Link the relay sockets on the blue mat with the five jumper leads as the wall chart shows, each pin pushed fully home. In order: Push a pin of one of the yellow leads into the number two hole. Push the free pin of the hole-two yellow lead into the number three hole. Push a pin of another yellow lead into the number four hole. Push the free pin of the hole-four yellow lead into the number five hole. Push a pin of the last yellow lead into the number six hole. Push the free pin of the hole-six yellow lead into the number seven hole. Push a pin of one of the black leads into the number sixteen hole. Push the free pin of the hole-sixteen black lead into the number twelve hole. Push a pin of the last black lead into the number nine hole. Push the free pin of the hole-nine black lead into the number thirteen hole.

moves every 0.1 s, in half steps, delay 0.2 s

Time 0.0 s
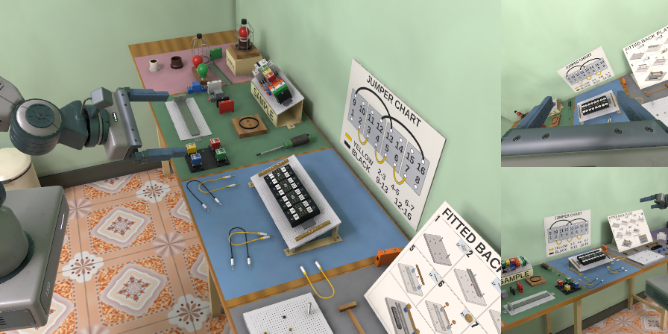C539 R468621434582530548533543416110e343563420

hold
B504500505
B514500517
B528501536
R505502503 B542502554
B552503566
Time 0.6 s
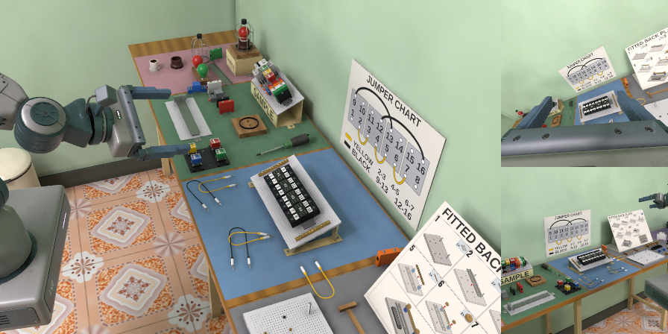C539 R470621437581529550535543417110e345563420

B557504570
R501500502 B558504572
B554504568
B547503558
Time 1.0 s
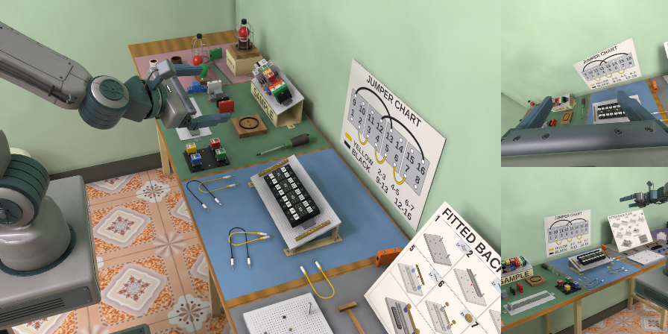C539 R485621464570530564550543425110e363563424

B537502545
R497498497 B524501527
B510501511
R497498493
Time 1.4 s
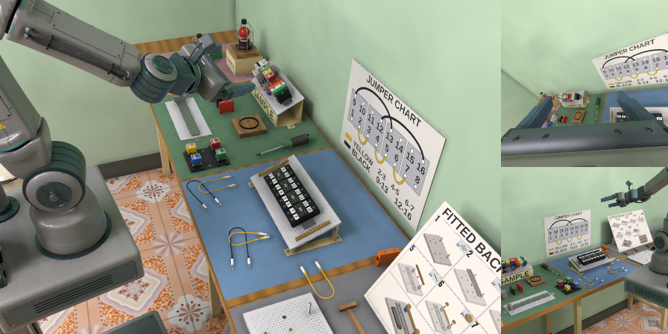C539 R494621490559530575561543434110e381563430

hold
hold
R501502502
hold
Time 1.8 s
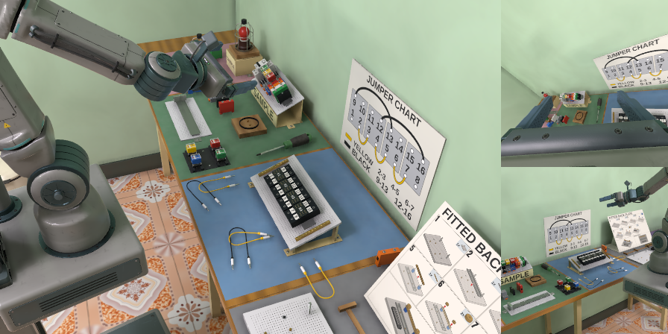C539 R494621490559530575562543434110e383563431

hold
hold
R500498500 B500500500
R500488500e500488500
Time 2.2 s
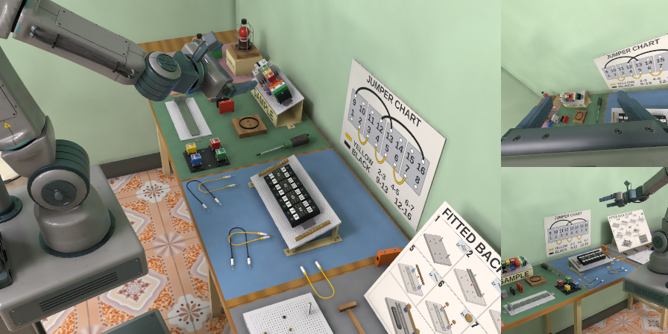C539 R494621490559530575562543435110e383563431

R500472500e500472500
R500460500e500458500
R500458500e502456500
R500466500e502462500
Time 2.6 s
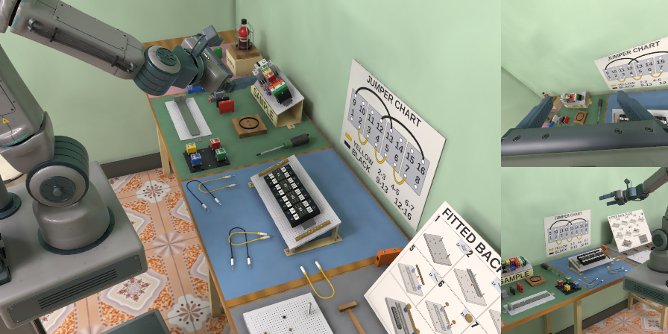C539 R494617490559530575562543435110e383560431

R500482500
hold
hold
hold
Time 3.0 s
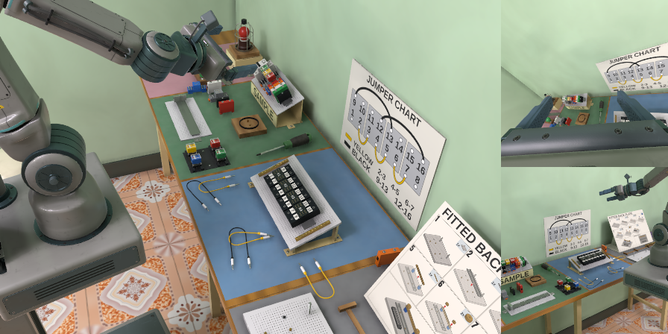C539 R494612490559530575562543434110e383553431

hold
R503514503499496504460
R504532509498492508460
R508560518494486515460
R510582525491480520460
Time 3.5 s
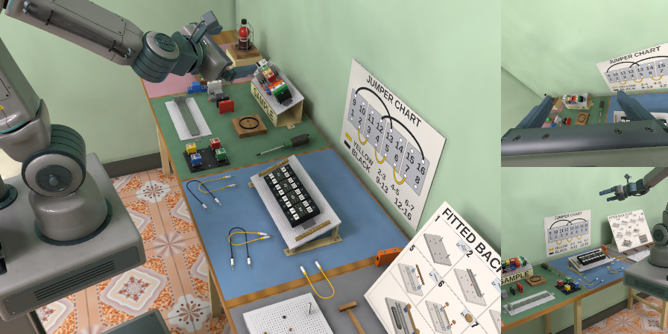C539 R494613490558530576562544435108e384553432

R512600529488480526460
R511608531483482527481
R505608530476488525500
R502606527470496522500
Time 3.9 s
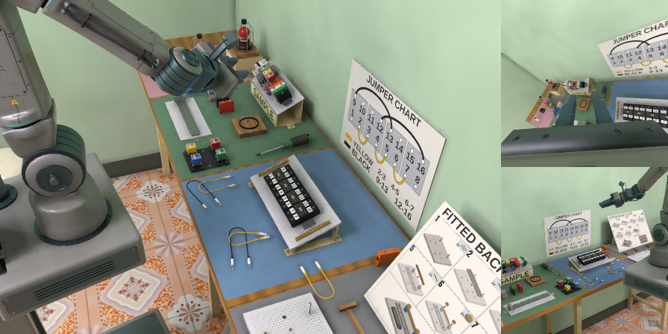C539 R496628495544542580563549440028e401550436

R498598524467502517500
R497594522464506514500
R495592521462508512500
R493594521463508510500
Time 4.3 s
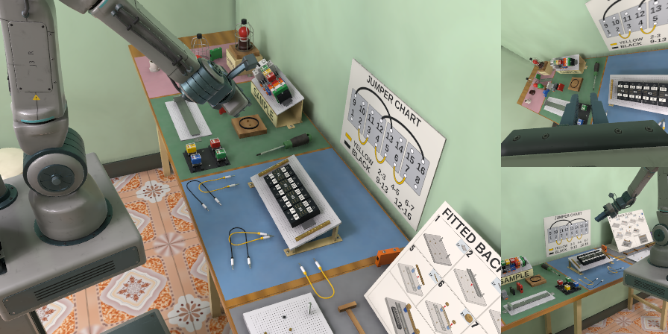C539 R497650501532562572558546434019e417551443

R491596522463508508500
R488596524462508503500
R485600527461508501500
R482604533462506497500
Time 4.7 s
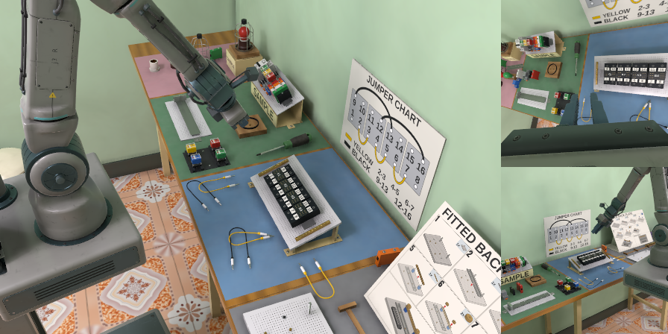C539 R495669505530581551552531420019e428554450

R481604539465504494500e567546580
R476602540469504491500
R469598542476504490500
R466594547482502488500
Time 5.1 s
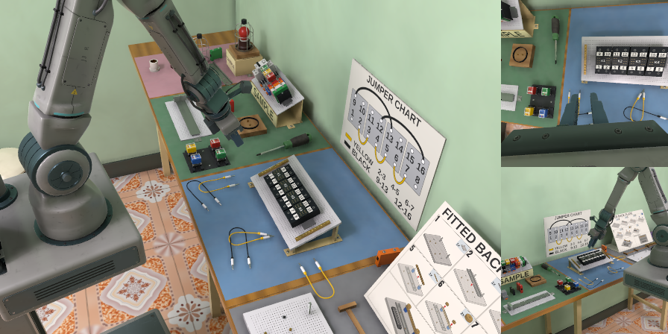C539 R492690512533591527549508413019e440561466

R460590548493508486500
R458586548504514484500
R459578544514520485500
R462568538520522486500
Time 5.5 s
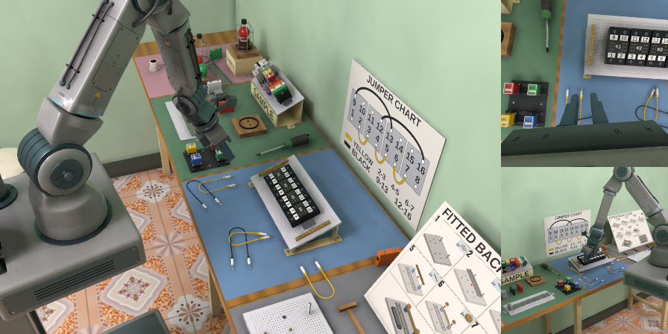C539 R486709521541590513546492411019e452575482

R471548528517518490500e536568537
R482530516512512493500
R492514506
R498506501502502499500
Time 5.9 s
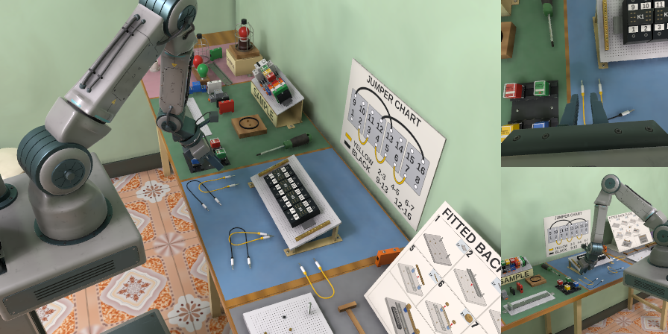C539 R478723529551584516533498406019e460591494

R500500500
hold
hold
hold
R504506501
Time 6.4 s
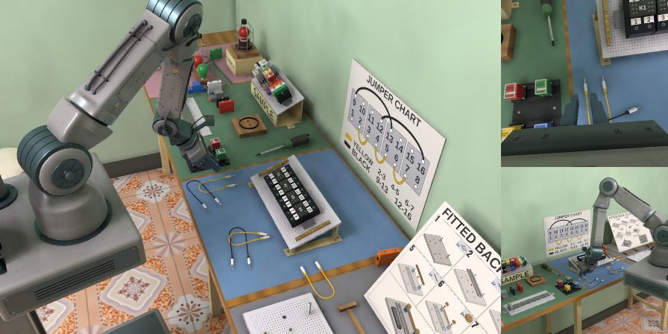C539 R477725530553583517530500405019e462594495

R508514500500498500500
R518526502500496498500
R524536502501494496500
R526540504
R523536506500496498500
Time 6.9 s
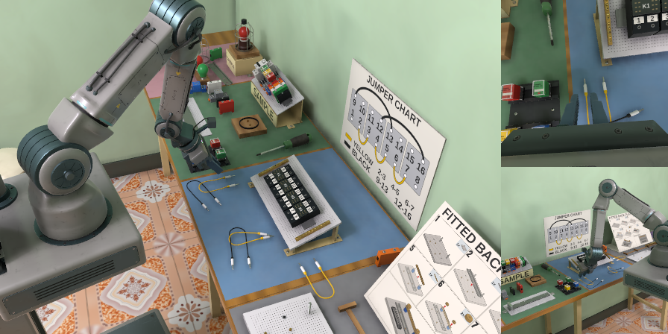C539 R479728530554583518532500405019e464596496

R517526506
R512516503
hold
hold
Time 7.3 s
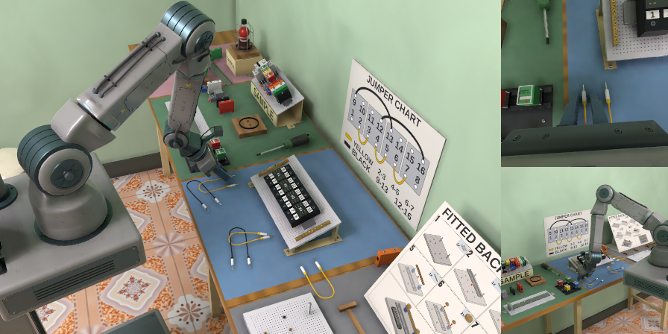C539 R483735531554582519534499406019e468604497

hold
R500500500500500500481
hold
hold
hold
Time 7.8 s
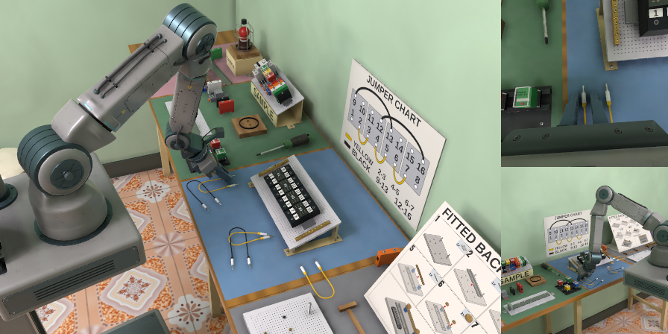C539 R484736531554582520534500406018e468605497

hold
hold
R499490498497500503500
R497478497496500509500
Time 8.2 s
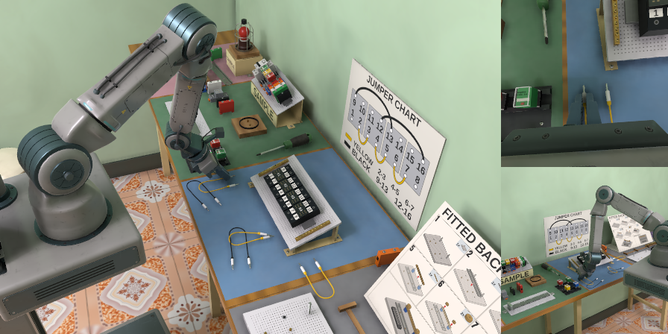C539 R484736531554582520535499406006e468605497

R491458494493500519500
R488444491490500526500
R488434489489500530500
R488434489489500530500
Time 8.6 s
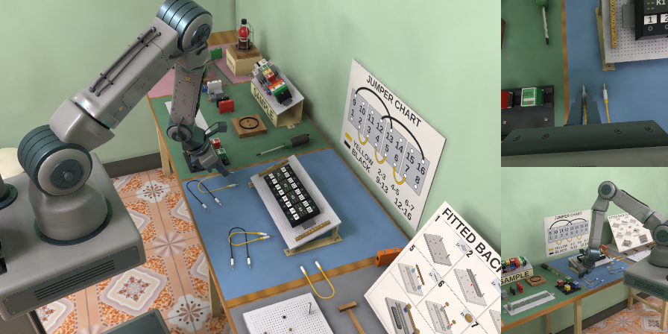C539 R483730530547587516534499406006e467599495

R490434489489500528500e470436454
R493432488492500527500e509454426
R494430480492500527500e537468404
R496422474489500530500e546478394
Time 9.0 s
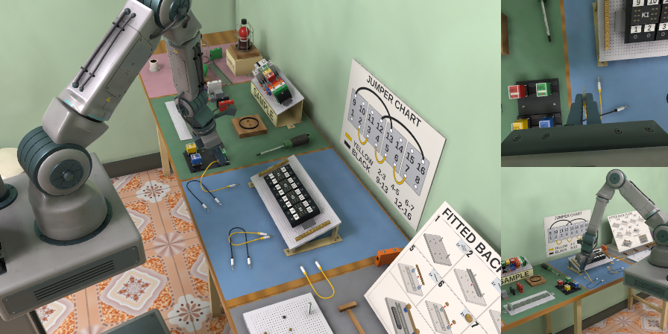C539 R480717528529595509534499406006e458583487

R492416473486500534500e549492388
R492412473485500536500
R492416473488500534500
R492434480489500528500
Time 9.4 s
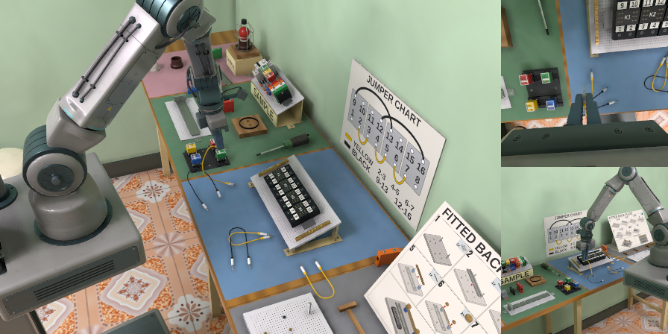C539 R479700524508600502534499406006e466577466

R495458486491500519500
R497480493495500511500
hold
hold
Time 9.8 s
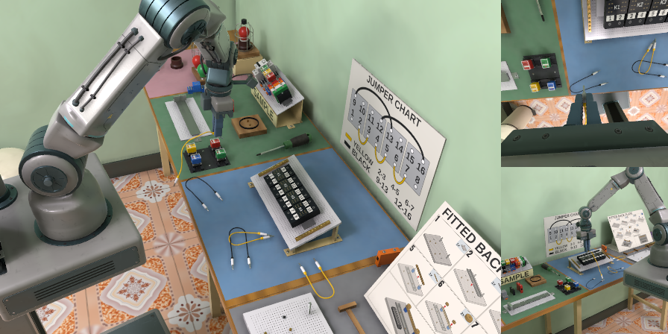C539 R478688520491600496534499406006e469577454

R500500498
hold
hold
hold
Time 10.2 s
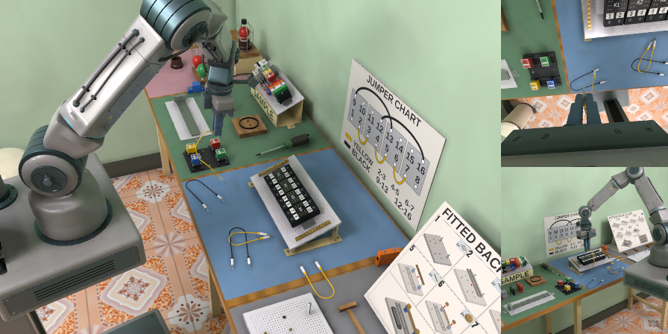C539 R478688520490599495534499406006e470577454

hold
hold
hold
hold
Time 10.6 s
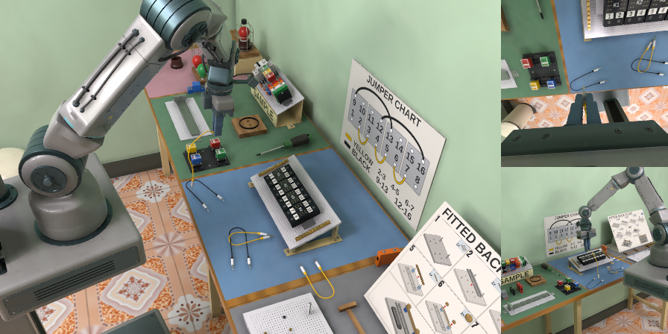C539 R478688520490599495534499406006e470577454

hold
hold
hold
hold
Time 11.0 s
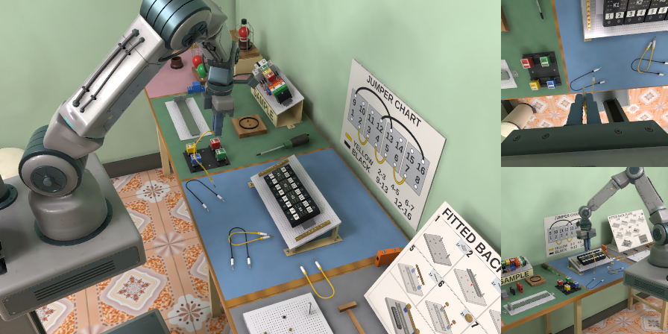C539 R478688520490599495534499406006e470577454

hold
hold
hold
hold
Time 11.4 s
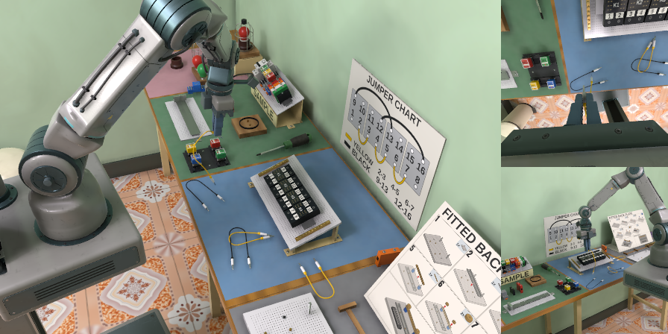C539 R478688520490599495534499406006e470577454

hold
hold
hold
hold
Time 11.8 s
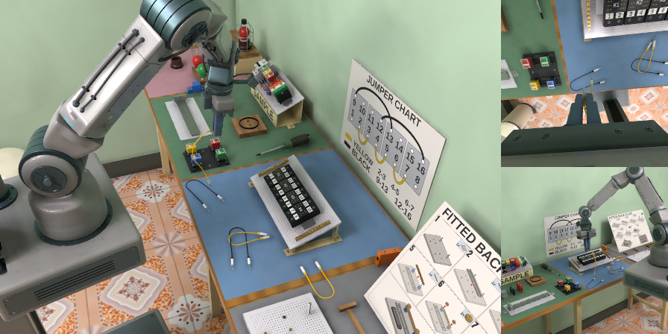C539 R478688520490599495534499406006e470577454

hold
hold
hold
hold
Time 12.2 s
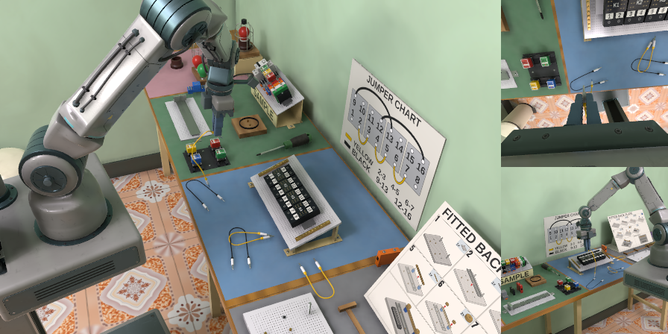C539 R478688520490599495534499406006e470577454

hold
hold
hold
hold
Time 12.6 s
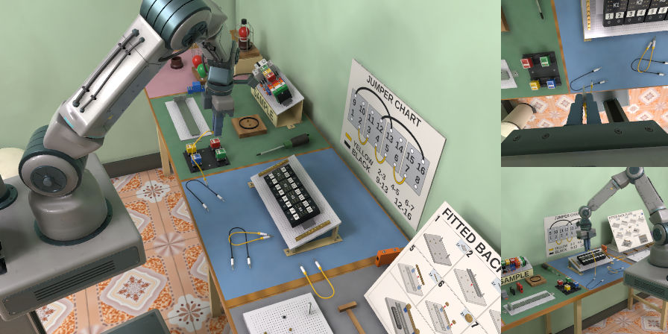C539 R478688520490599495534499406006e470577454

hold
hold
R508502494499500504500
R518504484495500511500
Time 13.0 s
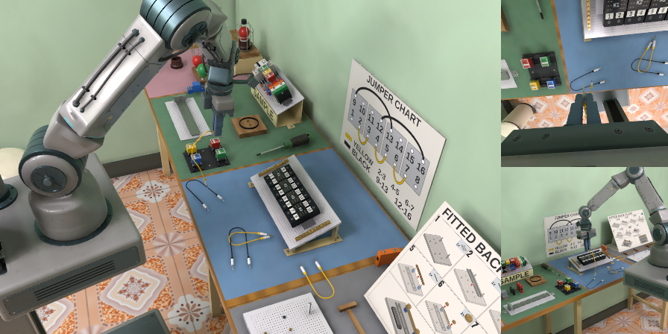C539 R478688520490599495534499406006e470577454

R538508472491500520500
R550512461489500528500
R561514453488500534500
R563516449487500538500
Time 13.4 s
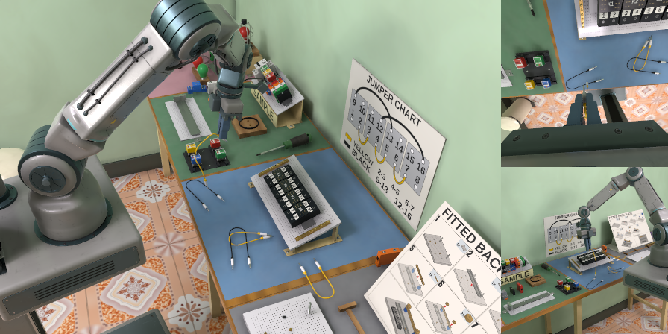C539 R483689516480598491534499406006e474581452

R567522450485500538500
R570530457486500534500e564606491
R570546475490500524500e555608501
R565562495495500513500e541598520
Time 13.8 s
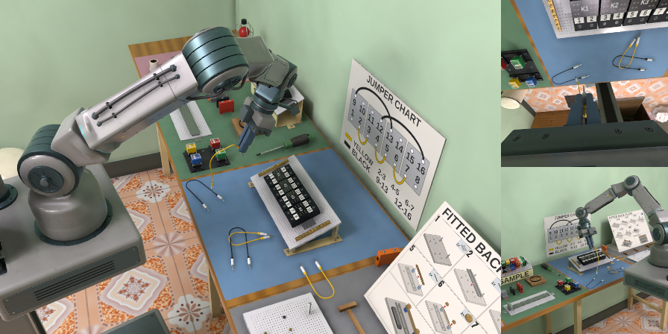C539 R496693506456588483534499406006e486596448

R555568511
R545564517
R536550513
R523532507
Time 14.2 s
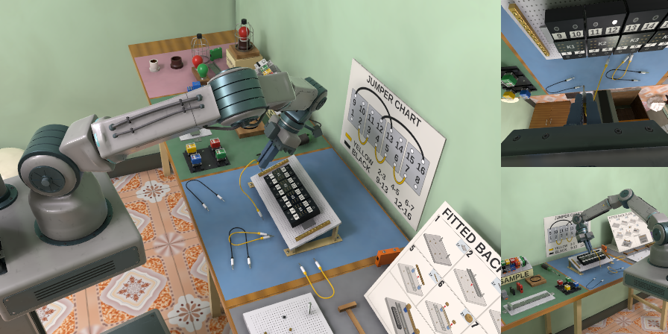C539 R509705505448583480534499406006e495616451

R511514505
R503504503
R500502502500500500500
hold
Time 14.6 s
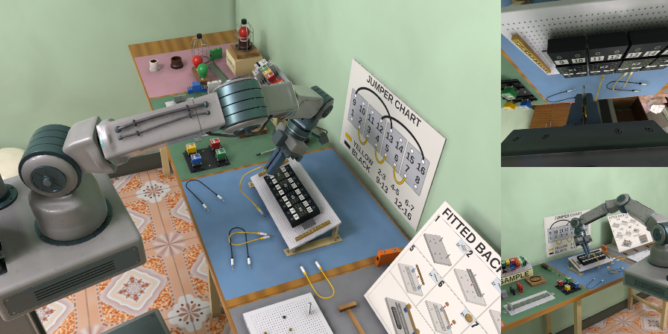C539 R513711507448583480535499406006e497624455

R500500500
R502504500
R502510500
R503520503500498498500
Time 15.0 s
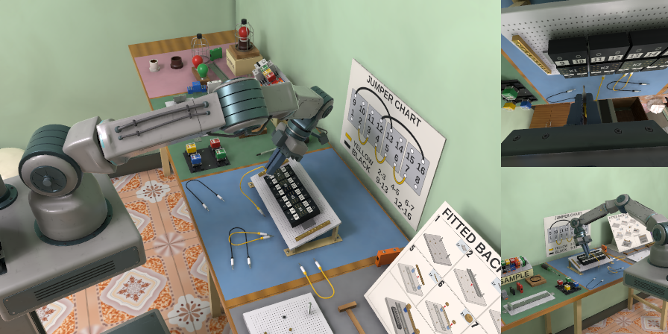C539 R513711507448583480535499406006e497624455

R503526503
R505526503
R506520501
R504514501
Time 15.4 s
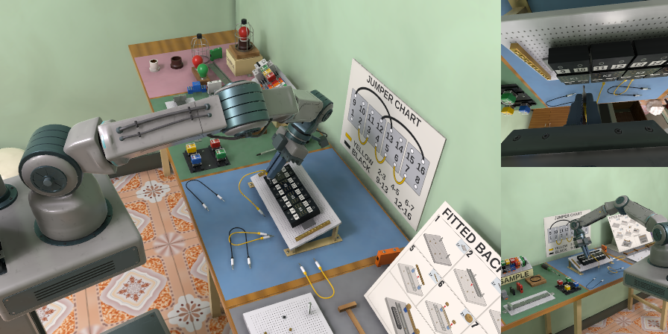C539 R514715508449584479535499406006e497626456

R504508501500500498500
hold
R502506500
hold
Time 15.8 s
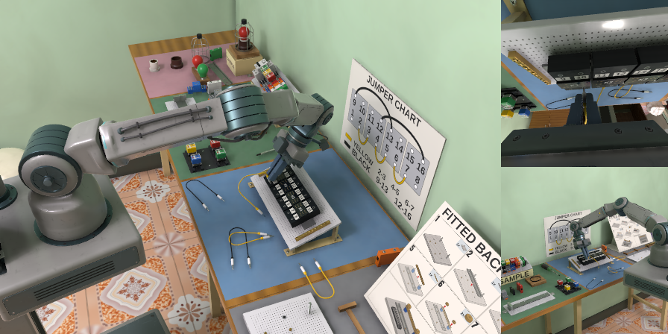C539 R514717508449583480535499406006e497629457

hold
hold
R504510499
R506516501
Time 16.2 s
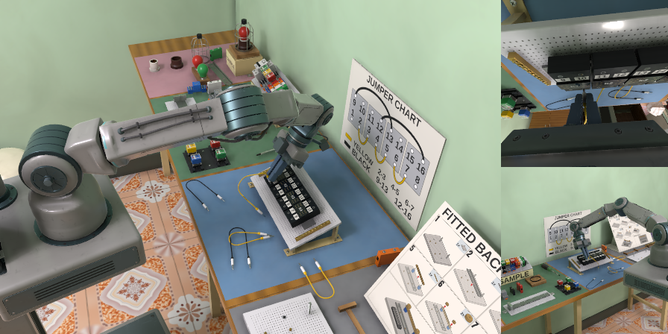C539 R514717508449584480535499406006e497629457

R508520502
R508524502
hold
hold
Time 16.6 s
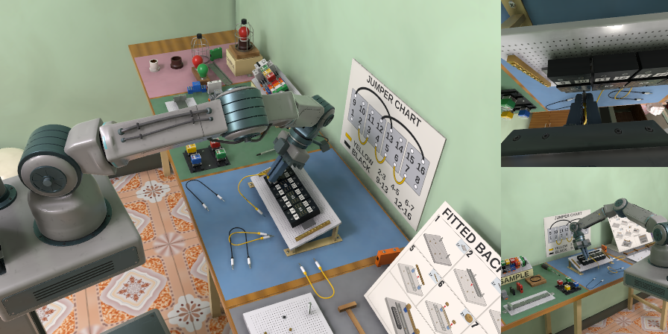C539 R515718508448583479535499407006e497630458

hold
hold
R506516501
R506518501
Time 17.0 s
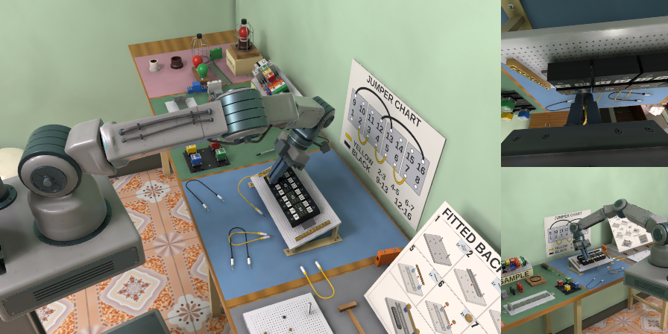C539 R515719508448583479535499407006e497631459

hold
hold
R504512499
R502508499
R500502498
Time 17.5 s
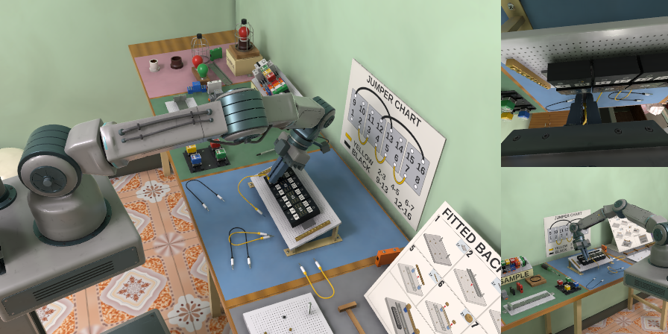C539 R515719508448583479536499407006e497632459

R500498498
R500496498
hold
hold
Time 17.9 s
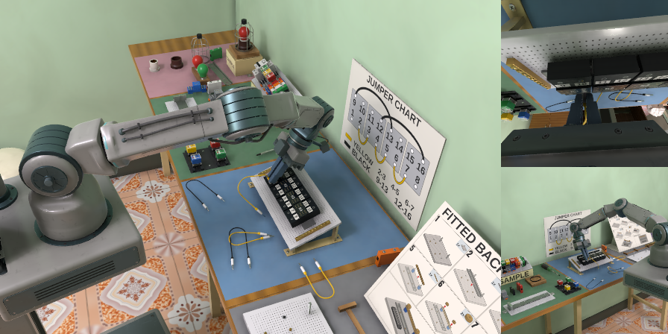C539 R515719508449584480535499406006e497630458

R500496498500500500512
hold
hold
R500500502
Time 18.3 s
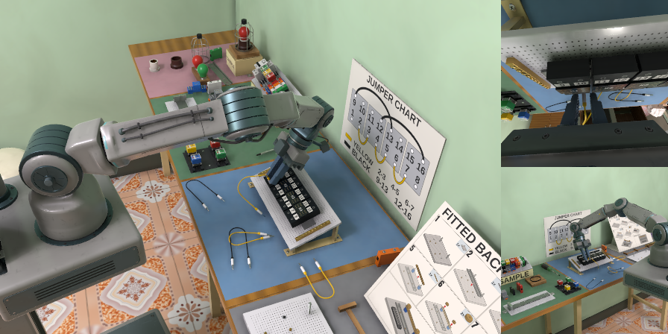C539 R515719508449584480535499406018e497630457

hold
hold
hold
R502496500500504498500
R504488501503510495500
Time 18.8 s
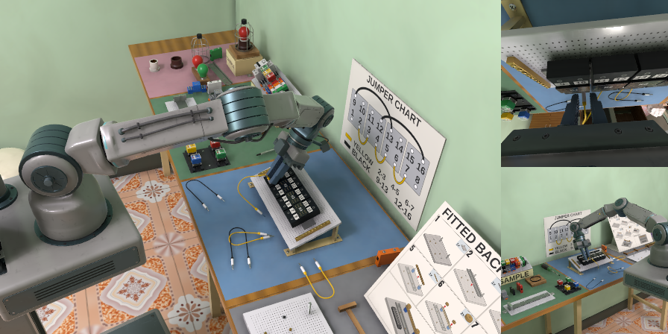C539 R515719508449584480535499406018e497630457

R508476502507518489500
R512466501508526485500
R510462500510530484500
R509462498514532485500e493452433
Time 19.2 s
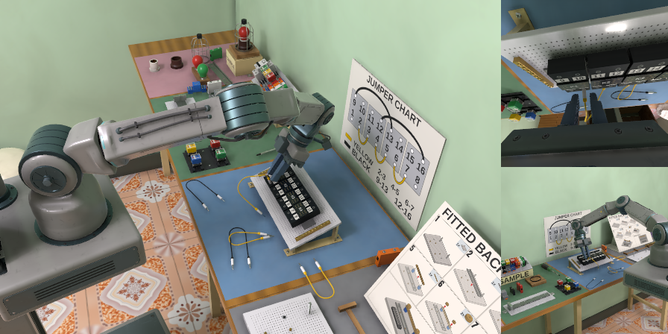C539 R516716508452587487527500404018e497626454

R504462493518532486500e493458416
R499462487520530484500e488456413
R492464484518530484500
R484466480516530483500
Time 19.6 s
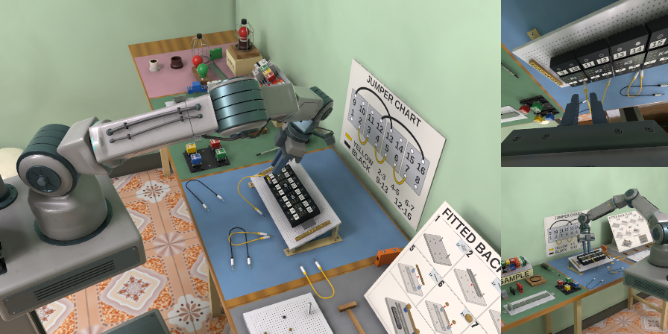C539 R518708507462592506505508400018e496616441

R474470469509530481500
R464474461499530479500
R457484455491528479500
R455496454484528480500
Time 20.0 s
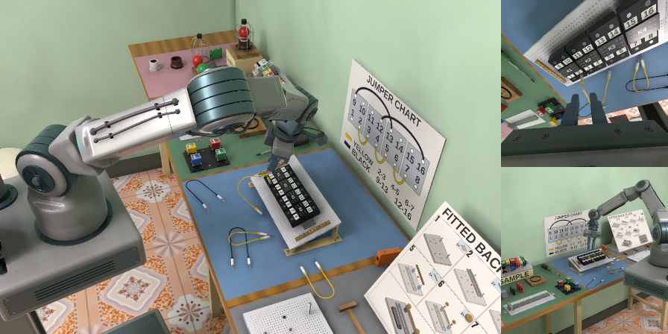C539 R514702502477595520486517403018e490603427

R465514459488530481500
R475528467496532481500
R485542476507530481500
R494548484512530482500
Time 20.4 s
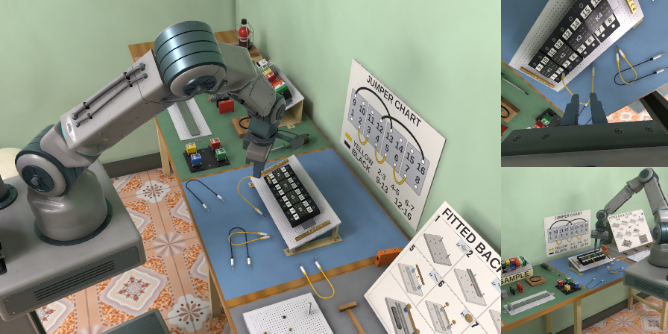C539 R505702494495599516468513406018e478585428

R499552494516528483500
R500554498518528484500
R500550498518526486500
R500542498517522488500
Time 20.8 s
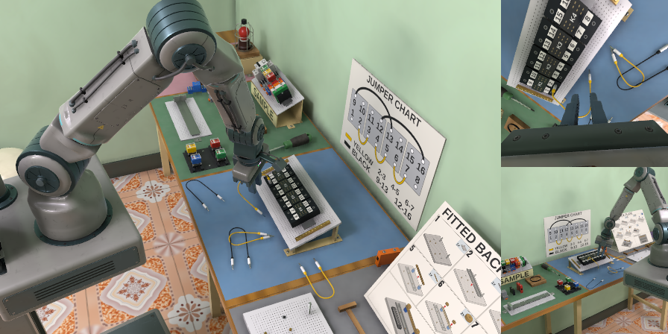C539 R504712490512596524451526417018e474579437

R507538497516522485500
R508544494516524485500
R507544496514524485500e508550586
R505534495511518488500
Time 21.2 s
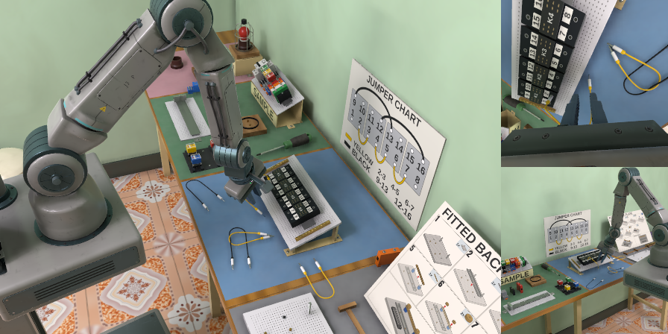C539 R504721490525591532441541430018e471581463

R503522497506512491500
hold
R500504498500502498500
hold
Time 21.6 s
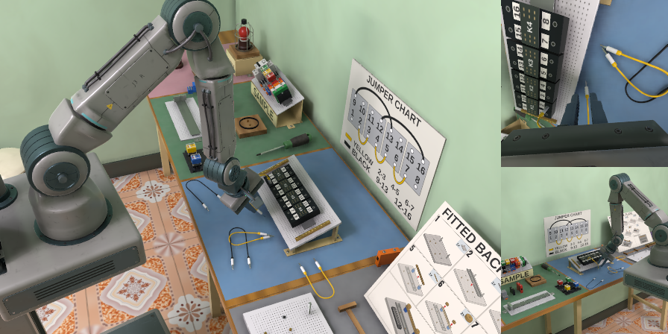C539 R505727489536587535437550440018e473589476

hold
R500502500501498502500
R500504502505496505500
R502510500510494509500
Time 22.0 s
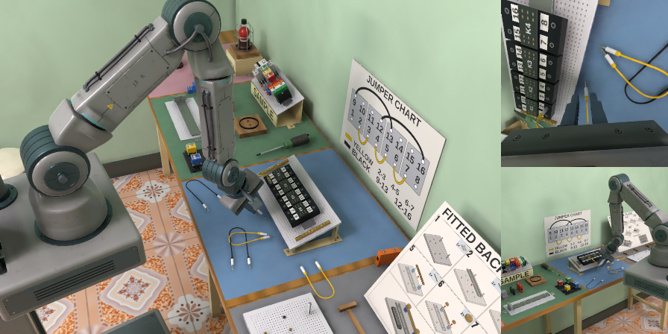C539 R505727489536586535437550441018e473590476

R505516503512492511500
R506524508510494511500
R505526512508494508500
R504522511
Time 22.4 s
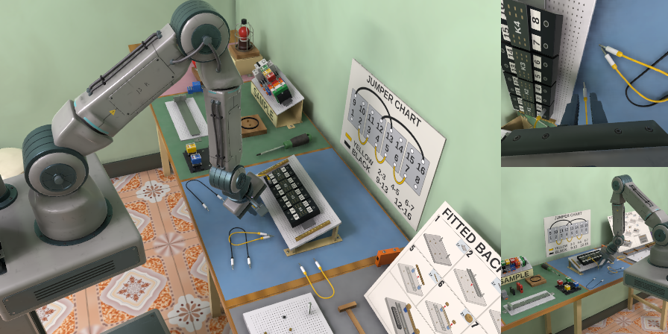C539 R506730490529586542437550441018e477592470

R505514505
hold
hold
hold
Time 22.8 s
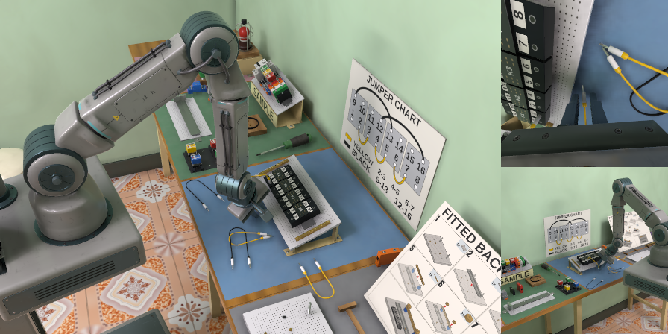C539 R507734492526585545437550441018e482596467

R500500500500500500482
hold
hold
hold
hold
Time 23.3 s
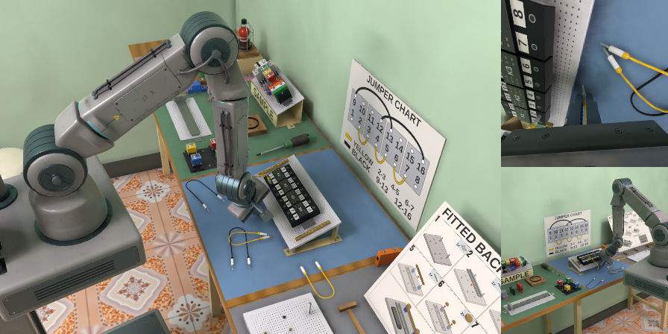C539 R507734492526585545437550441006e482596467

hold
R500494502497502503500
R499488504492504508500
R499480506486508515500
R501472506480510522500
R499468506478510525500
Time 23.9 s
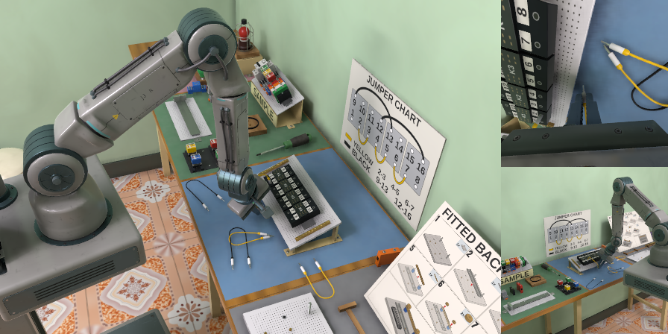C539 R507733492524588541434546441006e481595466

R503466505478510525500
R505466503479504528500e539524343
R506460501482494531500e544552340
R498456501492482533500e536562367
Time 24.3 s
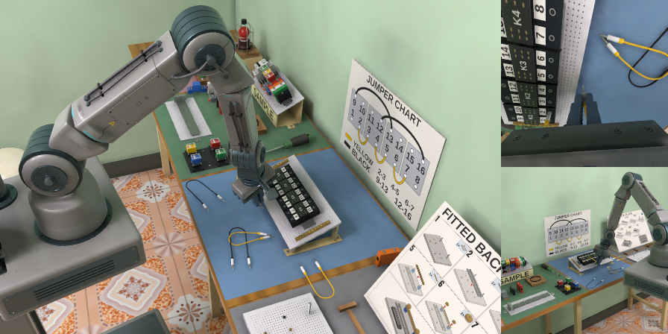C539 R507726494510596526423524440006e481589452

R496458501499474531500e525560403
R496464501504470528500e521558431
R496470501507468524500
R498476500507466522500
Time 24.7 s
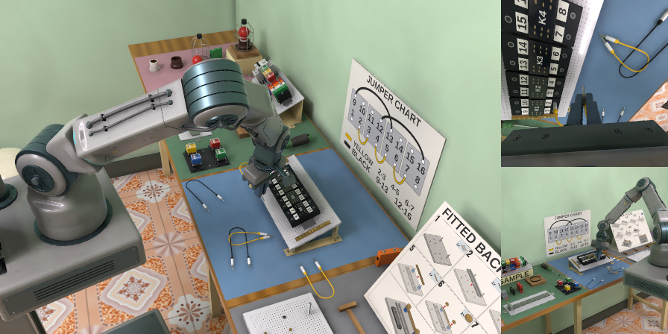C539 R507718494486597520429504430006e488600425

R498480500508466520500
R501484502506464518500
R503486505503464515500
R506492508501462513500
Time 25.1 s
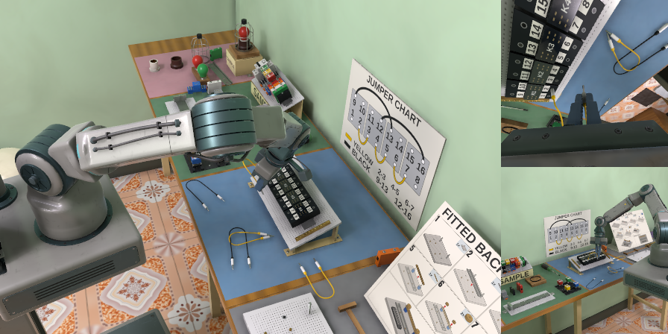C539 R507713494467592519448499415006e491610418

R508496510502462511500
R510502511500460508500
R510504511499460506500
R511504513499460506500
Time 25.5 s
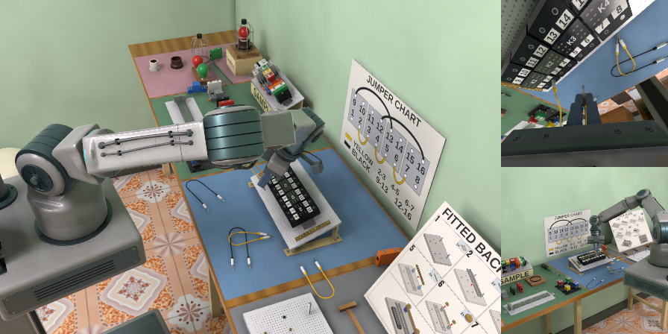C539 R508711495455589510472497404006e495618421

R511504513499460506500
R512506511499460504500
R512506511499462504500
R512504511499462504500
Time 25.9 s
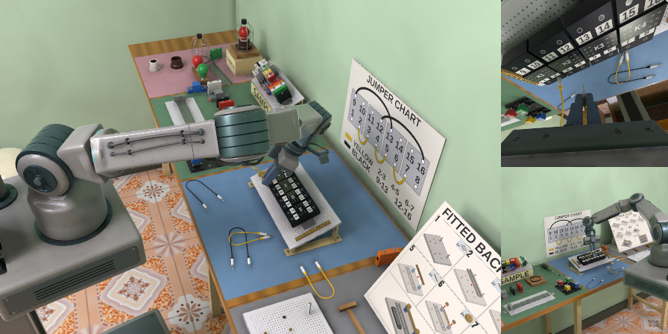C539 R511712498450586496501496400006e498624431

R511504513499464506500
R510504511499470504500
R507504506500478502500
hold
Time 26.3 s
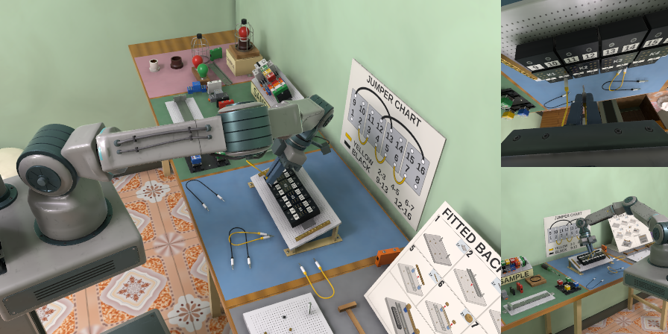C539 R513713500450585482527496404006e499628442

R502500500500496500500
hold
hold
R502502500502500500500
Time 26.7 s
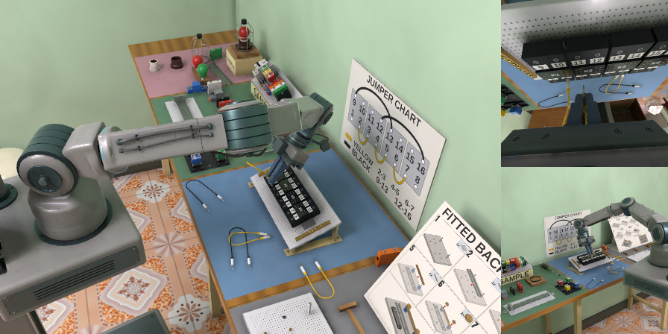C539 R514713501451584478535496406006e499630445

R504508501
R506514501503500503500
R505518503503498503500
R505518503
R506516501
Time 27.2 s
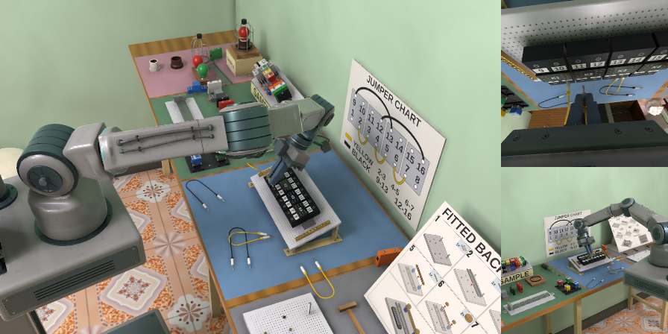C539 R515715501450584479535497406006e499631446

R504510501
R502508500
R502508500
hold
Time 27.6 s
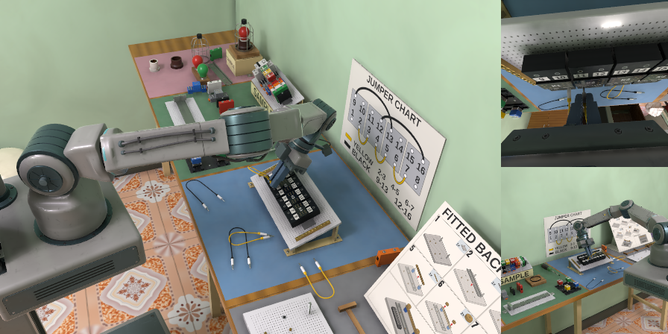C539 R516717501450584480536499407006e500634447

hold
R504512501
R506518501
R506522501
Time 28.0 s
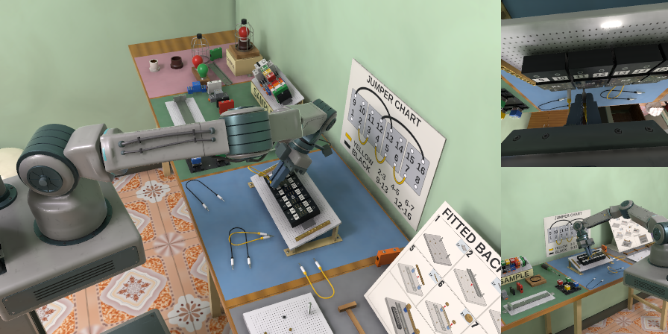C539 R516718502449584480536499407006e500634447

R508524502
hold
R506520501
hold
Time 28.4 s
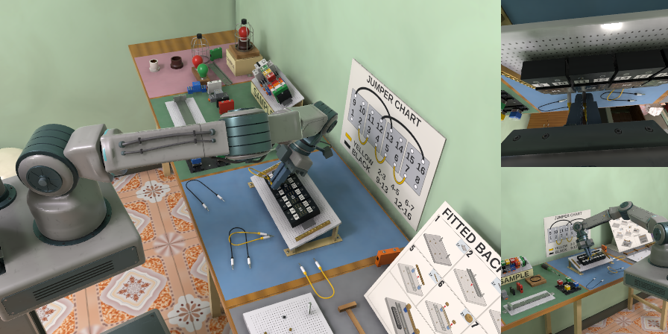C539 R517720502449583479536499407006e500636449

hold
R504518499
hold
R506520499
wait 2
R504514501
R502508499
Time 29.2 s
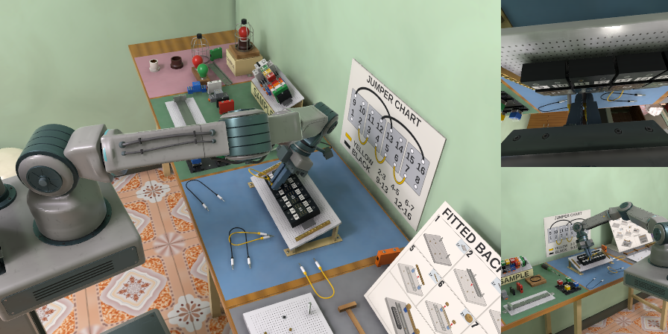C539 R517720502449583479536499407006e500637449

R500502498
R499498498
hold
R499496498
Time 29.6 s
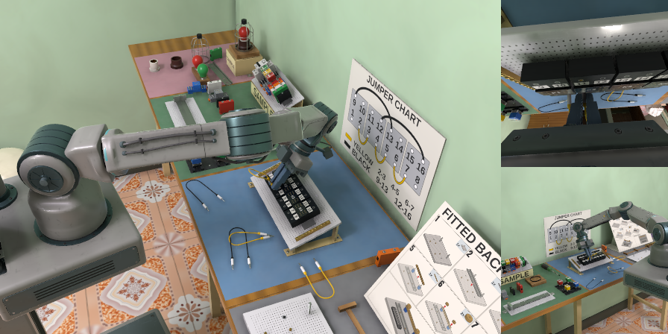C539 R517720502449584480536499407006e500636448

hold
hold
R499496498500500500512
hold
hold
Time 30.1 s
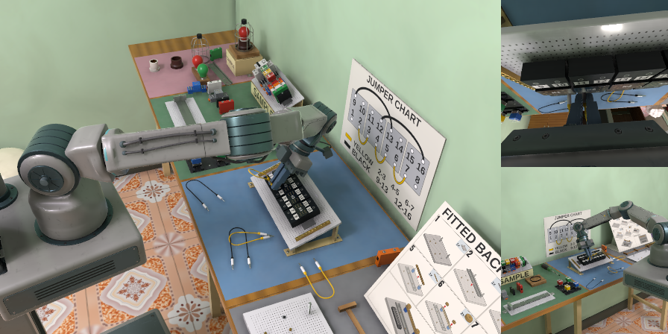C539 R517720502450584480535499406006e500635447

hold
hold
hold
R505490503
R515476506
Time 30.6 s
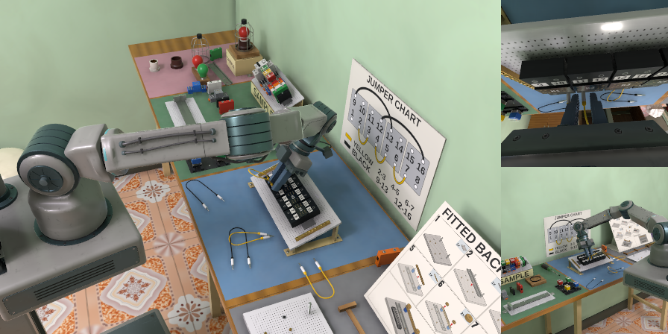C539 R516719501450584480535499406018e500635447

R526450510500500498500
R535430510499502496500
R527418500501506486500e492446482
R512420484502512474500e488420448
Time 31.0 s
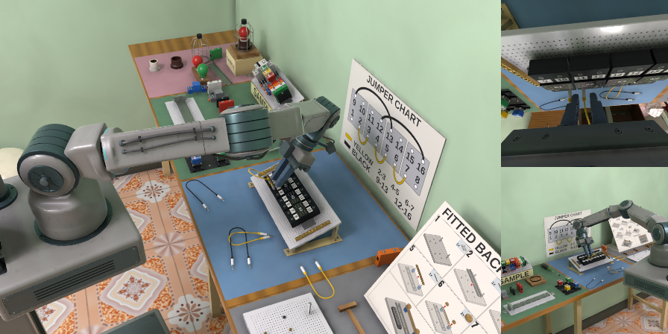C539 R519714503450584480535499406018e499633449

R494432466502514466500
R480450456502516464500
R469466449502516466500
R464476442504516466500
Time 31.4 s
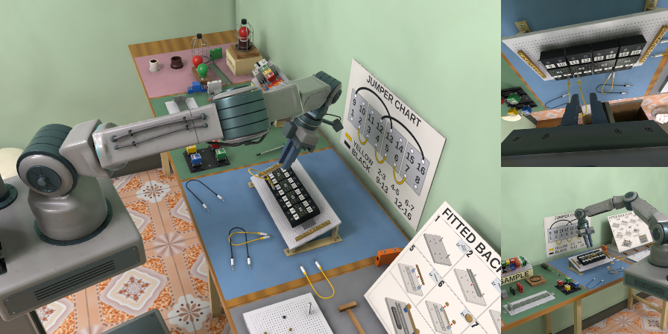C539 R522699500463592484528494404018e497618441

R461486439502514466500
R459496441502514466500e444420441
R463510448502514466500e448434459
R470526454504514466500
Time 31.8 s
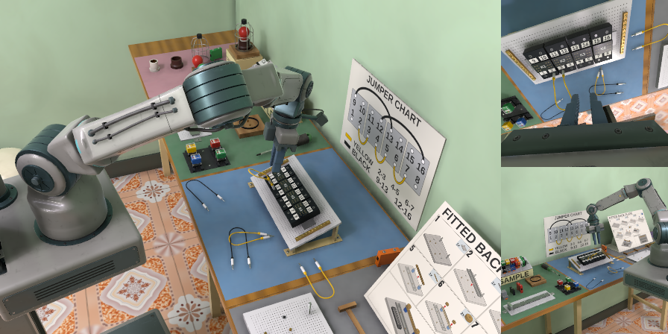C539 R515693489486598488516491402018e487598425

R477544466502516466500
R485558476502516466500
R489572485502516466500e504494542
R491578486504516466500e522518544
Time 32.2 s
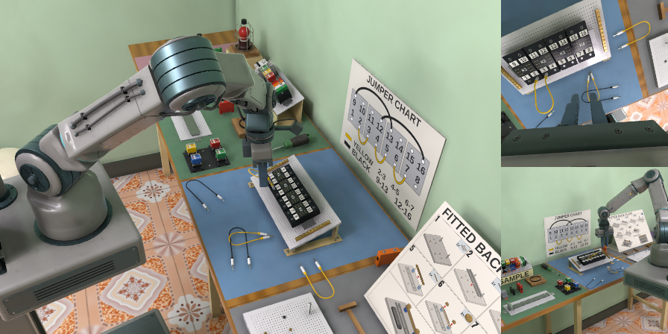C539 R509698479510599490503490401018e477586420

R493580488504516466500e537540542
R495580488502516466500e551564535
R494578490502516466500e558586526
R496572491503514468500
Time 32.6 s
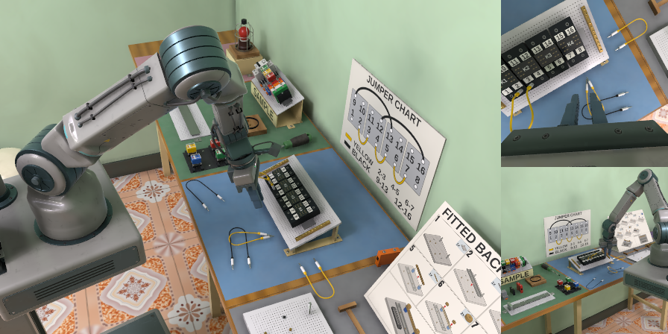C539 R507713476532594490490493401018e481588429

R497554493504510474500
R497534497502506482500
R498516500
hold
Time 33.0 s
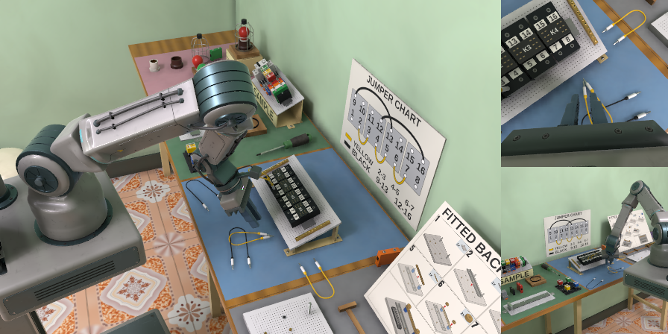C539 R506728474551585488480498402018e492606433

hold
hold
R504504499500500500495
R509512498500498500500
R515522497500494502500
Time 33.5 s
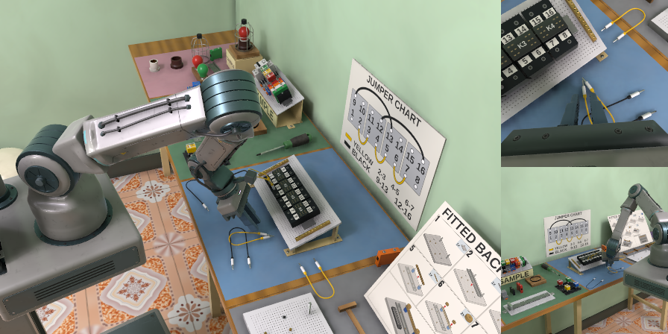C539 R505730474554583488479499402018e493609434

R519528498501492504500
R517526498501494504500
R513518497
R506508499500498502500
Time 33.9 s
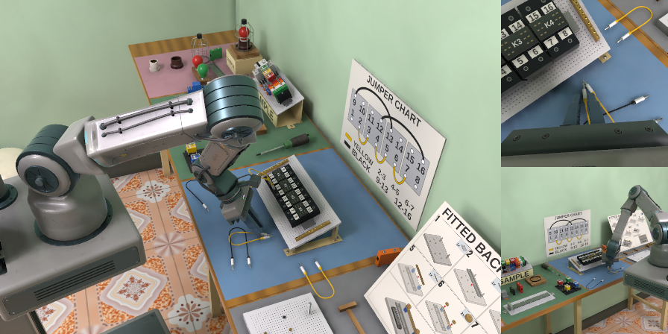C539 R508734474553584489482499402013e494612433

hold
hold
hold
R500502500500500500487
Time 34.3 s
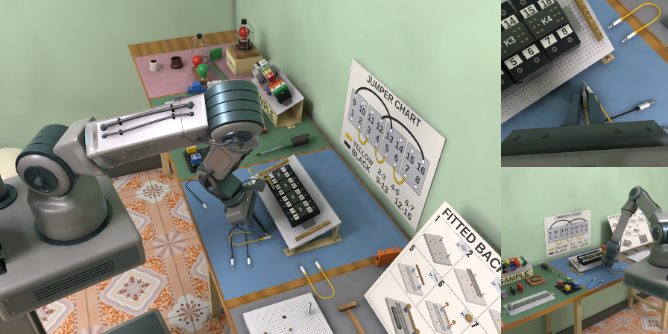C539 R510736473552585490484499401013e495613433

hold
hold
hold
hold
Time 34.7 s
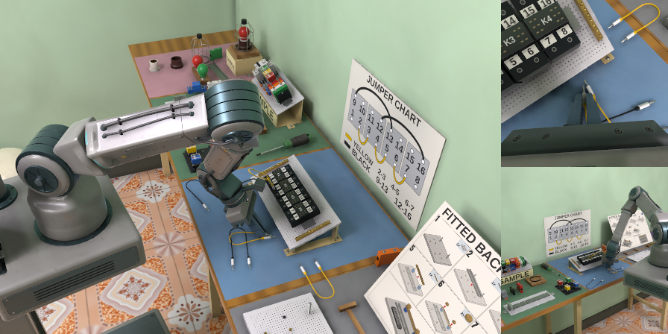C539 R509736473552585490484498401006e495613433

hold
hold
hold
hold
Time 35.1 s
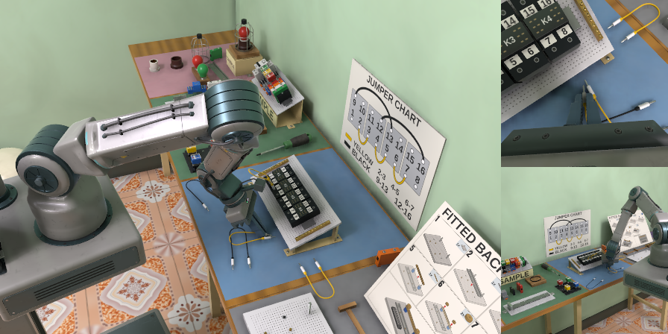C539 R509736473552585490484499401006e495613433

hold
hold
hold
hold
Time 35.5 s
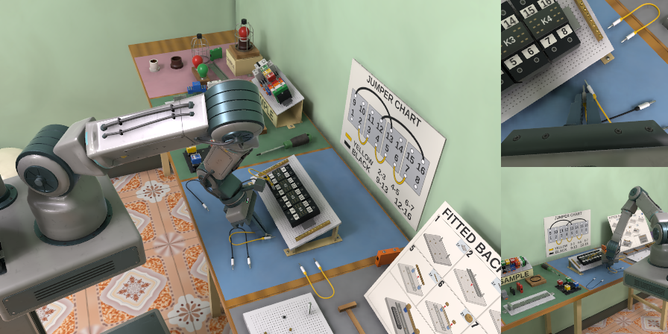C539 R509736473552585490484499401006e495613433

hold
hold
hold
hold
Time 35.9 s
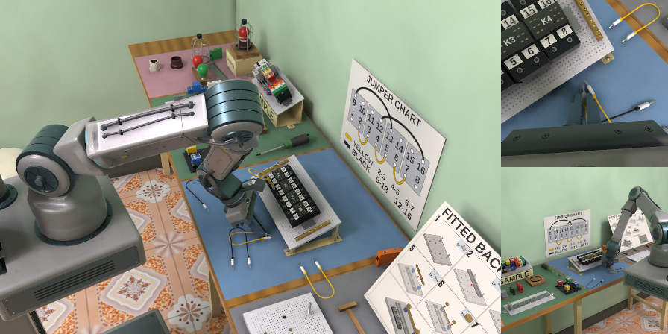C539 R510736473552585490484499401006e495613433

hold
R498492500501498504500
R493480496500496510500
R485458492499492520500
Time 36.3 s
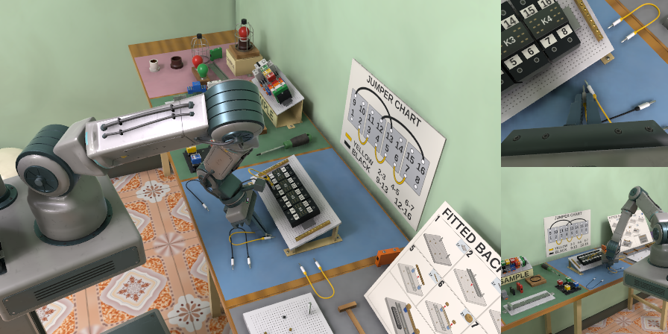C539 R509736473552585490484499401006e495613433

R478442491497488528500
R473426492496486534500
R471420493496486536500e431394496
R472412495498488536500e429404489
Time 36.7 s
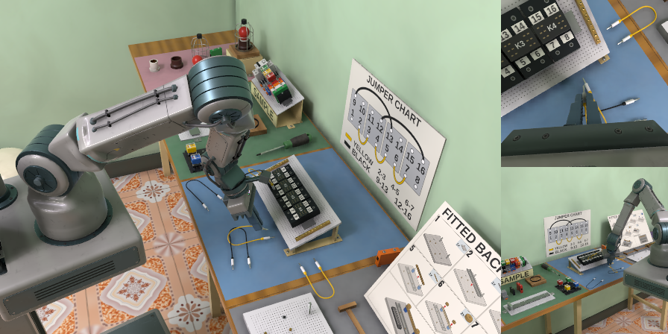C539 R506727472539592492491495401006e489601430

R472408495498488536500e435424472
R472406495498486536500e446448452
R470408497498486536500e459472439
R470410495498486536500e469486441
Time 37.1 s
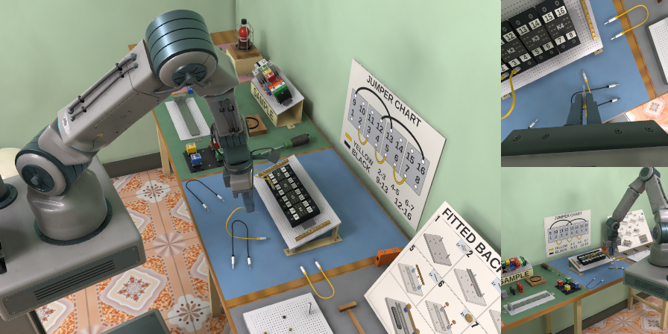C539 R500709471516598492501492400006e475581428

R472416495496488534500e476494453
R478436497497490528500
R484460498497494520500
R492482498
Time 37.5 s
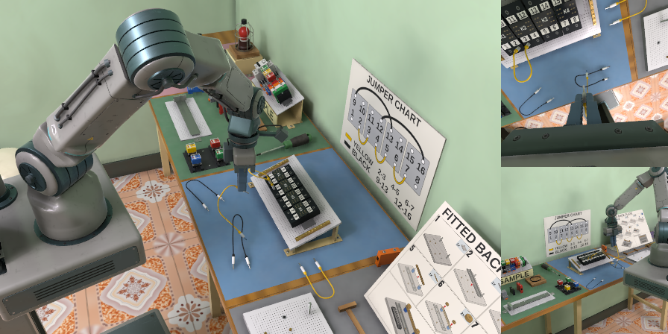C539 R495691470493599491512492401006e467576417

R498494500499498504500
hold
hold
hold
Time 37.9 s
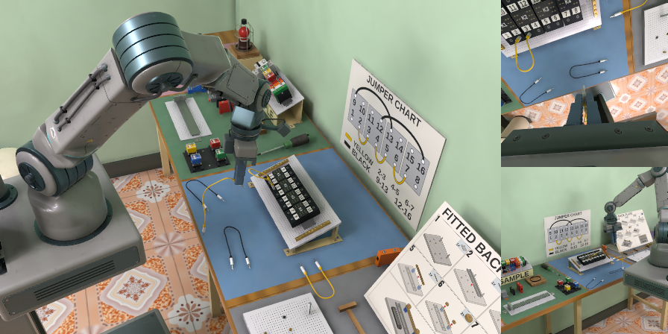C539 R494688470487599490515492401006e466577415

hold
hold
hold
hold
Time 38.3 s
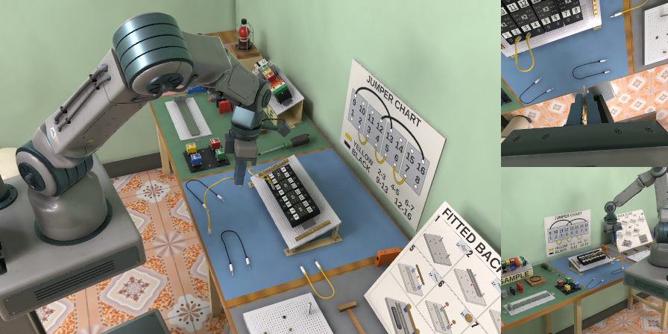C539 R494688470487599490515492401006e467577415

hold
hold
hold
hold
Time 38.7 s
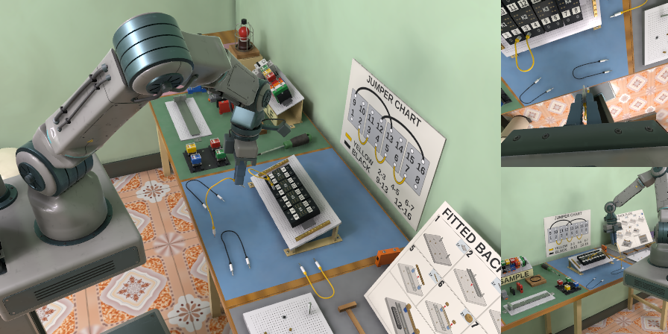C539 R494688470487599490515492401006e467577415

hold
hold
hold
hold
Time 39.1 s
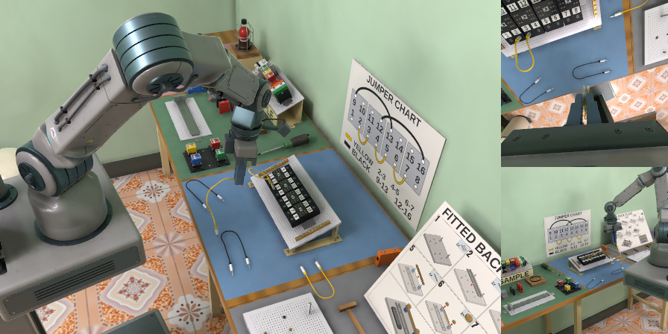C539 R494688470487599490515492401006e467577415

hold
hold
hold
hold
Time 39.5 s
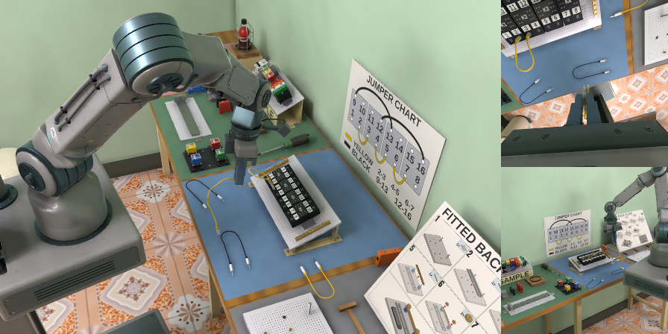C539 R494688470487599490515492401006e467577415

hold
hold
hold
hold
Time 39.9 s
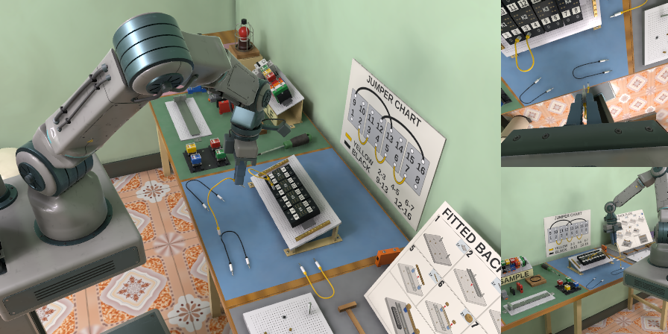C539 R494688470487599490515492401006e467577415

hold
hold
R501504506499498504500
R503510515500496510500
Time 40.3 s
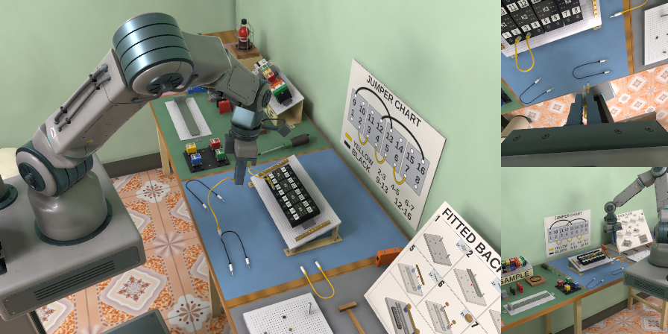C539 R494688470487599490515492401006e467577415

R508522529498494518500
R512530538498490526500
R516536547497488532500
R519538552496486534500
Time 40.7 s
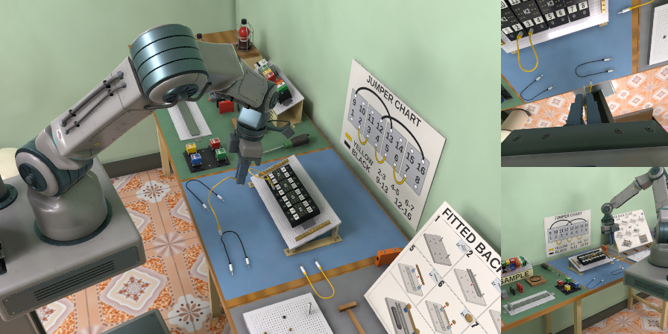C539 R495691474479597488519492402006e472581416

R526544555496486534500
R534548555497488532500
R550548549496490524500
R560546541499494514500
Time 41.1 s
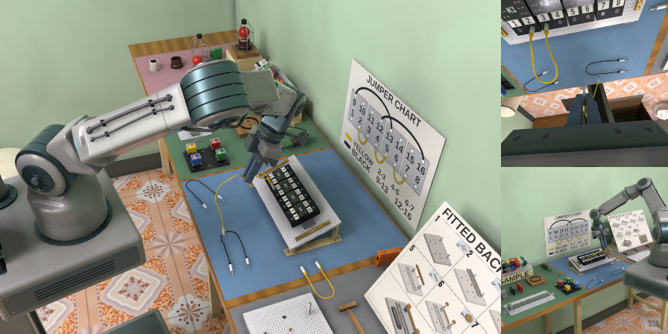C539 R499699484457589483530496405006e488600425

R563542536500496508500
R559538528499496506500
R546528523
R529518515500498502500
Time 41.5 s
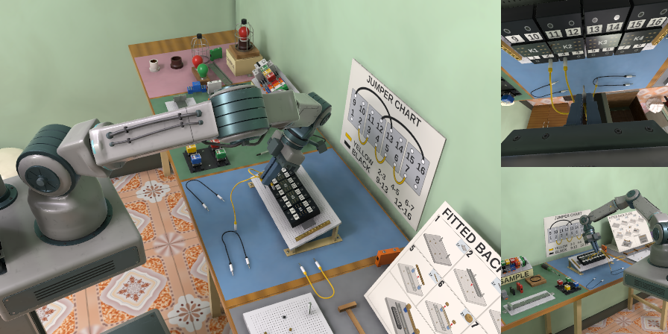C539 R511708493448583480534498406006e496618439

R513506505
R506502501
hold
R500500500
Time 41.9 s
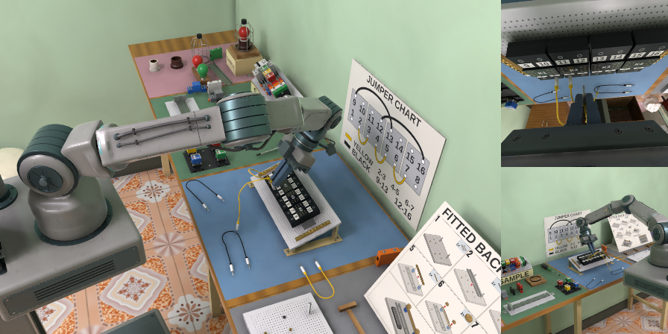C539 R517711495447582479535498407006e498626446

hold
hold
hold
hold
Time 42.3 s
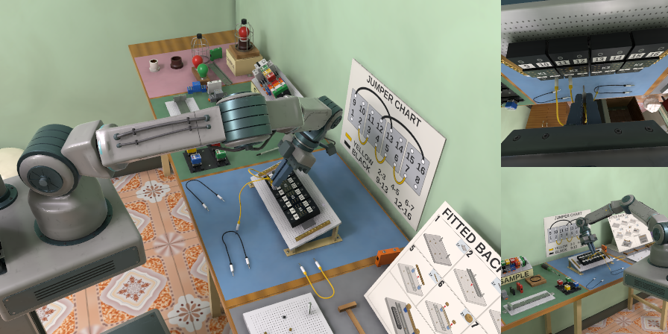C539 R517711495447582479535498407006e498626446

R502504500
R504510501
R506520501500500498500
R506524501
R508524502502500499500
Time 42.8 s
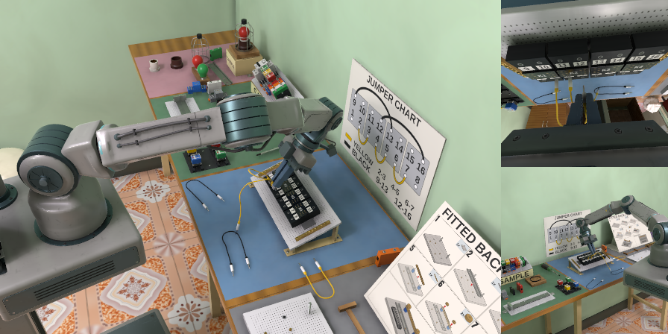C539 R517712496447582479535498407006e498627446

R507520504
R503514503
R502508500
R502506500
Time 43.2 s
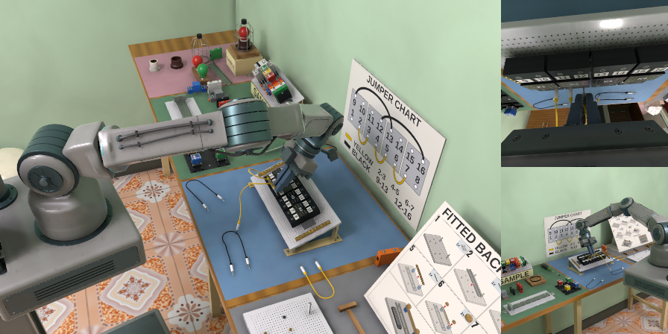C539 R519717496448583480535499407006e499630447

hold
hold
hold
R502510500
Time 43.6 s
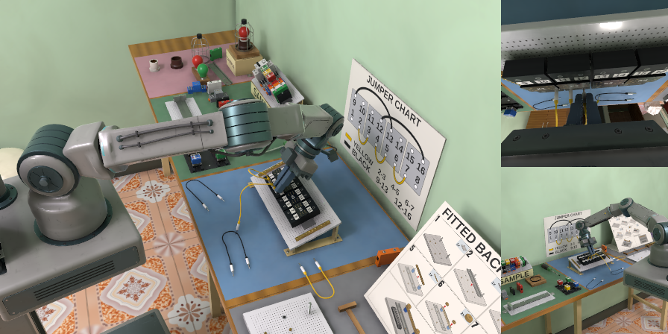C539 R519717496448583479536499407006e499631447

R506516501
R506520501
R508524502
hold
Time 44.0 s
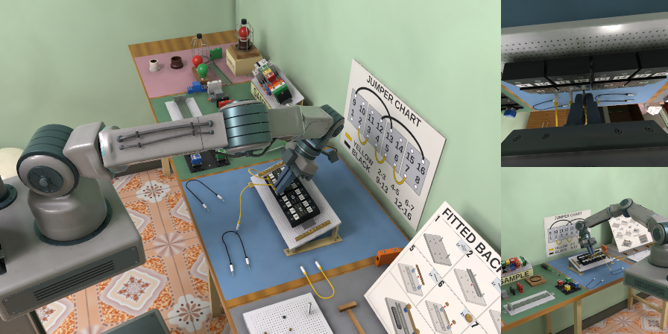C539 R519718496447582479536499407006e499631448

hold
hold
R502510500
R502506500
R500502500
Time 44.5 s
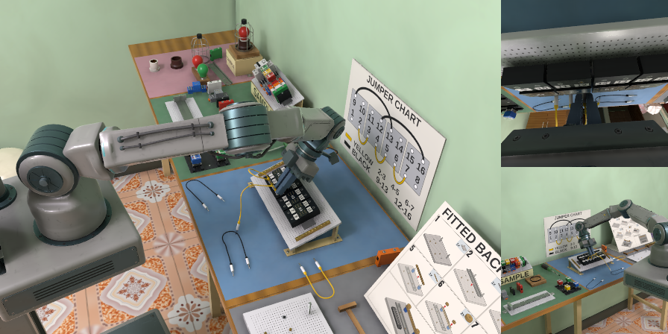C539 R519719496447582479536499407006e499633449

R498498500
hold
hold
R500496500500500500512
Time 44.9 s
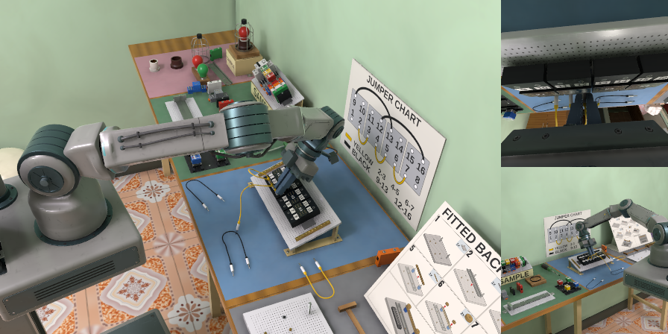C539 R519719496448583479535499407006e499632448

hold
hold
hold
hold
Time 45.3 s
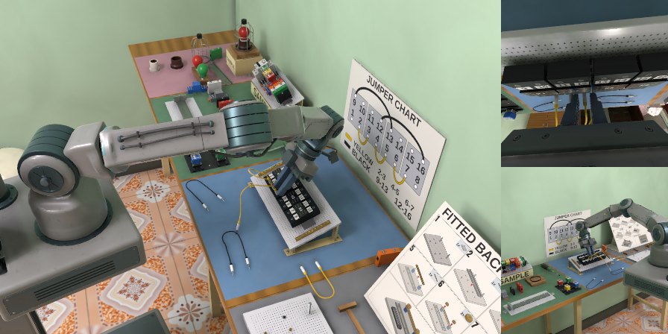C539 R519719496448583480535499406018e499631448

hold
R502492500499500496500
R506478501498498489500
R508456502499494479500
R504438501501492469500e483418475
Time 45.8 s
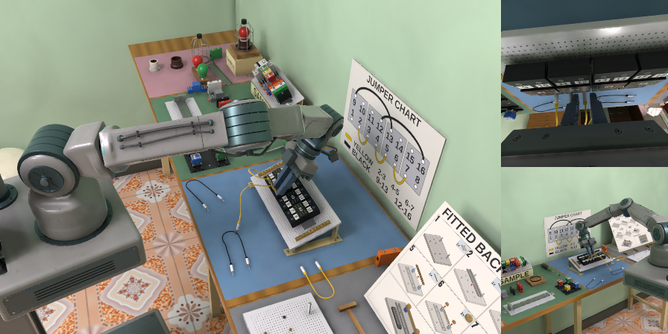C539 R520718497450584479536498407018e499631448

R485418492502492466500
R465412481500492465500
R446420469500492465500
R431436461501492463500
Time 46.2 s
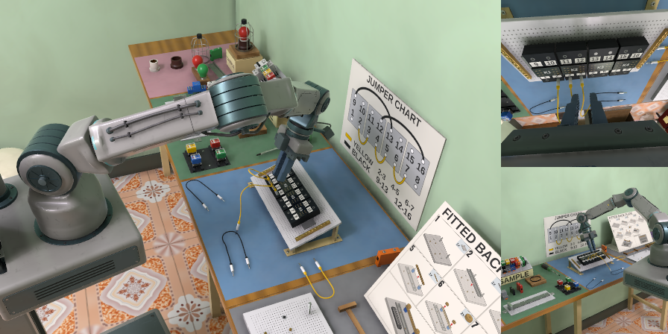C539 R519704496470593477539491409018e495615443

R419462452500492465500
R414488449498490465500e426404474
R422522455498490465500
R435550462500492465500
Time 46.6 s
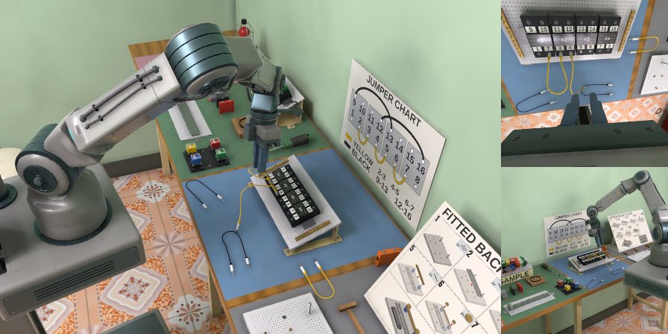C539 R504693487496597476541480411018e482589435

R455580473500492467500e495494548
R471598483500492467500e526530562
R482604490499494469500e548558567
R485596492501494471500e555574562
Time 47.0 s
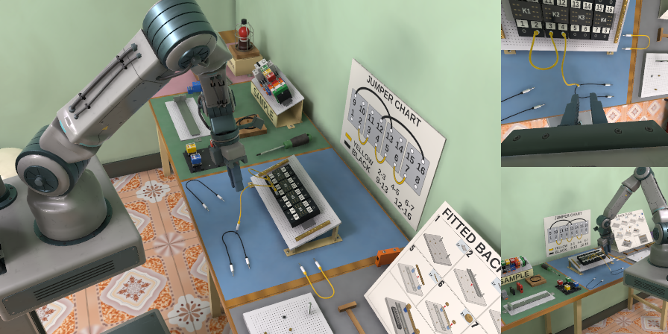C539 R493705480522595476540469414018e474579438

R489572495501496478500
R495546497501496486500
R498520500502498492500
hold
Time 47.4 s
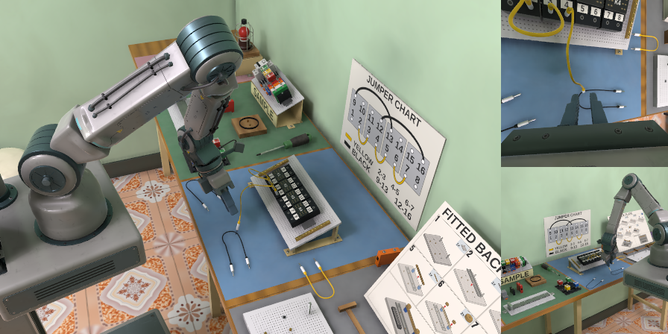C539 R490722479539589478537463415018e483592450

R500500500
hold
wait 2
R502504499
R505510497500502500500
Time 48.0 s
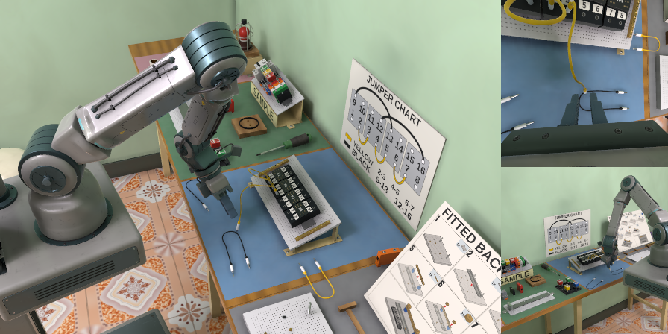C539 R490724478541589479537462415018e485596452

R510520494
R512526493500504498500
R513530489502504499500
R514530491502504499500
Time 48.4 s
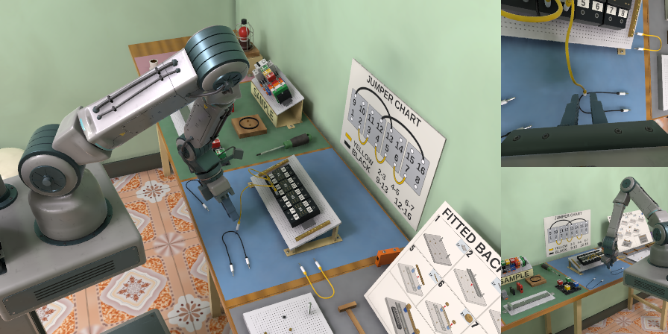C539 R491727478541589478536462415018e486597452

R510524492
R507514496
R502506499
hold
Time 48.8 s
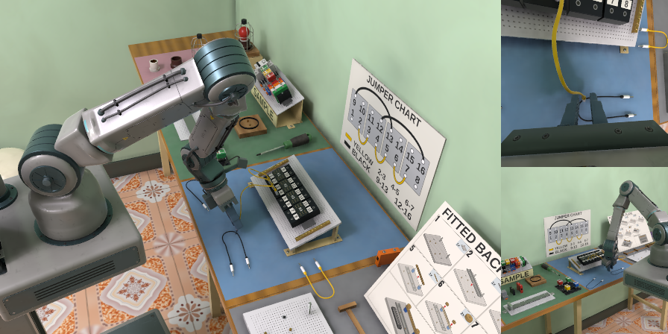C539 R493732476541588478534463414018e490603451

R500500500
hold
R500500500500502500482
hold
hold
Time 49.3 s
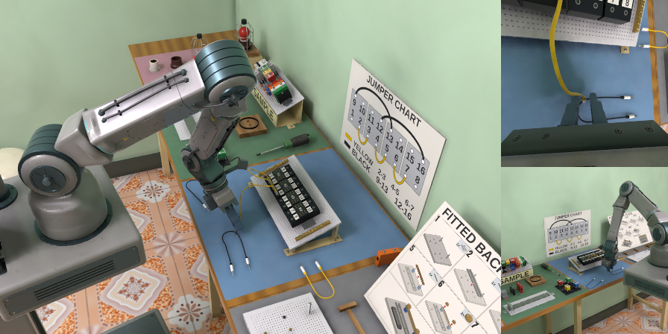C539 R493732476541588478534463414018e490604451

hold
hold
hold
hold
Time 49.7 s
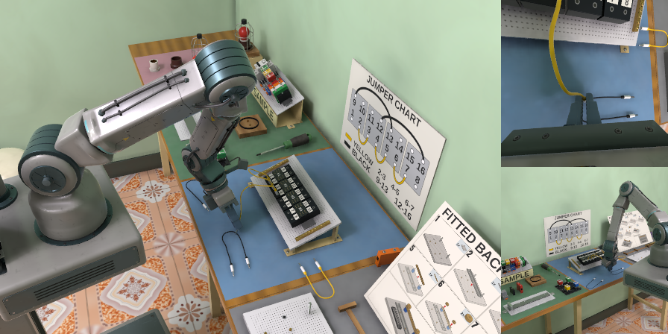C539 R493733476541588478533463413006e490604451

R502484500504498499500
R504466501507498496500
R507438504514496493500e472442461
R510416509519496490500e457424449
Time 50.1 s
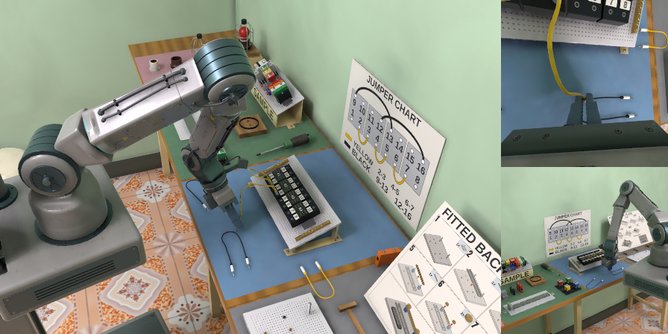C539 R494730476542589480534464413006e490603451

R520410513524494485500e452422441
R527422515527494482500
R537448519528494476500
R542472522529496474500
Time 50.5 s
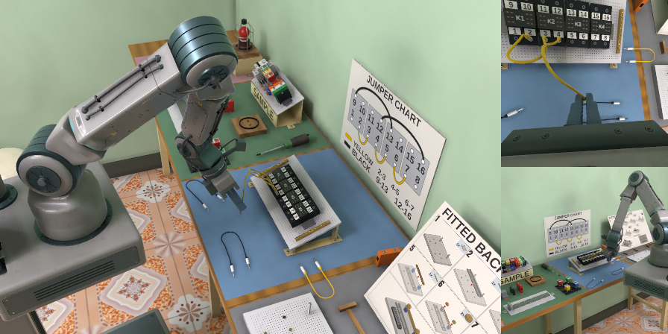C539 R497715478550587494534474410006e482589441

R546490523527496472500
R550500524525496471500
R550504524525496471500
R550506524525496471500
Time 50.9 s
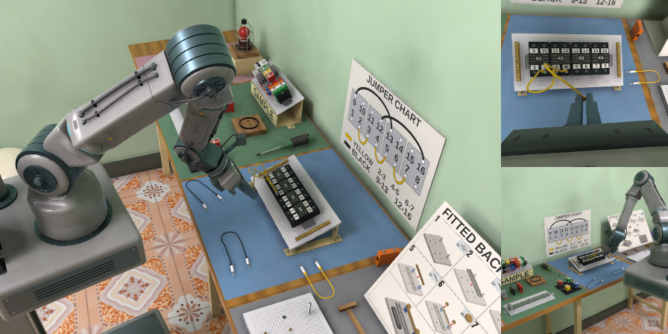C539 R505709482565575511533486407006e482589433

R546506523525496471500
R542506520522496475500
R531504516517496479500
R518502510511498486500
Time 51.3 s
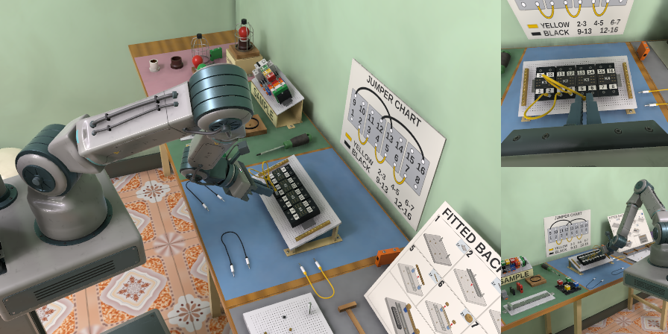C539 R515710487577558525534496406006e490603427

R507500506
R503500503
hold
hold
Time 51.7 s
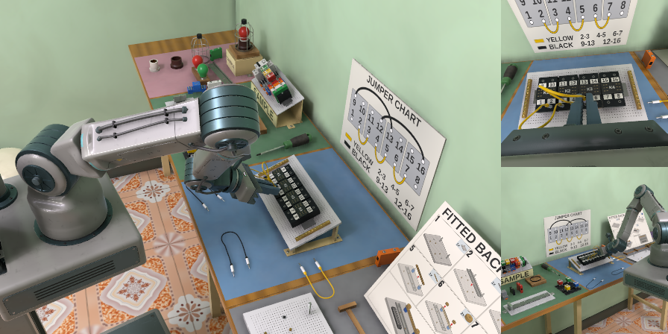C539 R519711489581550530535499406006e493611425

R500504500
R502510500500500498500
R505520503
R509524504501500496500
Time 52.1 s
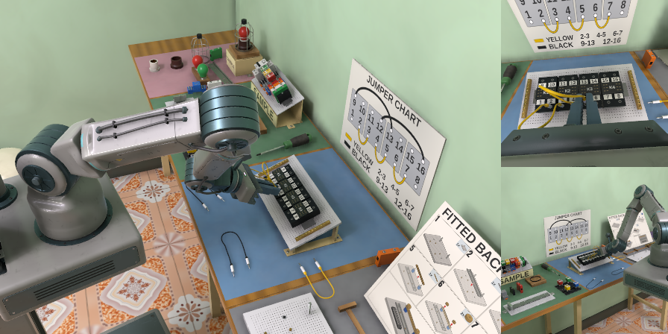C539 R519711490581550530535499406006e493611425

R507524504
R506520501
R504512501
R504506501
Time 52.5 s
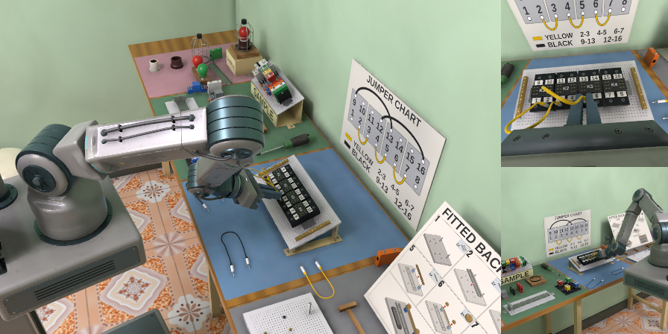C539 R520716490582548530535499406006e495616426

R502504500
hold
hold
hold
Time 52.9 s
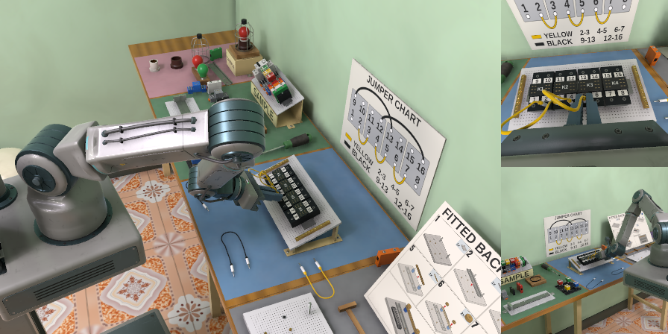C539 R521717490582548530535499406006e496618426

R504506501
R506514501
R506518501
R506518501
hold
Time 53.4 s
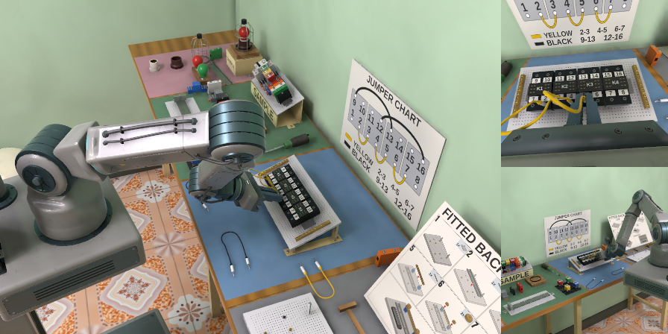C539 R521718490582548530535499406006e496619426

R504510501
hold
hold
R504510501
R504512501
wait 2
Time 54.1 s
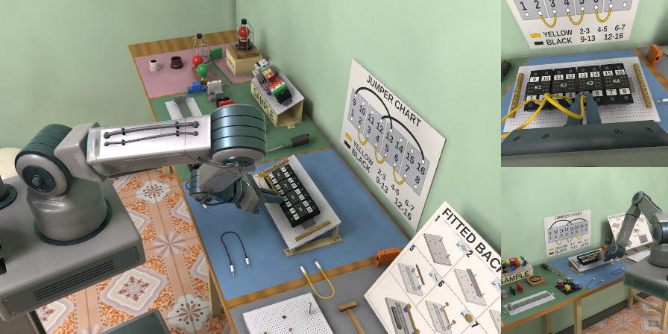C539 R521720491583547530535499406006e497621426

R504508501
R502504500
R500500500
R500498500
R500496500
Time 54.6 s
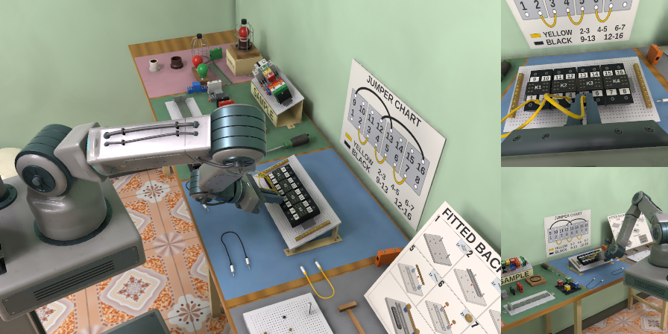C539 R521720491583547530535499406006e497621426

hold
hold
R498496500500500498512
hold
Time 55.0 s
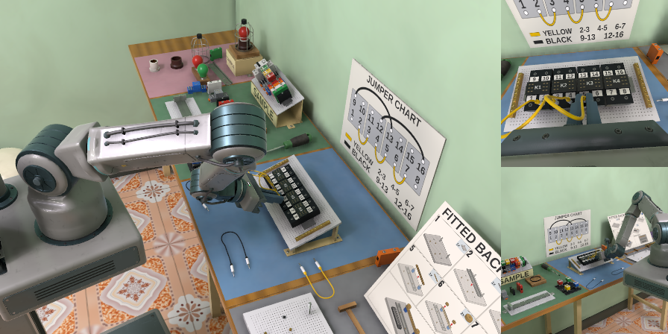C539 R522720491582549530535499406006e496620426

hold
hold
hold
hold
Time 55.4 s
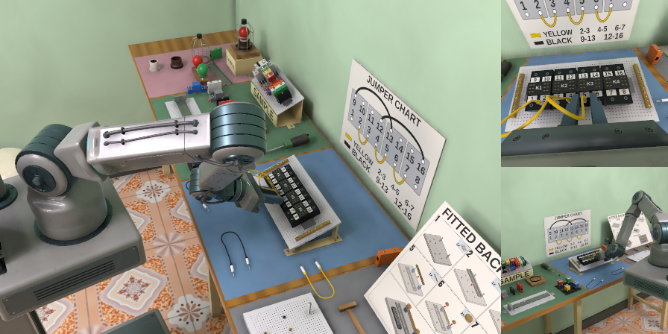C539 R521719491582548530535499406018e496620426

R495498497499496504500
R489492495496490507500
R477482493493484513500
R467476490490476516500
R460474486487472520500
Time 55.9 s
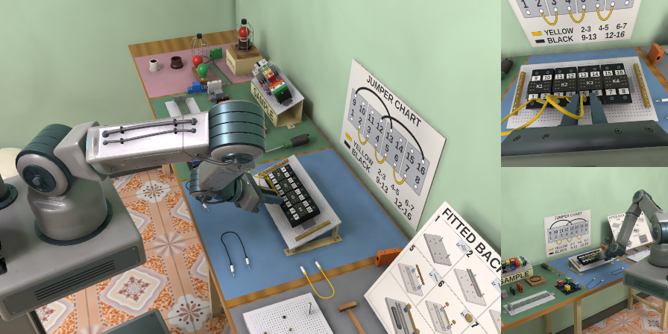C539 R520718490580550532538499407018e495618425

R459472480483470521500
R469470468479472520500
R481470450475474517500
R500472424471480512500
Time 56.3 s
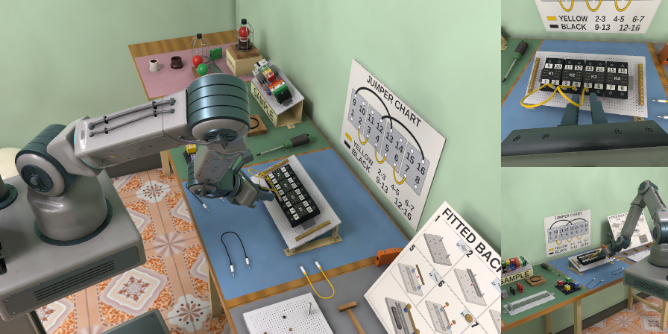C539 R513713487567563540554497416018e488601420

R516472405466482506500
R526472399464484504500
R528474400466482504500
R531480411472476506500
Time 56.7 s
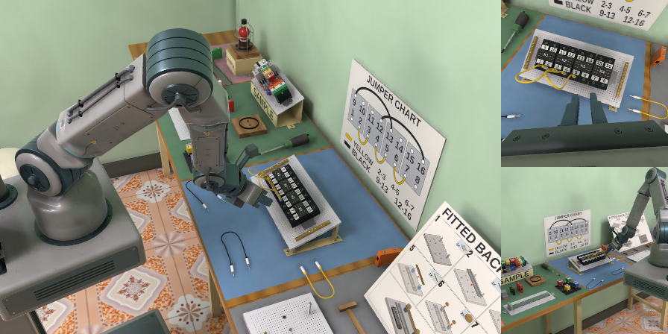C539 R512707473555576536567486427018e473582418

R538486425480468506500
R541492442488464507500
R540496454494462509500
R539500466500462510500
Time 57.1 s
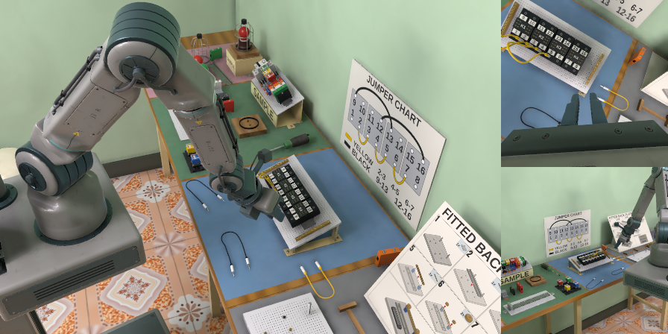C539 R518703455547584529579475444018e463574414

R538502472502462511500
R535508475504462511500
R532514477504462509500e514582417
R527524480504464509500e519590428
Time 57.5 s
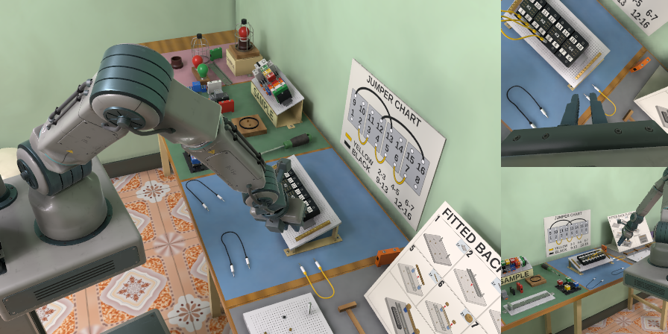C539 R526703447532587537592480467018e462583395

R523532481505464512500e525592446
R518544486505462512500e532594462
R515554489505462512500e537596474
R511562490505462512500
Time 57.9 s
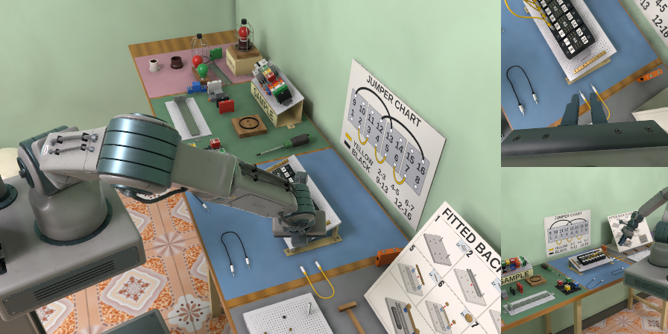C539 R532707443514588546599488493018e466600381

R509566490507464512500
R506568491507466512500
R506562491506468510500
R505546495504474507500
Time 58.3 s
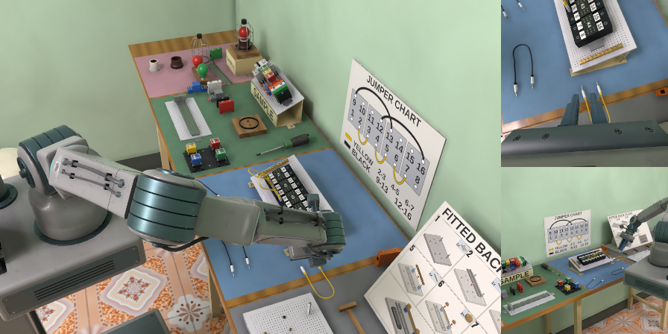C539 R535719440493586551598496519018e474620377

R503530497503484505500
R500514498500492502500
hold
R500500500
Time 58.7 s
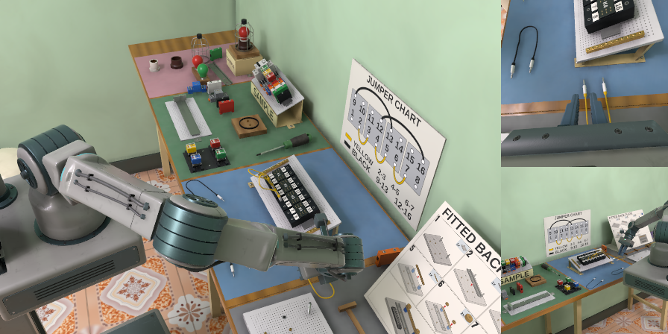C539 R536729439479583552593501537018e480633380

hold
hold
R500502502
R499506506
R497516512e502514500
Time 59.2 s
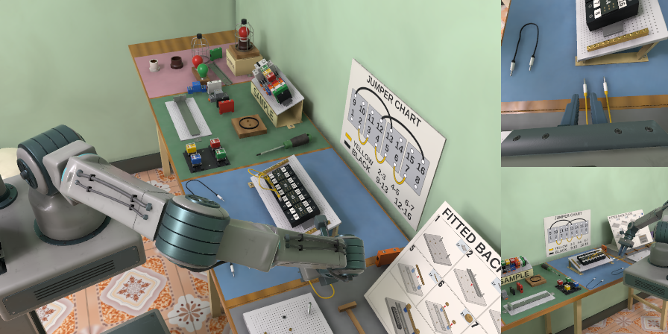C539 R536730439478583551592501538018e480634381

R496522516
R495526519
R495524519498498500500
R495518513
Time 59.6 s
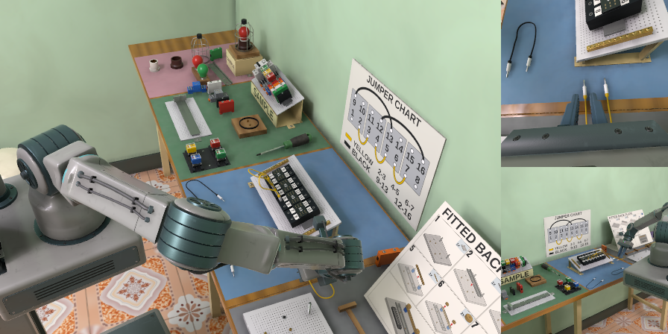C539 R535733441478583551592501538018e481636381

R498512508
hold
R500502502
hold
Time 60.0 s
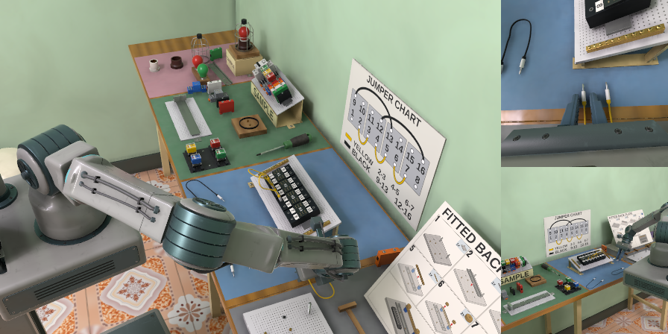C539 R535736444478583550592501539017e482638383

hold
R500502502500500500482
hold
hold
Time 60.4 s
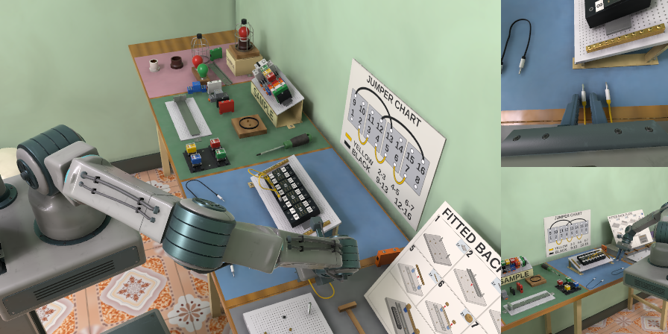C539 R535736444478584550592501539017e482638383

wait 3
R498496501496502499500
R498488501490504500500
R498474501482510500500
R498462501473514500500
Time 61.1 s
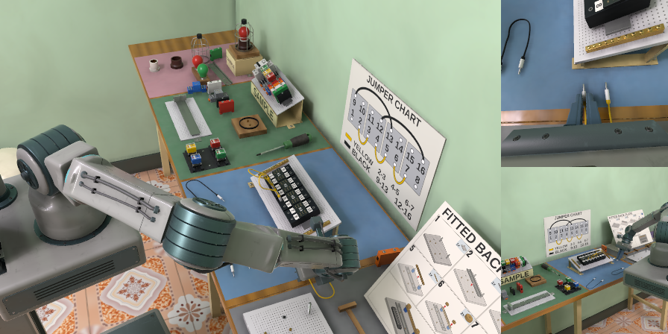C539 R534736444478584550592501538006e482637383

R496456501467516500500
R494452501467516500500e504410552
R491452502467518500500e498414553
R486450499469522501500
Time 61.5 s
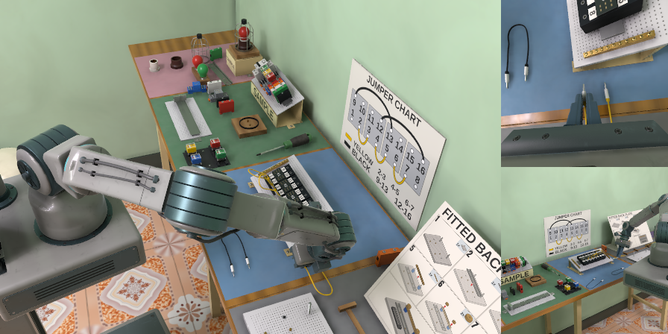C539 R534730444482591536595507529006e483622390

R480450497471526501500
R476452496473528502500
R472452495475528502500
R470452495475530502500
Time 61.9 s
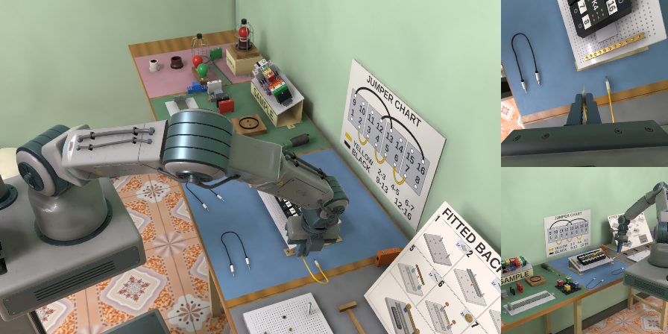C539 R531720444486597518599512512006e482604401

R468452495477532503500
R470452497477532501500e473444545
R470452497477530501500
R471454499477530503500
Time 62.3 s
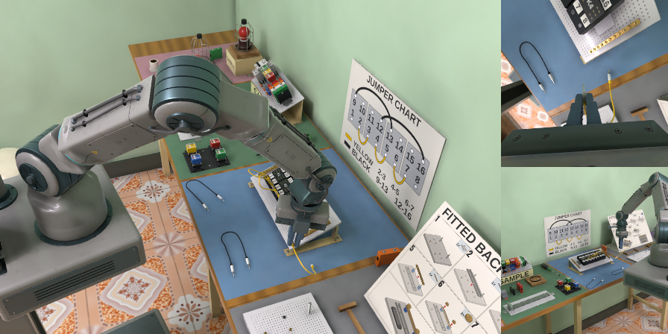C539 R525710442487599503598513488006e478590412

R472460506477532503500
R472464512477532503500
R475468519477530501500
R478472524479530501500
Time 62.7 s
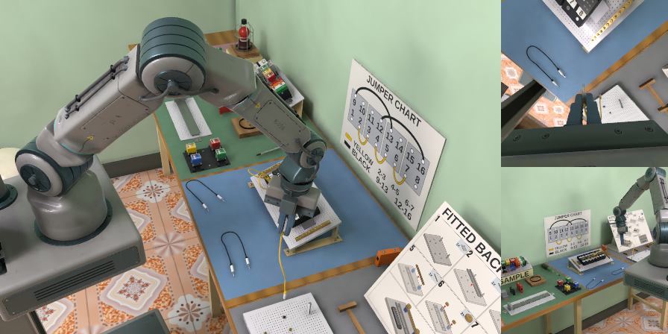C539 R519701442485598490593510465006e472580421

R480478530479532501500
R483484537479532503500
R485488546477532503500e507502567
R488492551477532501500e506506579
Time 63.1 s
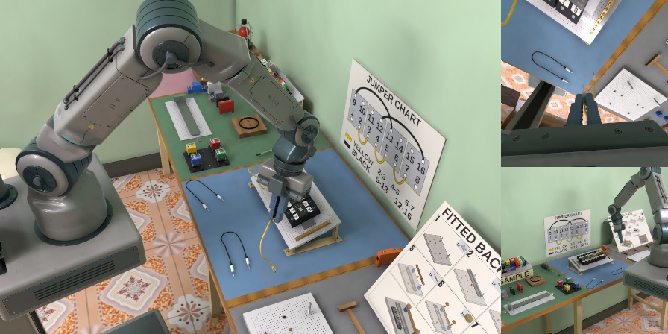C539 R515695447481596479583504444006e470576432

R489498553479532501500e500508603
R489500555481530502500e490514627
R491500557479530501500e480522645
R490500559479532501500e475534648
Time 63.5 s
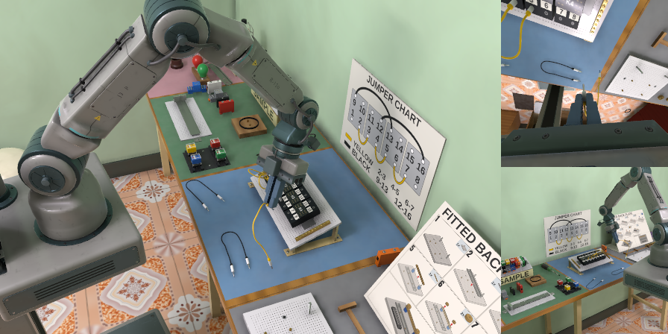C539 R512693457474592469568494426006e471577448

R492500560479532501500e471548647
R492500560479532501500e469560641
R493504562479532503500e471578631
R500512562483530504500e480596619
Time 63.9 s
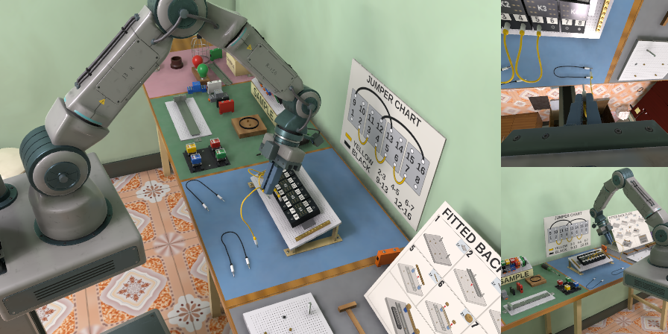C539 R510693468465586463549484415006e466584478

R517534551496522509500e508604580
R534556537511512513500e539600534
R545568517523502516500e562584492
R546566507529496515500
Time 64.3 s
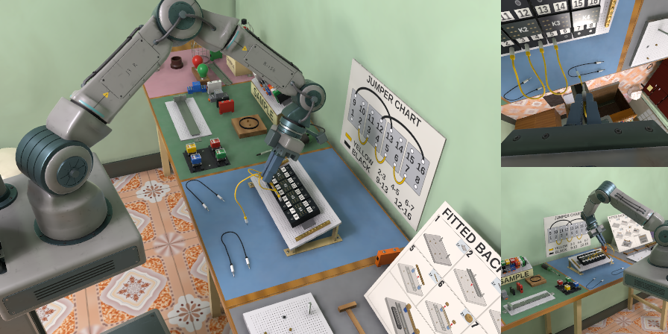C539 R511696481455581462532475409006e463601501

R535552500524494512500
R523534499517496508500
R512516501
R504506499504500501500
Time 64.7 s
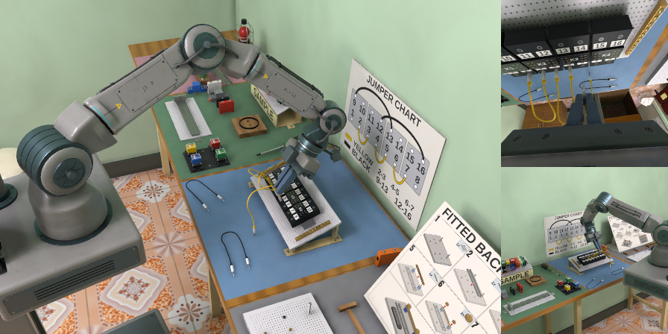C539 R519708484447581475535494406006e475616497

R500500498
hold
hold
hold
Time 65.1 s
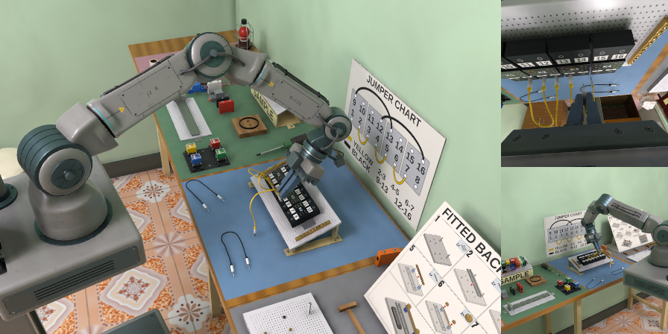C539 R521711484445581478535498406006e477618495

hold
hold
hold
hold
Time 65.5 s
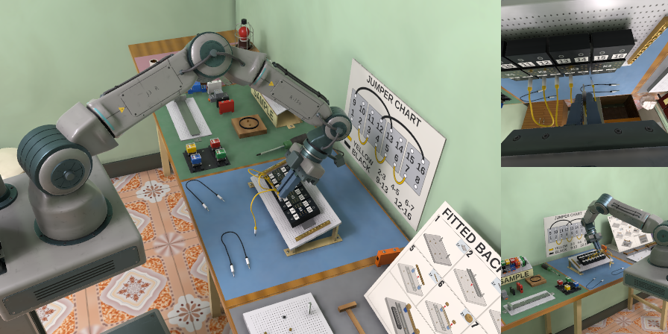C539 R521710484445581478535498406006e477618495

hold
hold
hold
hold
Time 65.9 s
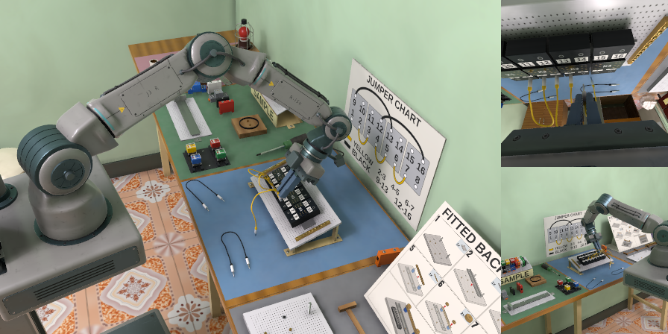C539 R521710484445581478535498406006e477618495

hold
hold
hold
hold
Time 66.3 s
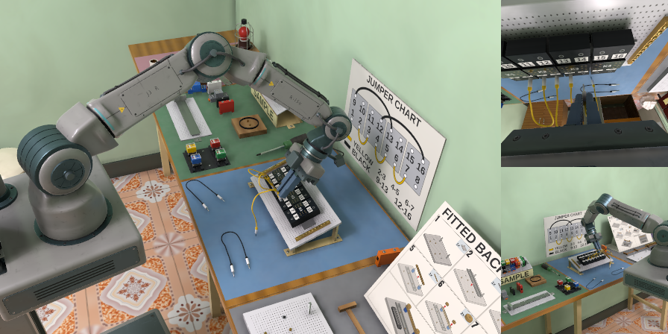C539 R521710484445581478535498406006e477618495

hold
hold
hold
hold
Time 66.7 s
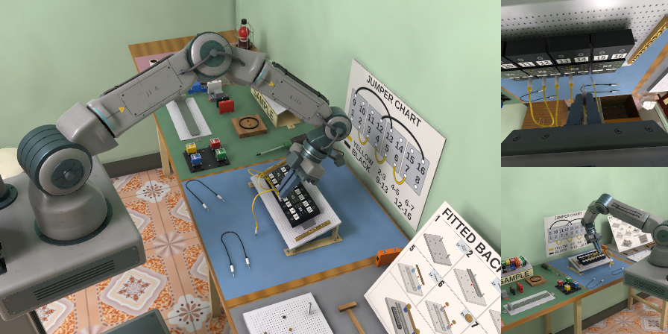C539 R521710484445581478535498406006e477618495

hold
R502504500
R504510501
R508518500500502500500
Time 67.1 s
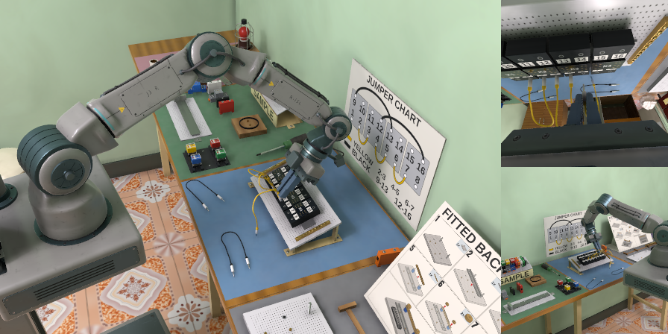C539 R521710484445581478535498406006e477618495

R510524500
R510524500500502500500
R508520502
R504514501
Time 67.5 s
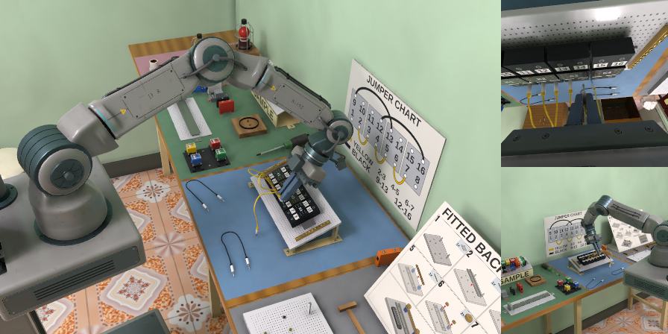C539 R522714484445581478535498406006e479621494

R504508501
R502504500
hold
hold
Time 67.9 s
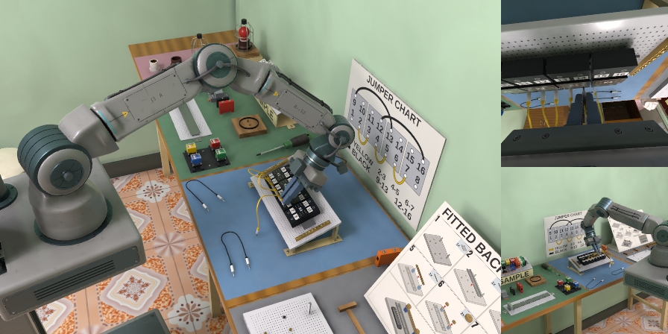C539 R523716484445581478534498406006e480624494

hold
hold
R502504500
R504508501
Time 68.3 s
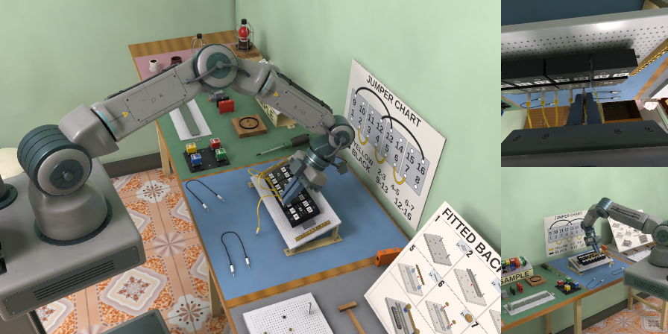C539 R523717484445581478534498406006e480624494

R504514501
R506518501
R508520502
R506516501
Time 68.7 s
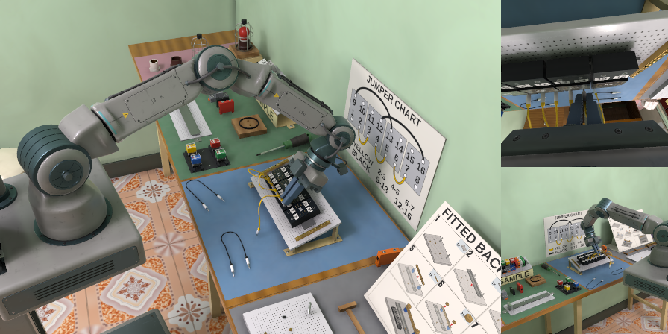C539 R524717484445580478534498406006e481625494

R504514501
hold
hold
hold
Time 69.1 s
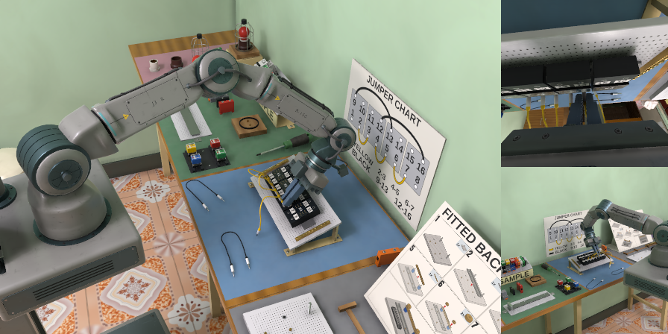C539 R524718484444580478534498406006e481627493

hold
R504510501
R502506500
R500502500
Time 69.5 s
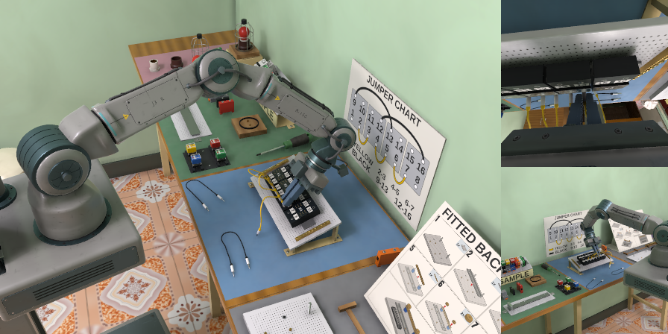C539 R524718484444580478534498406006e481627493

R500498500
R500496500
hold
hold
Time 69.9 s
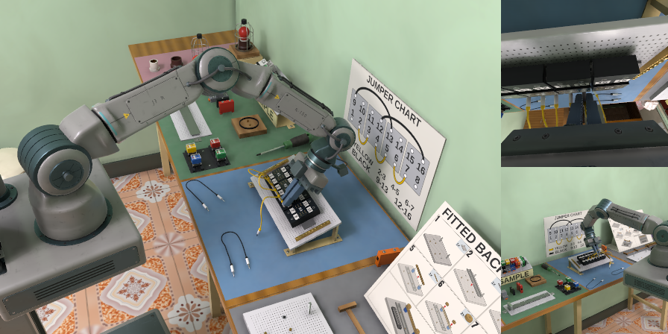C539 R524718484445581478534498406006e481626494

R500496500500500500512
hold
hold
hold
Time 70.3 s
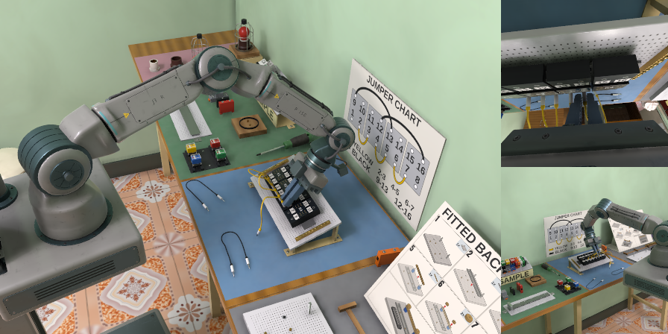C539 R524718484445581478534498406018e481625494

hold
hold
R502494500503500497500
R504484501506502491500
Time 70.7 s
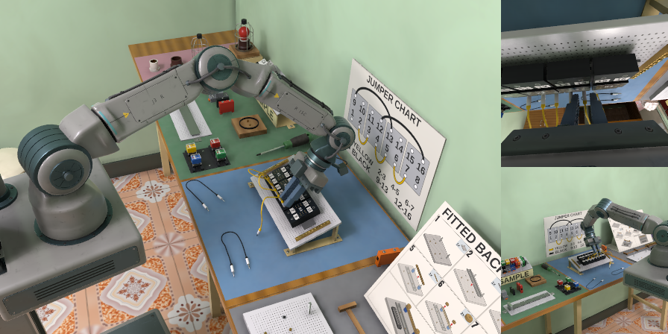C539 R524718484445581478534498406018e481625494

R508468502510502482500
R512458503513500472500
R508454502512492468500
R500458498507482469500
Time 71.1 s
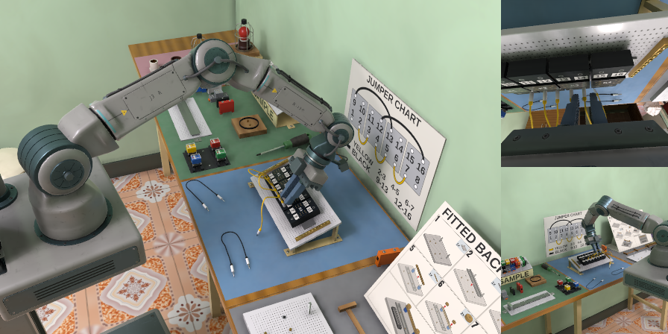C539 R525715484450585482533500406018e479620494

R495462495503474472500
R492466492501472471500
R492468492499472471500
R492468492498474473500
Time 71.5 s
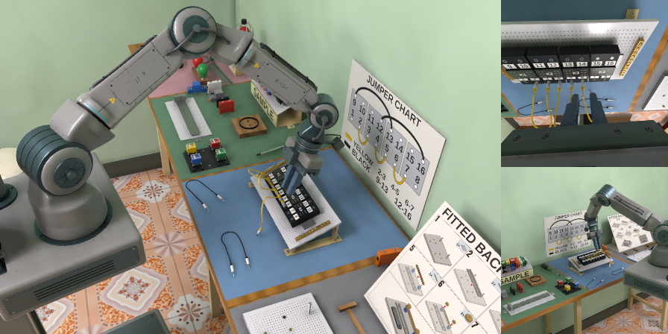C539 R525706484471594483543497410018e468603496

R492468492498472473500
R492468492498472473500
R492466492498472473500
R492468492498472473500
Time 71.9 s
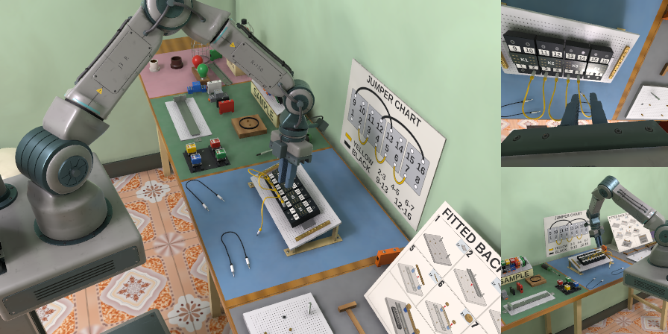C539 R524700483494598480558487420018e456590498

R492468490500472473500
R489470487502472474500
R485474484506472475500
R482480479507470477500
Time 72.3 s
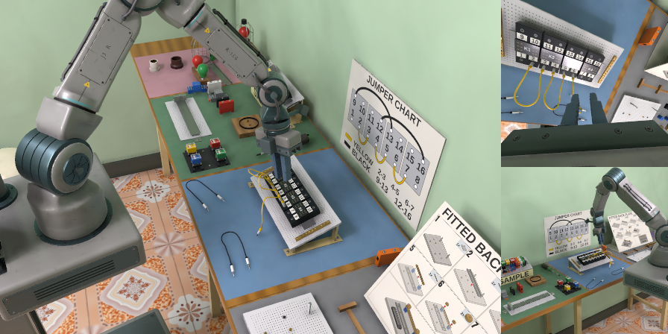C539 R522693481517596480570474433018e444580496

R479484476511468480500
R477486474512470482500
R479492476513474489500
R482496481512480493500
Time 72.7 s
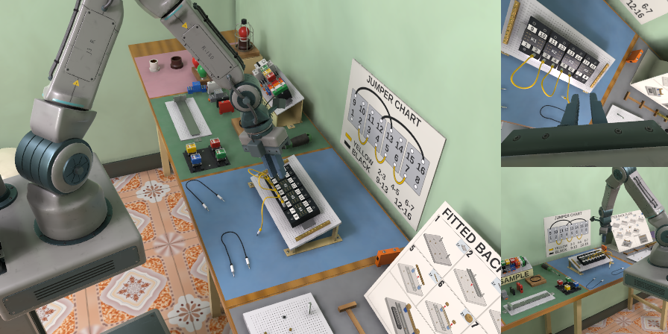C539 R518689477536593491577465448018e439568483

R485500484512484495500
R485498484512486495500
R485502484511490496500
R487508487513494497500
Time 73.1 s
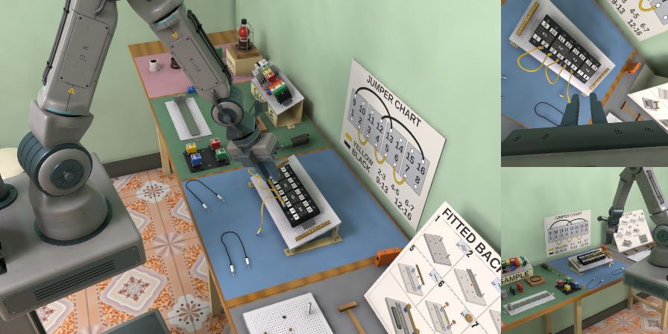C539 R514688473543590505582463457018e442561463

R486512489513496499500
R487512487515498499500
R487512487515498499500e526512416
R486524489520506503500e537522414
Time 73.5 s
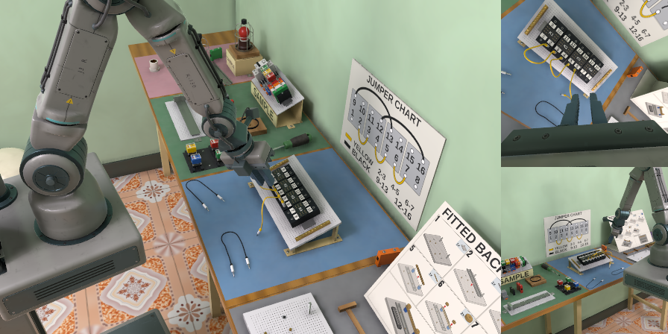C539 R511689470545588515584464459018e446560446

R486538489525518506500e548534417
R487546493526526510500e554540429
R491546496524530512500
R494544499522530513500
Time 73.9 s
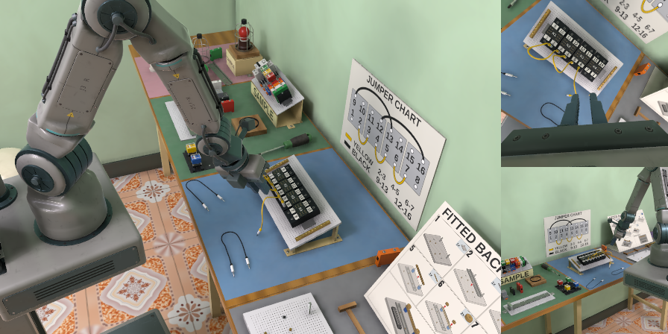C539 R508694468545586524582472450018e453564430

R494546499522530513500
R494546499522530513500
R494544499522530513500
R494544499522530511500
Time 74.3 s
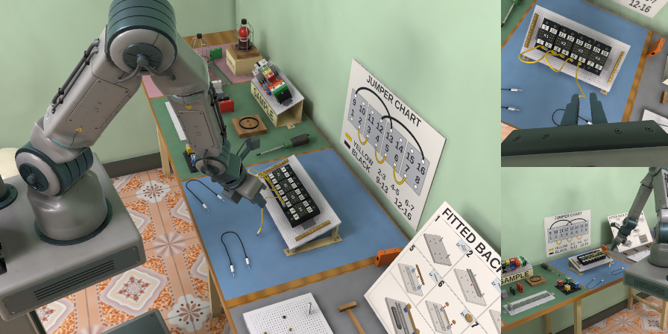C539 R506703467543586529571488431018e464573419

R494544499522530511500
R494544499522530513500
R494542499522530513500
R494542499522528511500
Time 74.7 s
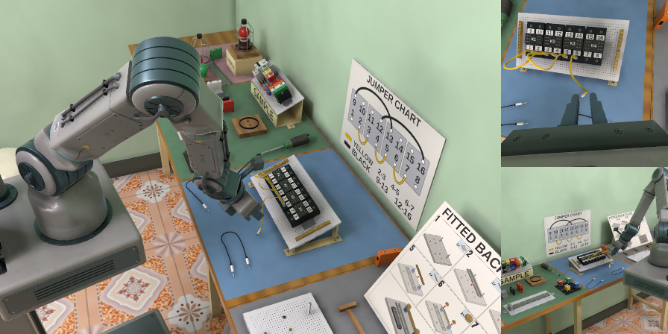C539 R505713467542585533555506416018e472585407

R494540499520526511500
R496530499515520508500
R498520501509514506500
R498510500505508503500
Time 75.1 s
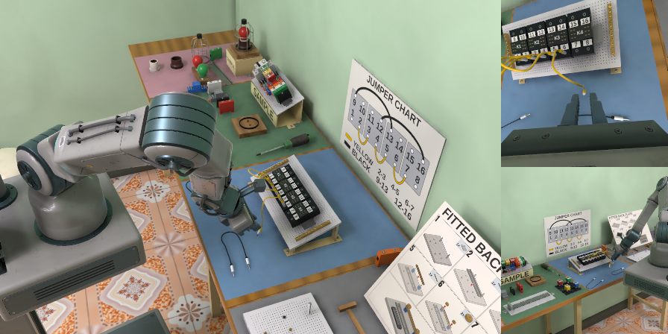C539 R504721467542583537536523409018e477600396

hold
hold
hold
hold
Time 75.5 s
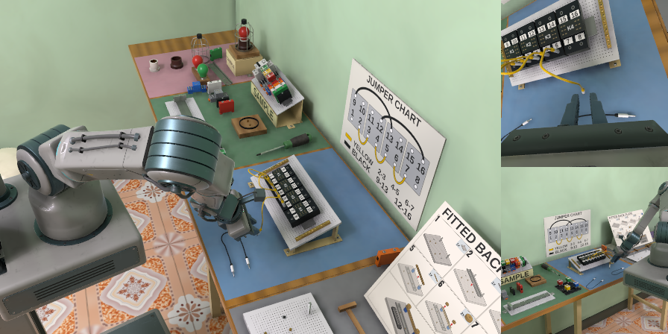C539 R504724467542582538528528408018e478605392

hold
hold
R501504502
R505508505500500502500
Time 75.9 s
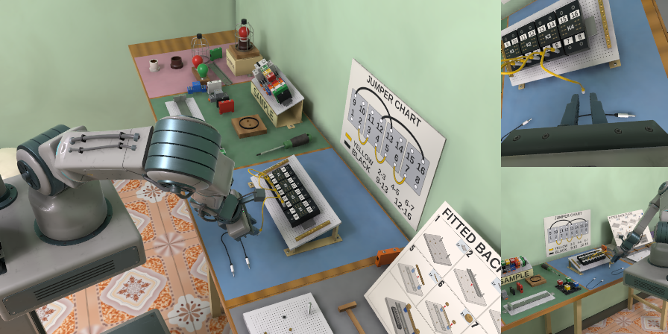C539 R504724467542582538529528408018e478605392

R508518510499502504500
R513524513501502504500
R513528515501502504500
R513528513501502504500
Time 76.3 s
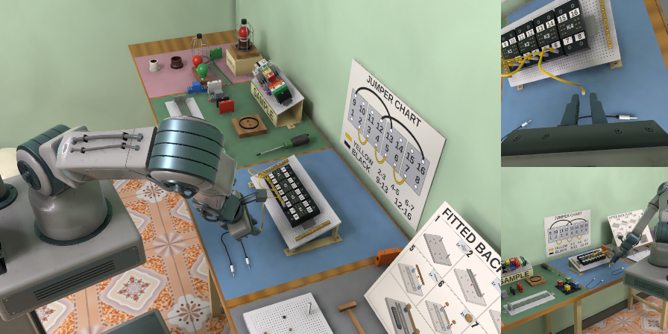C539 R504726468541583538528528408018e479606393

R509520513
R506514508500502502500
hold
hold
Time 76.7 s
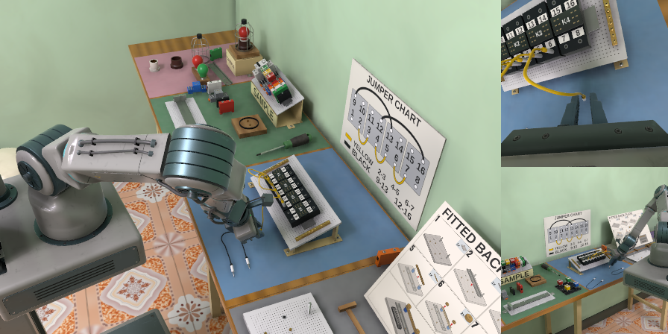C539 R507731471539584538526529408018e483611396

hold
hold
hold
R502500500500500500482
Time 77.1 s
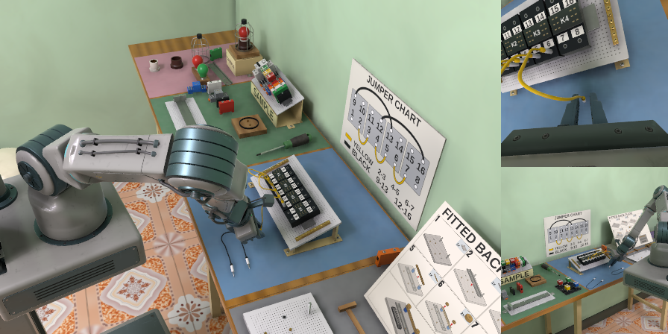C539 R507732471539584537525529408018e484612397

hold
R500500500
hold
hold
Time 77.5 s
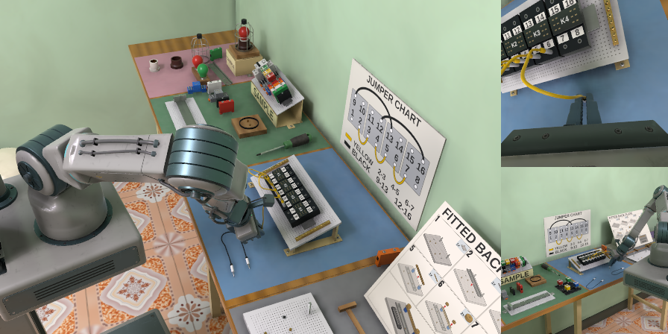C539 R507732471539584537525529408006e484612397

hold
R502488500499500498500
R503472503497500493500e493472513
R505446505495500486500e486448523
R506426508492498480500
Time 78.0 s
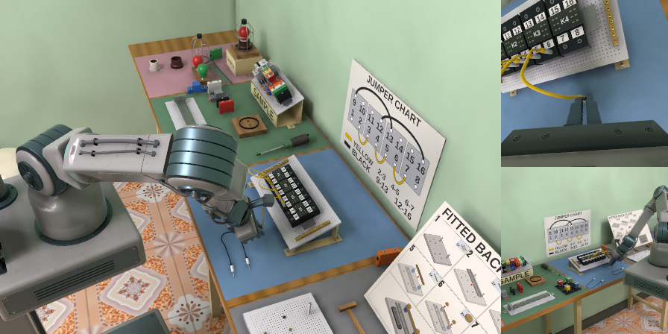C539 R507731471540584537525529408006e484611397

R514418510490498473500
R520428511489500469500
R528450513491500467500
R534472514496500466500
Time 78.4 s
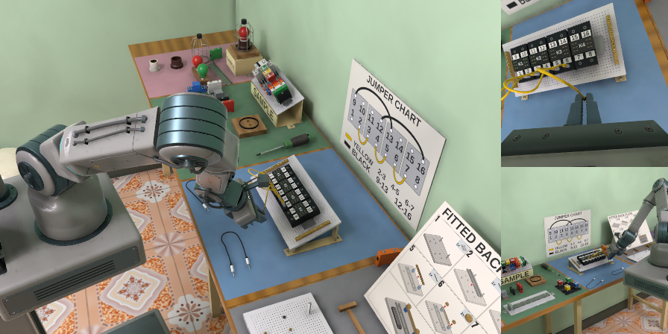C539 R509718472550580533530521407006e480599402

R538490513498500465500
R540500514498500465500
R538506513498498467500
R532508512499498469500
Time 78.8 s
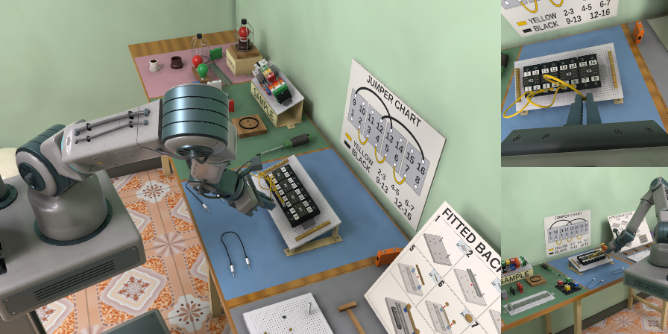C539 R516711475568567530533509406006e482601405

R522506509499500477500
R515504506499500485500
hold
R502502500500500498500
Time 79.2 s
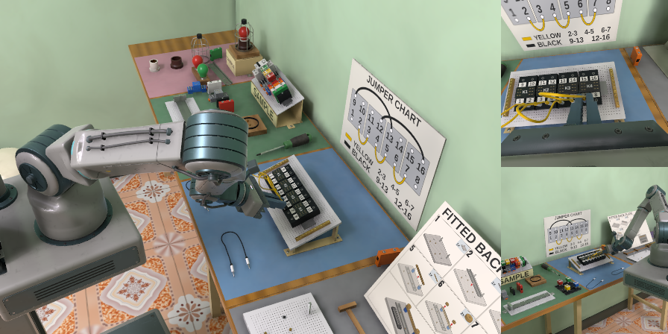C539 R522712478580552530535501406006e489612407

hold
hold
R500502500
R502508500
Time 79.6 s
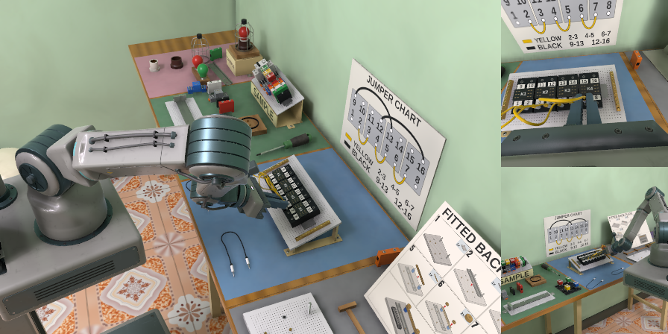C539 R523712478581549530535500406006e490614407

R504516501500500498500
R505520503
R505518503
R505514503
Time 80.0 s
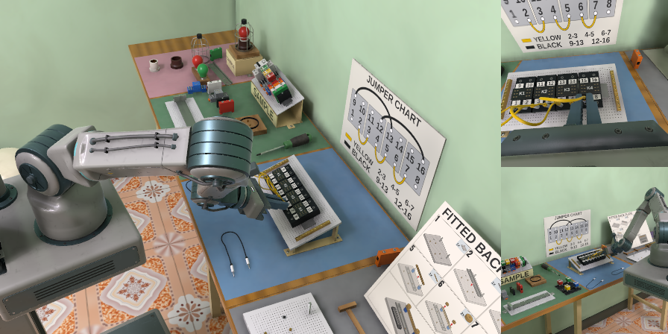C539 R524714478582549530535500406006e490616407

R504512501
hold
R502504500
hold
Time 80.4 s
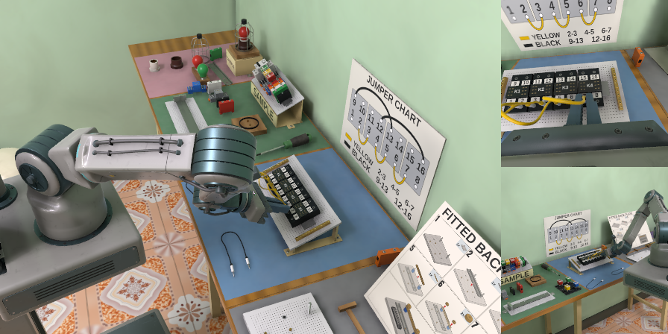C539 R525717479582549530535500406006e492620408

hold
R504510501
R505516503
R505518503
R507520504
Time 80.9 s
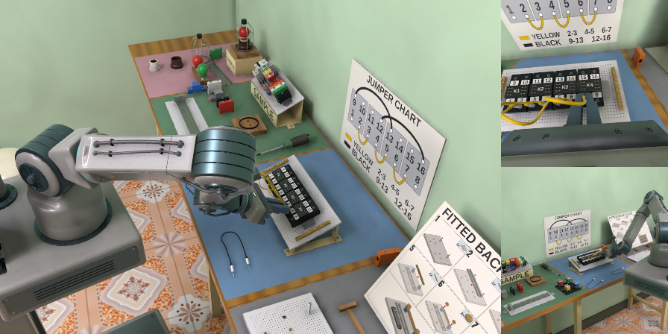C539 R525717479582549531535500406006e492620408

R506518501
hold
hold
R506516501
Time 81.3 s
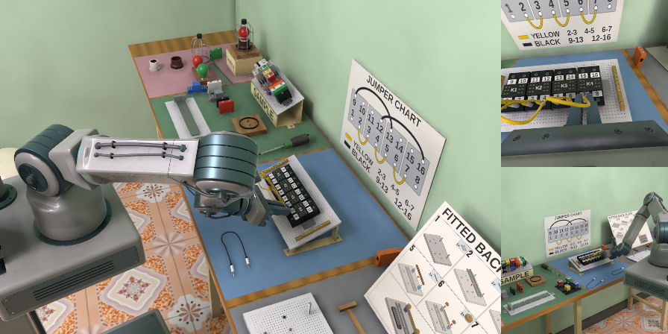C539 R525719479583547531535500406006e493623408

hold
R506518501
hold
hold
R504512501
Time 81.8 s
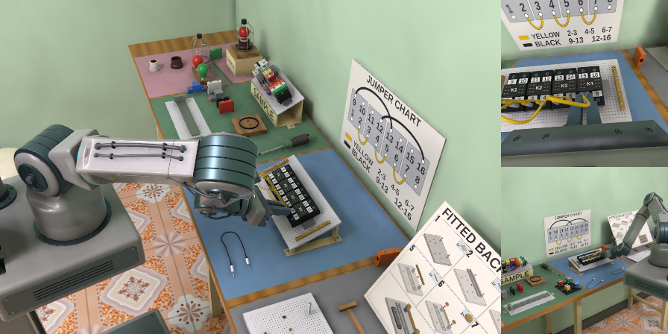C539 R525719479583547531535500406006e493623408

R504506501
R502502500
R500498500
R498496500
hold
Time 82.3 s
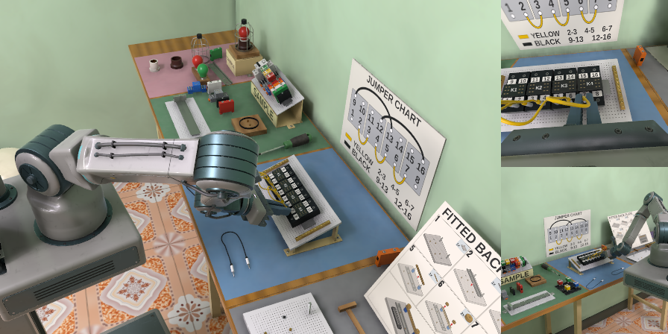C539 R525719479582548531535500406006e492622408

hold
R498496500500500498512
hold
hold
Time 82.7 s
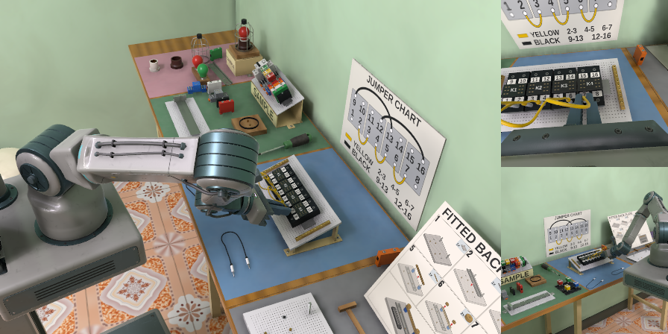C539 R526719479582549530535500406006e492622408

hold
hold
hold
R496498499500506502500
R491496496501512502500
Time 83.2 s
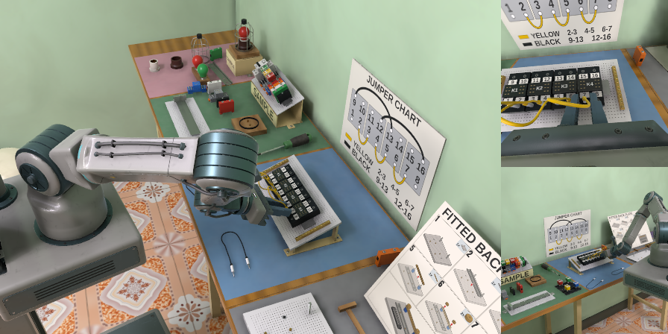C539 R525718479582548531535500406018e492622408

R481490493503520505500e505500515
R474486490503528505500e508504520
R468482486503536505500e510506525
R464484485503538507500
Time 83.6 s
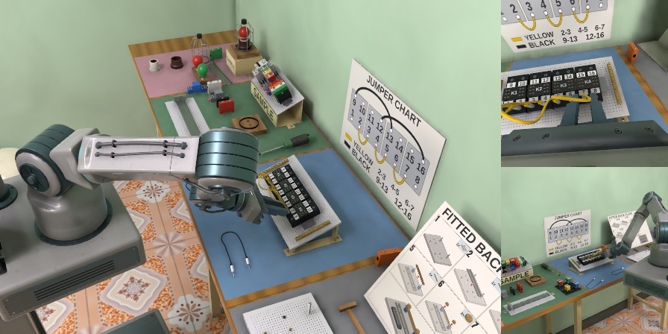C539 R523717478584550523525502403018e493622409

R466484486501538506500
R466486486495538505500
R468490486486534505500
R472494487479530503500
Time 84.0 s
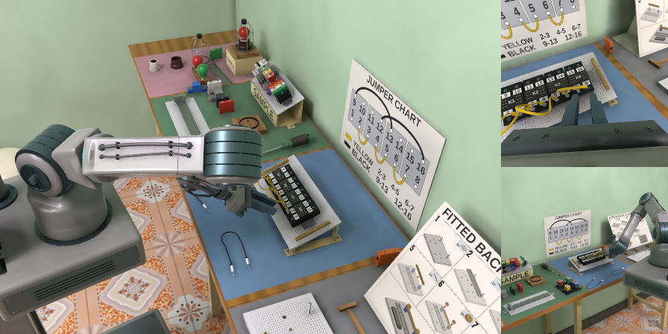C539 R516713475585553501499503400018e495623414

R478496489472526504500
R481502491469522503500e513504577
R485504492467520500500e507496590
R485504492469522499500e502496597
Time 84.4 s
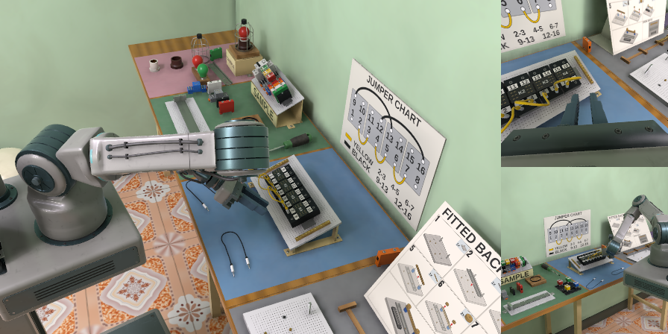C539 R511712472581553475479487403018e498627425

R485504492472528495500e502502589
R487504493477530493500e499508584
R487506493482532490500e493514581
R489506493484534488500e494512568
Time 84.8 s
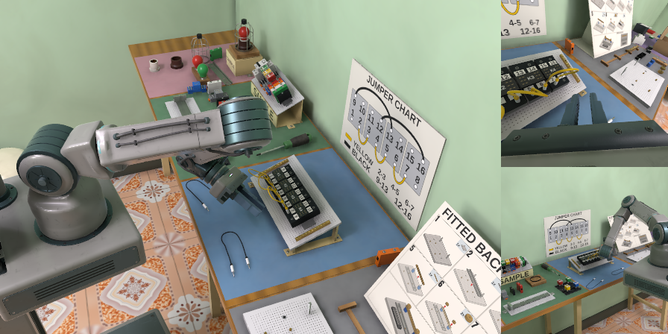C539 R508713470576544452463468413018e499627443

R489506493489534485500e492518562
R491506494490534483500e490516559
R489506493489534485500e489514555
R491504496491534486500e488510553
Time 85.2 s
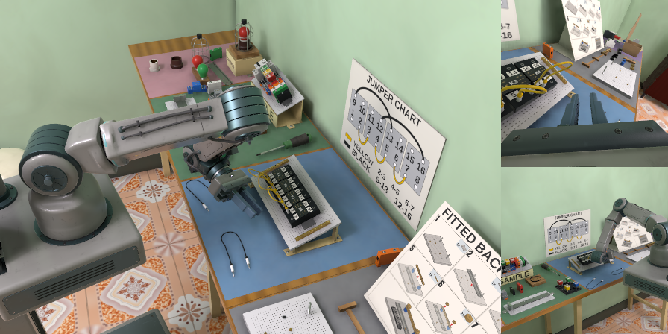C539 R506714469565531431441465428018e497630458

R489506495494534484500e486510550
R489508495496534483500e488514540
R487510493501534486500e492506527
R486514489511530488500e491490519
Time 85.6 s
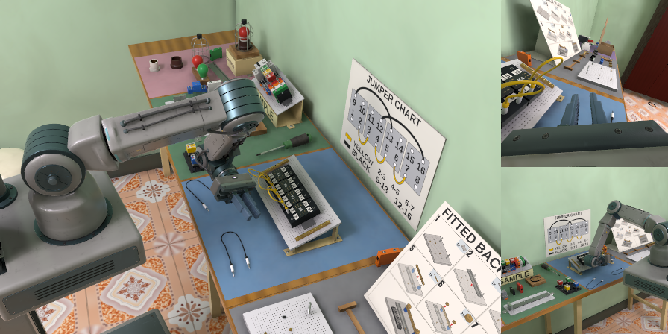C539 R504715468550520415422469447018e495632469

R486516489525520491500e489462510
R486518489534508496500e473426527
R486516490537498501500e432386578
R488516491538494503500e389374622
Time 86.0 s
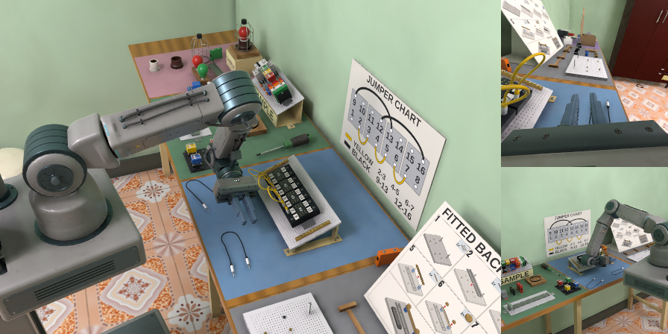C539 R501718466535526410411480459018e493630473

R489514495538492503500e364390630
R491514494538492503500e356422620
R492516490540494503500e362452603
R495516488538500503500e384478581
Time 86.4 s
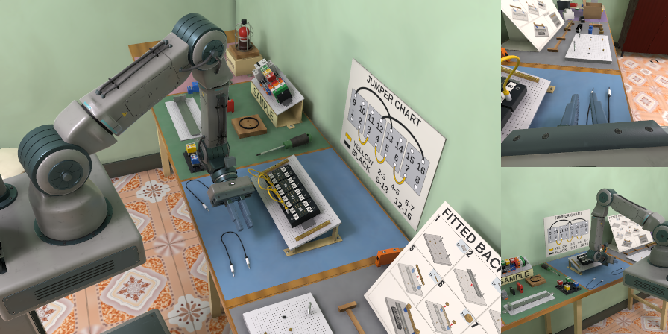C539 R499722463538549421413491452018e474608493

R498520483532512503500e443496540
R501526478521524505500e501504502
R504528474513532505500e540510477
R506524477507534506500e553510465
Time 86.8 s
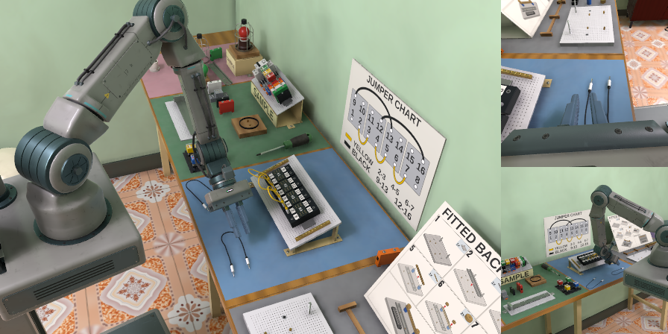C539 R497725460535567434411501455018e452602510

R502516482503526505500
R501510486501516504500
R499506494
R500502498
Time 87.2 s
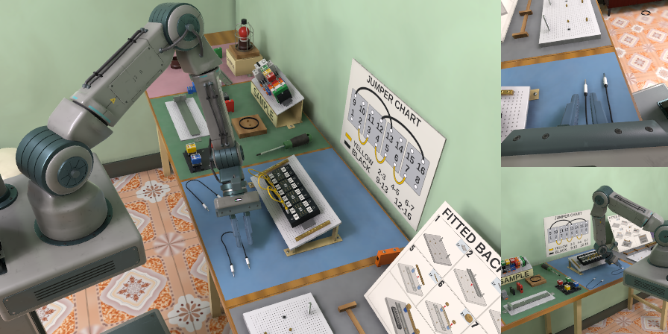C539 R498730456519571432404500474018e461604504

R500500500500500500500
hold
hold
R503504497502502500500
R504510491
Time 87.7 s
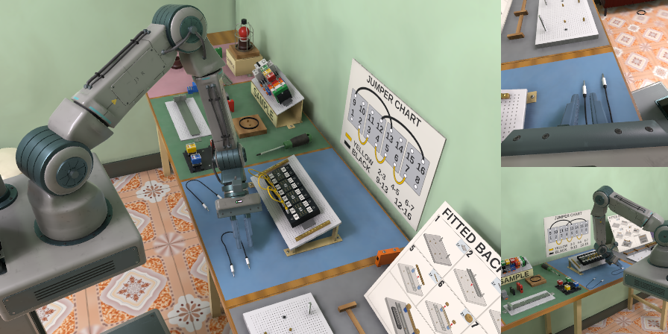C539 R498730455517571431403499475018e463605503

R505518481504502501500
R506524475506502501500
R506520477506502501500
R504514482506500501500e503512505
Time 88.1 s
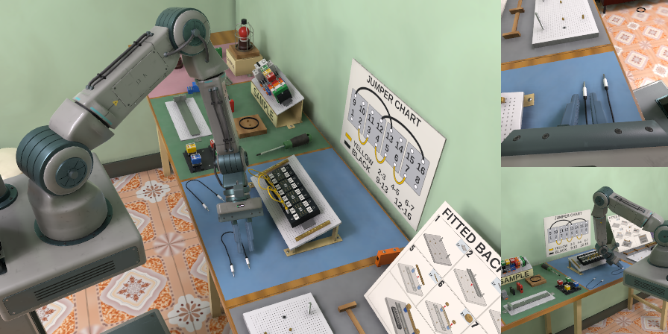C539 R499732453516572432403499477018e464606502

R502506492e496506507
Re497504505
hold
hold
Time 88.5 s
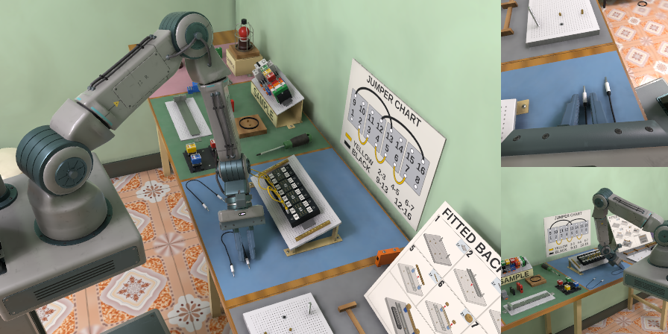C539 R500735450515574435403499477018e466608502

R500500500500500500482
hold
hold
hold
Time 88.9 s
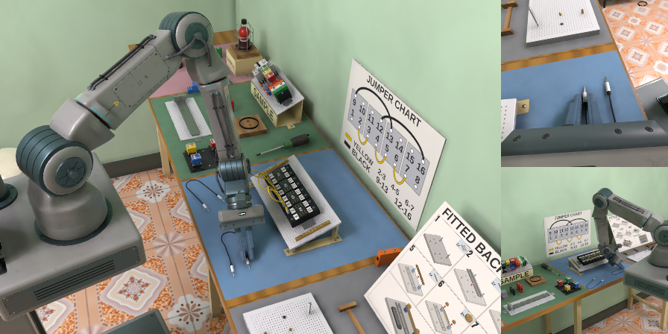C539 R500735450515574435403499477006e466608502

hold
hold
R500494500504500499500
R500488500510502500500
R500476498520502503500
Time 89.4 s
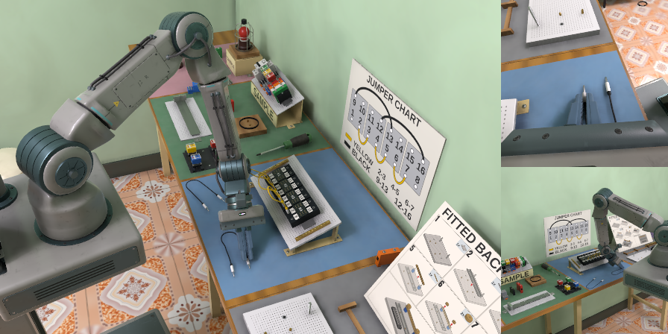C539 R500735450515575435403499477006e466608502

R502466499529504507500
R503460497535504508500
R505456497537504509500
R508448494537500509500
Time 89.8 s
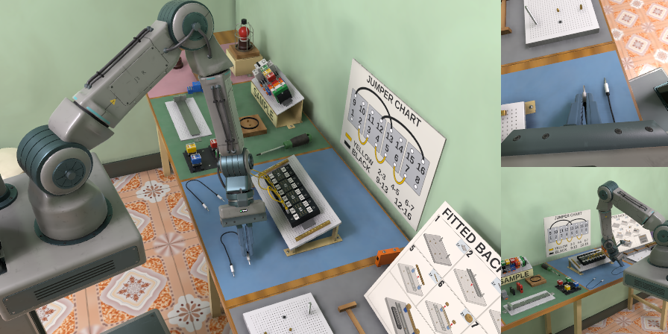C539 R500730450512584447402500479006e467599494

R512436493535496510500
R524420485528486513500
R533408481519476515500
R538400478513468515500
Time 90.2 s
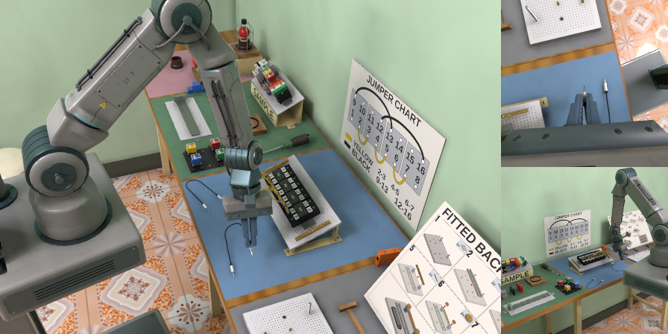C539 R501719449506595470403499478006e470582468

R538400478508466516500
R540402479506466516500
R542404479509464514500
R549414485509464514500
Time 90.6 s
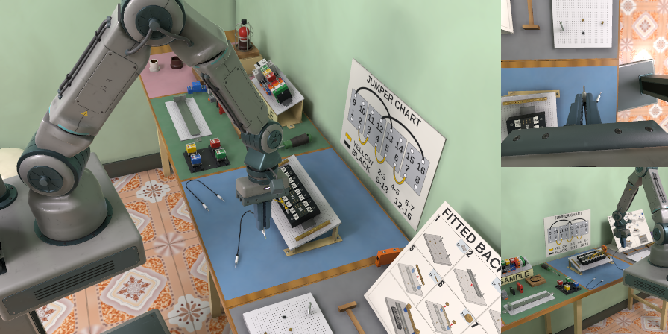C539 R509698445501598479410491457006e463570441

R558428491508466516500e504506450
R574452507508466516500e538532453
R588474519508466516500e564556454
R598492527508468516500e581574470
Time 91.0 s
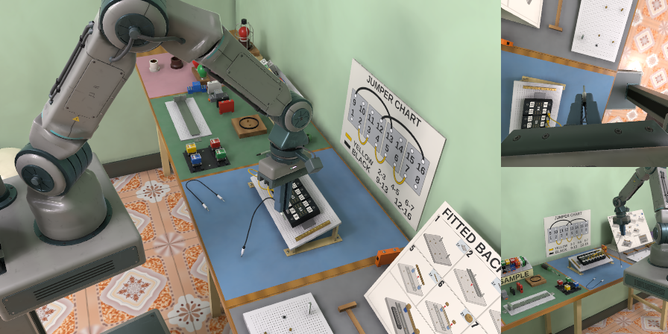C539 R520682442494599485425486436006e459567430

R601498532508470516500
R603502535509468514500e588596500
R603502535509468514500e586608508
R599504534509470514500e585616531
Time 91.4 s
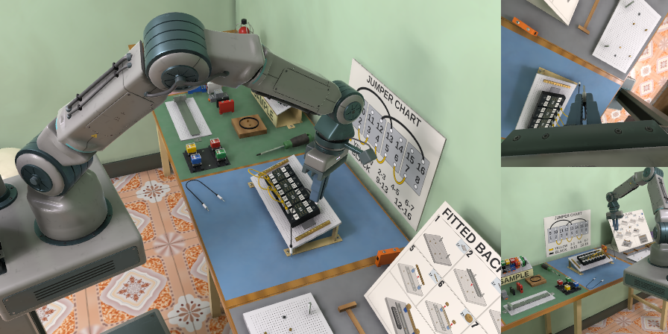C539 R540679448485598489444482419006e474581424

R591510534506470516500
R559526539502468517500
R523544540500468518500
R490558541497468520500
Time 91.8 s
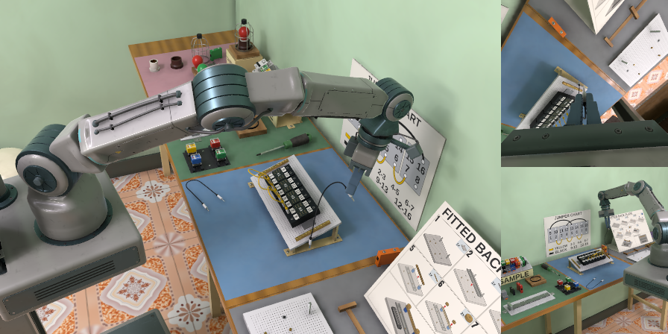C539 R559681455476596490465482408006e491604429

R469564542499470522500
R457562543505472522500
R451554544515476522500
R449544541524482520500
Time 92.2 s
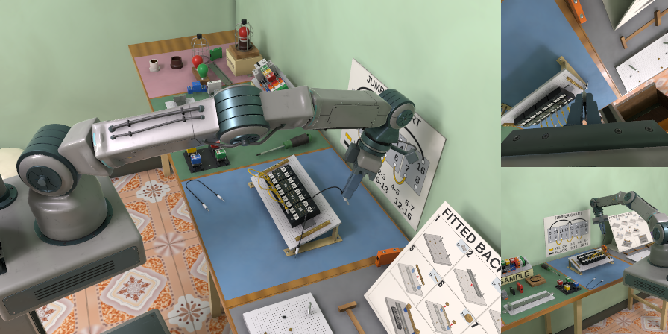C539 R557693464464592483489478403006e497620441

R451538540528486519500
R454534536528488519500
R459532533526488519500
R469524528520490513500
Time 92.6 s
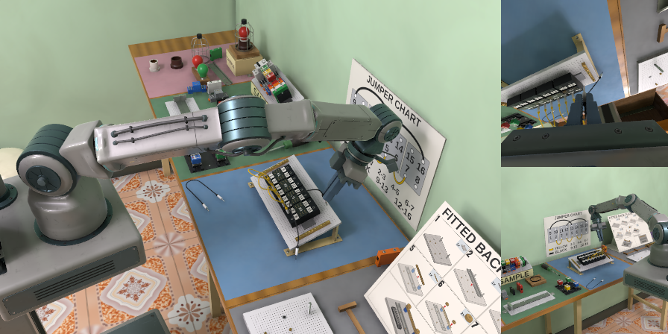C539 R547702472453588493504494400006e498625440

R480514516512494509500
R490506508507498504500
hold
R500500500
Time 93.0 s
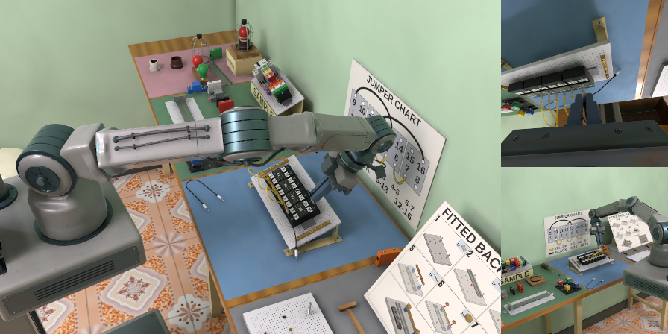C539 R541706477446584500510507401006e499629437

hold
hold
hold
hold
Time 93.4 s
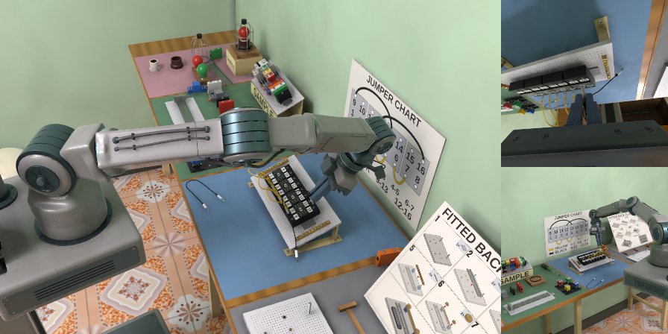C539 R541706477446584501510508401006e499629437

hold
hold
hold
R500504500
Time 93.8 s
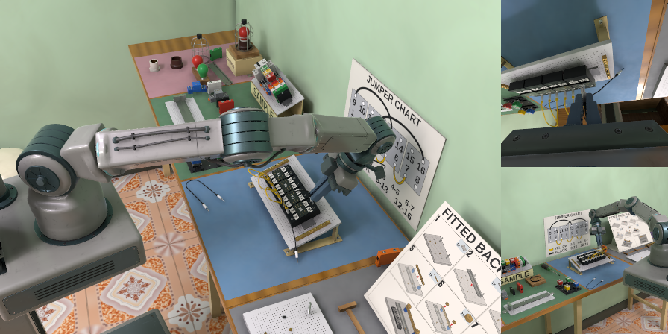C539 R541706477446584501510508401006e499629437

R501510502500498500500
R503516505502498499500
R503520505502498499500
R503520503
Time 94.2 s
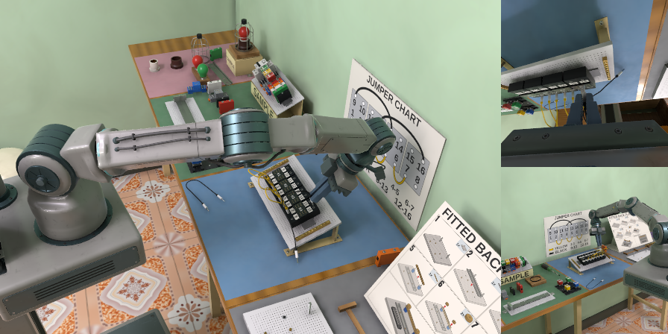C539 R541707477446584501511508401006e499630437

R503516503
R503512503
R502508500
R502506500
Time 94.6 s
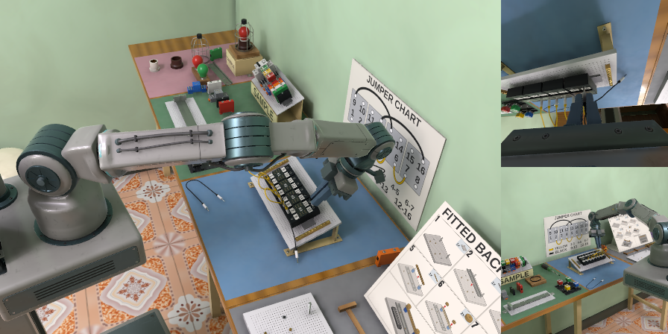C539 R542711478446584501512509401006e500633438

hold
hold
R500502500500500498500
hold
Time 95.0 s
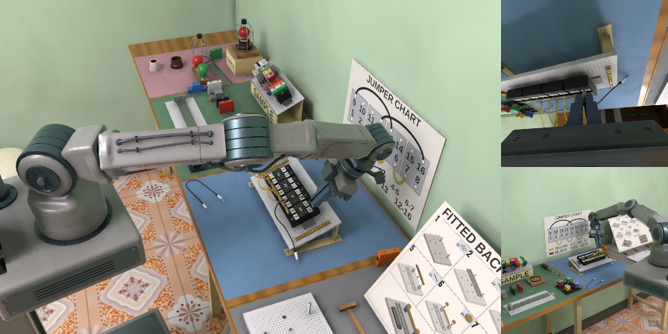C539 R542712478446584501512509401006e500634439

hold
hold
hold
hold
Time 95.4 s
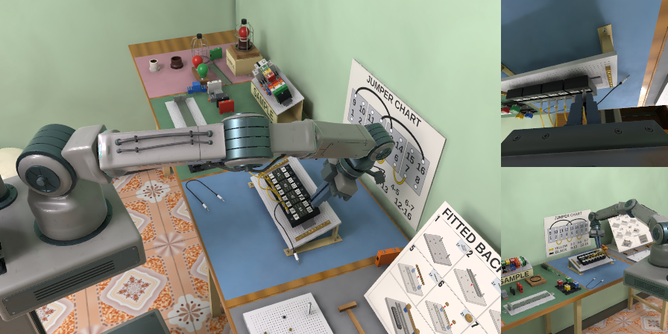C539 R542712478446584501512509401006e500633439

R504508501
R506514501
R506518501
R507522504
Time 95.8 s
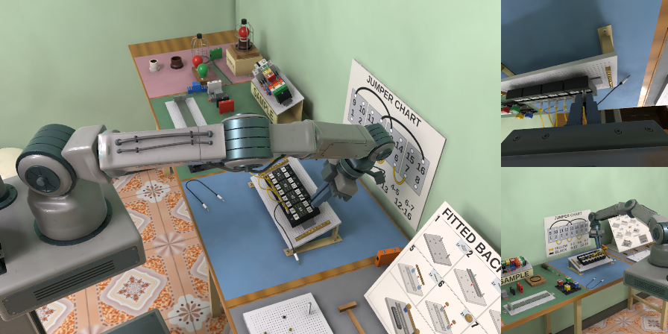C539 R542712478446584501512509401006e500634439

hold
hold
hold
hold
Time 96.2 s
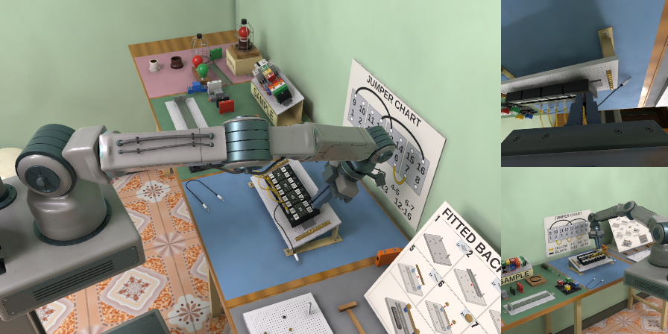C539 R542713478445584501512509401006e500636441

hold
R504510501
R502506500
R500500500
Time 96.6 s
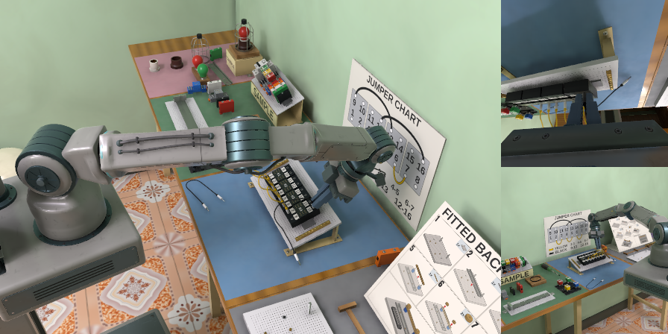C539 R542713478445584501512509401006e500636441

R500496500
hold
R500496500
hold
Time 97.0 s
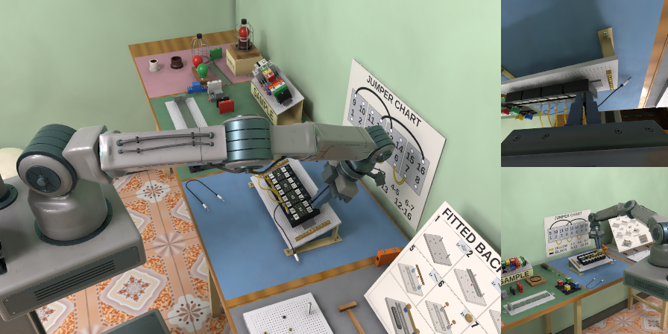C539 R542713478446584501512509401006e500635439

hold
R500496500500500500512
hold
hold
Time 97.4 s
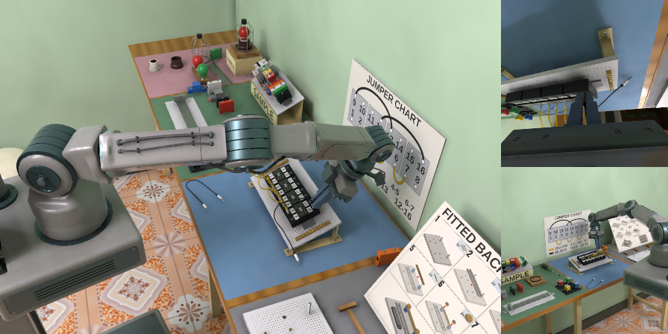C539 R542713478447585501512509401006e500634439

hold
hold
hold
R500496500499504498500
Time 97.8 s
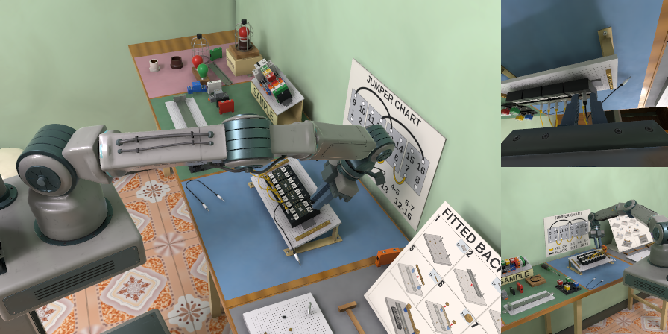C539 R542713478447585501512509401018e500634439

R504490501497508495500
R508478500496518491500e496478472
R510472500495524486500e495470462
R511468498494530482500e489450458
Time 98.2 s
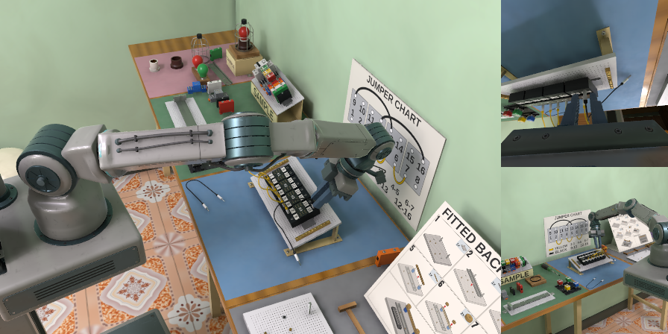C539 R543712478449586502508507401018e500633438

R509470496492530482500
R503476488492532482500
R497484479492532482500
R489490467492532480500
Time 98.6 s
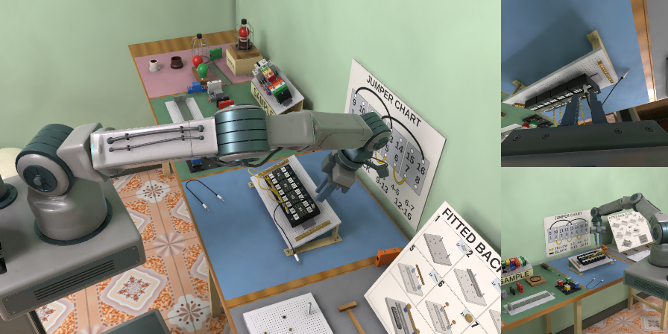C539 R545706478461592507488502401018e498624431

R483494461492532480500
R475498457494532482500
R473500457494532482500
R471502456492532482500
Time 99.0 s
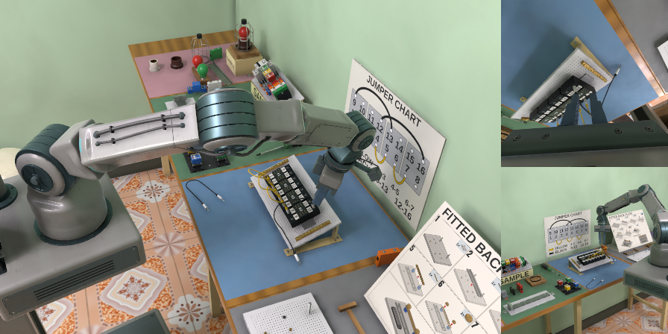C539 R542704471476597509466500406018e492610422

R471504458492532482500
R472510462492530482500
R475518465492530482500
R480526473492532482500
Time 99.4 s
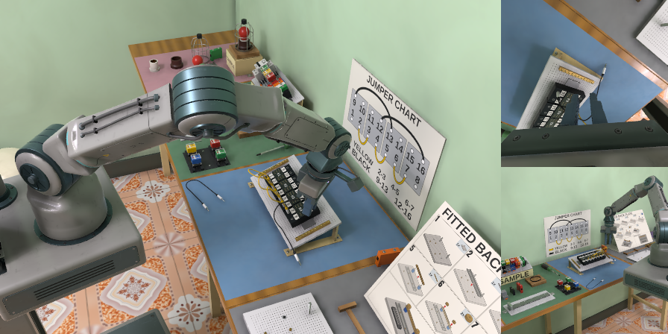C539 R536705462491599508445502416018e484597416

R483532477492532482500
R486538480492532482500
R487544485492532482500
R489550487492532482500
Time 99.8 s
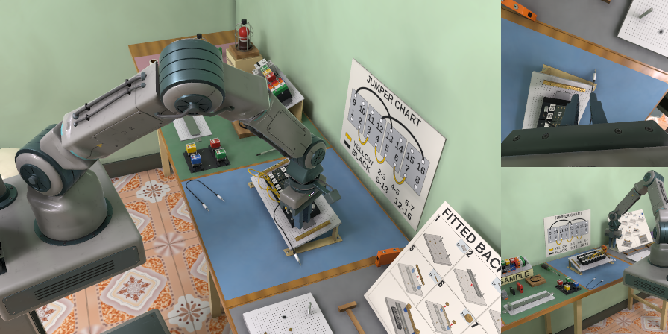C539 R532710456505600503429506430018e479589419

R490552489492530482500
R492550492494530482500
R491546494494528484500
R493534494495522486500
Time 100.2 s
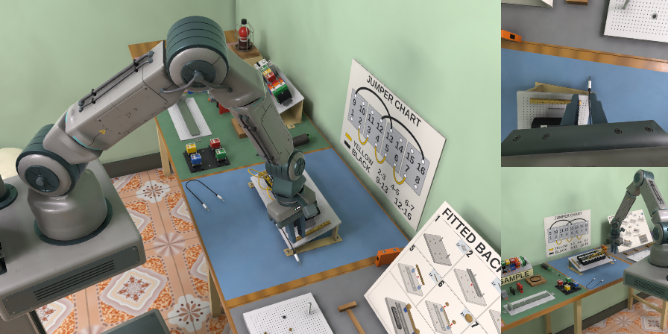C539 R530721454518598495416513447018e480586434

R495520495496514491500
R499508496
hold
hold
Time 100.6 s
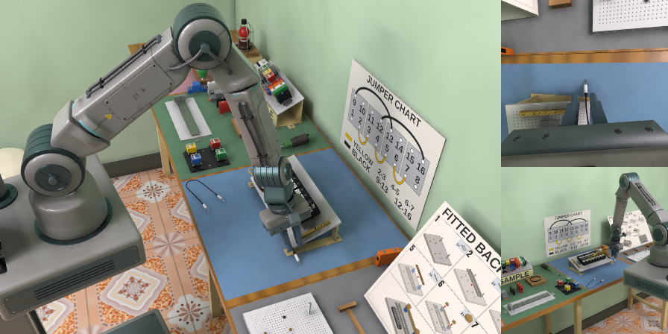C539 R528727453525596489411519458018e480589457

hold
R500506500500502500500
R502514499
R507526497498502500500
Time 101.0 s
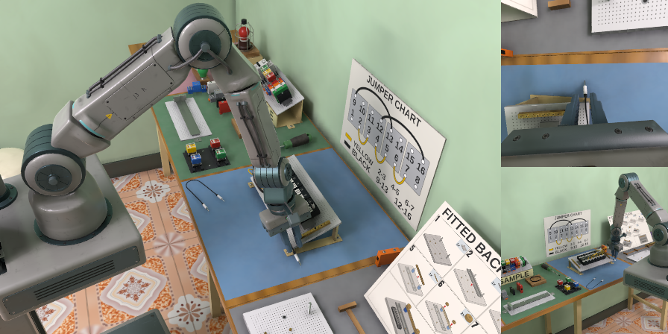C539 R529727452525596489411519459018e480589458

R509532496499502498500
R507530497499502498500
R504520499
R502508499
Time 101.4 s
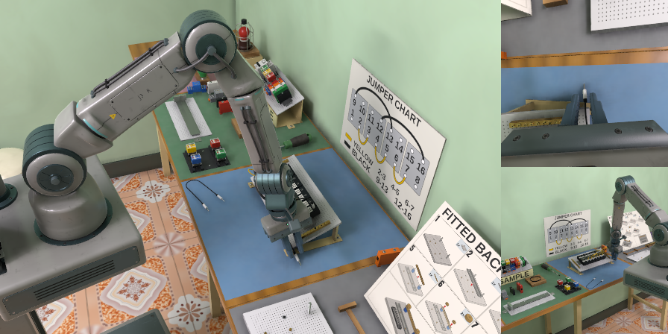C539 R530732452526596488410519460018e482594463

hold
hold
R500500500
R500500500500500500482
hold
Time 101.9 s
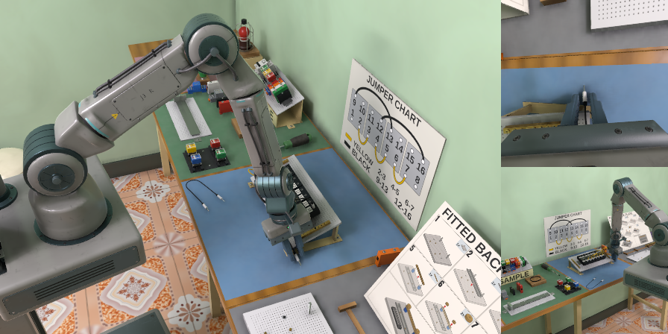C539 R530734452526596487410519460018e482596466

hold
hold
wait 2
R498490501500496502500
R499476506501490506500
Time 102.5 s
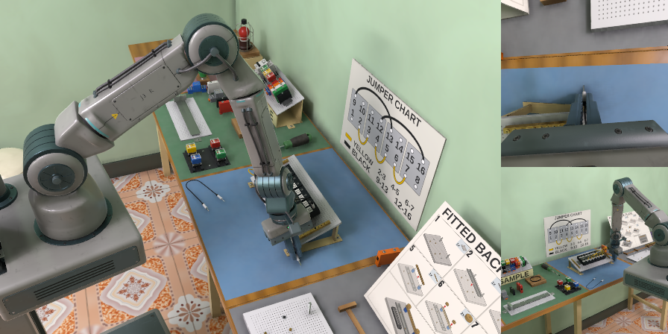C539 R530734452526596487410519460006e482596466

R498454510504482511500
R501434513507474514500
R501420515507470514500
R500414518506466516500
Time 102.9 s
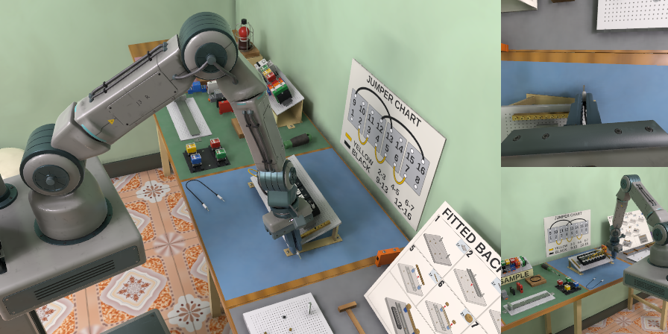C539 R530728453522597490413515452006e483592453

R503418523508466518500
R510426525508466518500
R520438529508466518500
R528448538508464518500
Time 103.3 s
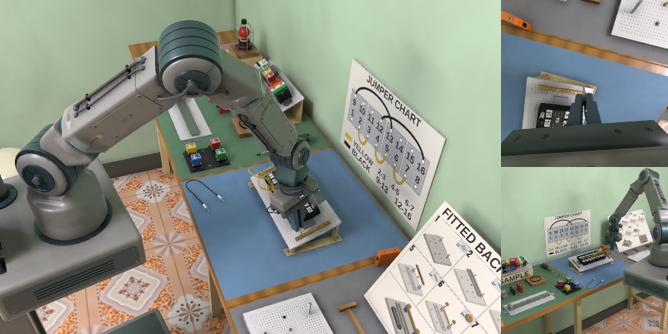C539 R530711457512599499425508434006e478585427

R541458545508466518500
R548468548506466518500
R552474551506466518500
R549478553506466518500
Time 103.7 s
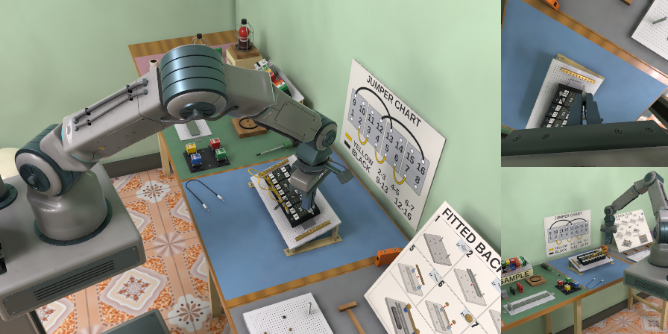C539 R537701465498600506443504418006e480590418

R539482552506466516500
R522488555506466516500
R501496556506466516500
R485502556506466518500
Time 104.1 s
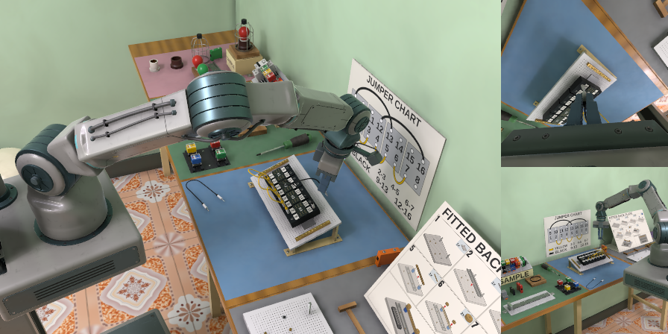C539 R546696476484598508464502407006e489603423

R470506557506466518500
R461508559506466516500
R457510560506466516500
R459514558506468518500
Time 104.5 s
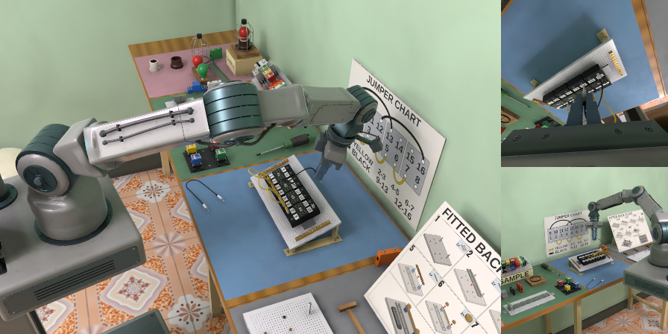C539 R543697488470595507487503401006e494612431

R459530550505474515500
R461544536504482509500
R471542520503490503500
R482532508
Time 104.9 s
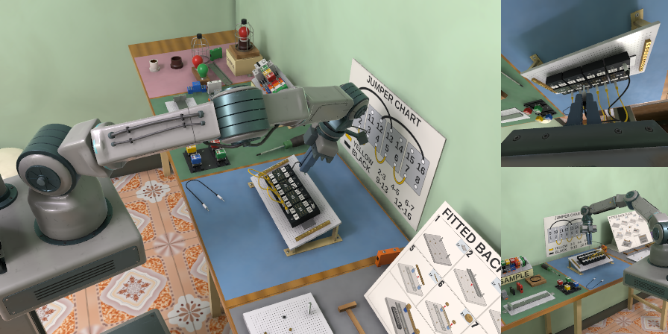C539 R534701499458591503508507401006e497619440

R493516503
hold
hold
hold
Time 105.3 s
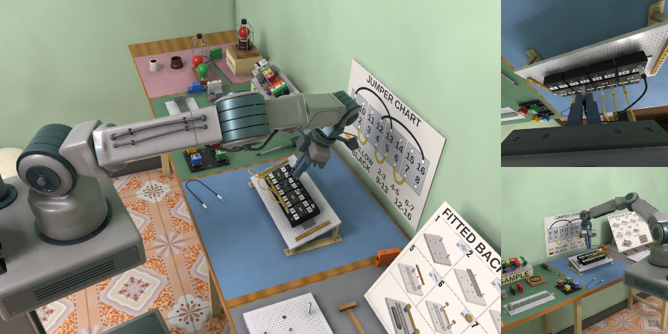C539 R531707500458591503510508401006e498622441

hold
R500500500
hold
R500504500
R500508502
R501514502500498500500
R503518505
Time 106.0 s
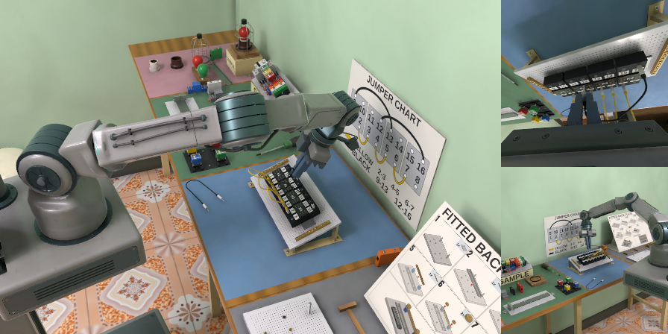C539 R531707500458591503510508401006e498622440

R503520503
R503518503
R504512501
R504508501
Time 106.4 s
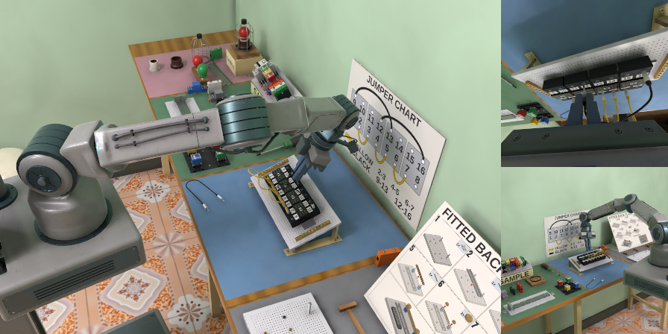C539 R531711501458591503511508401006e498625442

hold
R502506500
hold
hold
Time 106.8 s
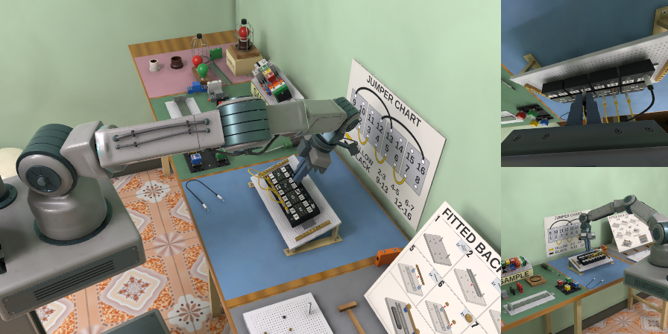C539 R532712501457590502511508401006e499626443

R504510501
R506516501
R508520502
R508522502
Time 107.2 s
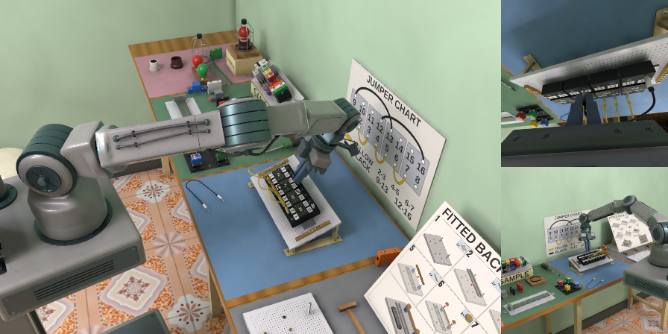C539 R532713501458590503511508401006e499627443

R508522502
hold
hold
R504510501
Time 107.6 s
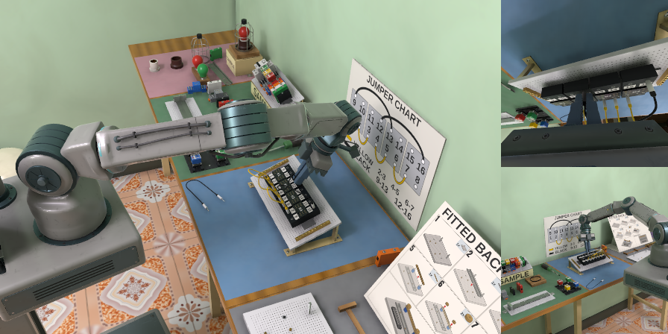C539 R533714502457590503511508401006e499629444

R502506500
R500502500
R500498500
R500496500
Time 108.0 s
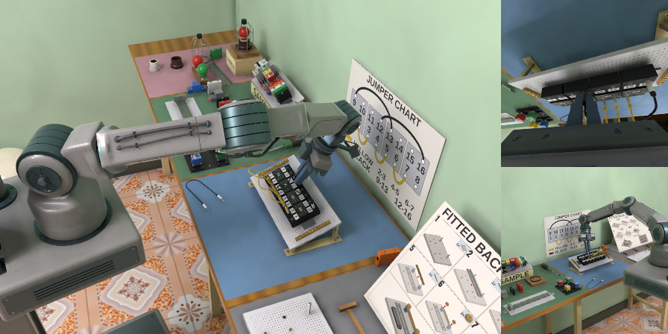C539 R533714502457590503511508401006e499629444

hold
hold
R500496500500500500512
hold
hold
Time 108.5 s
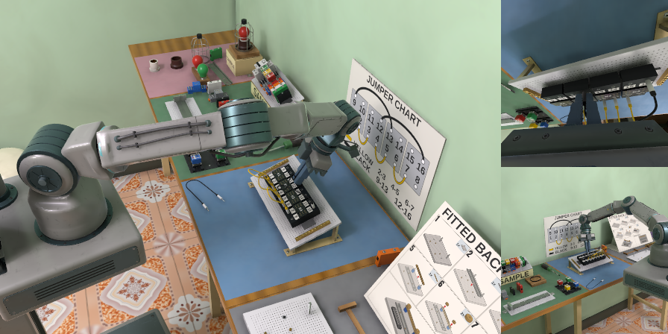C539 R533714502458591503511508401006e499628443

hold
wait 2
R504488499
R513474499
R523448499
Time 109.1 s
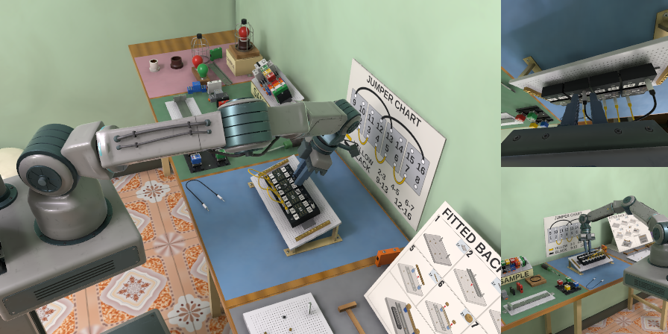C539 R533713502458591503511508401018e499627443

R529430499
R529422499507502497500
R523430497515506495500
R505452497525510491500e493470433
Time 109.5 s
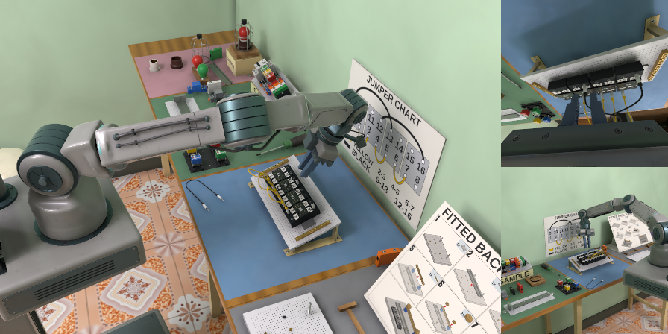C539 R537704501458591503511508401018e498625445

R490476500531512491500e492480406
R479490501533512489500e488486396
R479492501535514490500e483490397
R477494501535514490500e481504397
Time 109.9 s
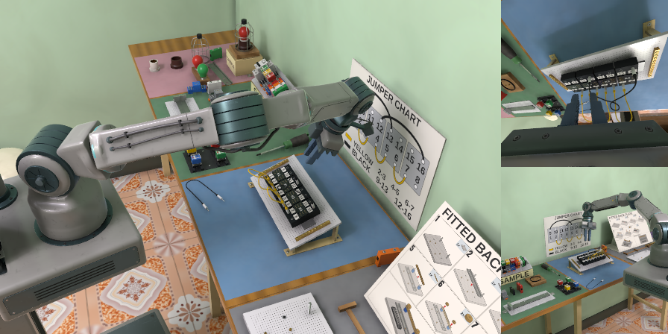C539 R538694501463591519506523403018e497619433

R477492501535514490500e481520399
R477492501534514487500e478524404
R473492502534514487500
R458492502530518487500
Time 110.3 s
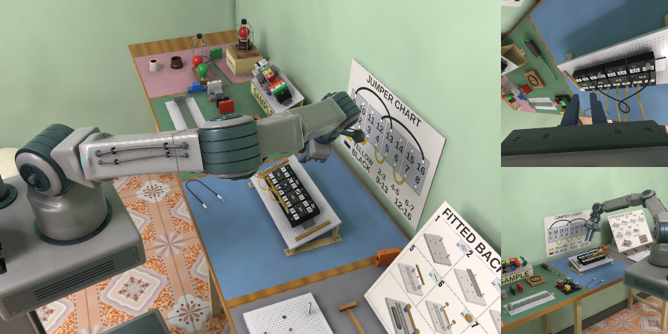C539 R534693502473586544500545411018e493619413

R444494503524520485500
R425494503504522484500
R412496506487522487500
R407498509474522490500
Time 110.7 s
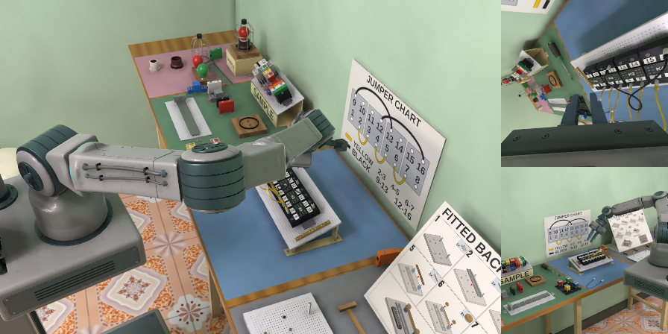C539 R525691502488577563496563422018e486620396

R410502507469520493500
R415502504469520493500
R415502504469520493500
R417500505469520493500e403382664
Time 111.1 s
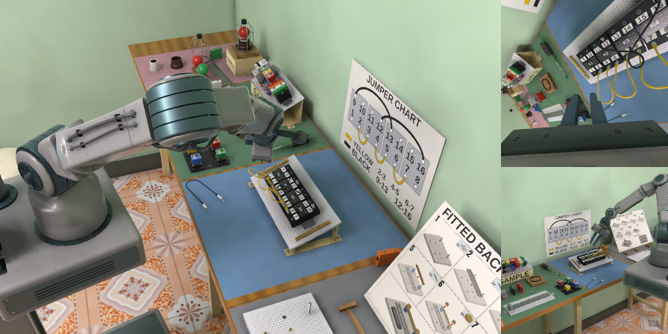C539 R507691503504586552488552415018e476590407

R423500504469518493500e397408656
R434502503473518492500e405440634
R444508503475518492500e420464611
R450514503477518493500e436480596
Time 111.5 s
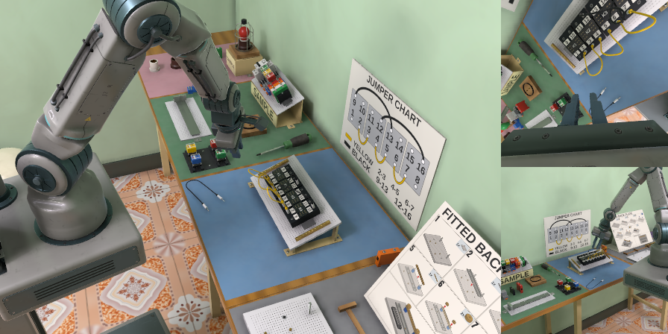C539 R491691504515594531478534409018e457566439

R458520502479518493500e448492590
R465526502479518493500e457502584
R469532501480522491500e467514587
R471542501478526489500e476524591
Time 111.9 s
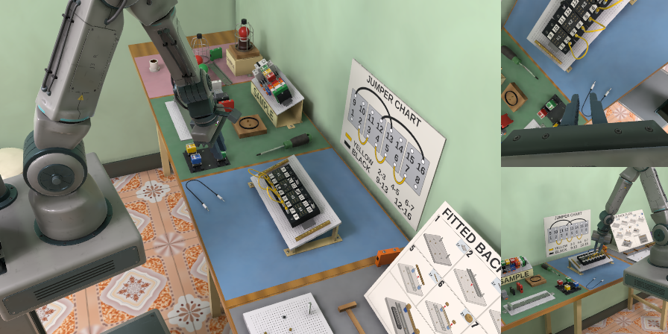C539 R481694504523596513467521408018e443561459

R475550500477528486500e486534595
R479554501477528484500e494544595
R482554500479528485500
R482554500479528485500
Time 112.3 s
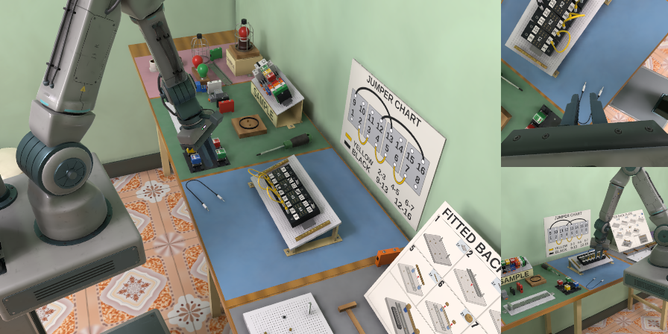C539 R475701504531595494453510412018e438565478

R484554500479528485500
R484554500479528485500
R482554500479528485500
R480556499477528484500e485578579
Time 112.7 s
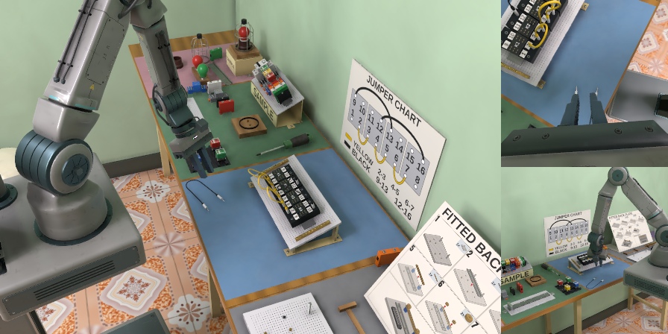C539 R472712504538588473437503422018e438577496

R482554500478528487500e478582575
R484552500480526487500e485580564
R485542501484522488500
R490530500488514491500
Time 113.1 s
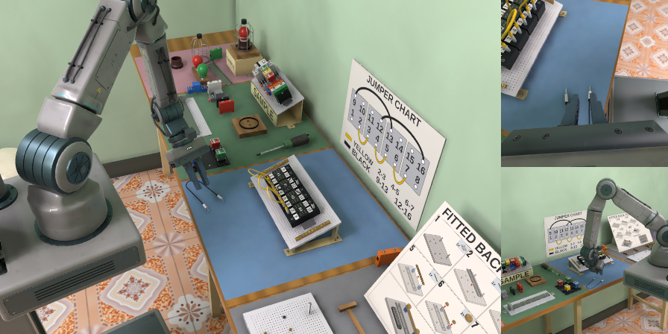C539 R468723504540578452423500436018e436592512

R494516501493508496500
hold
hold
R500500498
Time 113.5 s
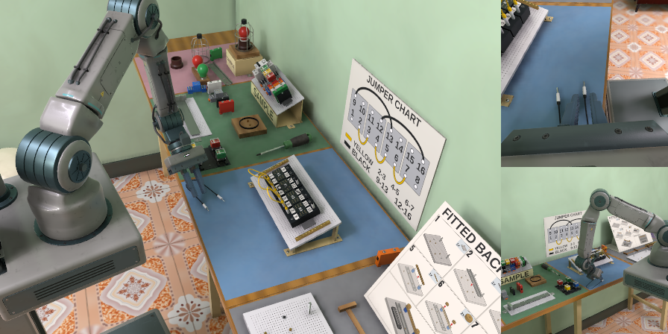C539 R466730504539571440416500445018e435603519

hold
hold
R503504497502500500500
R506510491e493504504
R512518484503500503500e488506507
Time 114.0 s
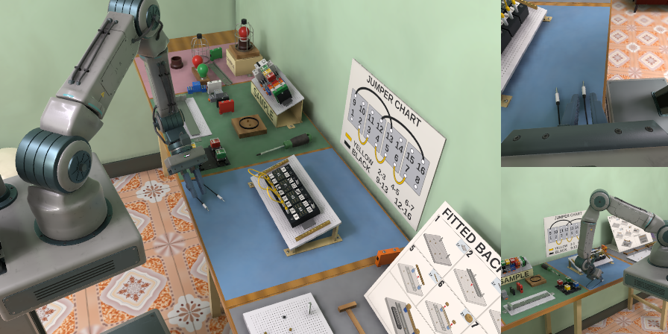C539 R466730504538571440416499446018e435603519

R512522482507498506500e495508505
R512518484e499506504
R509512488503500503500e499504504
R503508495e497504503
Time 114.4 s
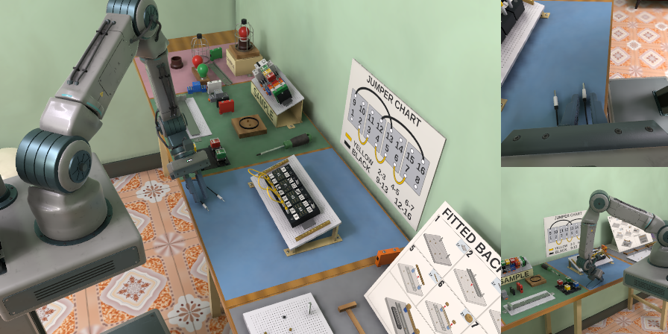C539 R468733501537573442416499445018e434605520

R502504499502500500500
hold
hold
R500498500500500500482
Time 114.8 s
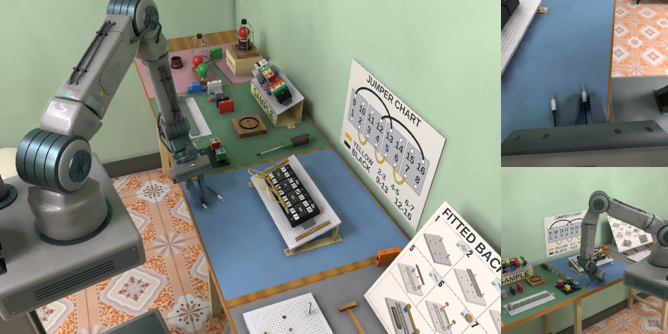C539 R469735500536574444416499445018e434606521

hold
hold
hold
hold
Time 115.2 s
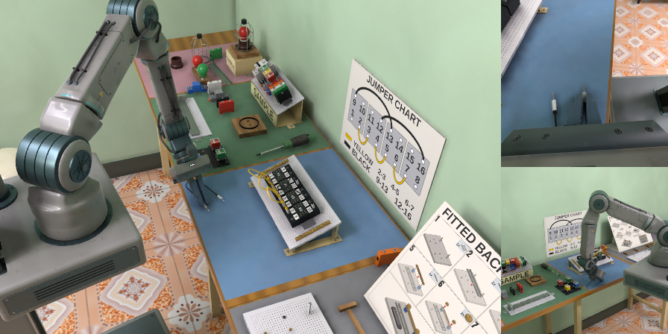C539 R469735500536575444416499445006e434605520

hold
R501486502501498502500
R503466507503494505500
R503436515504488507500
R506412520507484512500
R507394524509482514500
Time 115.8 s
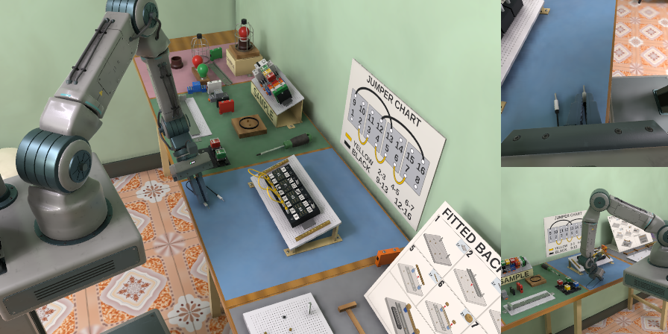C539 R469732501536576445417498444006e434602518

R507388524509482514500
R507386524509482514500
R508386527509480514500
R511390531508480516500
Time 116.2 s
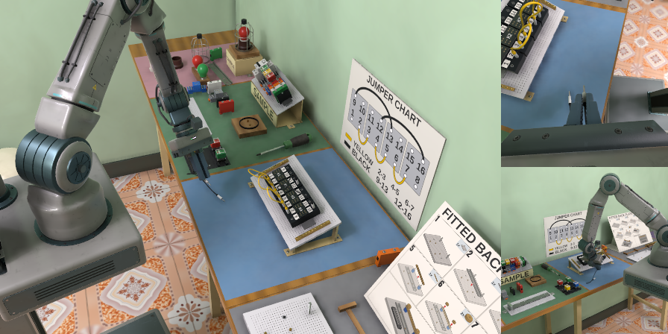C539 R470712505535582454425495434006e434582504

R513398542510480519500
R517418566512484526500
R525438586515486530500
R532462600517488533500
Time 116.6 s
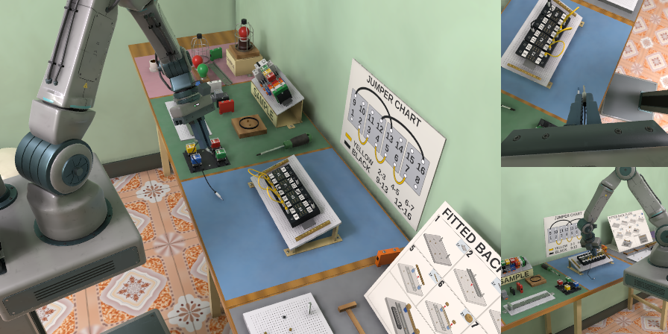C539 R472690512530589465436492424006e433567485

R537476603519488533500e574532499
R554484593521488532500e601546489
R576488578522486530500e617558476
R596494556523486524500e621568465
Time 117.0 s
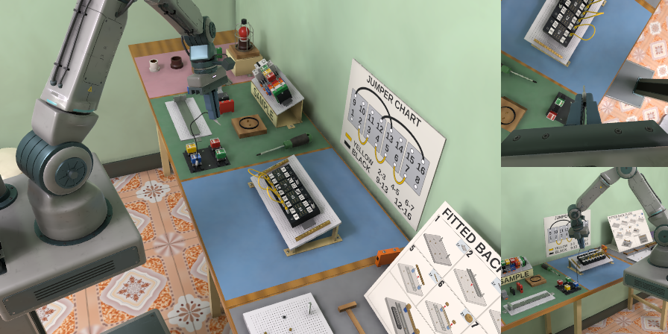C539 R478680531512597477446487417006e443569482

R605498543524486520500e619578458
R611498535524488520500e615590457
R611498533524488520500e607606466
R611500533523488518500e591618480
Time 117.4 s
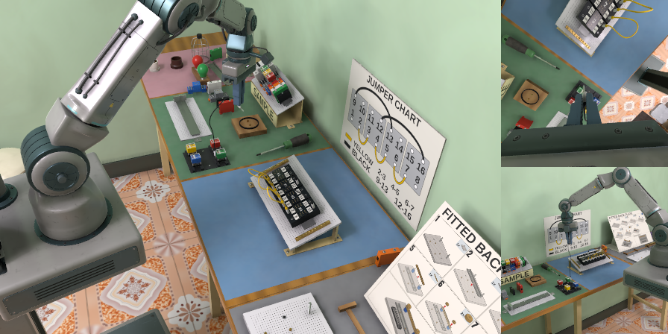C539 R495678544496600493456492410006e466582475

R606504529523486518500e569620502
R593516514524488522500e556618507
R574534493522488528500e543614502
R548552464521490532500e544610478
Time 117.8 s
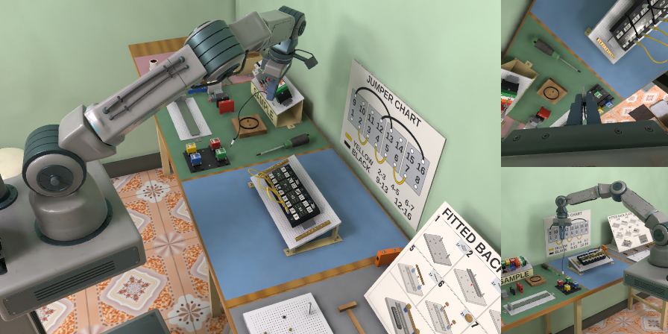C539 R518678551481598508465501406006e485605472

R521564447519490531500
R504568431514484528500
R495564425509476523500
R489558423503470513500
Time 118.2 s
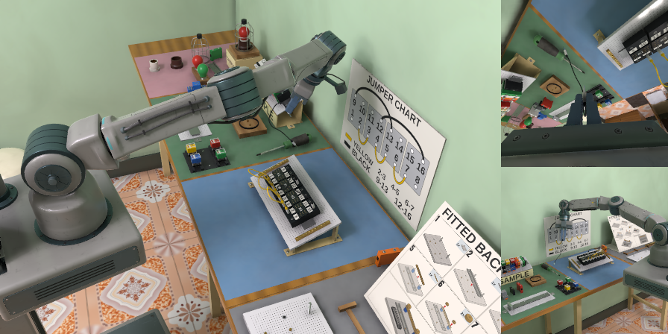C539 R529687545460590520472509404006e494627468

R487554423499464506500
R485548425498462501500
R488544431498464501500
R490532448498472500500
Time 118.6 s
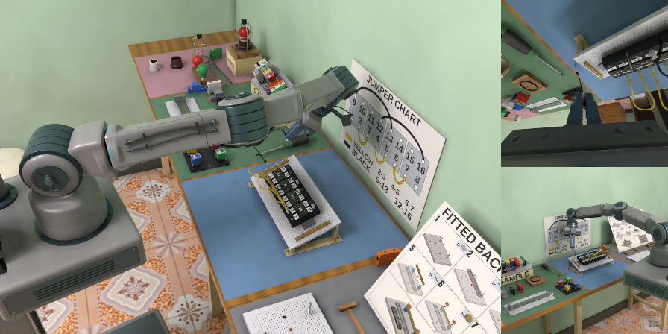C539 R527700530447584514490510401006e498636460

R494522466498482500500
R495510485
R499504494
R500498498500498500500
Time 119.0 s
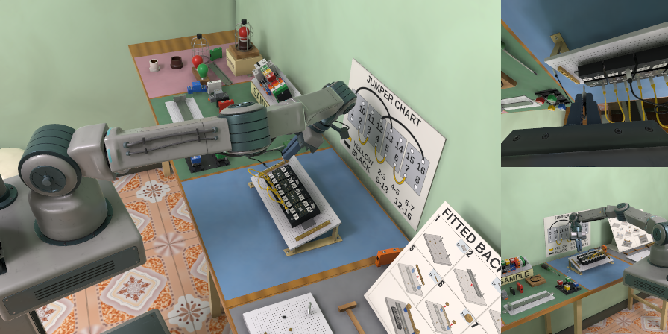C539 R525707519445583502510509401006e499637455

hold
R500500502500500500500
hold
R500500500
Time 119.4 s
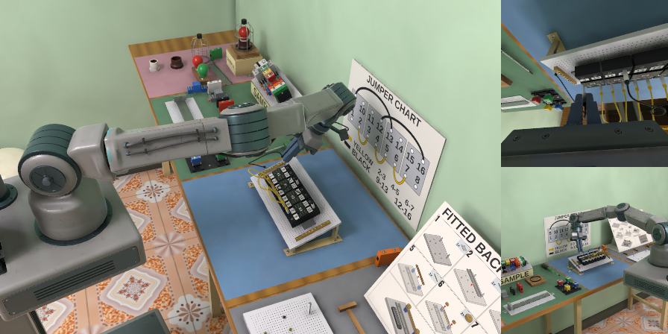C539 R525707518445583501512509401006e499638455

hold
hold
hold
hold
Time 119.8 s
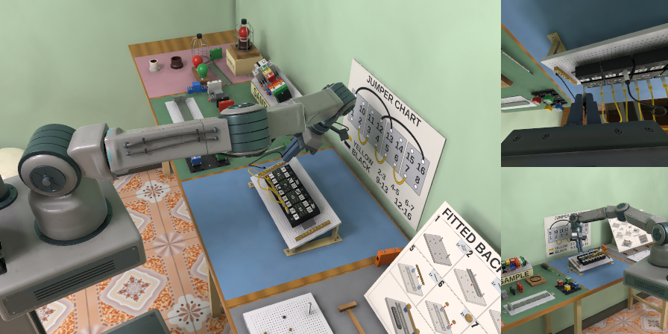C539 R525707518445583501512509401006e499638455

hold
hold
R502502500500500498500
R504506501501500496500
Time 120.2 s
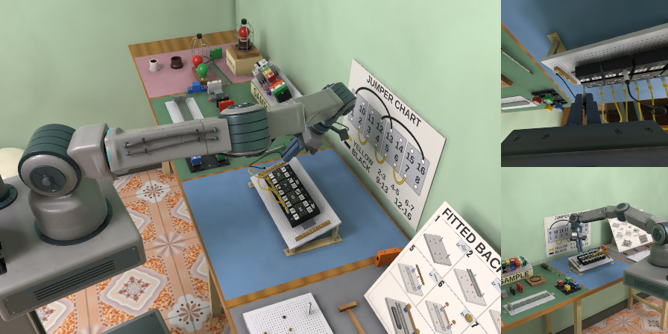C539 R525707518445583501512509401006e499638455

R506512501501500494500
R507516504502500492500
R507518504
R506516501
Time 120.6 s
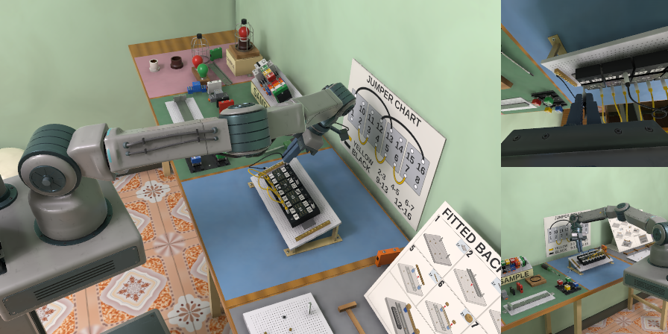C539 R526708518447585501512509401006e499638455

R504512501
R504508501
hold
hold
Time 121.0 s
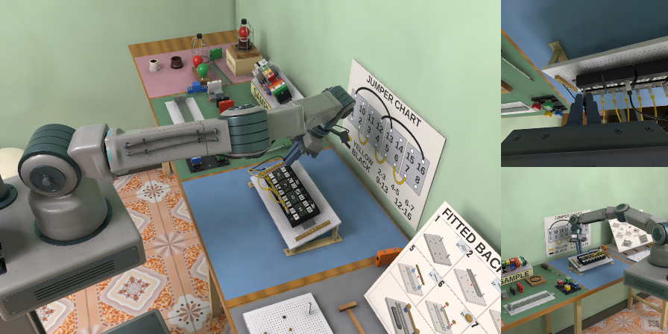C539 R527711519448586502512510401006e499639455

hold
hold
hold
R504512501
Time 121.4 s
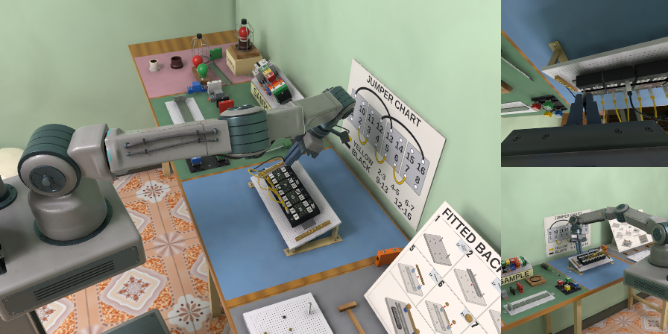C539 R527711519448585502512510401006e499639456

R506518501
R507524504
R508524502
hold
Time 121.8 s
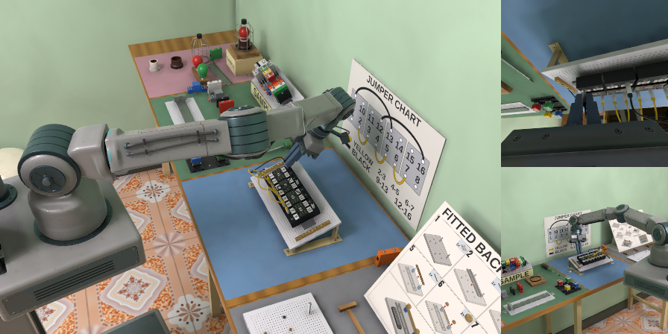C539 R527712519448585502512510401006e499640456

R506522501
hold
hold
R502510500
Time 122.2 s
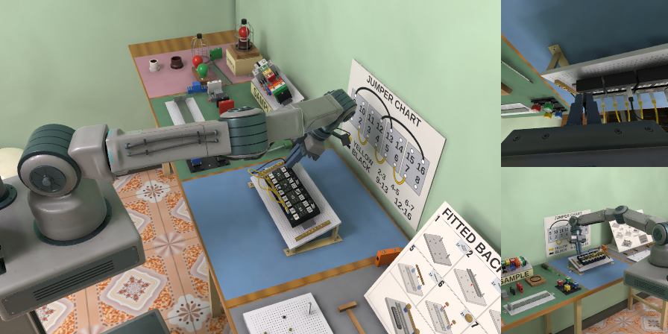C539 R527713519447585502512510401006e499642458

R502506500
R500502500
R498498500
R498496500
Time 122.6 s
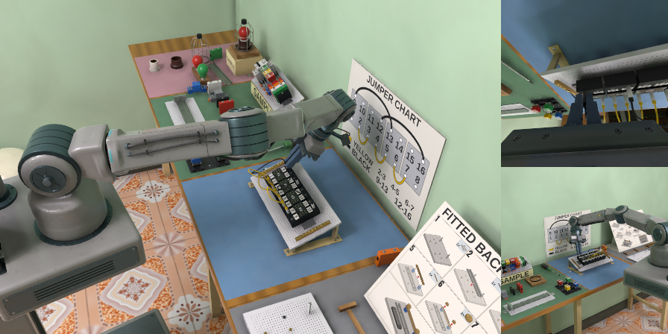C539 R527713519448585502512509401006e499641457

hold
hold
R498496500500500500512
hold
hold
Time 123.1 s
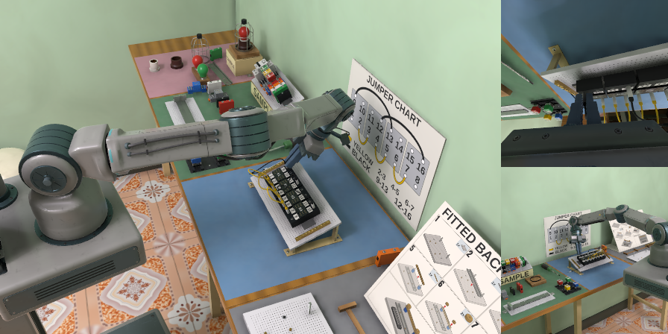C539 R527713519449586502512509401006e499640456

hold
hold
hold
R502496500499496498500
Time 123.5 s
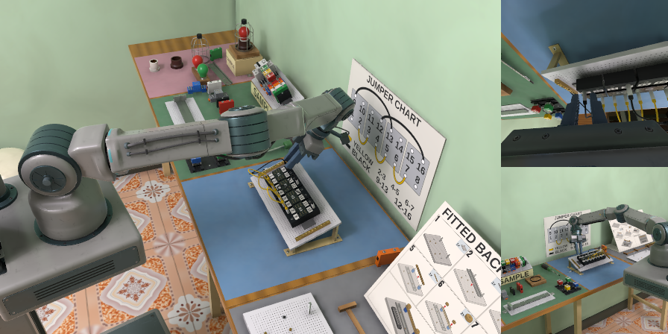C539 R527713519449586502512509401018e499640456

R504492501499492496500
R505482503500484490500
R507474504500476484500
R509470506501470480500
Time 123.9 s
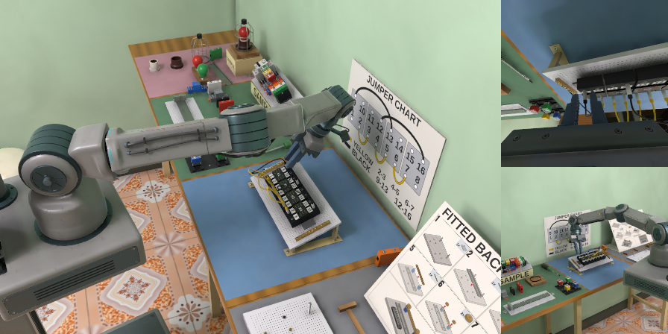C539 R528712519451587500516509402018e499639457

R504472511501468480500
R496478518501468480500
R486482525499470479500
R476488531499470479500
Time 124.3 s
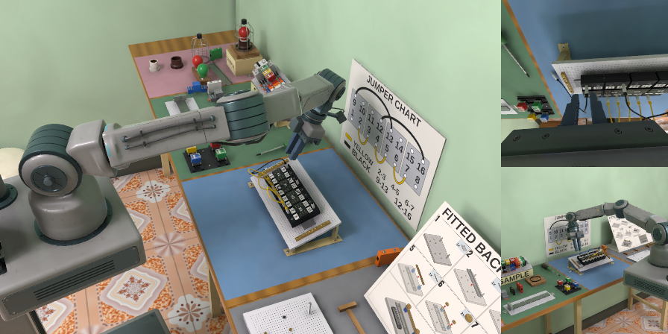C539 R529706521464593491537505407018e498632458

R469490536501468480500
R467496533501468480500
R466500531501468480500
R465506527501470480500
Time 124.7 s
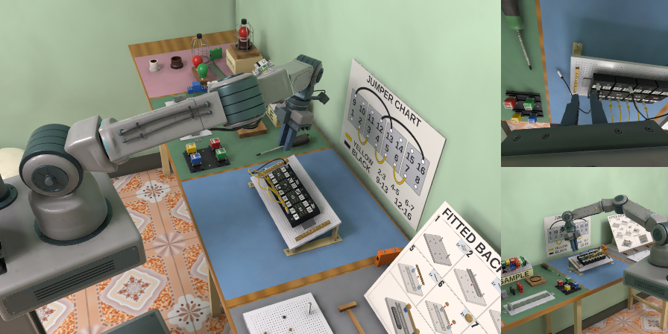C539 R524704527481597485557498418018e496624461

R464510520501470480500
R464516514501470478500
R463522510501468478500e493480503
R461526507501468480500
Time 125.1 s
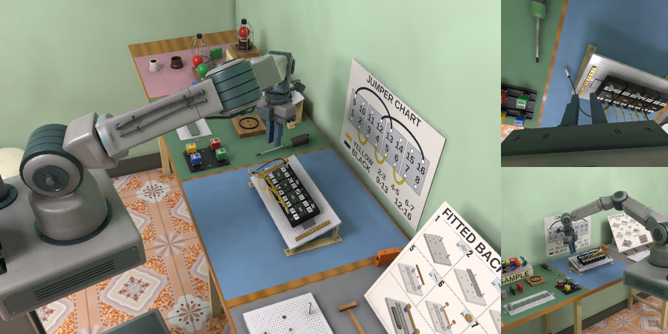C539 R517705532499598483573489432018e493618463

R462526503501470480500
R465526502501470480500
R467526502500474482500
R475520500499480485500
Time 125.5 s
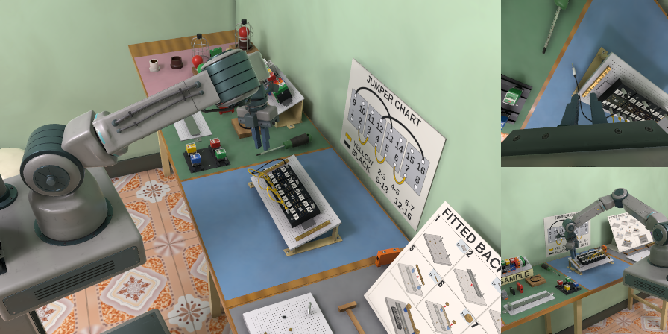C539 R509711533518597485584477450018e491614464

R484512500500486492500
R492506500
hold
hold
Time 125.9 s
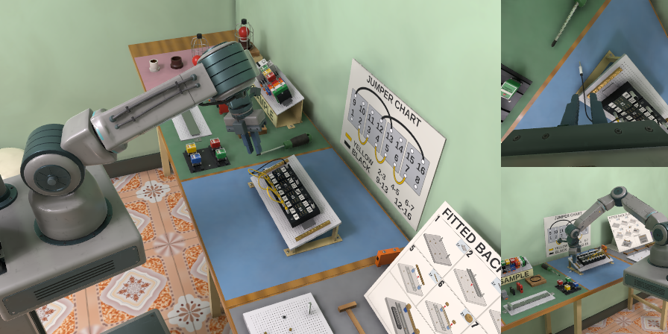C539 R504714533528595488587470462018e490611466

hold
R504506501505498497503
R507516504509496496500
R513530505516490492500
R518542510523486489500e514518477
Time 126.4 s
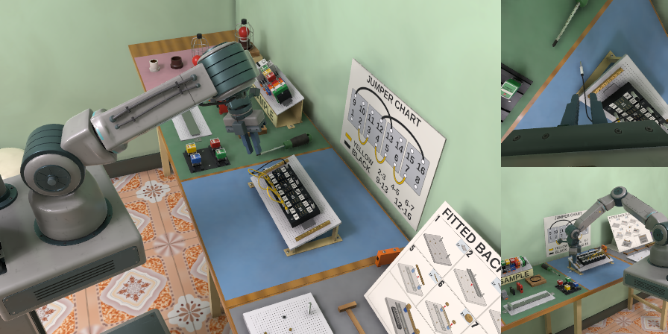C539 R505715534528595489587470462021e490611466

R520550511528484488500e519528472
R520548511527484490500
R515536508520488492500
R509522506514492495500
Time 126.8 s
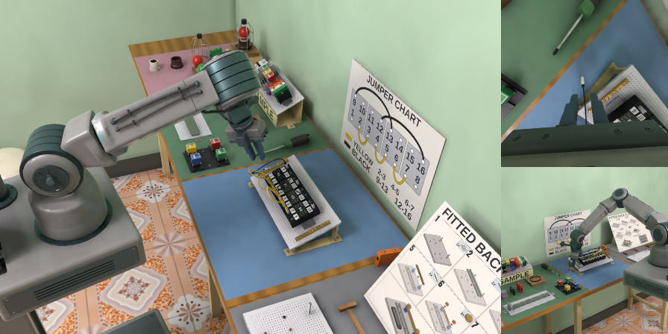C539 R508723536535594506588469465021e492615462

R503510503507496497500
hold
hold
R500500500
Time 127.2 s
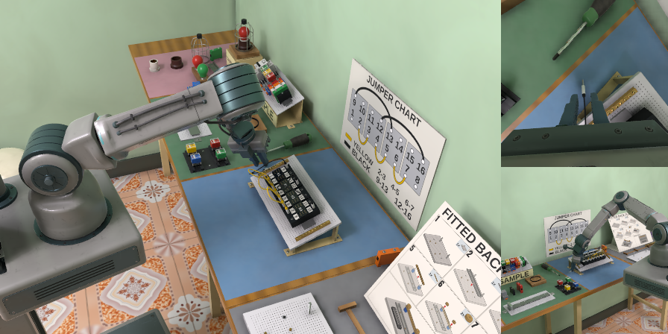C539 R510728537538591518589469467021e494619459

hold
R502506500
R505512503502500500500
R509524506
R513530507502500499500
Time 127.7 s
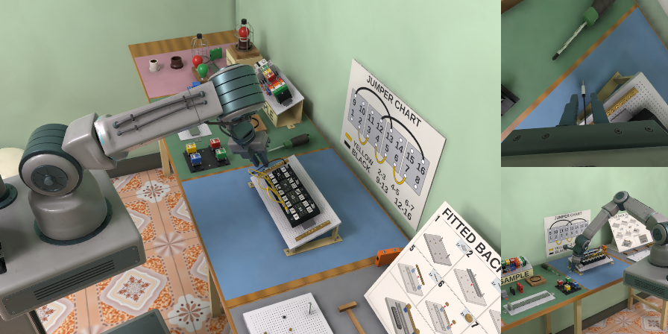C539 R510729537538591518589469467021e495619459

R511528507
R507518506
hold
hold
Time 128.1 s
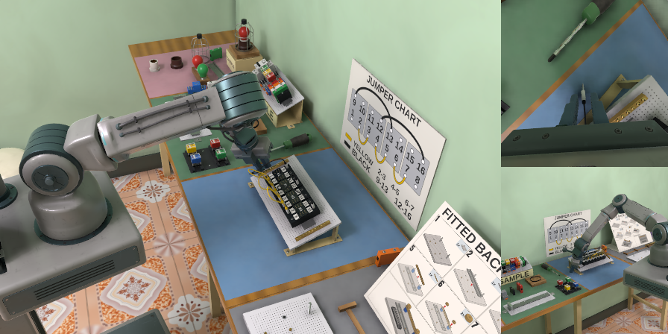C539 R512734538538590519589469467021e495623460

R500500500
hold
R500500500500500500479
hold
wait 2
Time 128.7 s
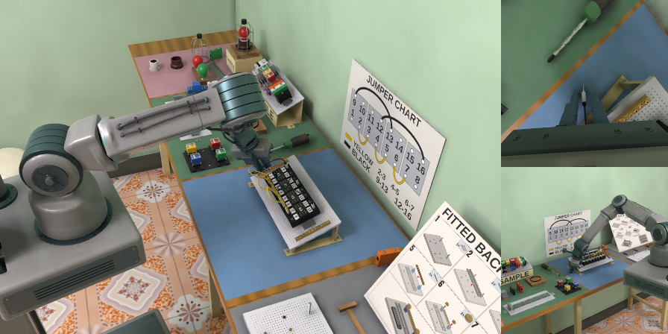C539 R513735539538590519589469467012e496624461

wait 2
R501486496497504503500
R501466494494508507500
R505436489491516512500e490458491
R508414483486522517500e489452487
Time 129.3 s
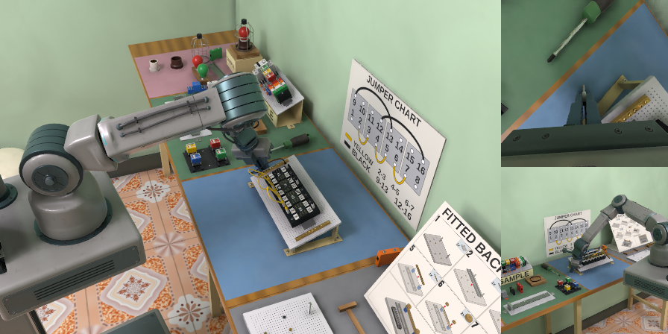C539 R513734538538591519589470466006e495624461

R513400480482526523500e487450487
R515398479482526524500e488458489
R526406477482528524500e492474492
R539418472482528524500
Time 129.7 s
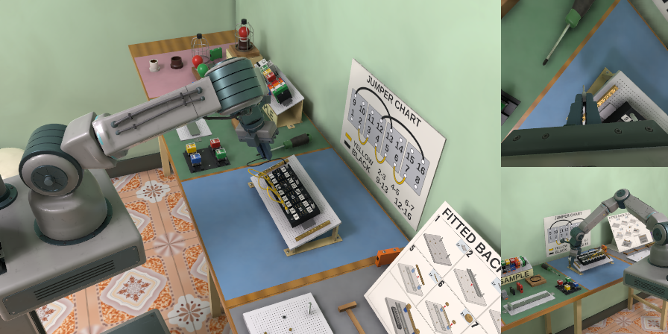C539 R514718535529595506587476456006e493614459

R557436468480528524500
R566448462480526522500
R563462451480526522500
R556472439482528523500
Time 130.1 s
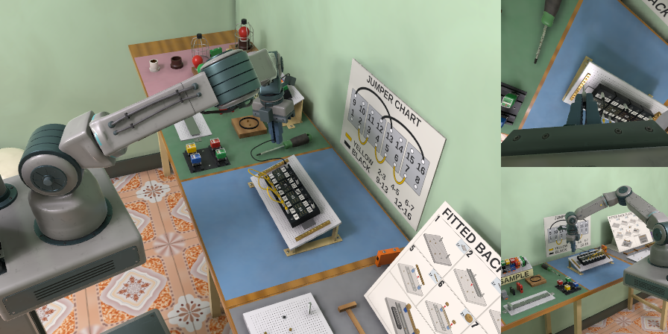C539 R522701530512599489580484442006e492611458

R545484424480528522500
R539492415480528522500
R534496409480526522500
R529502410482526523500
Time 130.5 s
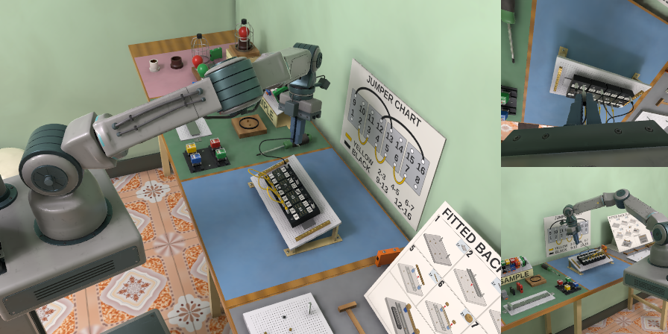C539 R534695518492597476570488430006e494616460

R521522427486522517500
R509546447489514512500
R487558466492506506500
R470556479
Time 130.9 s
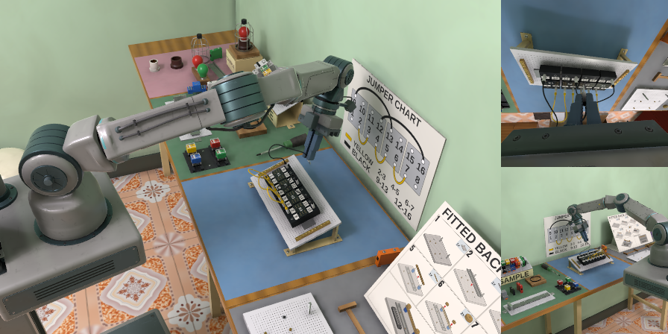C539 R540696501473591468558488419006e496623458

R464538485500500500500
R472520489
R485506494
R494502499
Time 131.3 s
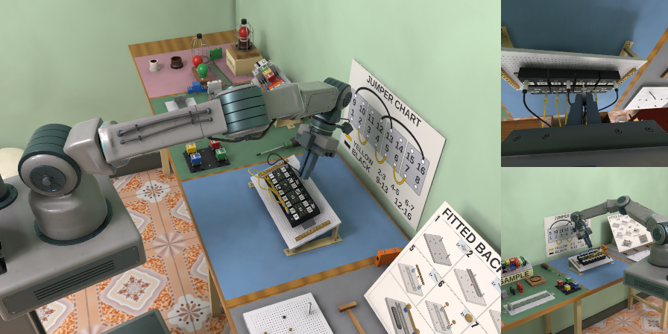C539 R535706495469589465556487418006e497626453

hold
hold
R502504500500500502500
R502508500
R504514501498500501500
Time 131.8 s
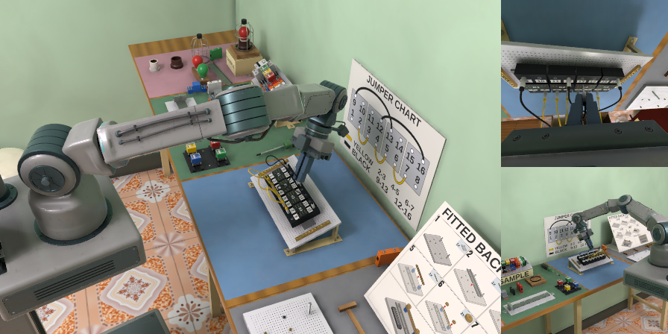C539 R533707495469589466556488418006e498625452

R506518501498500501500
R506518501
R506516501
R504510501
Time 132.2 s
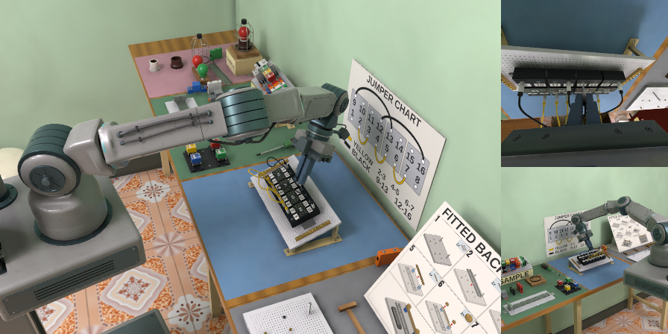C539 R534710495468588465556487418006e498628454

R504508501
R502506500500500500500
hold
hold
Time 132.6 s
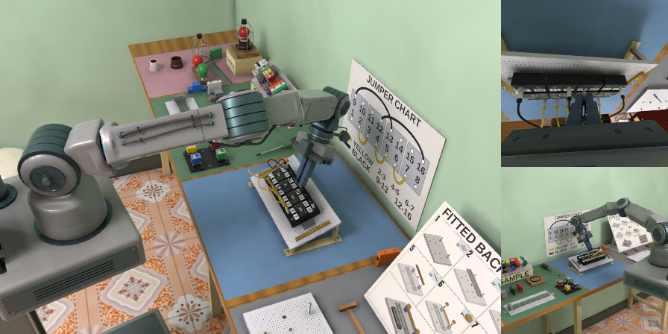C539 R534712495468588464556487418006e498630455

R504510501
R506516501
R508520502
R508524502
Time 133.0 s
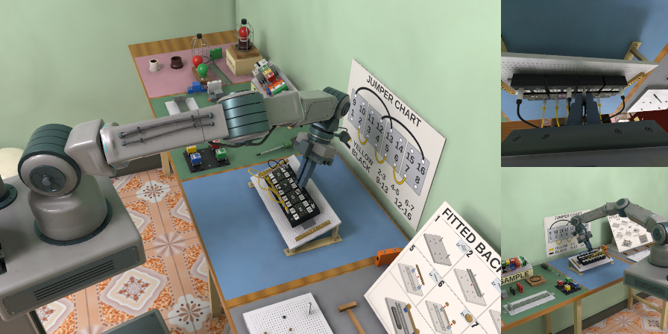C539 R535712495467588464556488418006e498631455

hold
hold
hold
R504510501
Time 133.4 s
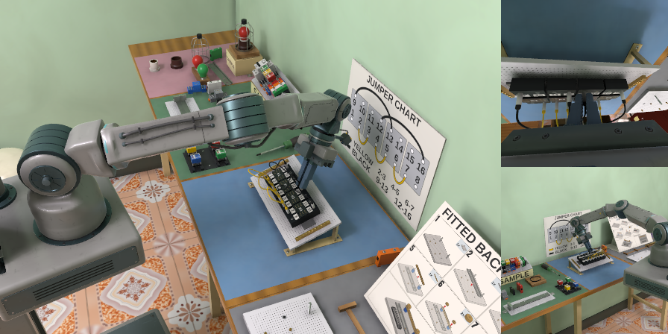C539 R535714495467587464556488418006e498633457

R502506500
R500502498
R500498498
hold
R500496500
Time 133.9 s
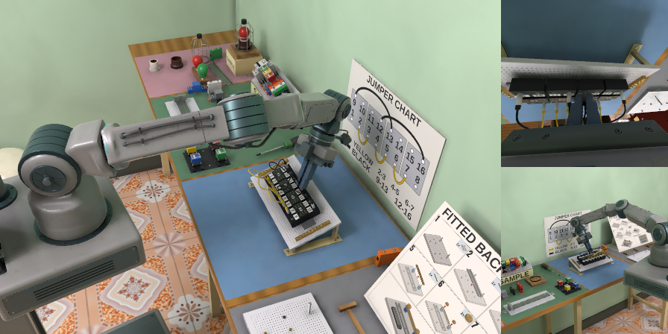C539 R535714495467587464556488418006e498632456

hold
hold
R500496500500500500512
hold
hold
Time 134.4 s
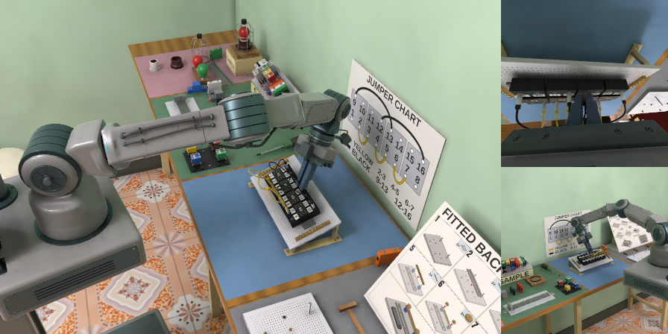C539 R535714495468588465556488418006e498632455

hold
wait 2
R503490503
R508476508
R516452518
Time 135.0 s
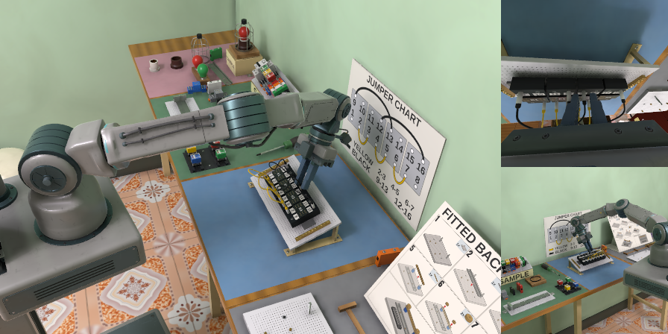C539 R535713495467588465556488418018e498631455

R523434526
R522418530503500495500
R514414526507502489500
R498424510513504480500e493428451
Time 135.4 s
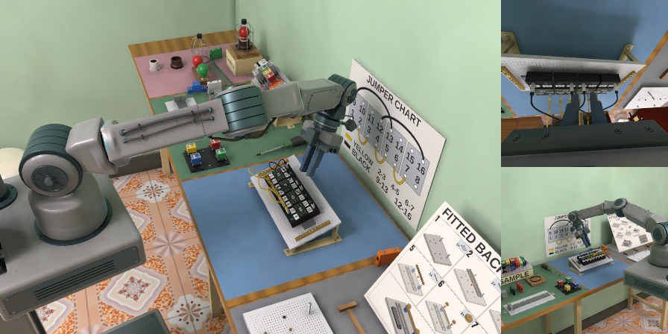C539 R539703499468588465556488418018e497630460

R481442495517506473500
R462460485520506470500
R447472481522506468500
R435484478522506468500
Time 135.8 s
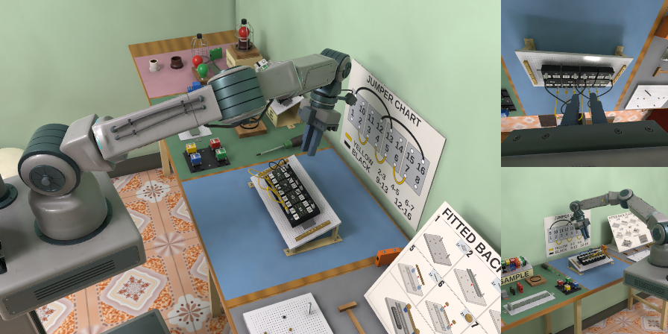C539 R538689501481595474552487415018e495616452

R430490473521506470500
R426494474521506472500
R426494474521506470500e436422433
R426494474521506470500e429424446
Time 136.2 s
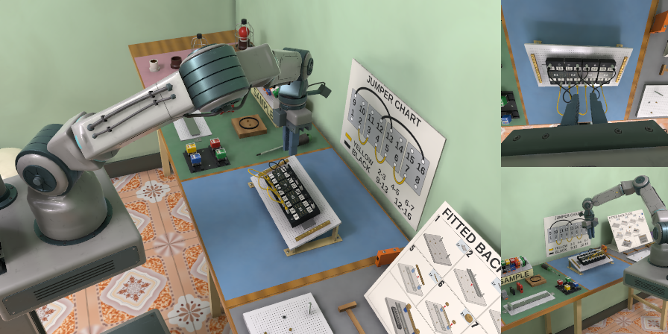C539 R525685496502599489545489412018e487596432

R424496472521506470500e421422461
R424496472520506470500e414420480
R426496474520504470500
R431496478519504472500
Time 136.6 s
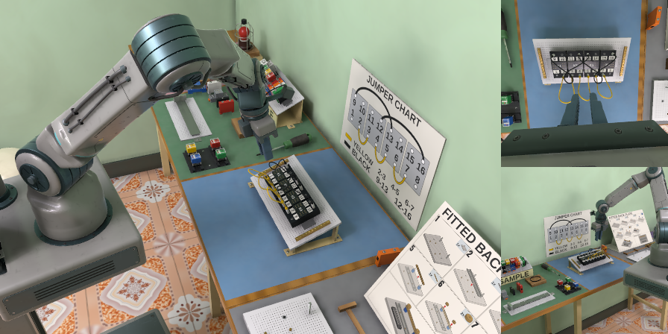C539 R509684491524597504539493408018e472580421

R437498479518504476500
R451498482514504483500
R464500487511504490500
R483500494505502495500
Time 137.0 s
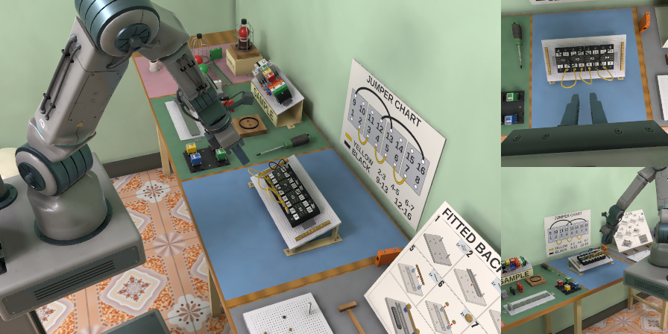C539 R496684486543589515536498407018e454565423

hold
hold
hold
R512500503497500503500
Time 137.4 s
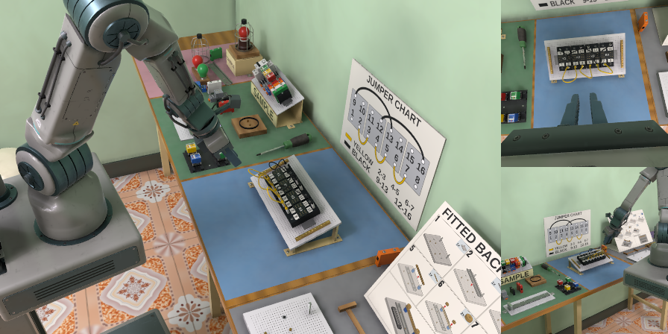C539 R492683485546587517535500406018e450563422

R525502508494498509500e514506510
R545504517488496516500e533518510
R559506520484496523500e559538502
R570506525480496530500e584560493
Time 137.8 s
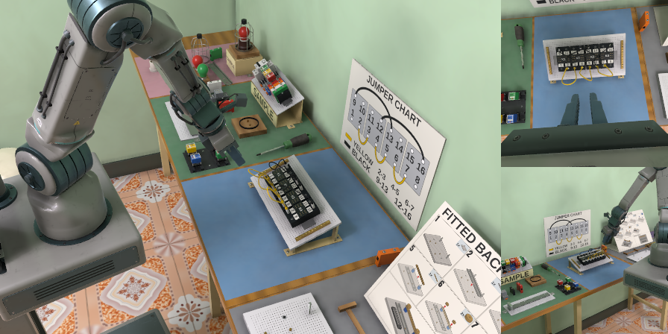C539 R496684486542589515536498407018e451563423

R572506527478494532500e598576494
R574508528478492532500
R574508528478492532500
R574508528478494532500
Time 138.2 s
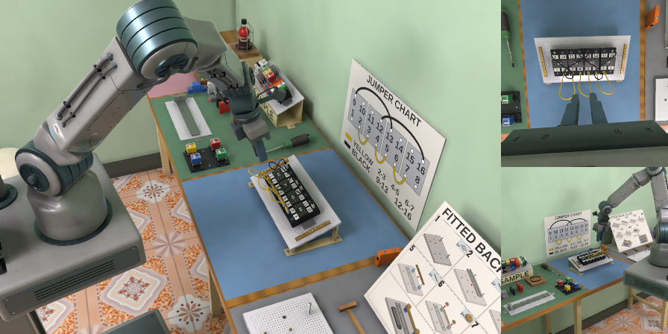C539 R510685491523597503540493409018e467575423

R574508528480494532500
R574510526480494532500
R571512523479494530500
R565518522479494530500
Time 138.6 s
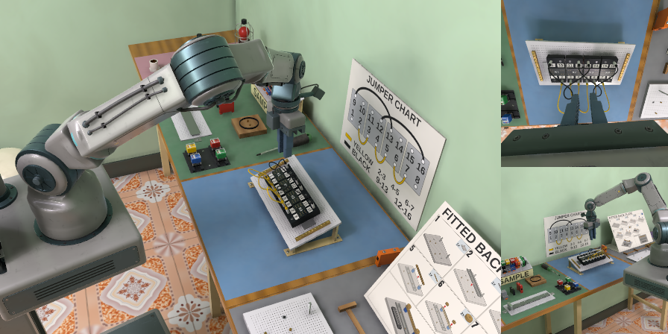C539 R525687497499599489546490412018e484592431

R557524520479494530500
R546536515479494530500
R534548506479494528500
R512560493485496519500
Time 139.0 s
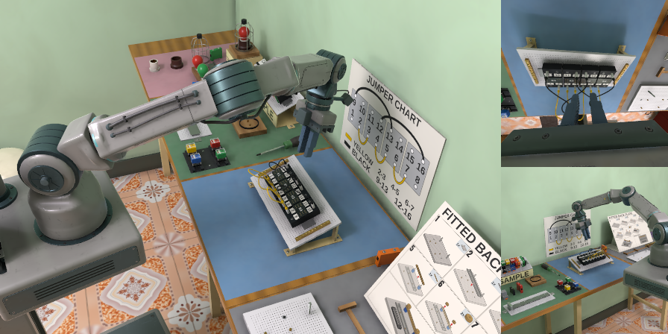C539 R537691501478594474553489416018e494612449

R494564482492498508500
R489548479
R491530486
R495514495
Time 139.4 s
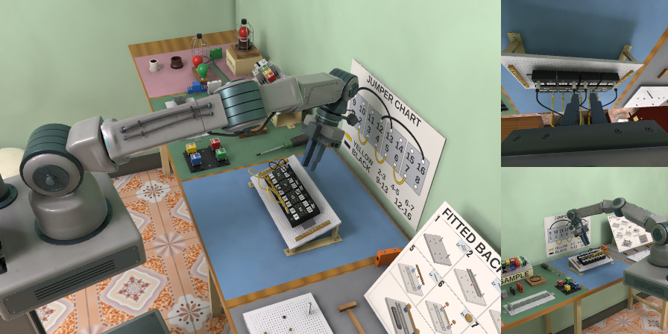C539 R539703500467588465556488418018e496629462

R499506498
hold
hold
R500504500
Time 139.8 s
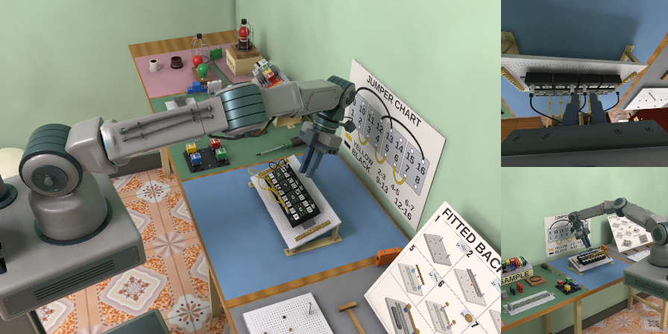C539 R538706498468588465556488418018e497629460

R497508497
R494516492
R493522488
R491528487
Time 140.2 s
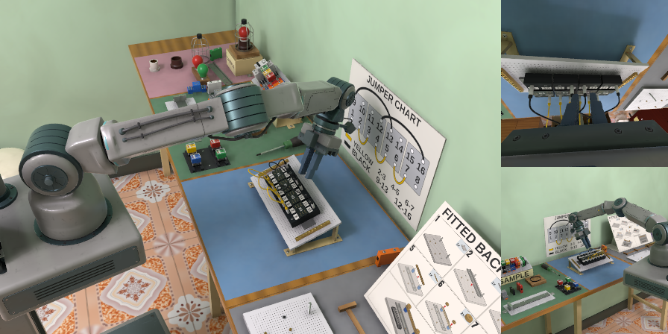C539 R537707498468588465556488418018e497629460

R490528489
R494520492
R495512495
hold
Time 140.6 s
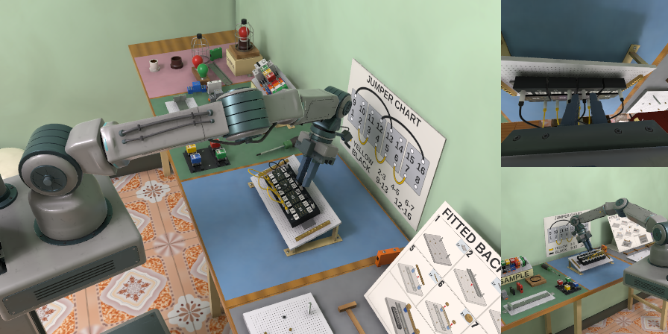C539 R536712496468588465556488418018e498630457

hold
hold
R500500500500500500482
hold
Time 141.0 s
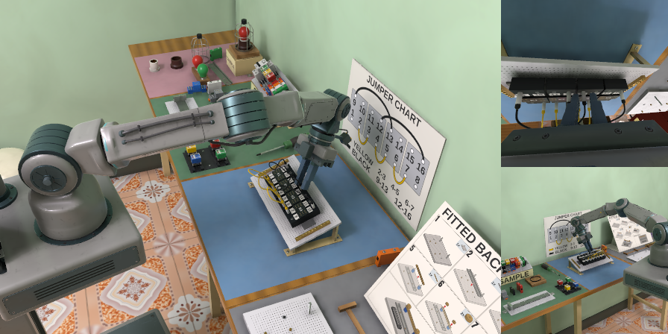C539 R535713495468588465556488418018e498630456

hold
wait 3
R502502499
R502506499
R504510501
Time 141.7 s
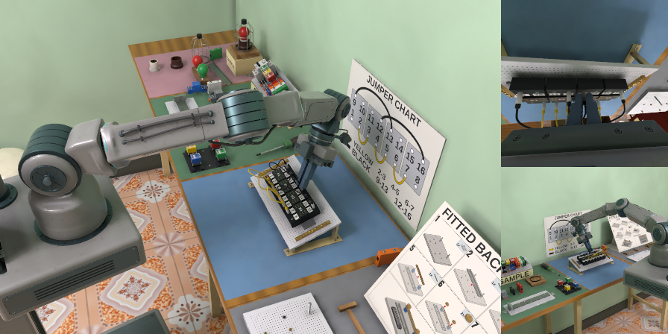C539 R535713495468588465556488418006e498630456

R506516501
R508520500
hold
R508522500500500498500
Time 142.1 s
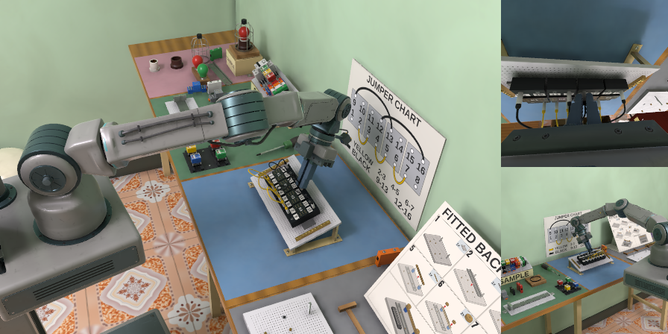C539 R535713495467588465556488418006e498631457

hold
hold
R506516499
R504510499
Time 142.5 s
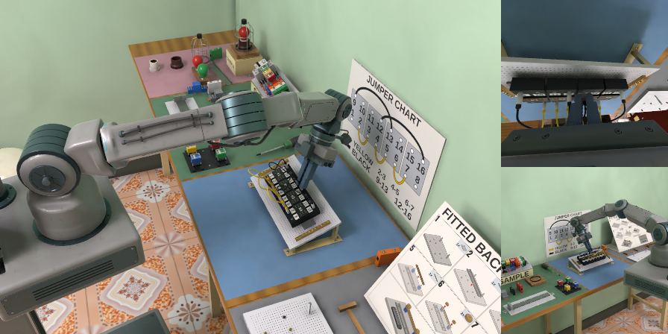C539 R535713495466587464556488418006e498632458

R502504499
R500498498
R500496498
hold
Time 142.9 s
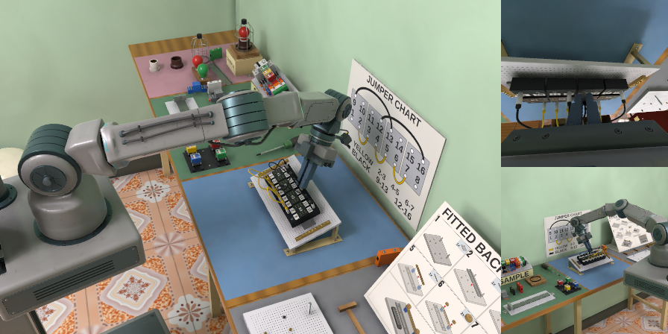C539 R535713495467587464556488418006e498631457

hold
R500496498498500500512
hold
hold
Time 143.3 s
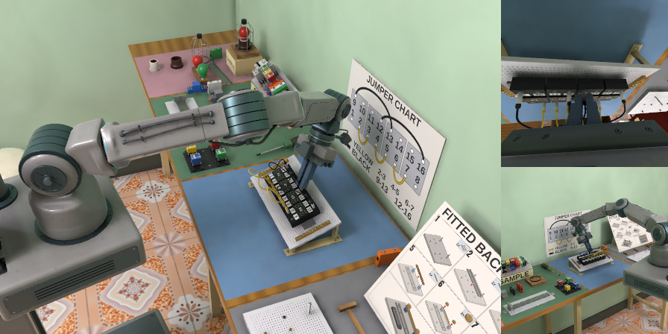C539 R535713495467588465556488418006e498631456

hold
hold
hold
R503490505
R510476511
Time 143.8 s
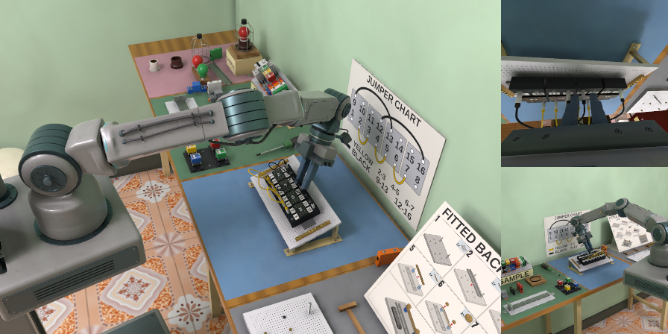C539 R535713495468588464556487418018e498630456

R518452519
R523434526502500499500
R520418527503500495500
R513416524507502489500
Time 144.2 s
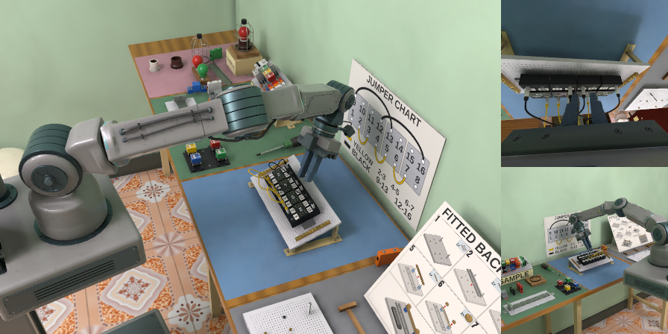C539 R538706498468588464556487418018e497630459

R497426512513504480500
R480444497519506474500e487406415
R461460484520506470500e478400394
R447472479521506470500e467402398
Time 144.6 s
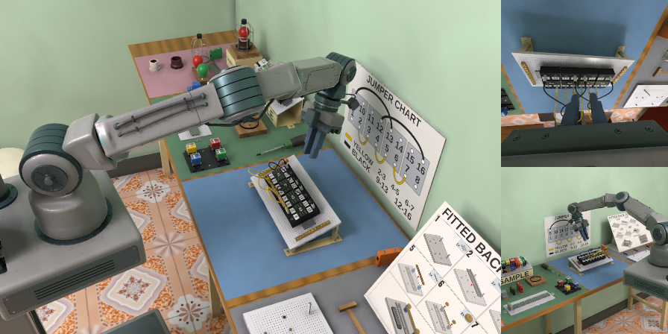C539 R539691502476593471553487416018e495620458

R435484478521506470500e455404405
R430490475521506470500e446408415
R426494474521506470500e439414426
R426494474521506470500e432416439
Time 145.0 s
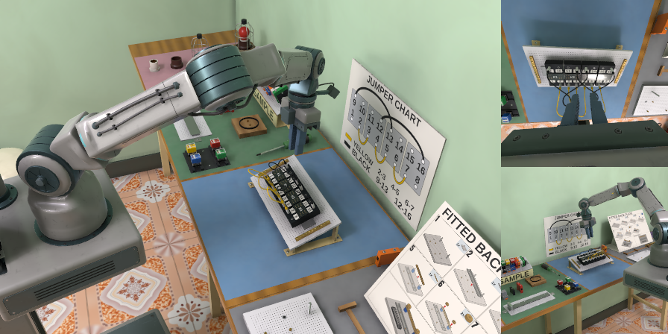C539 R528686497497599486547489412018e488599438

R424496474520506470500e424418455
R426496472520504470500
R426496474521504470500
R426496474521506470500
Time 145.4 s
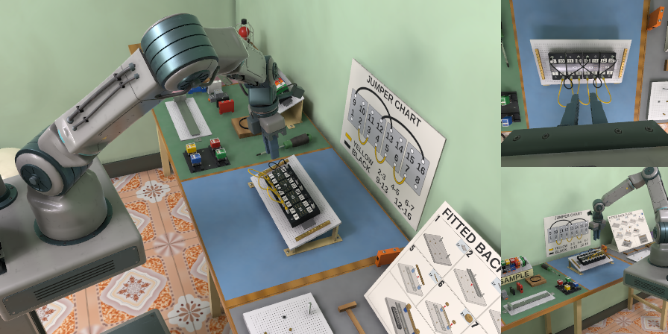C539 R513685492519598500541492409018e474581425

R430496475519506472500e401428526
R437496479518504476500e416446523
R450498484514504483500
R464500487511502490500
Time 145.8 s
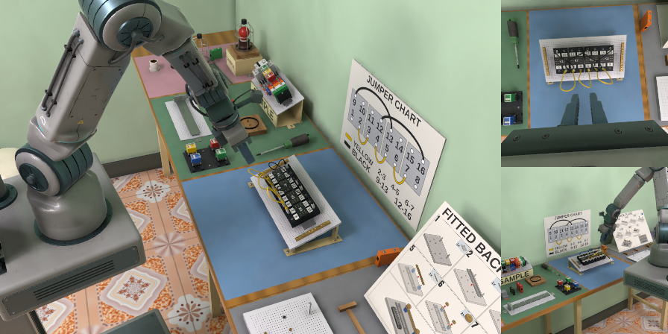C539 R499684487540591512536496407018e454565427

R483502494505502495500
hold
hold
hold
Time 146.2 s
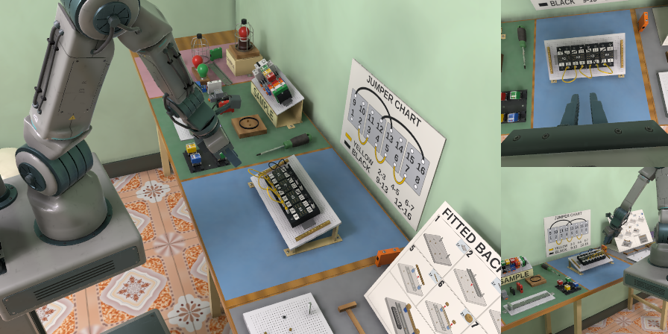C539 R492683484546587517535500406018e447560427

hold
hold
hold
hold
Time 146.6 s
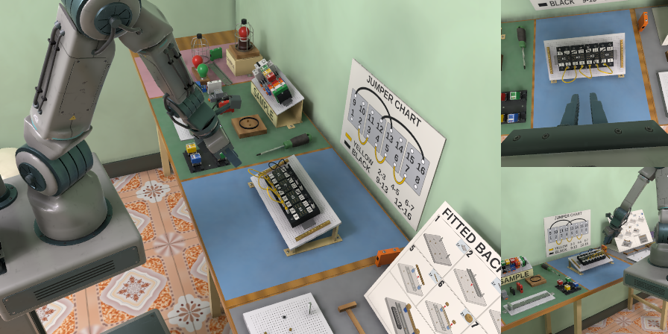C539 R492684485546587517535500406018e447561427

hold
hold
hold
hold
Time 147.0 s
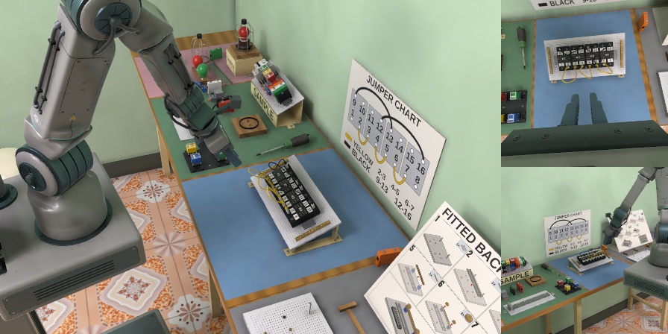C539 R493684485546587517535500406018e447561427

done
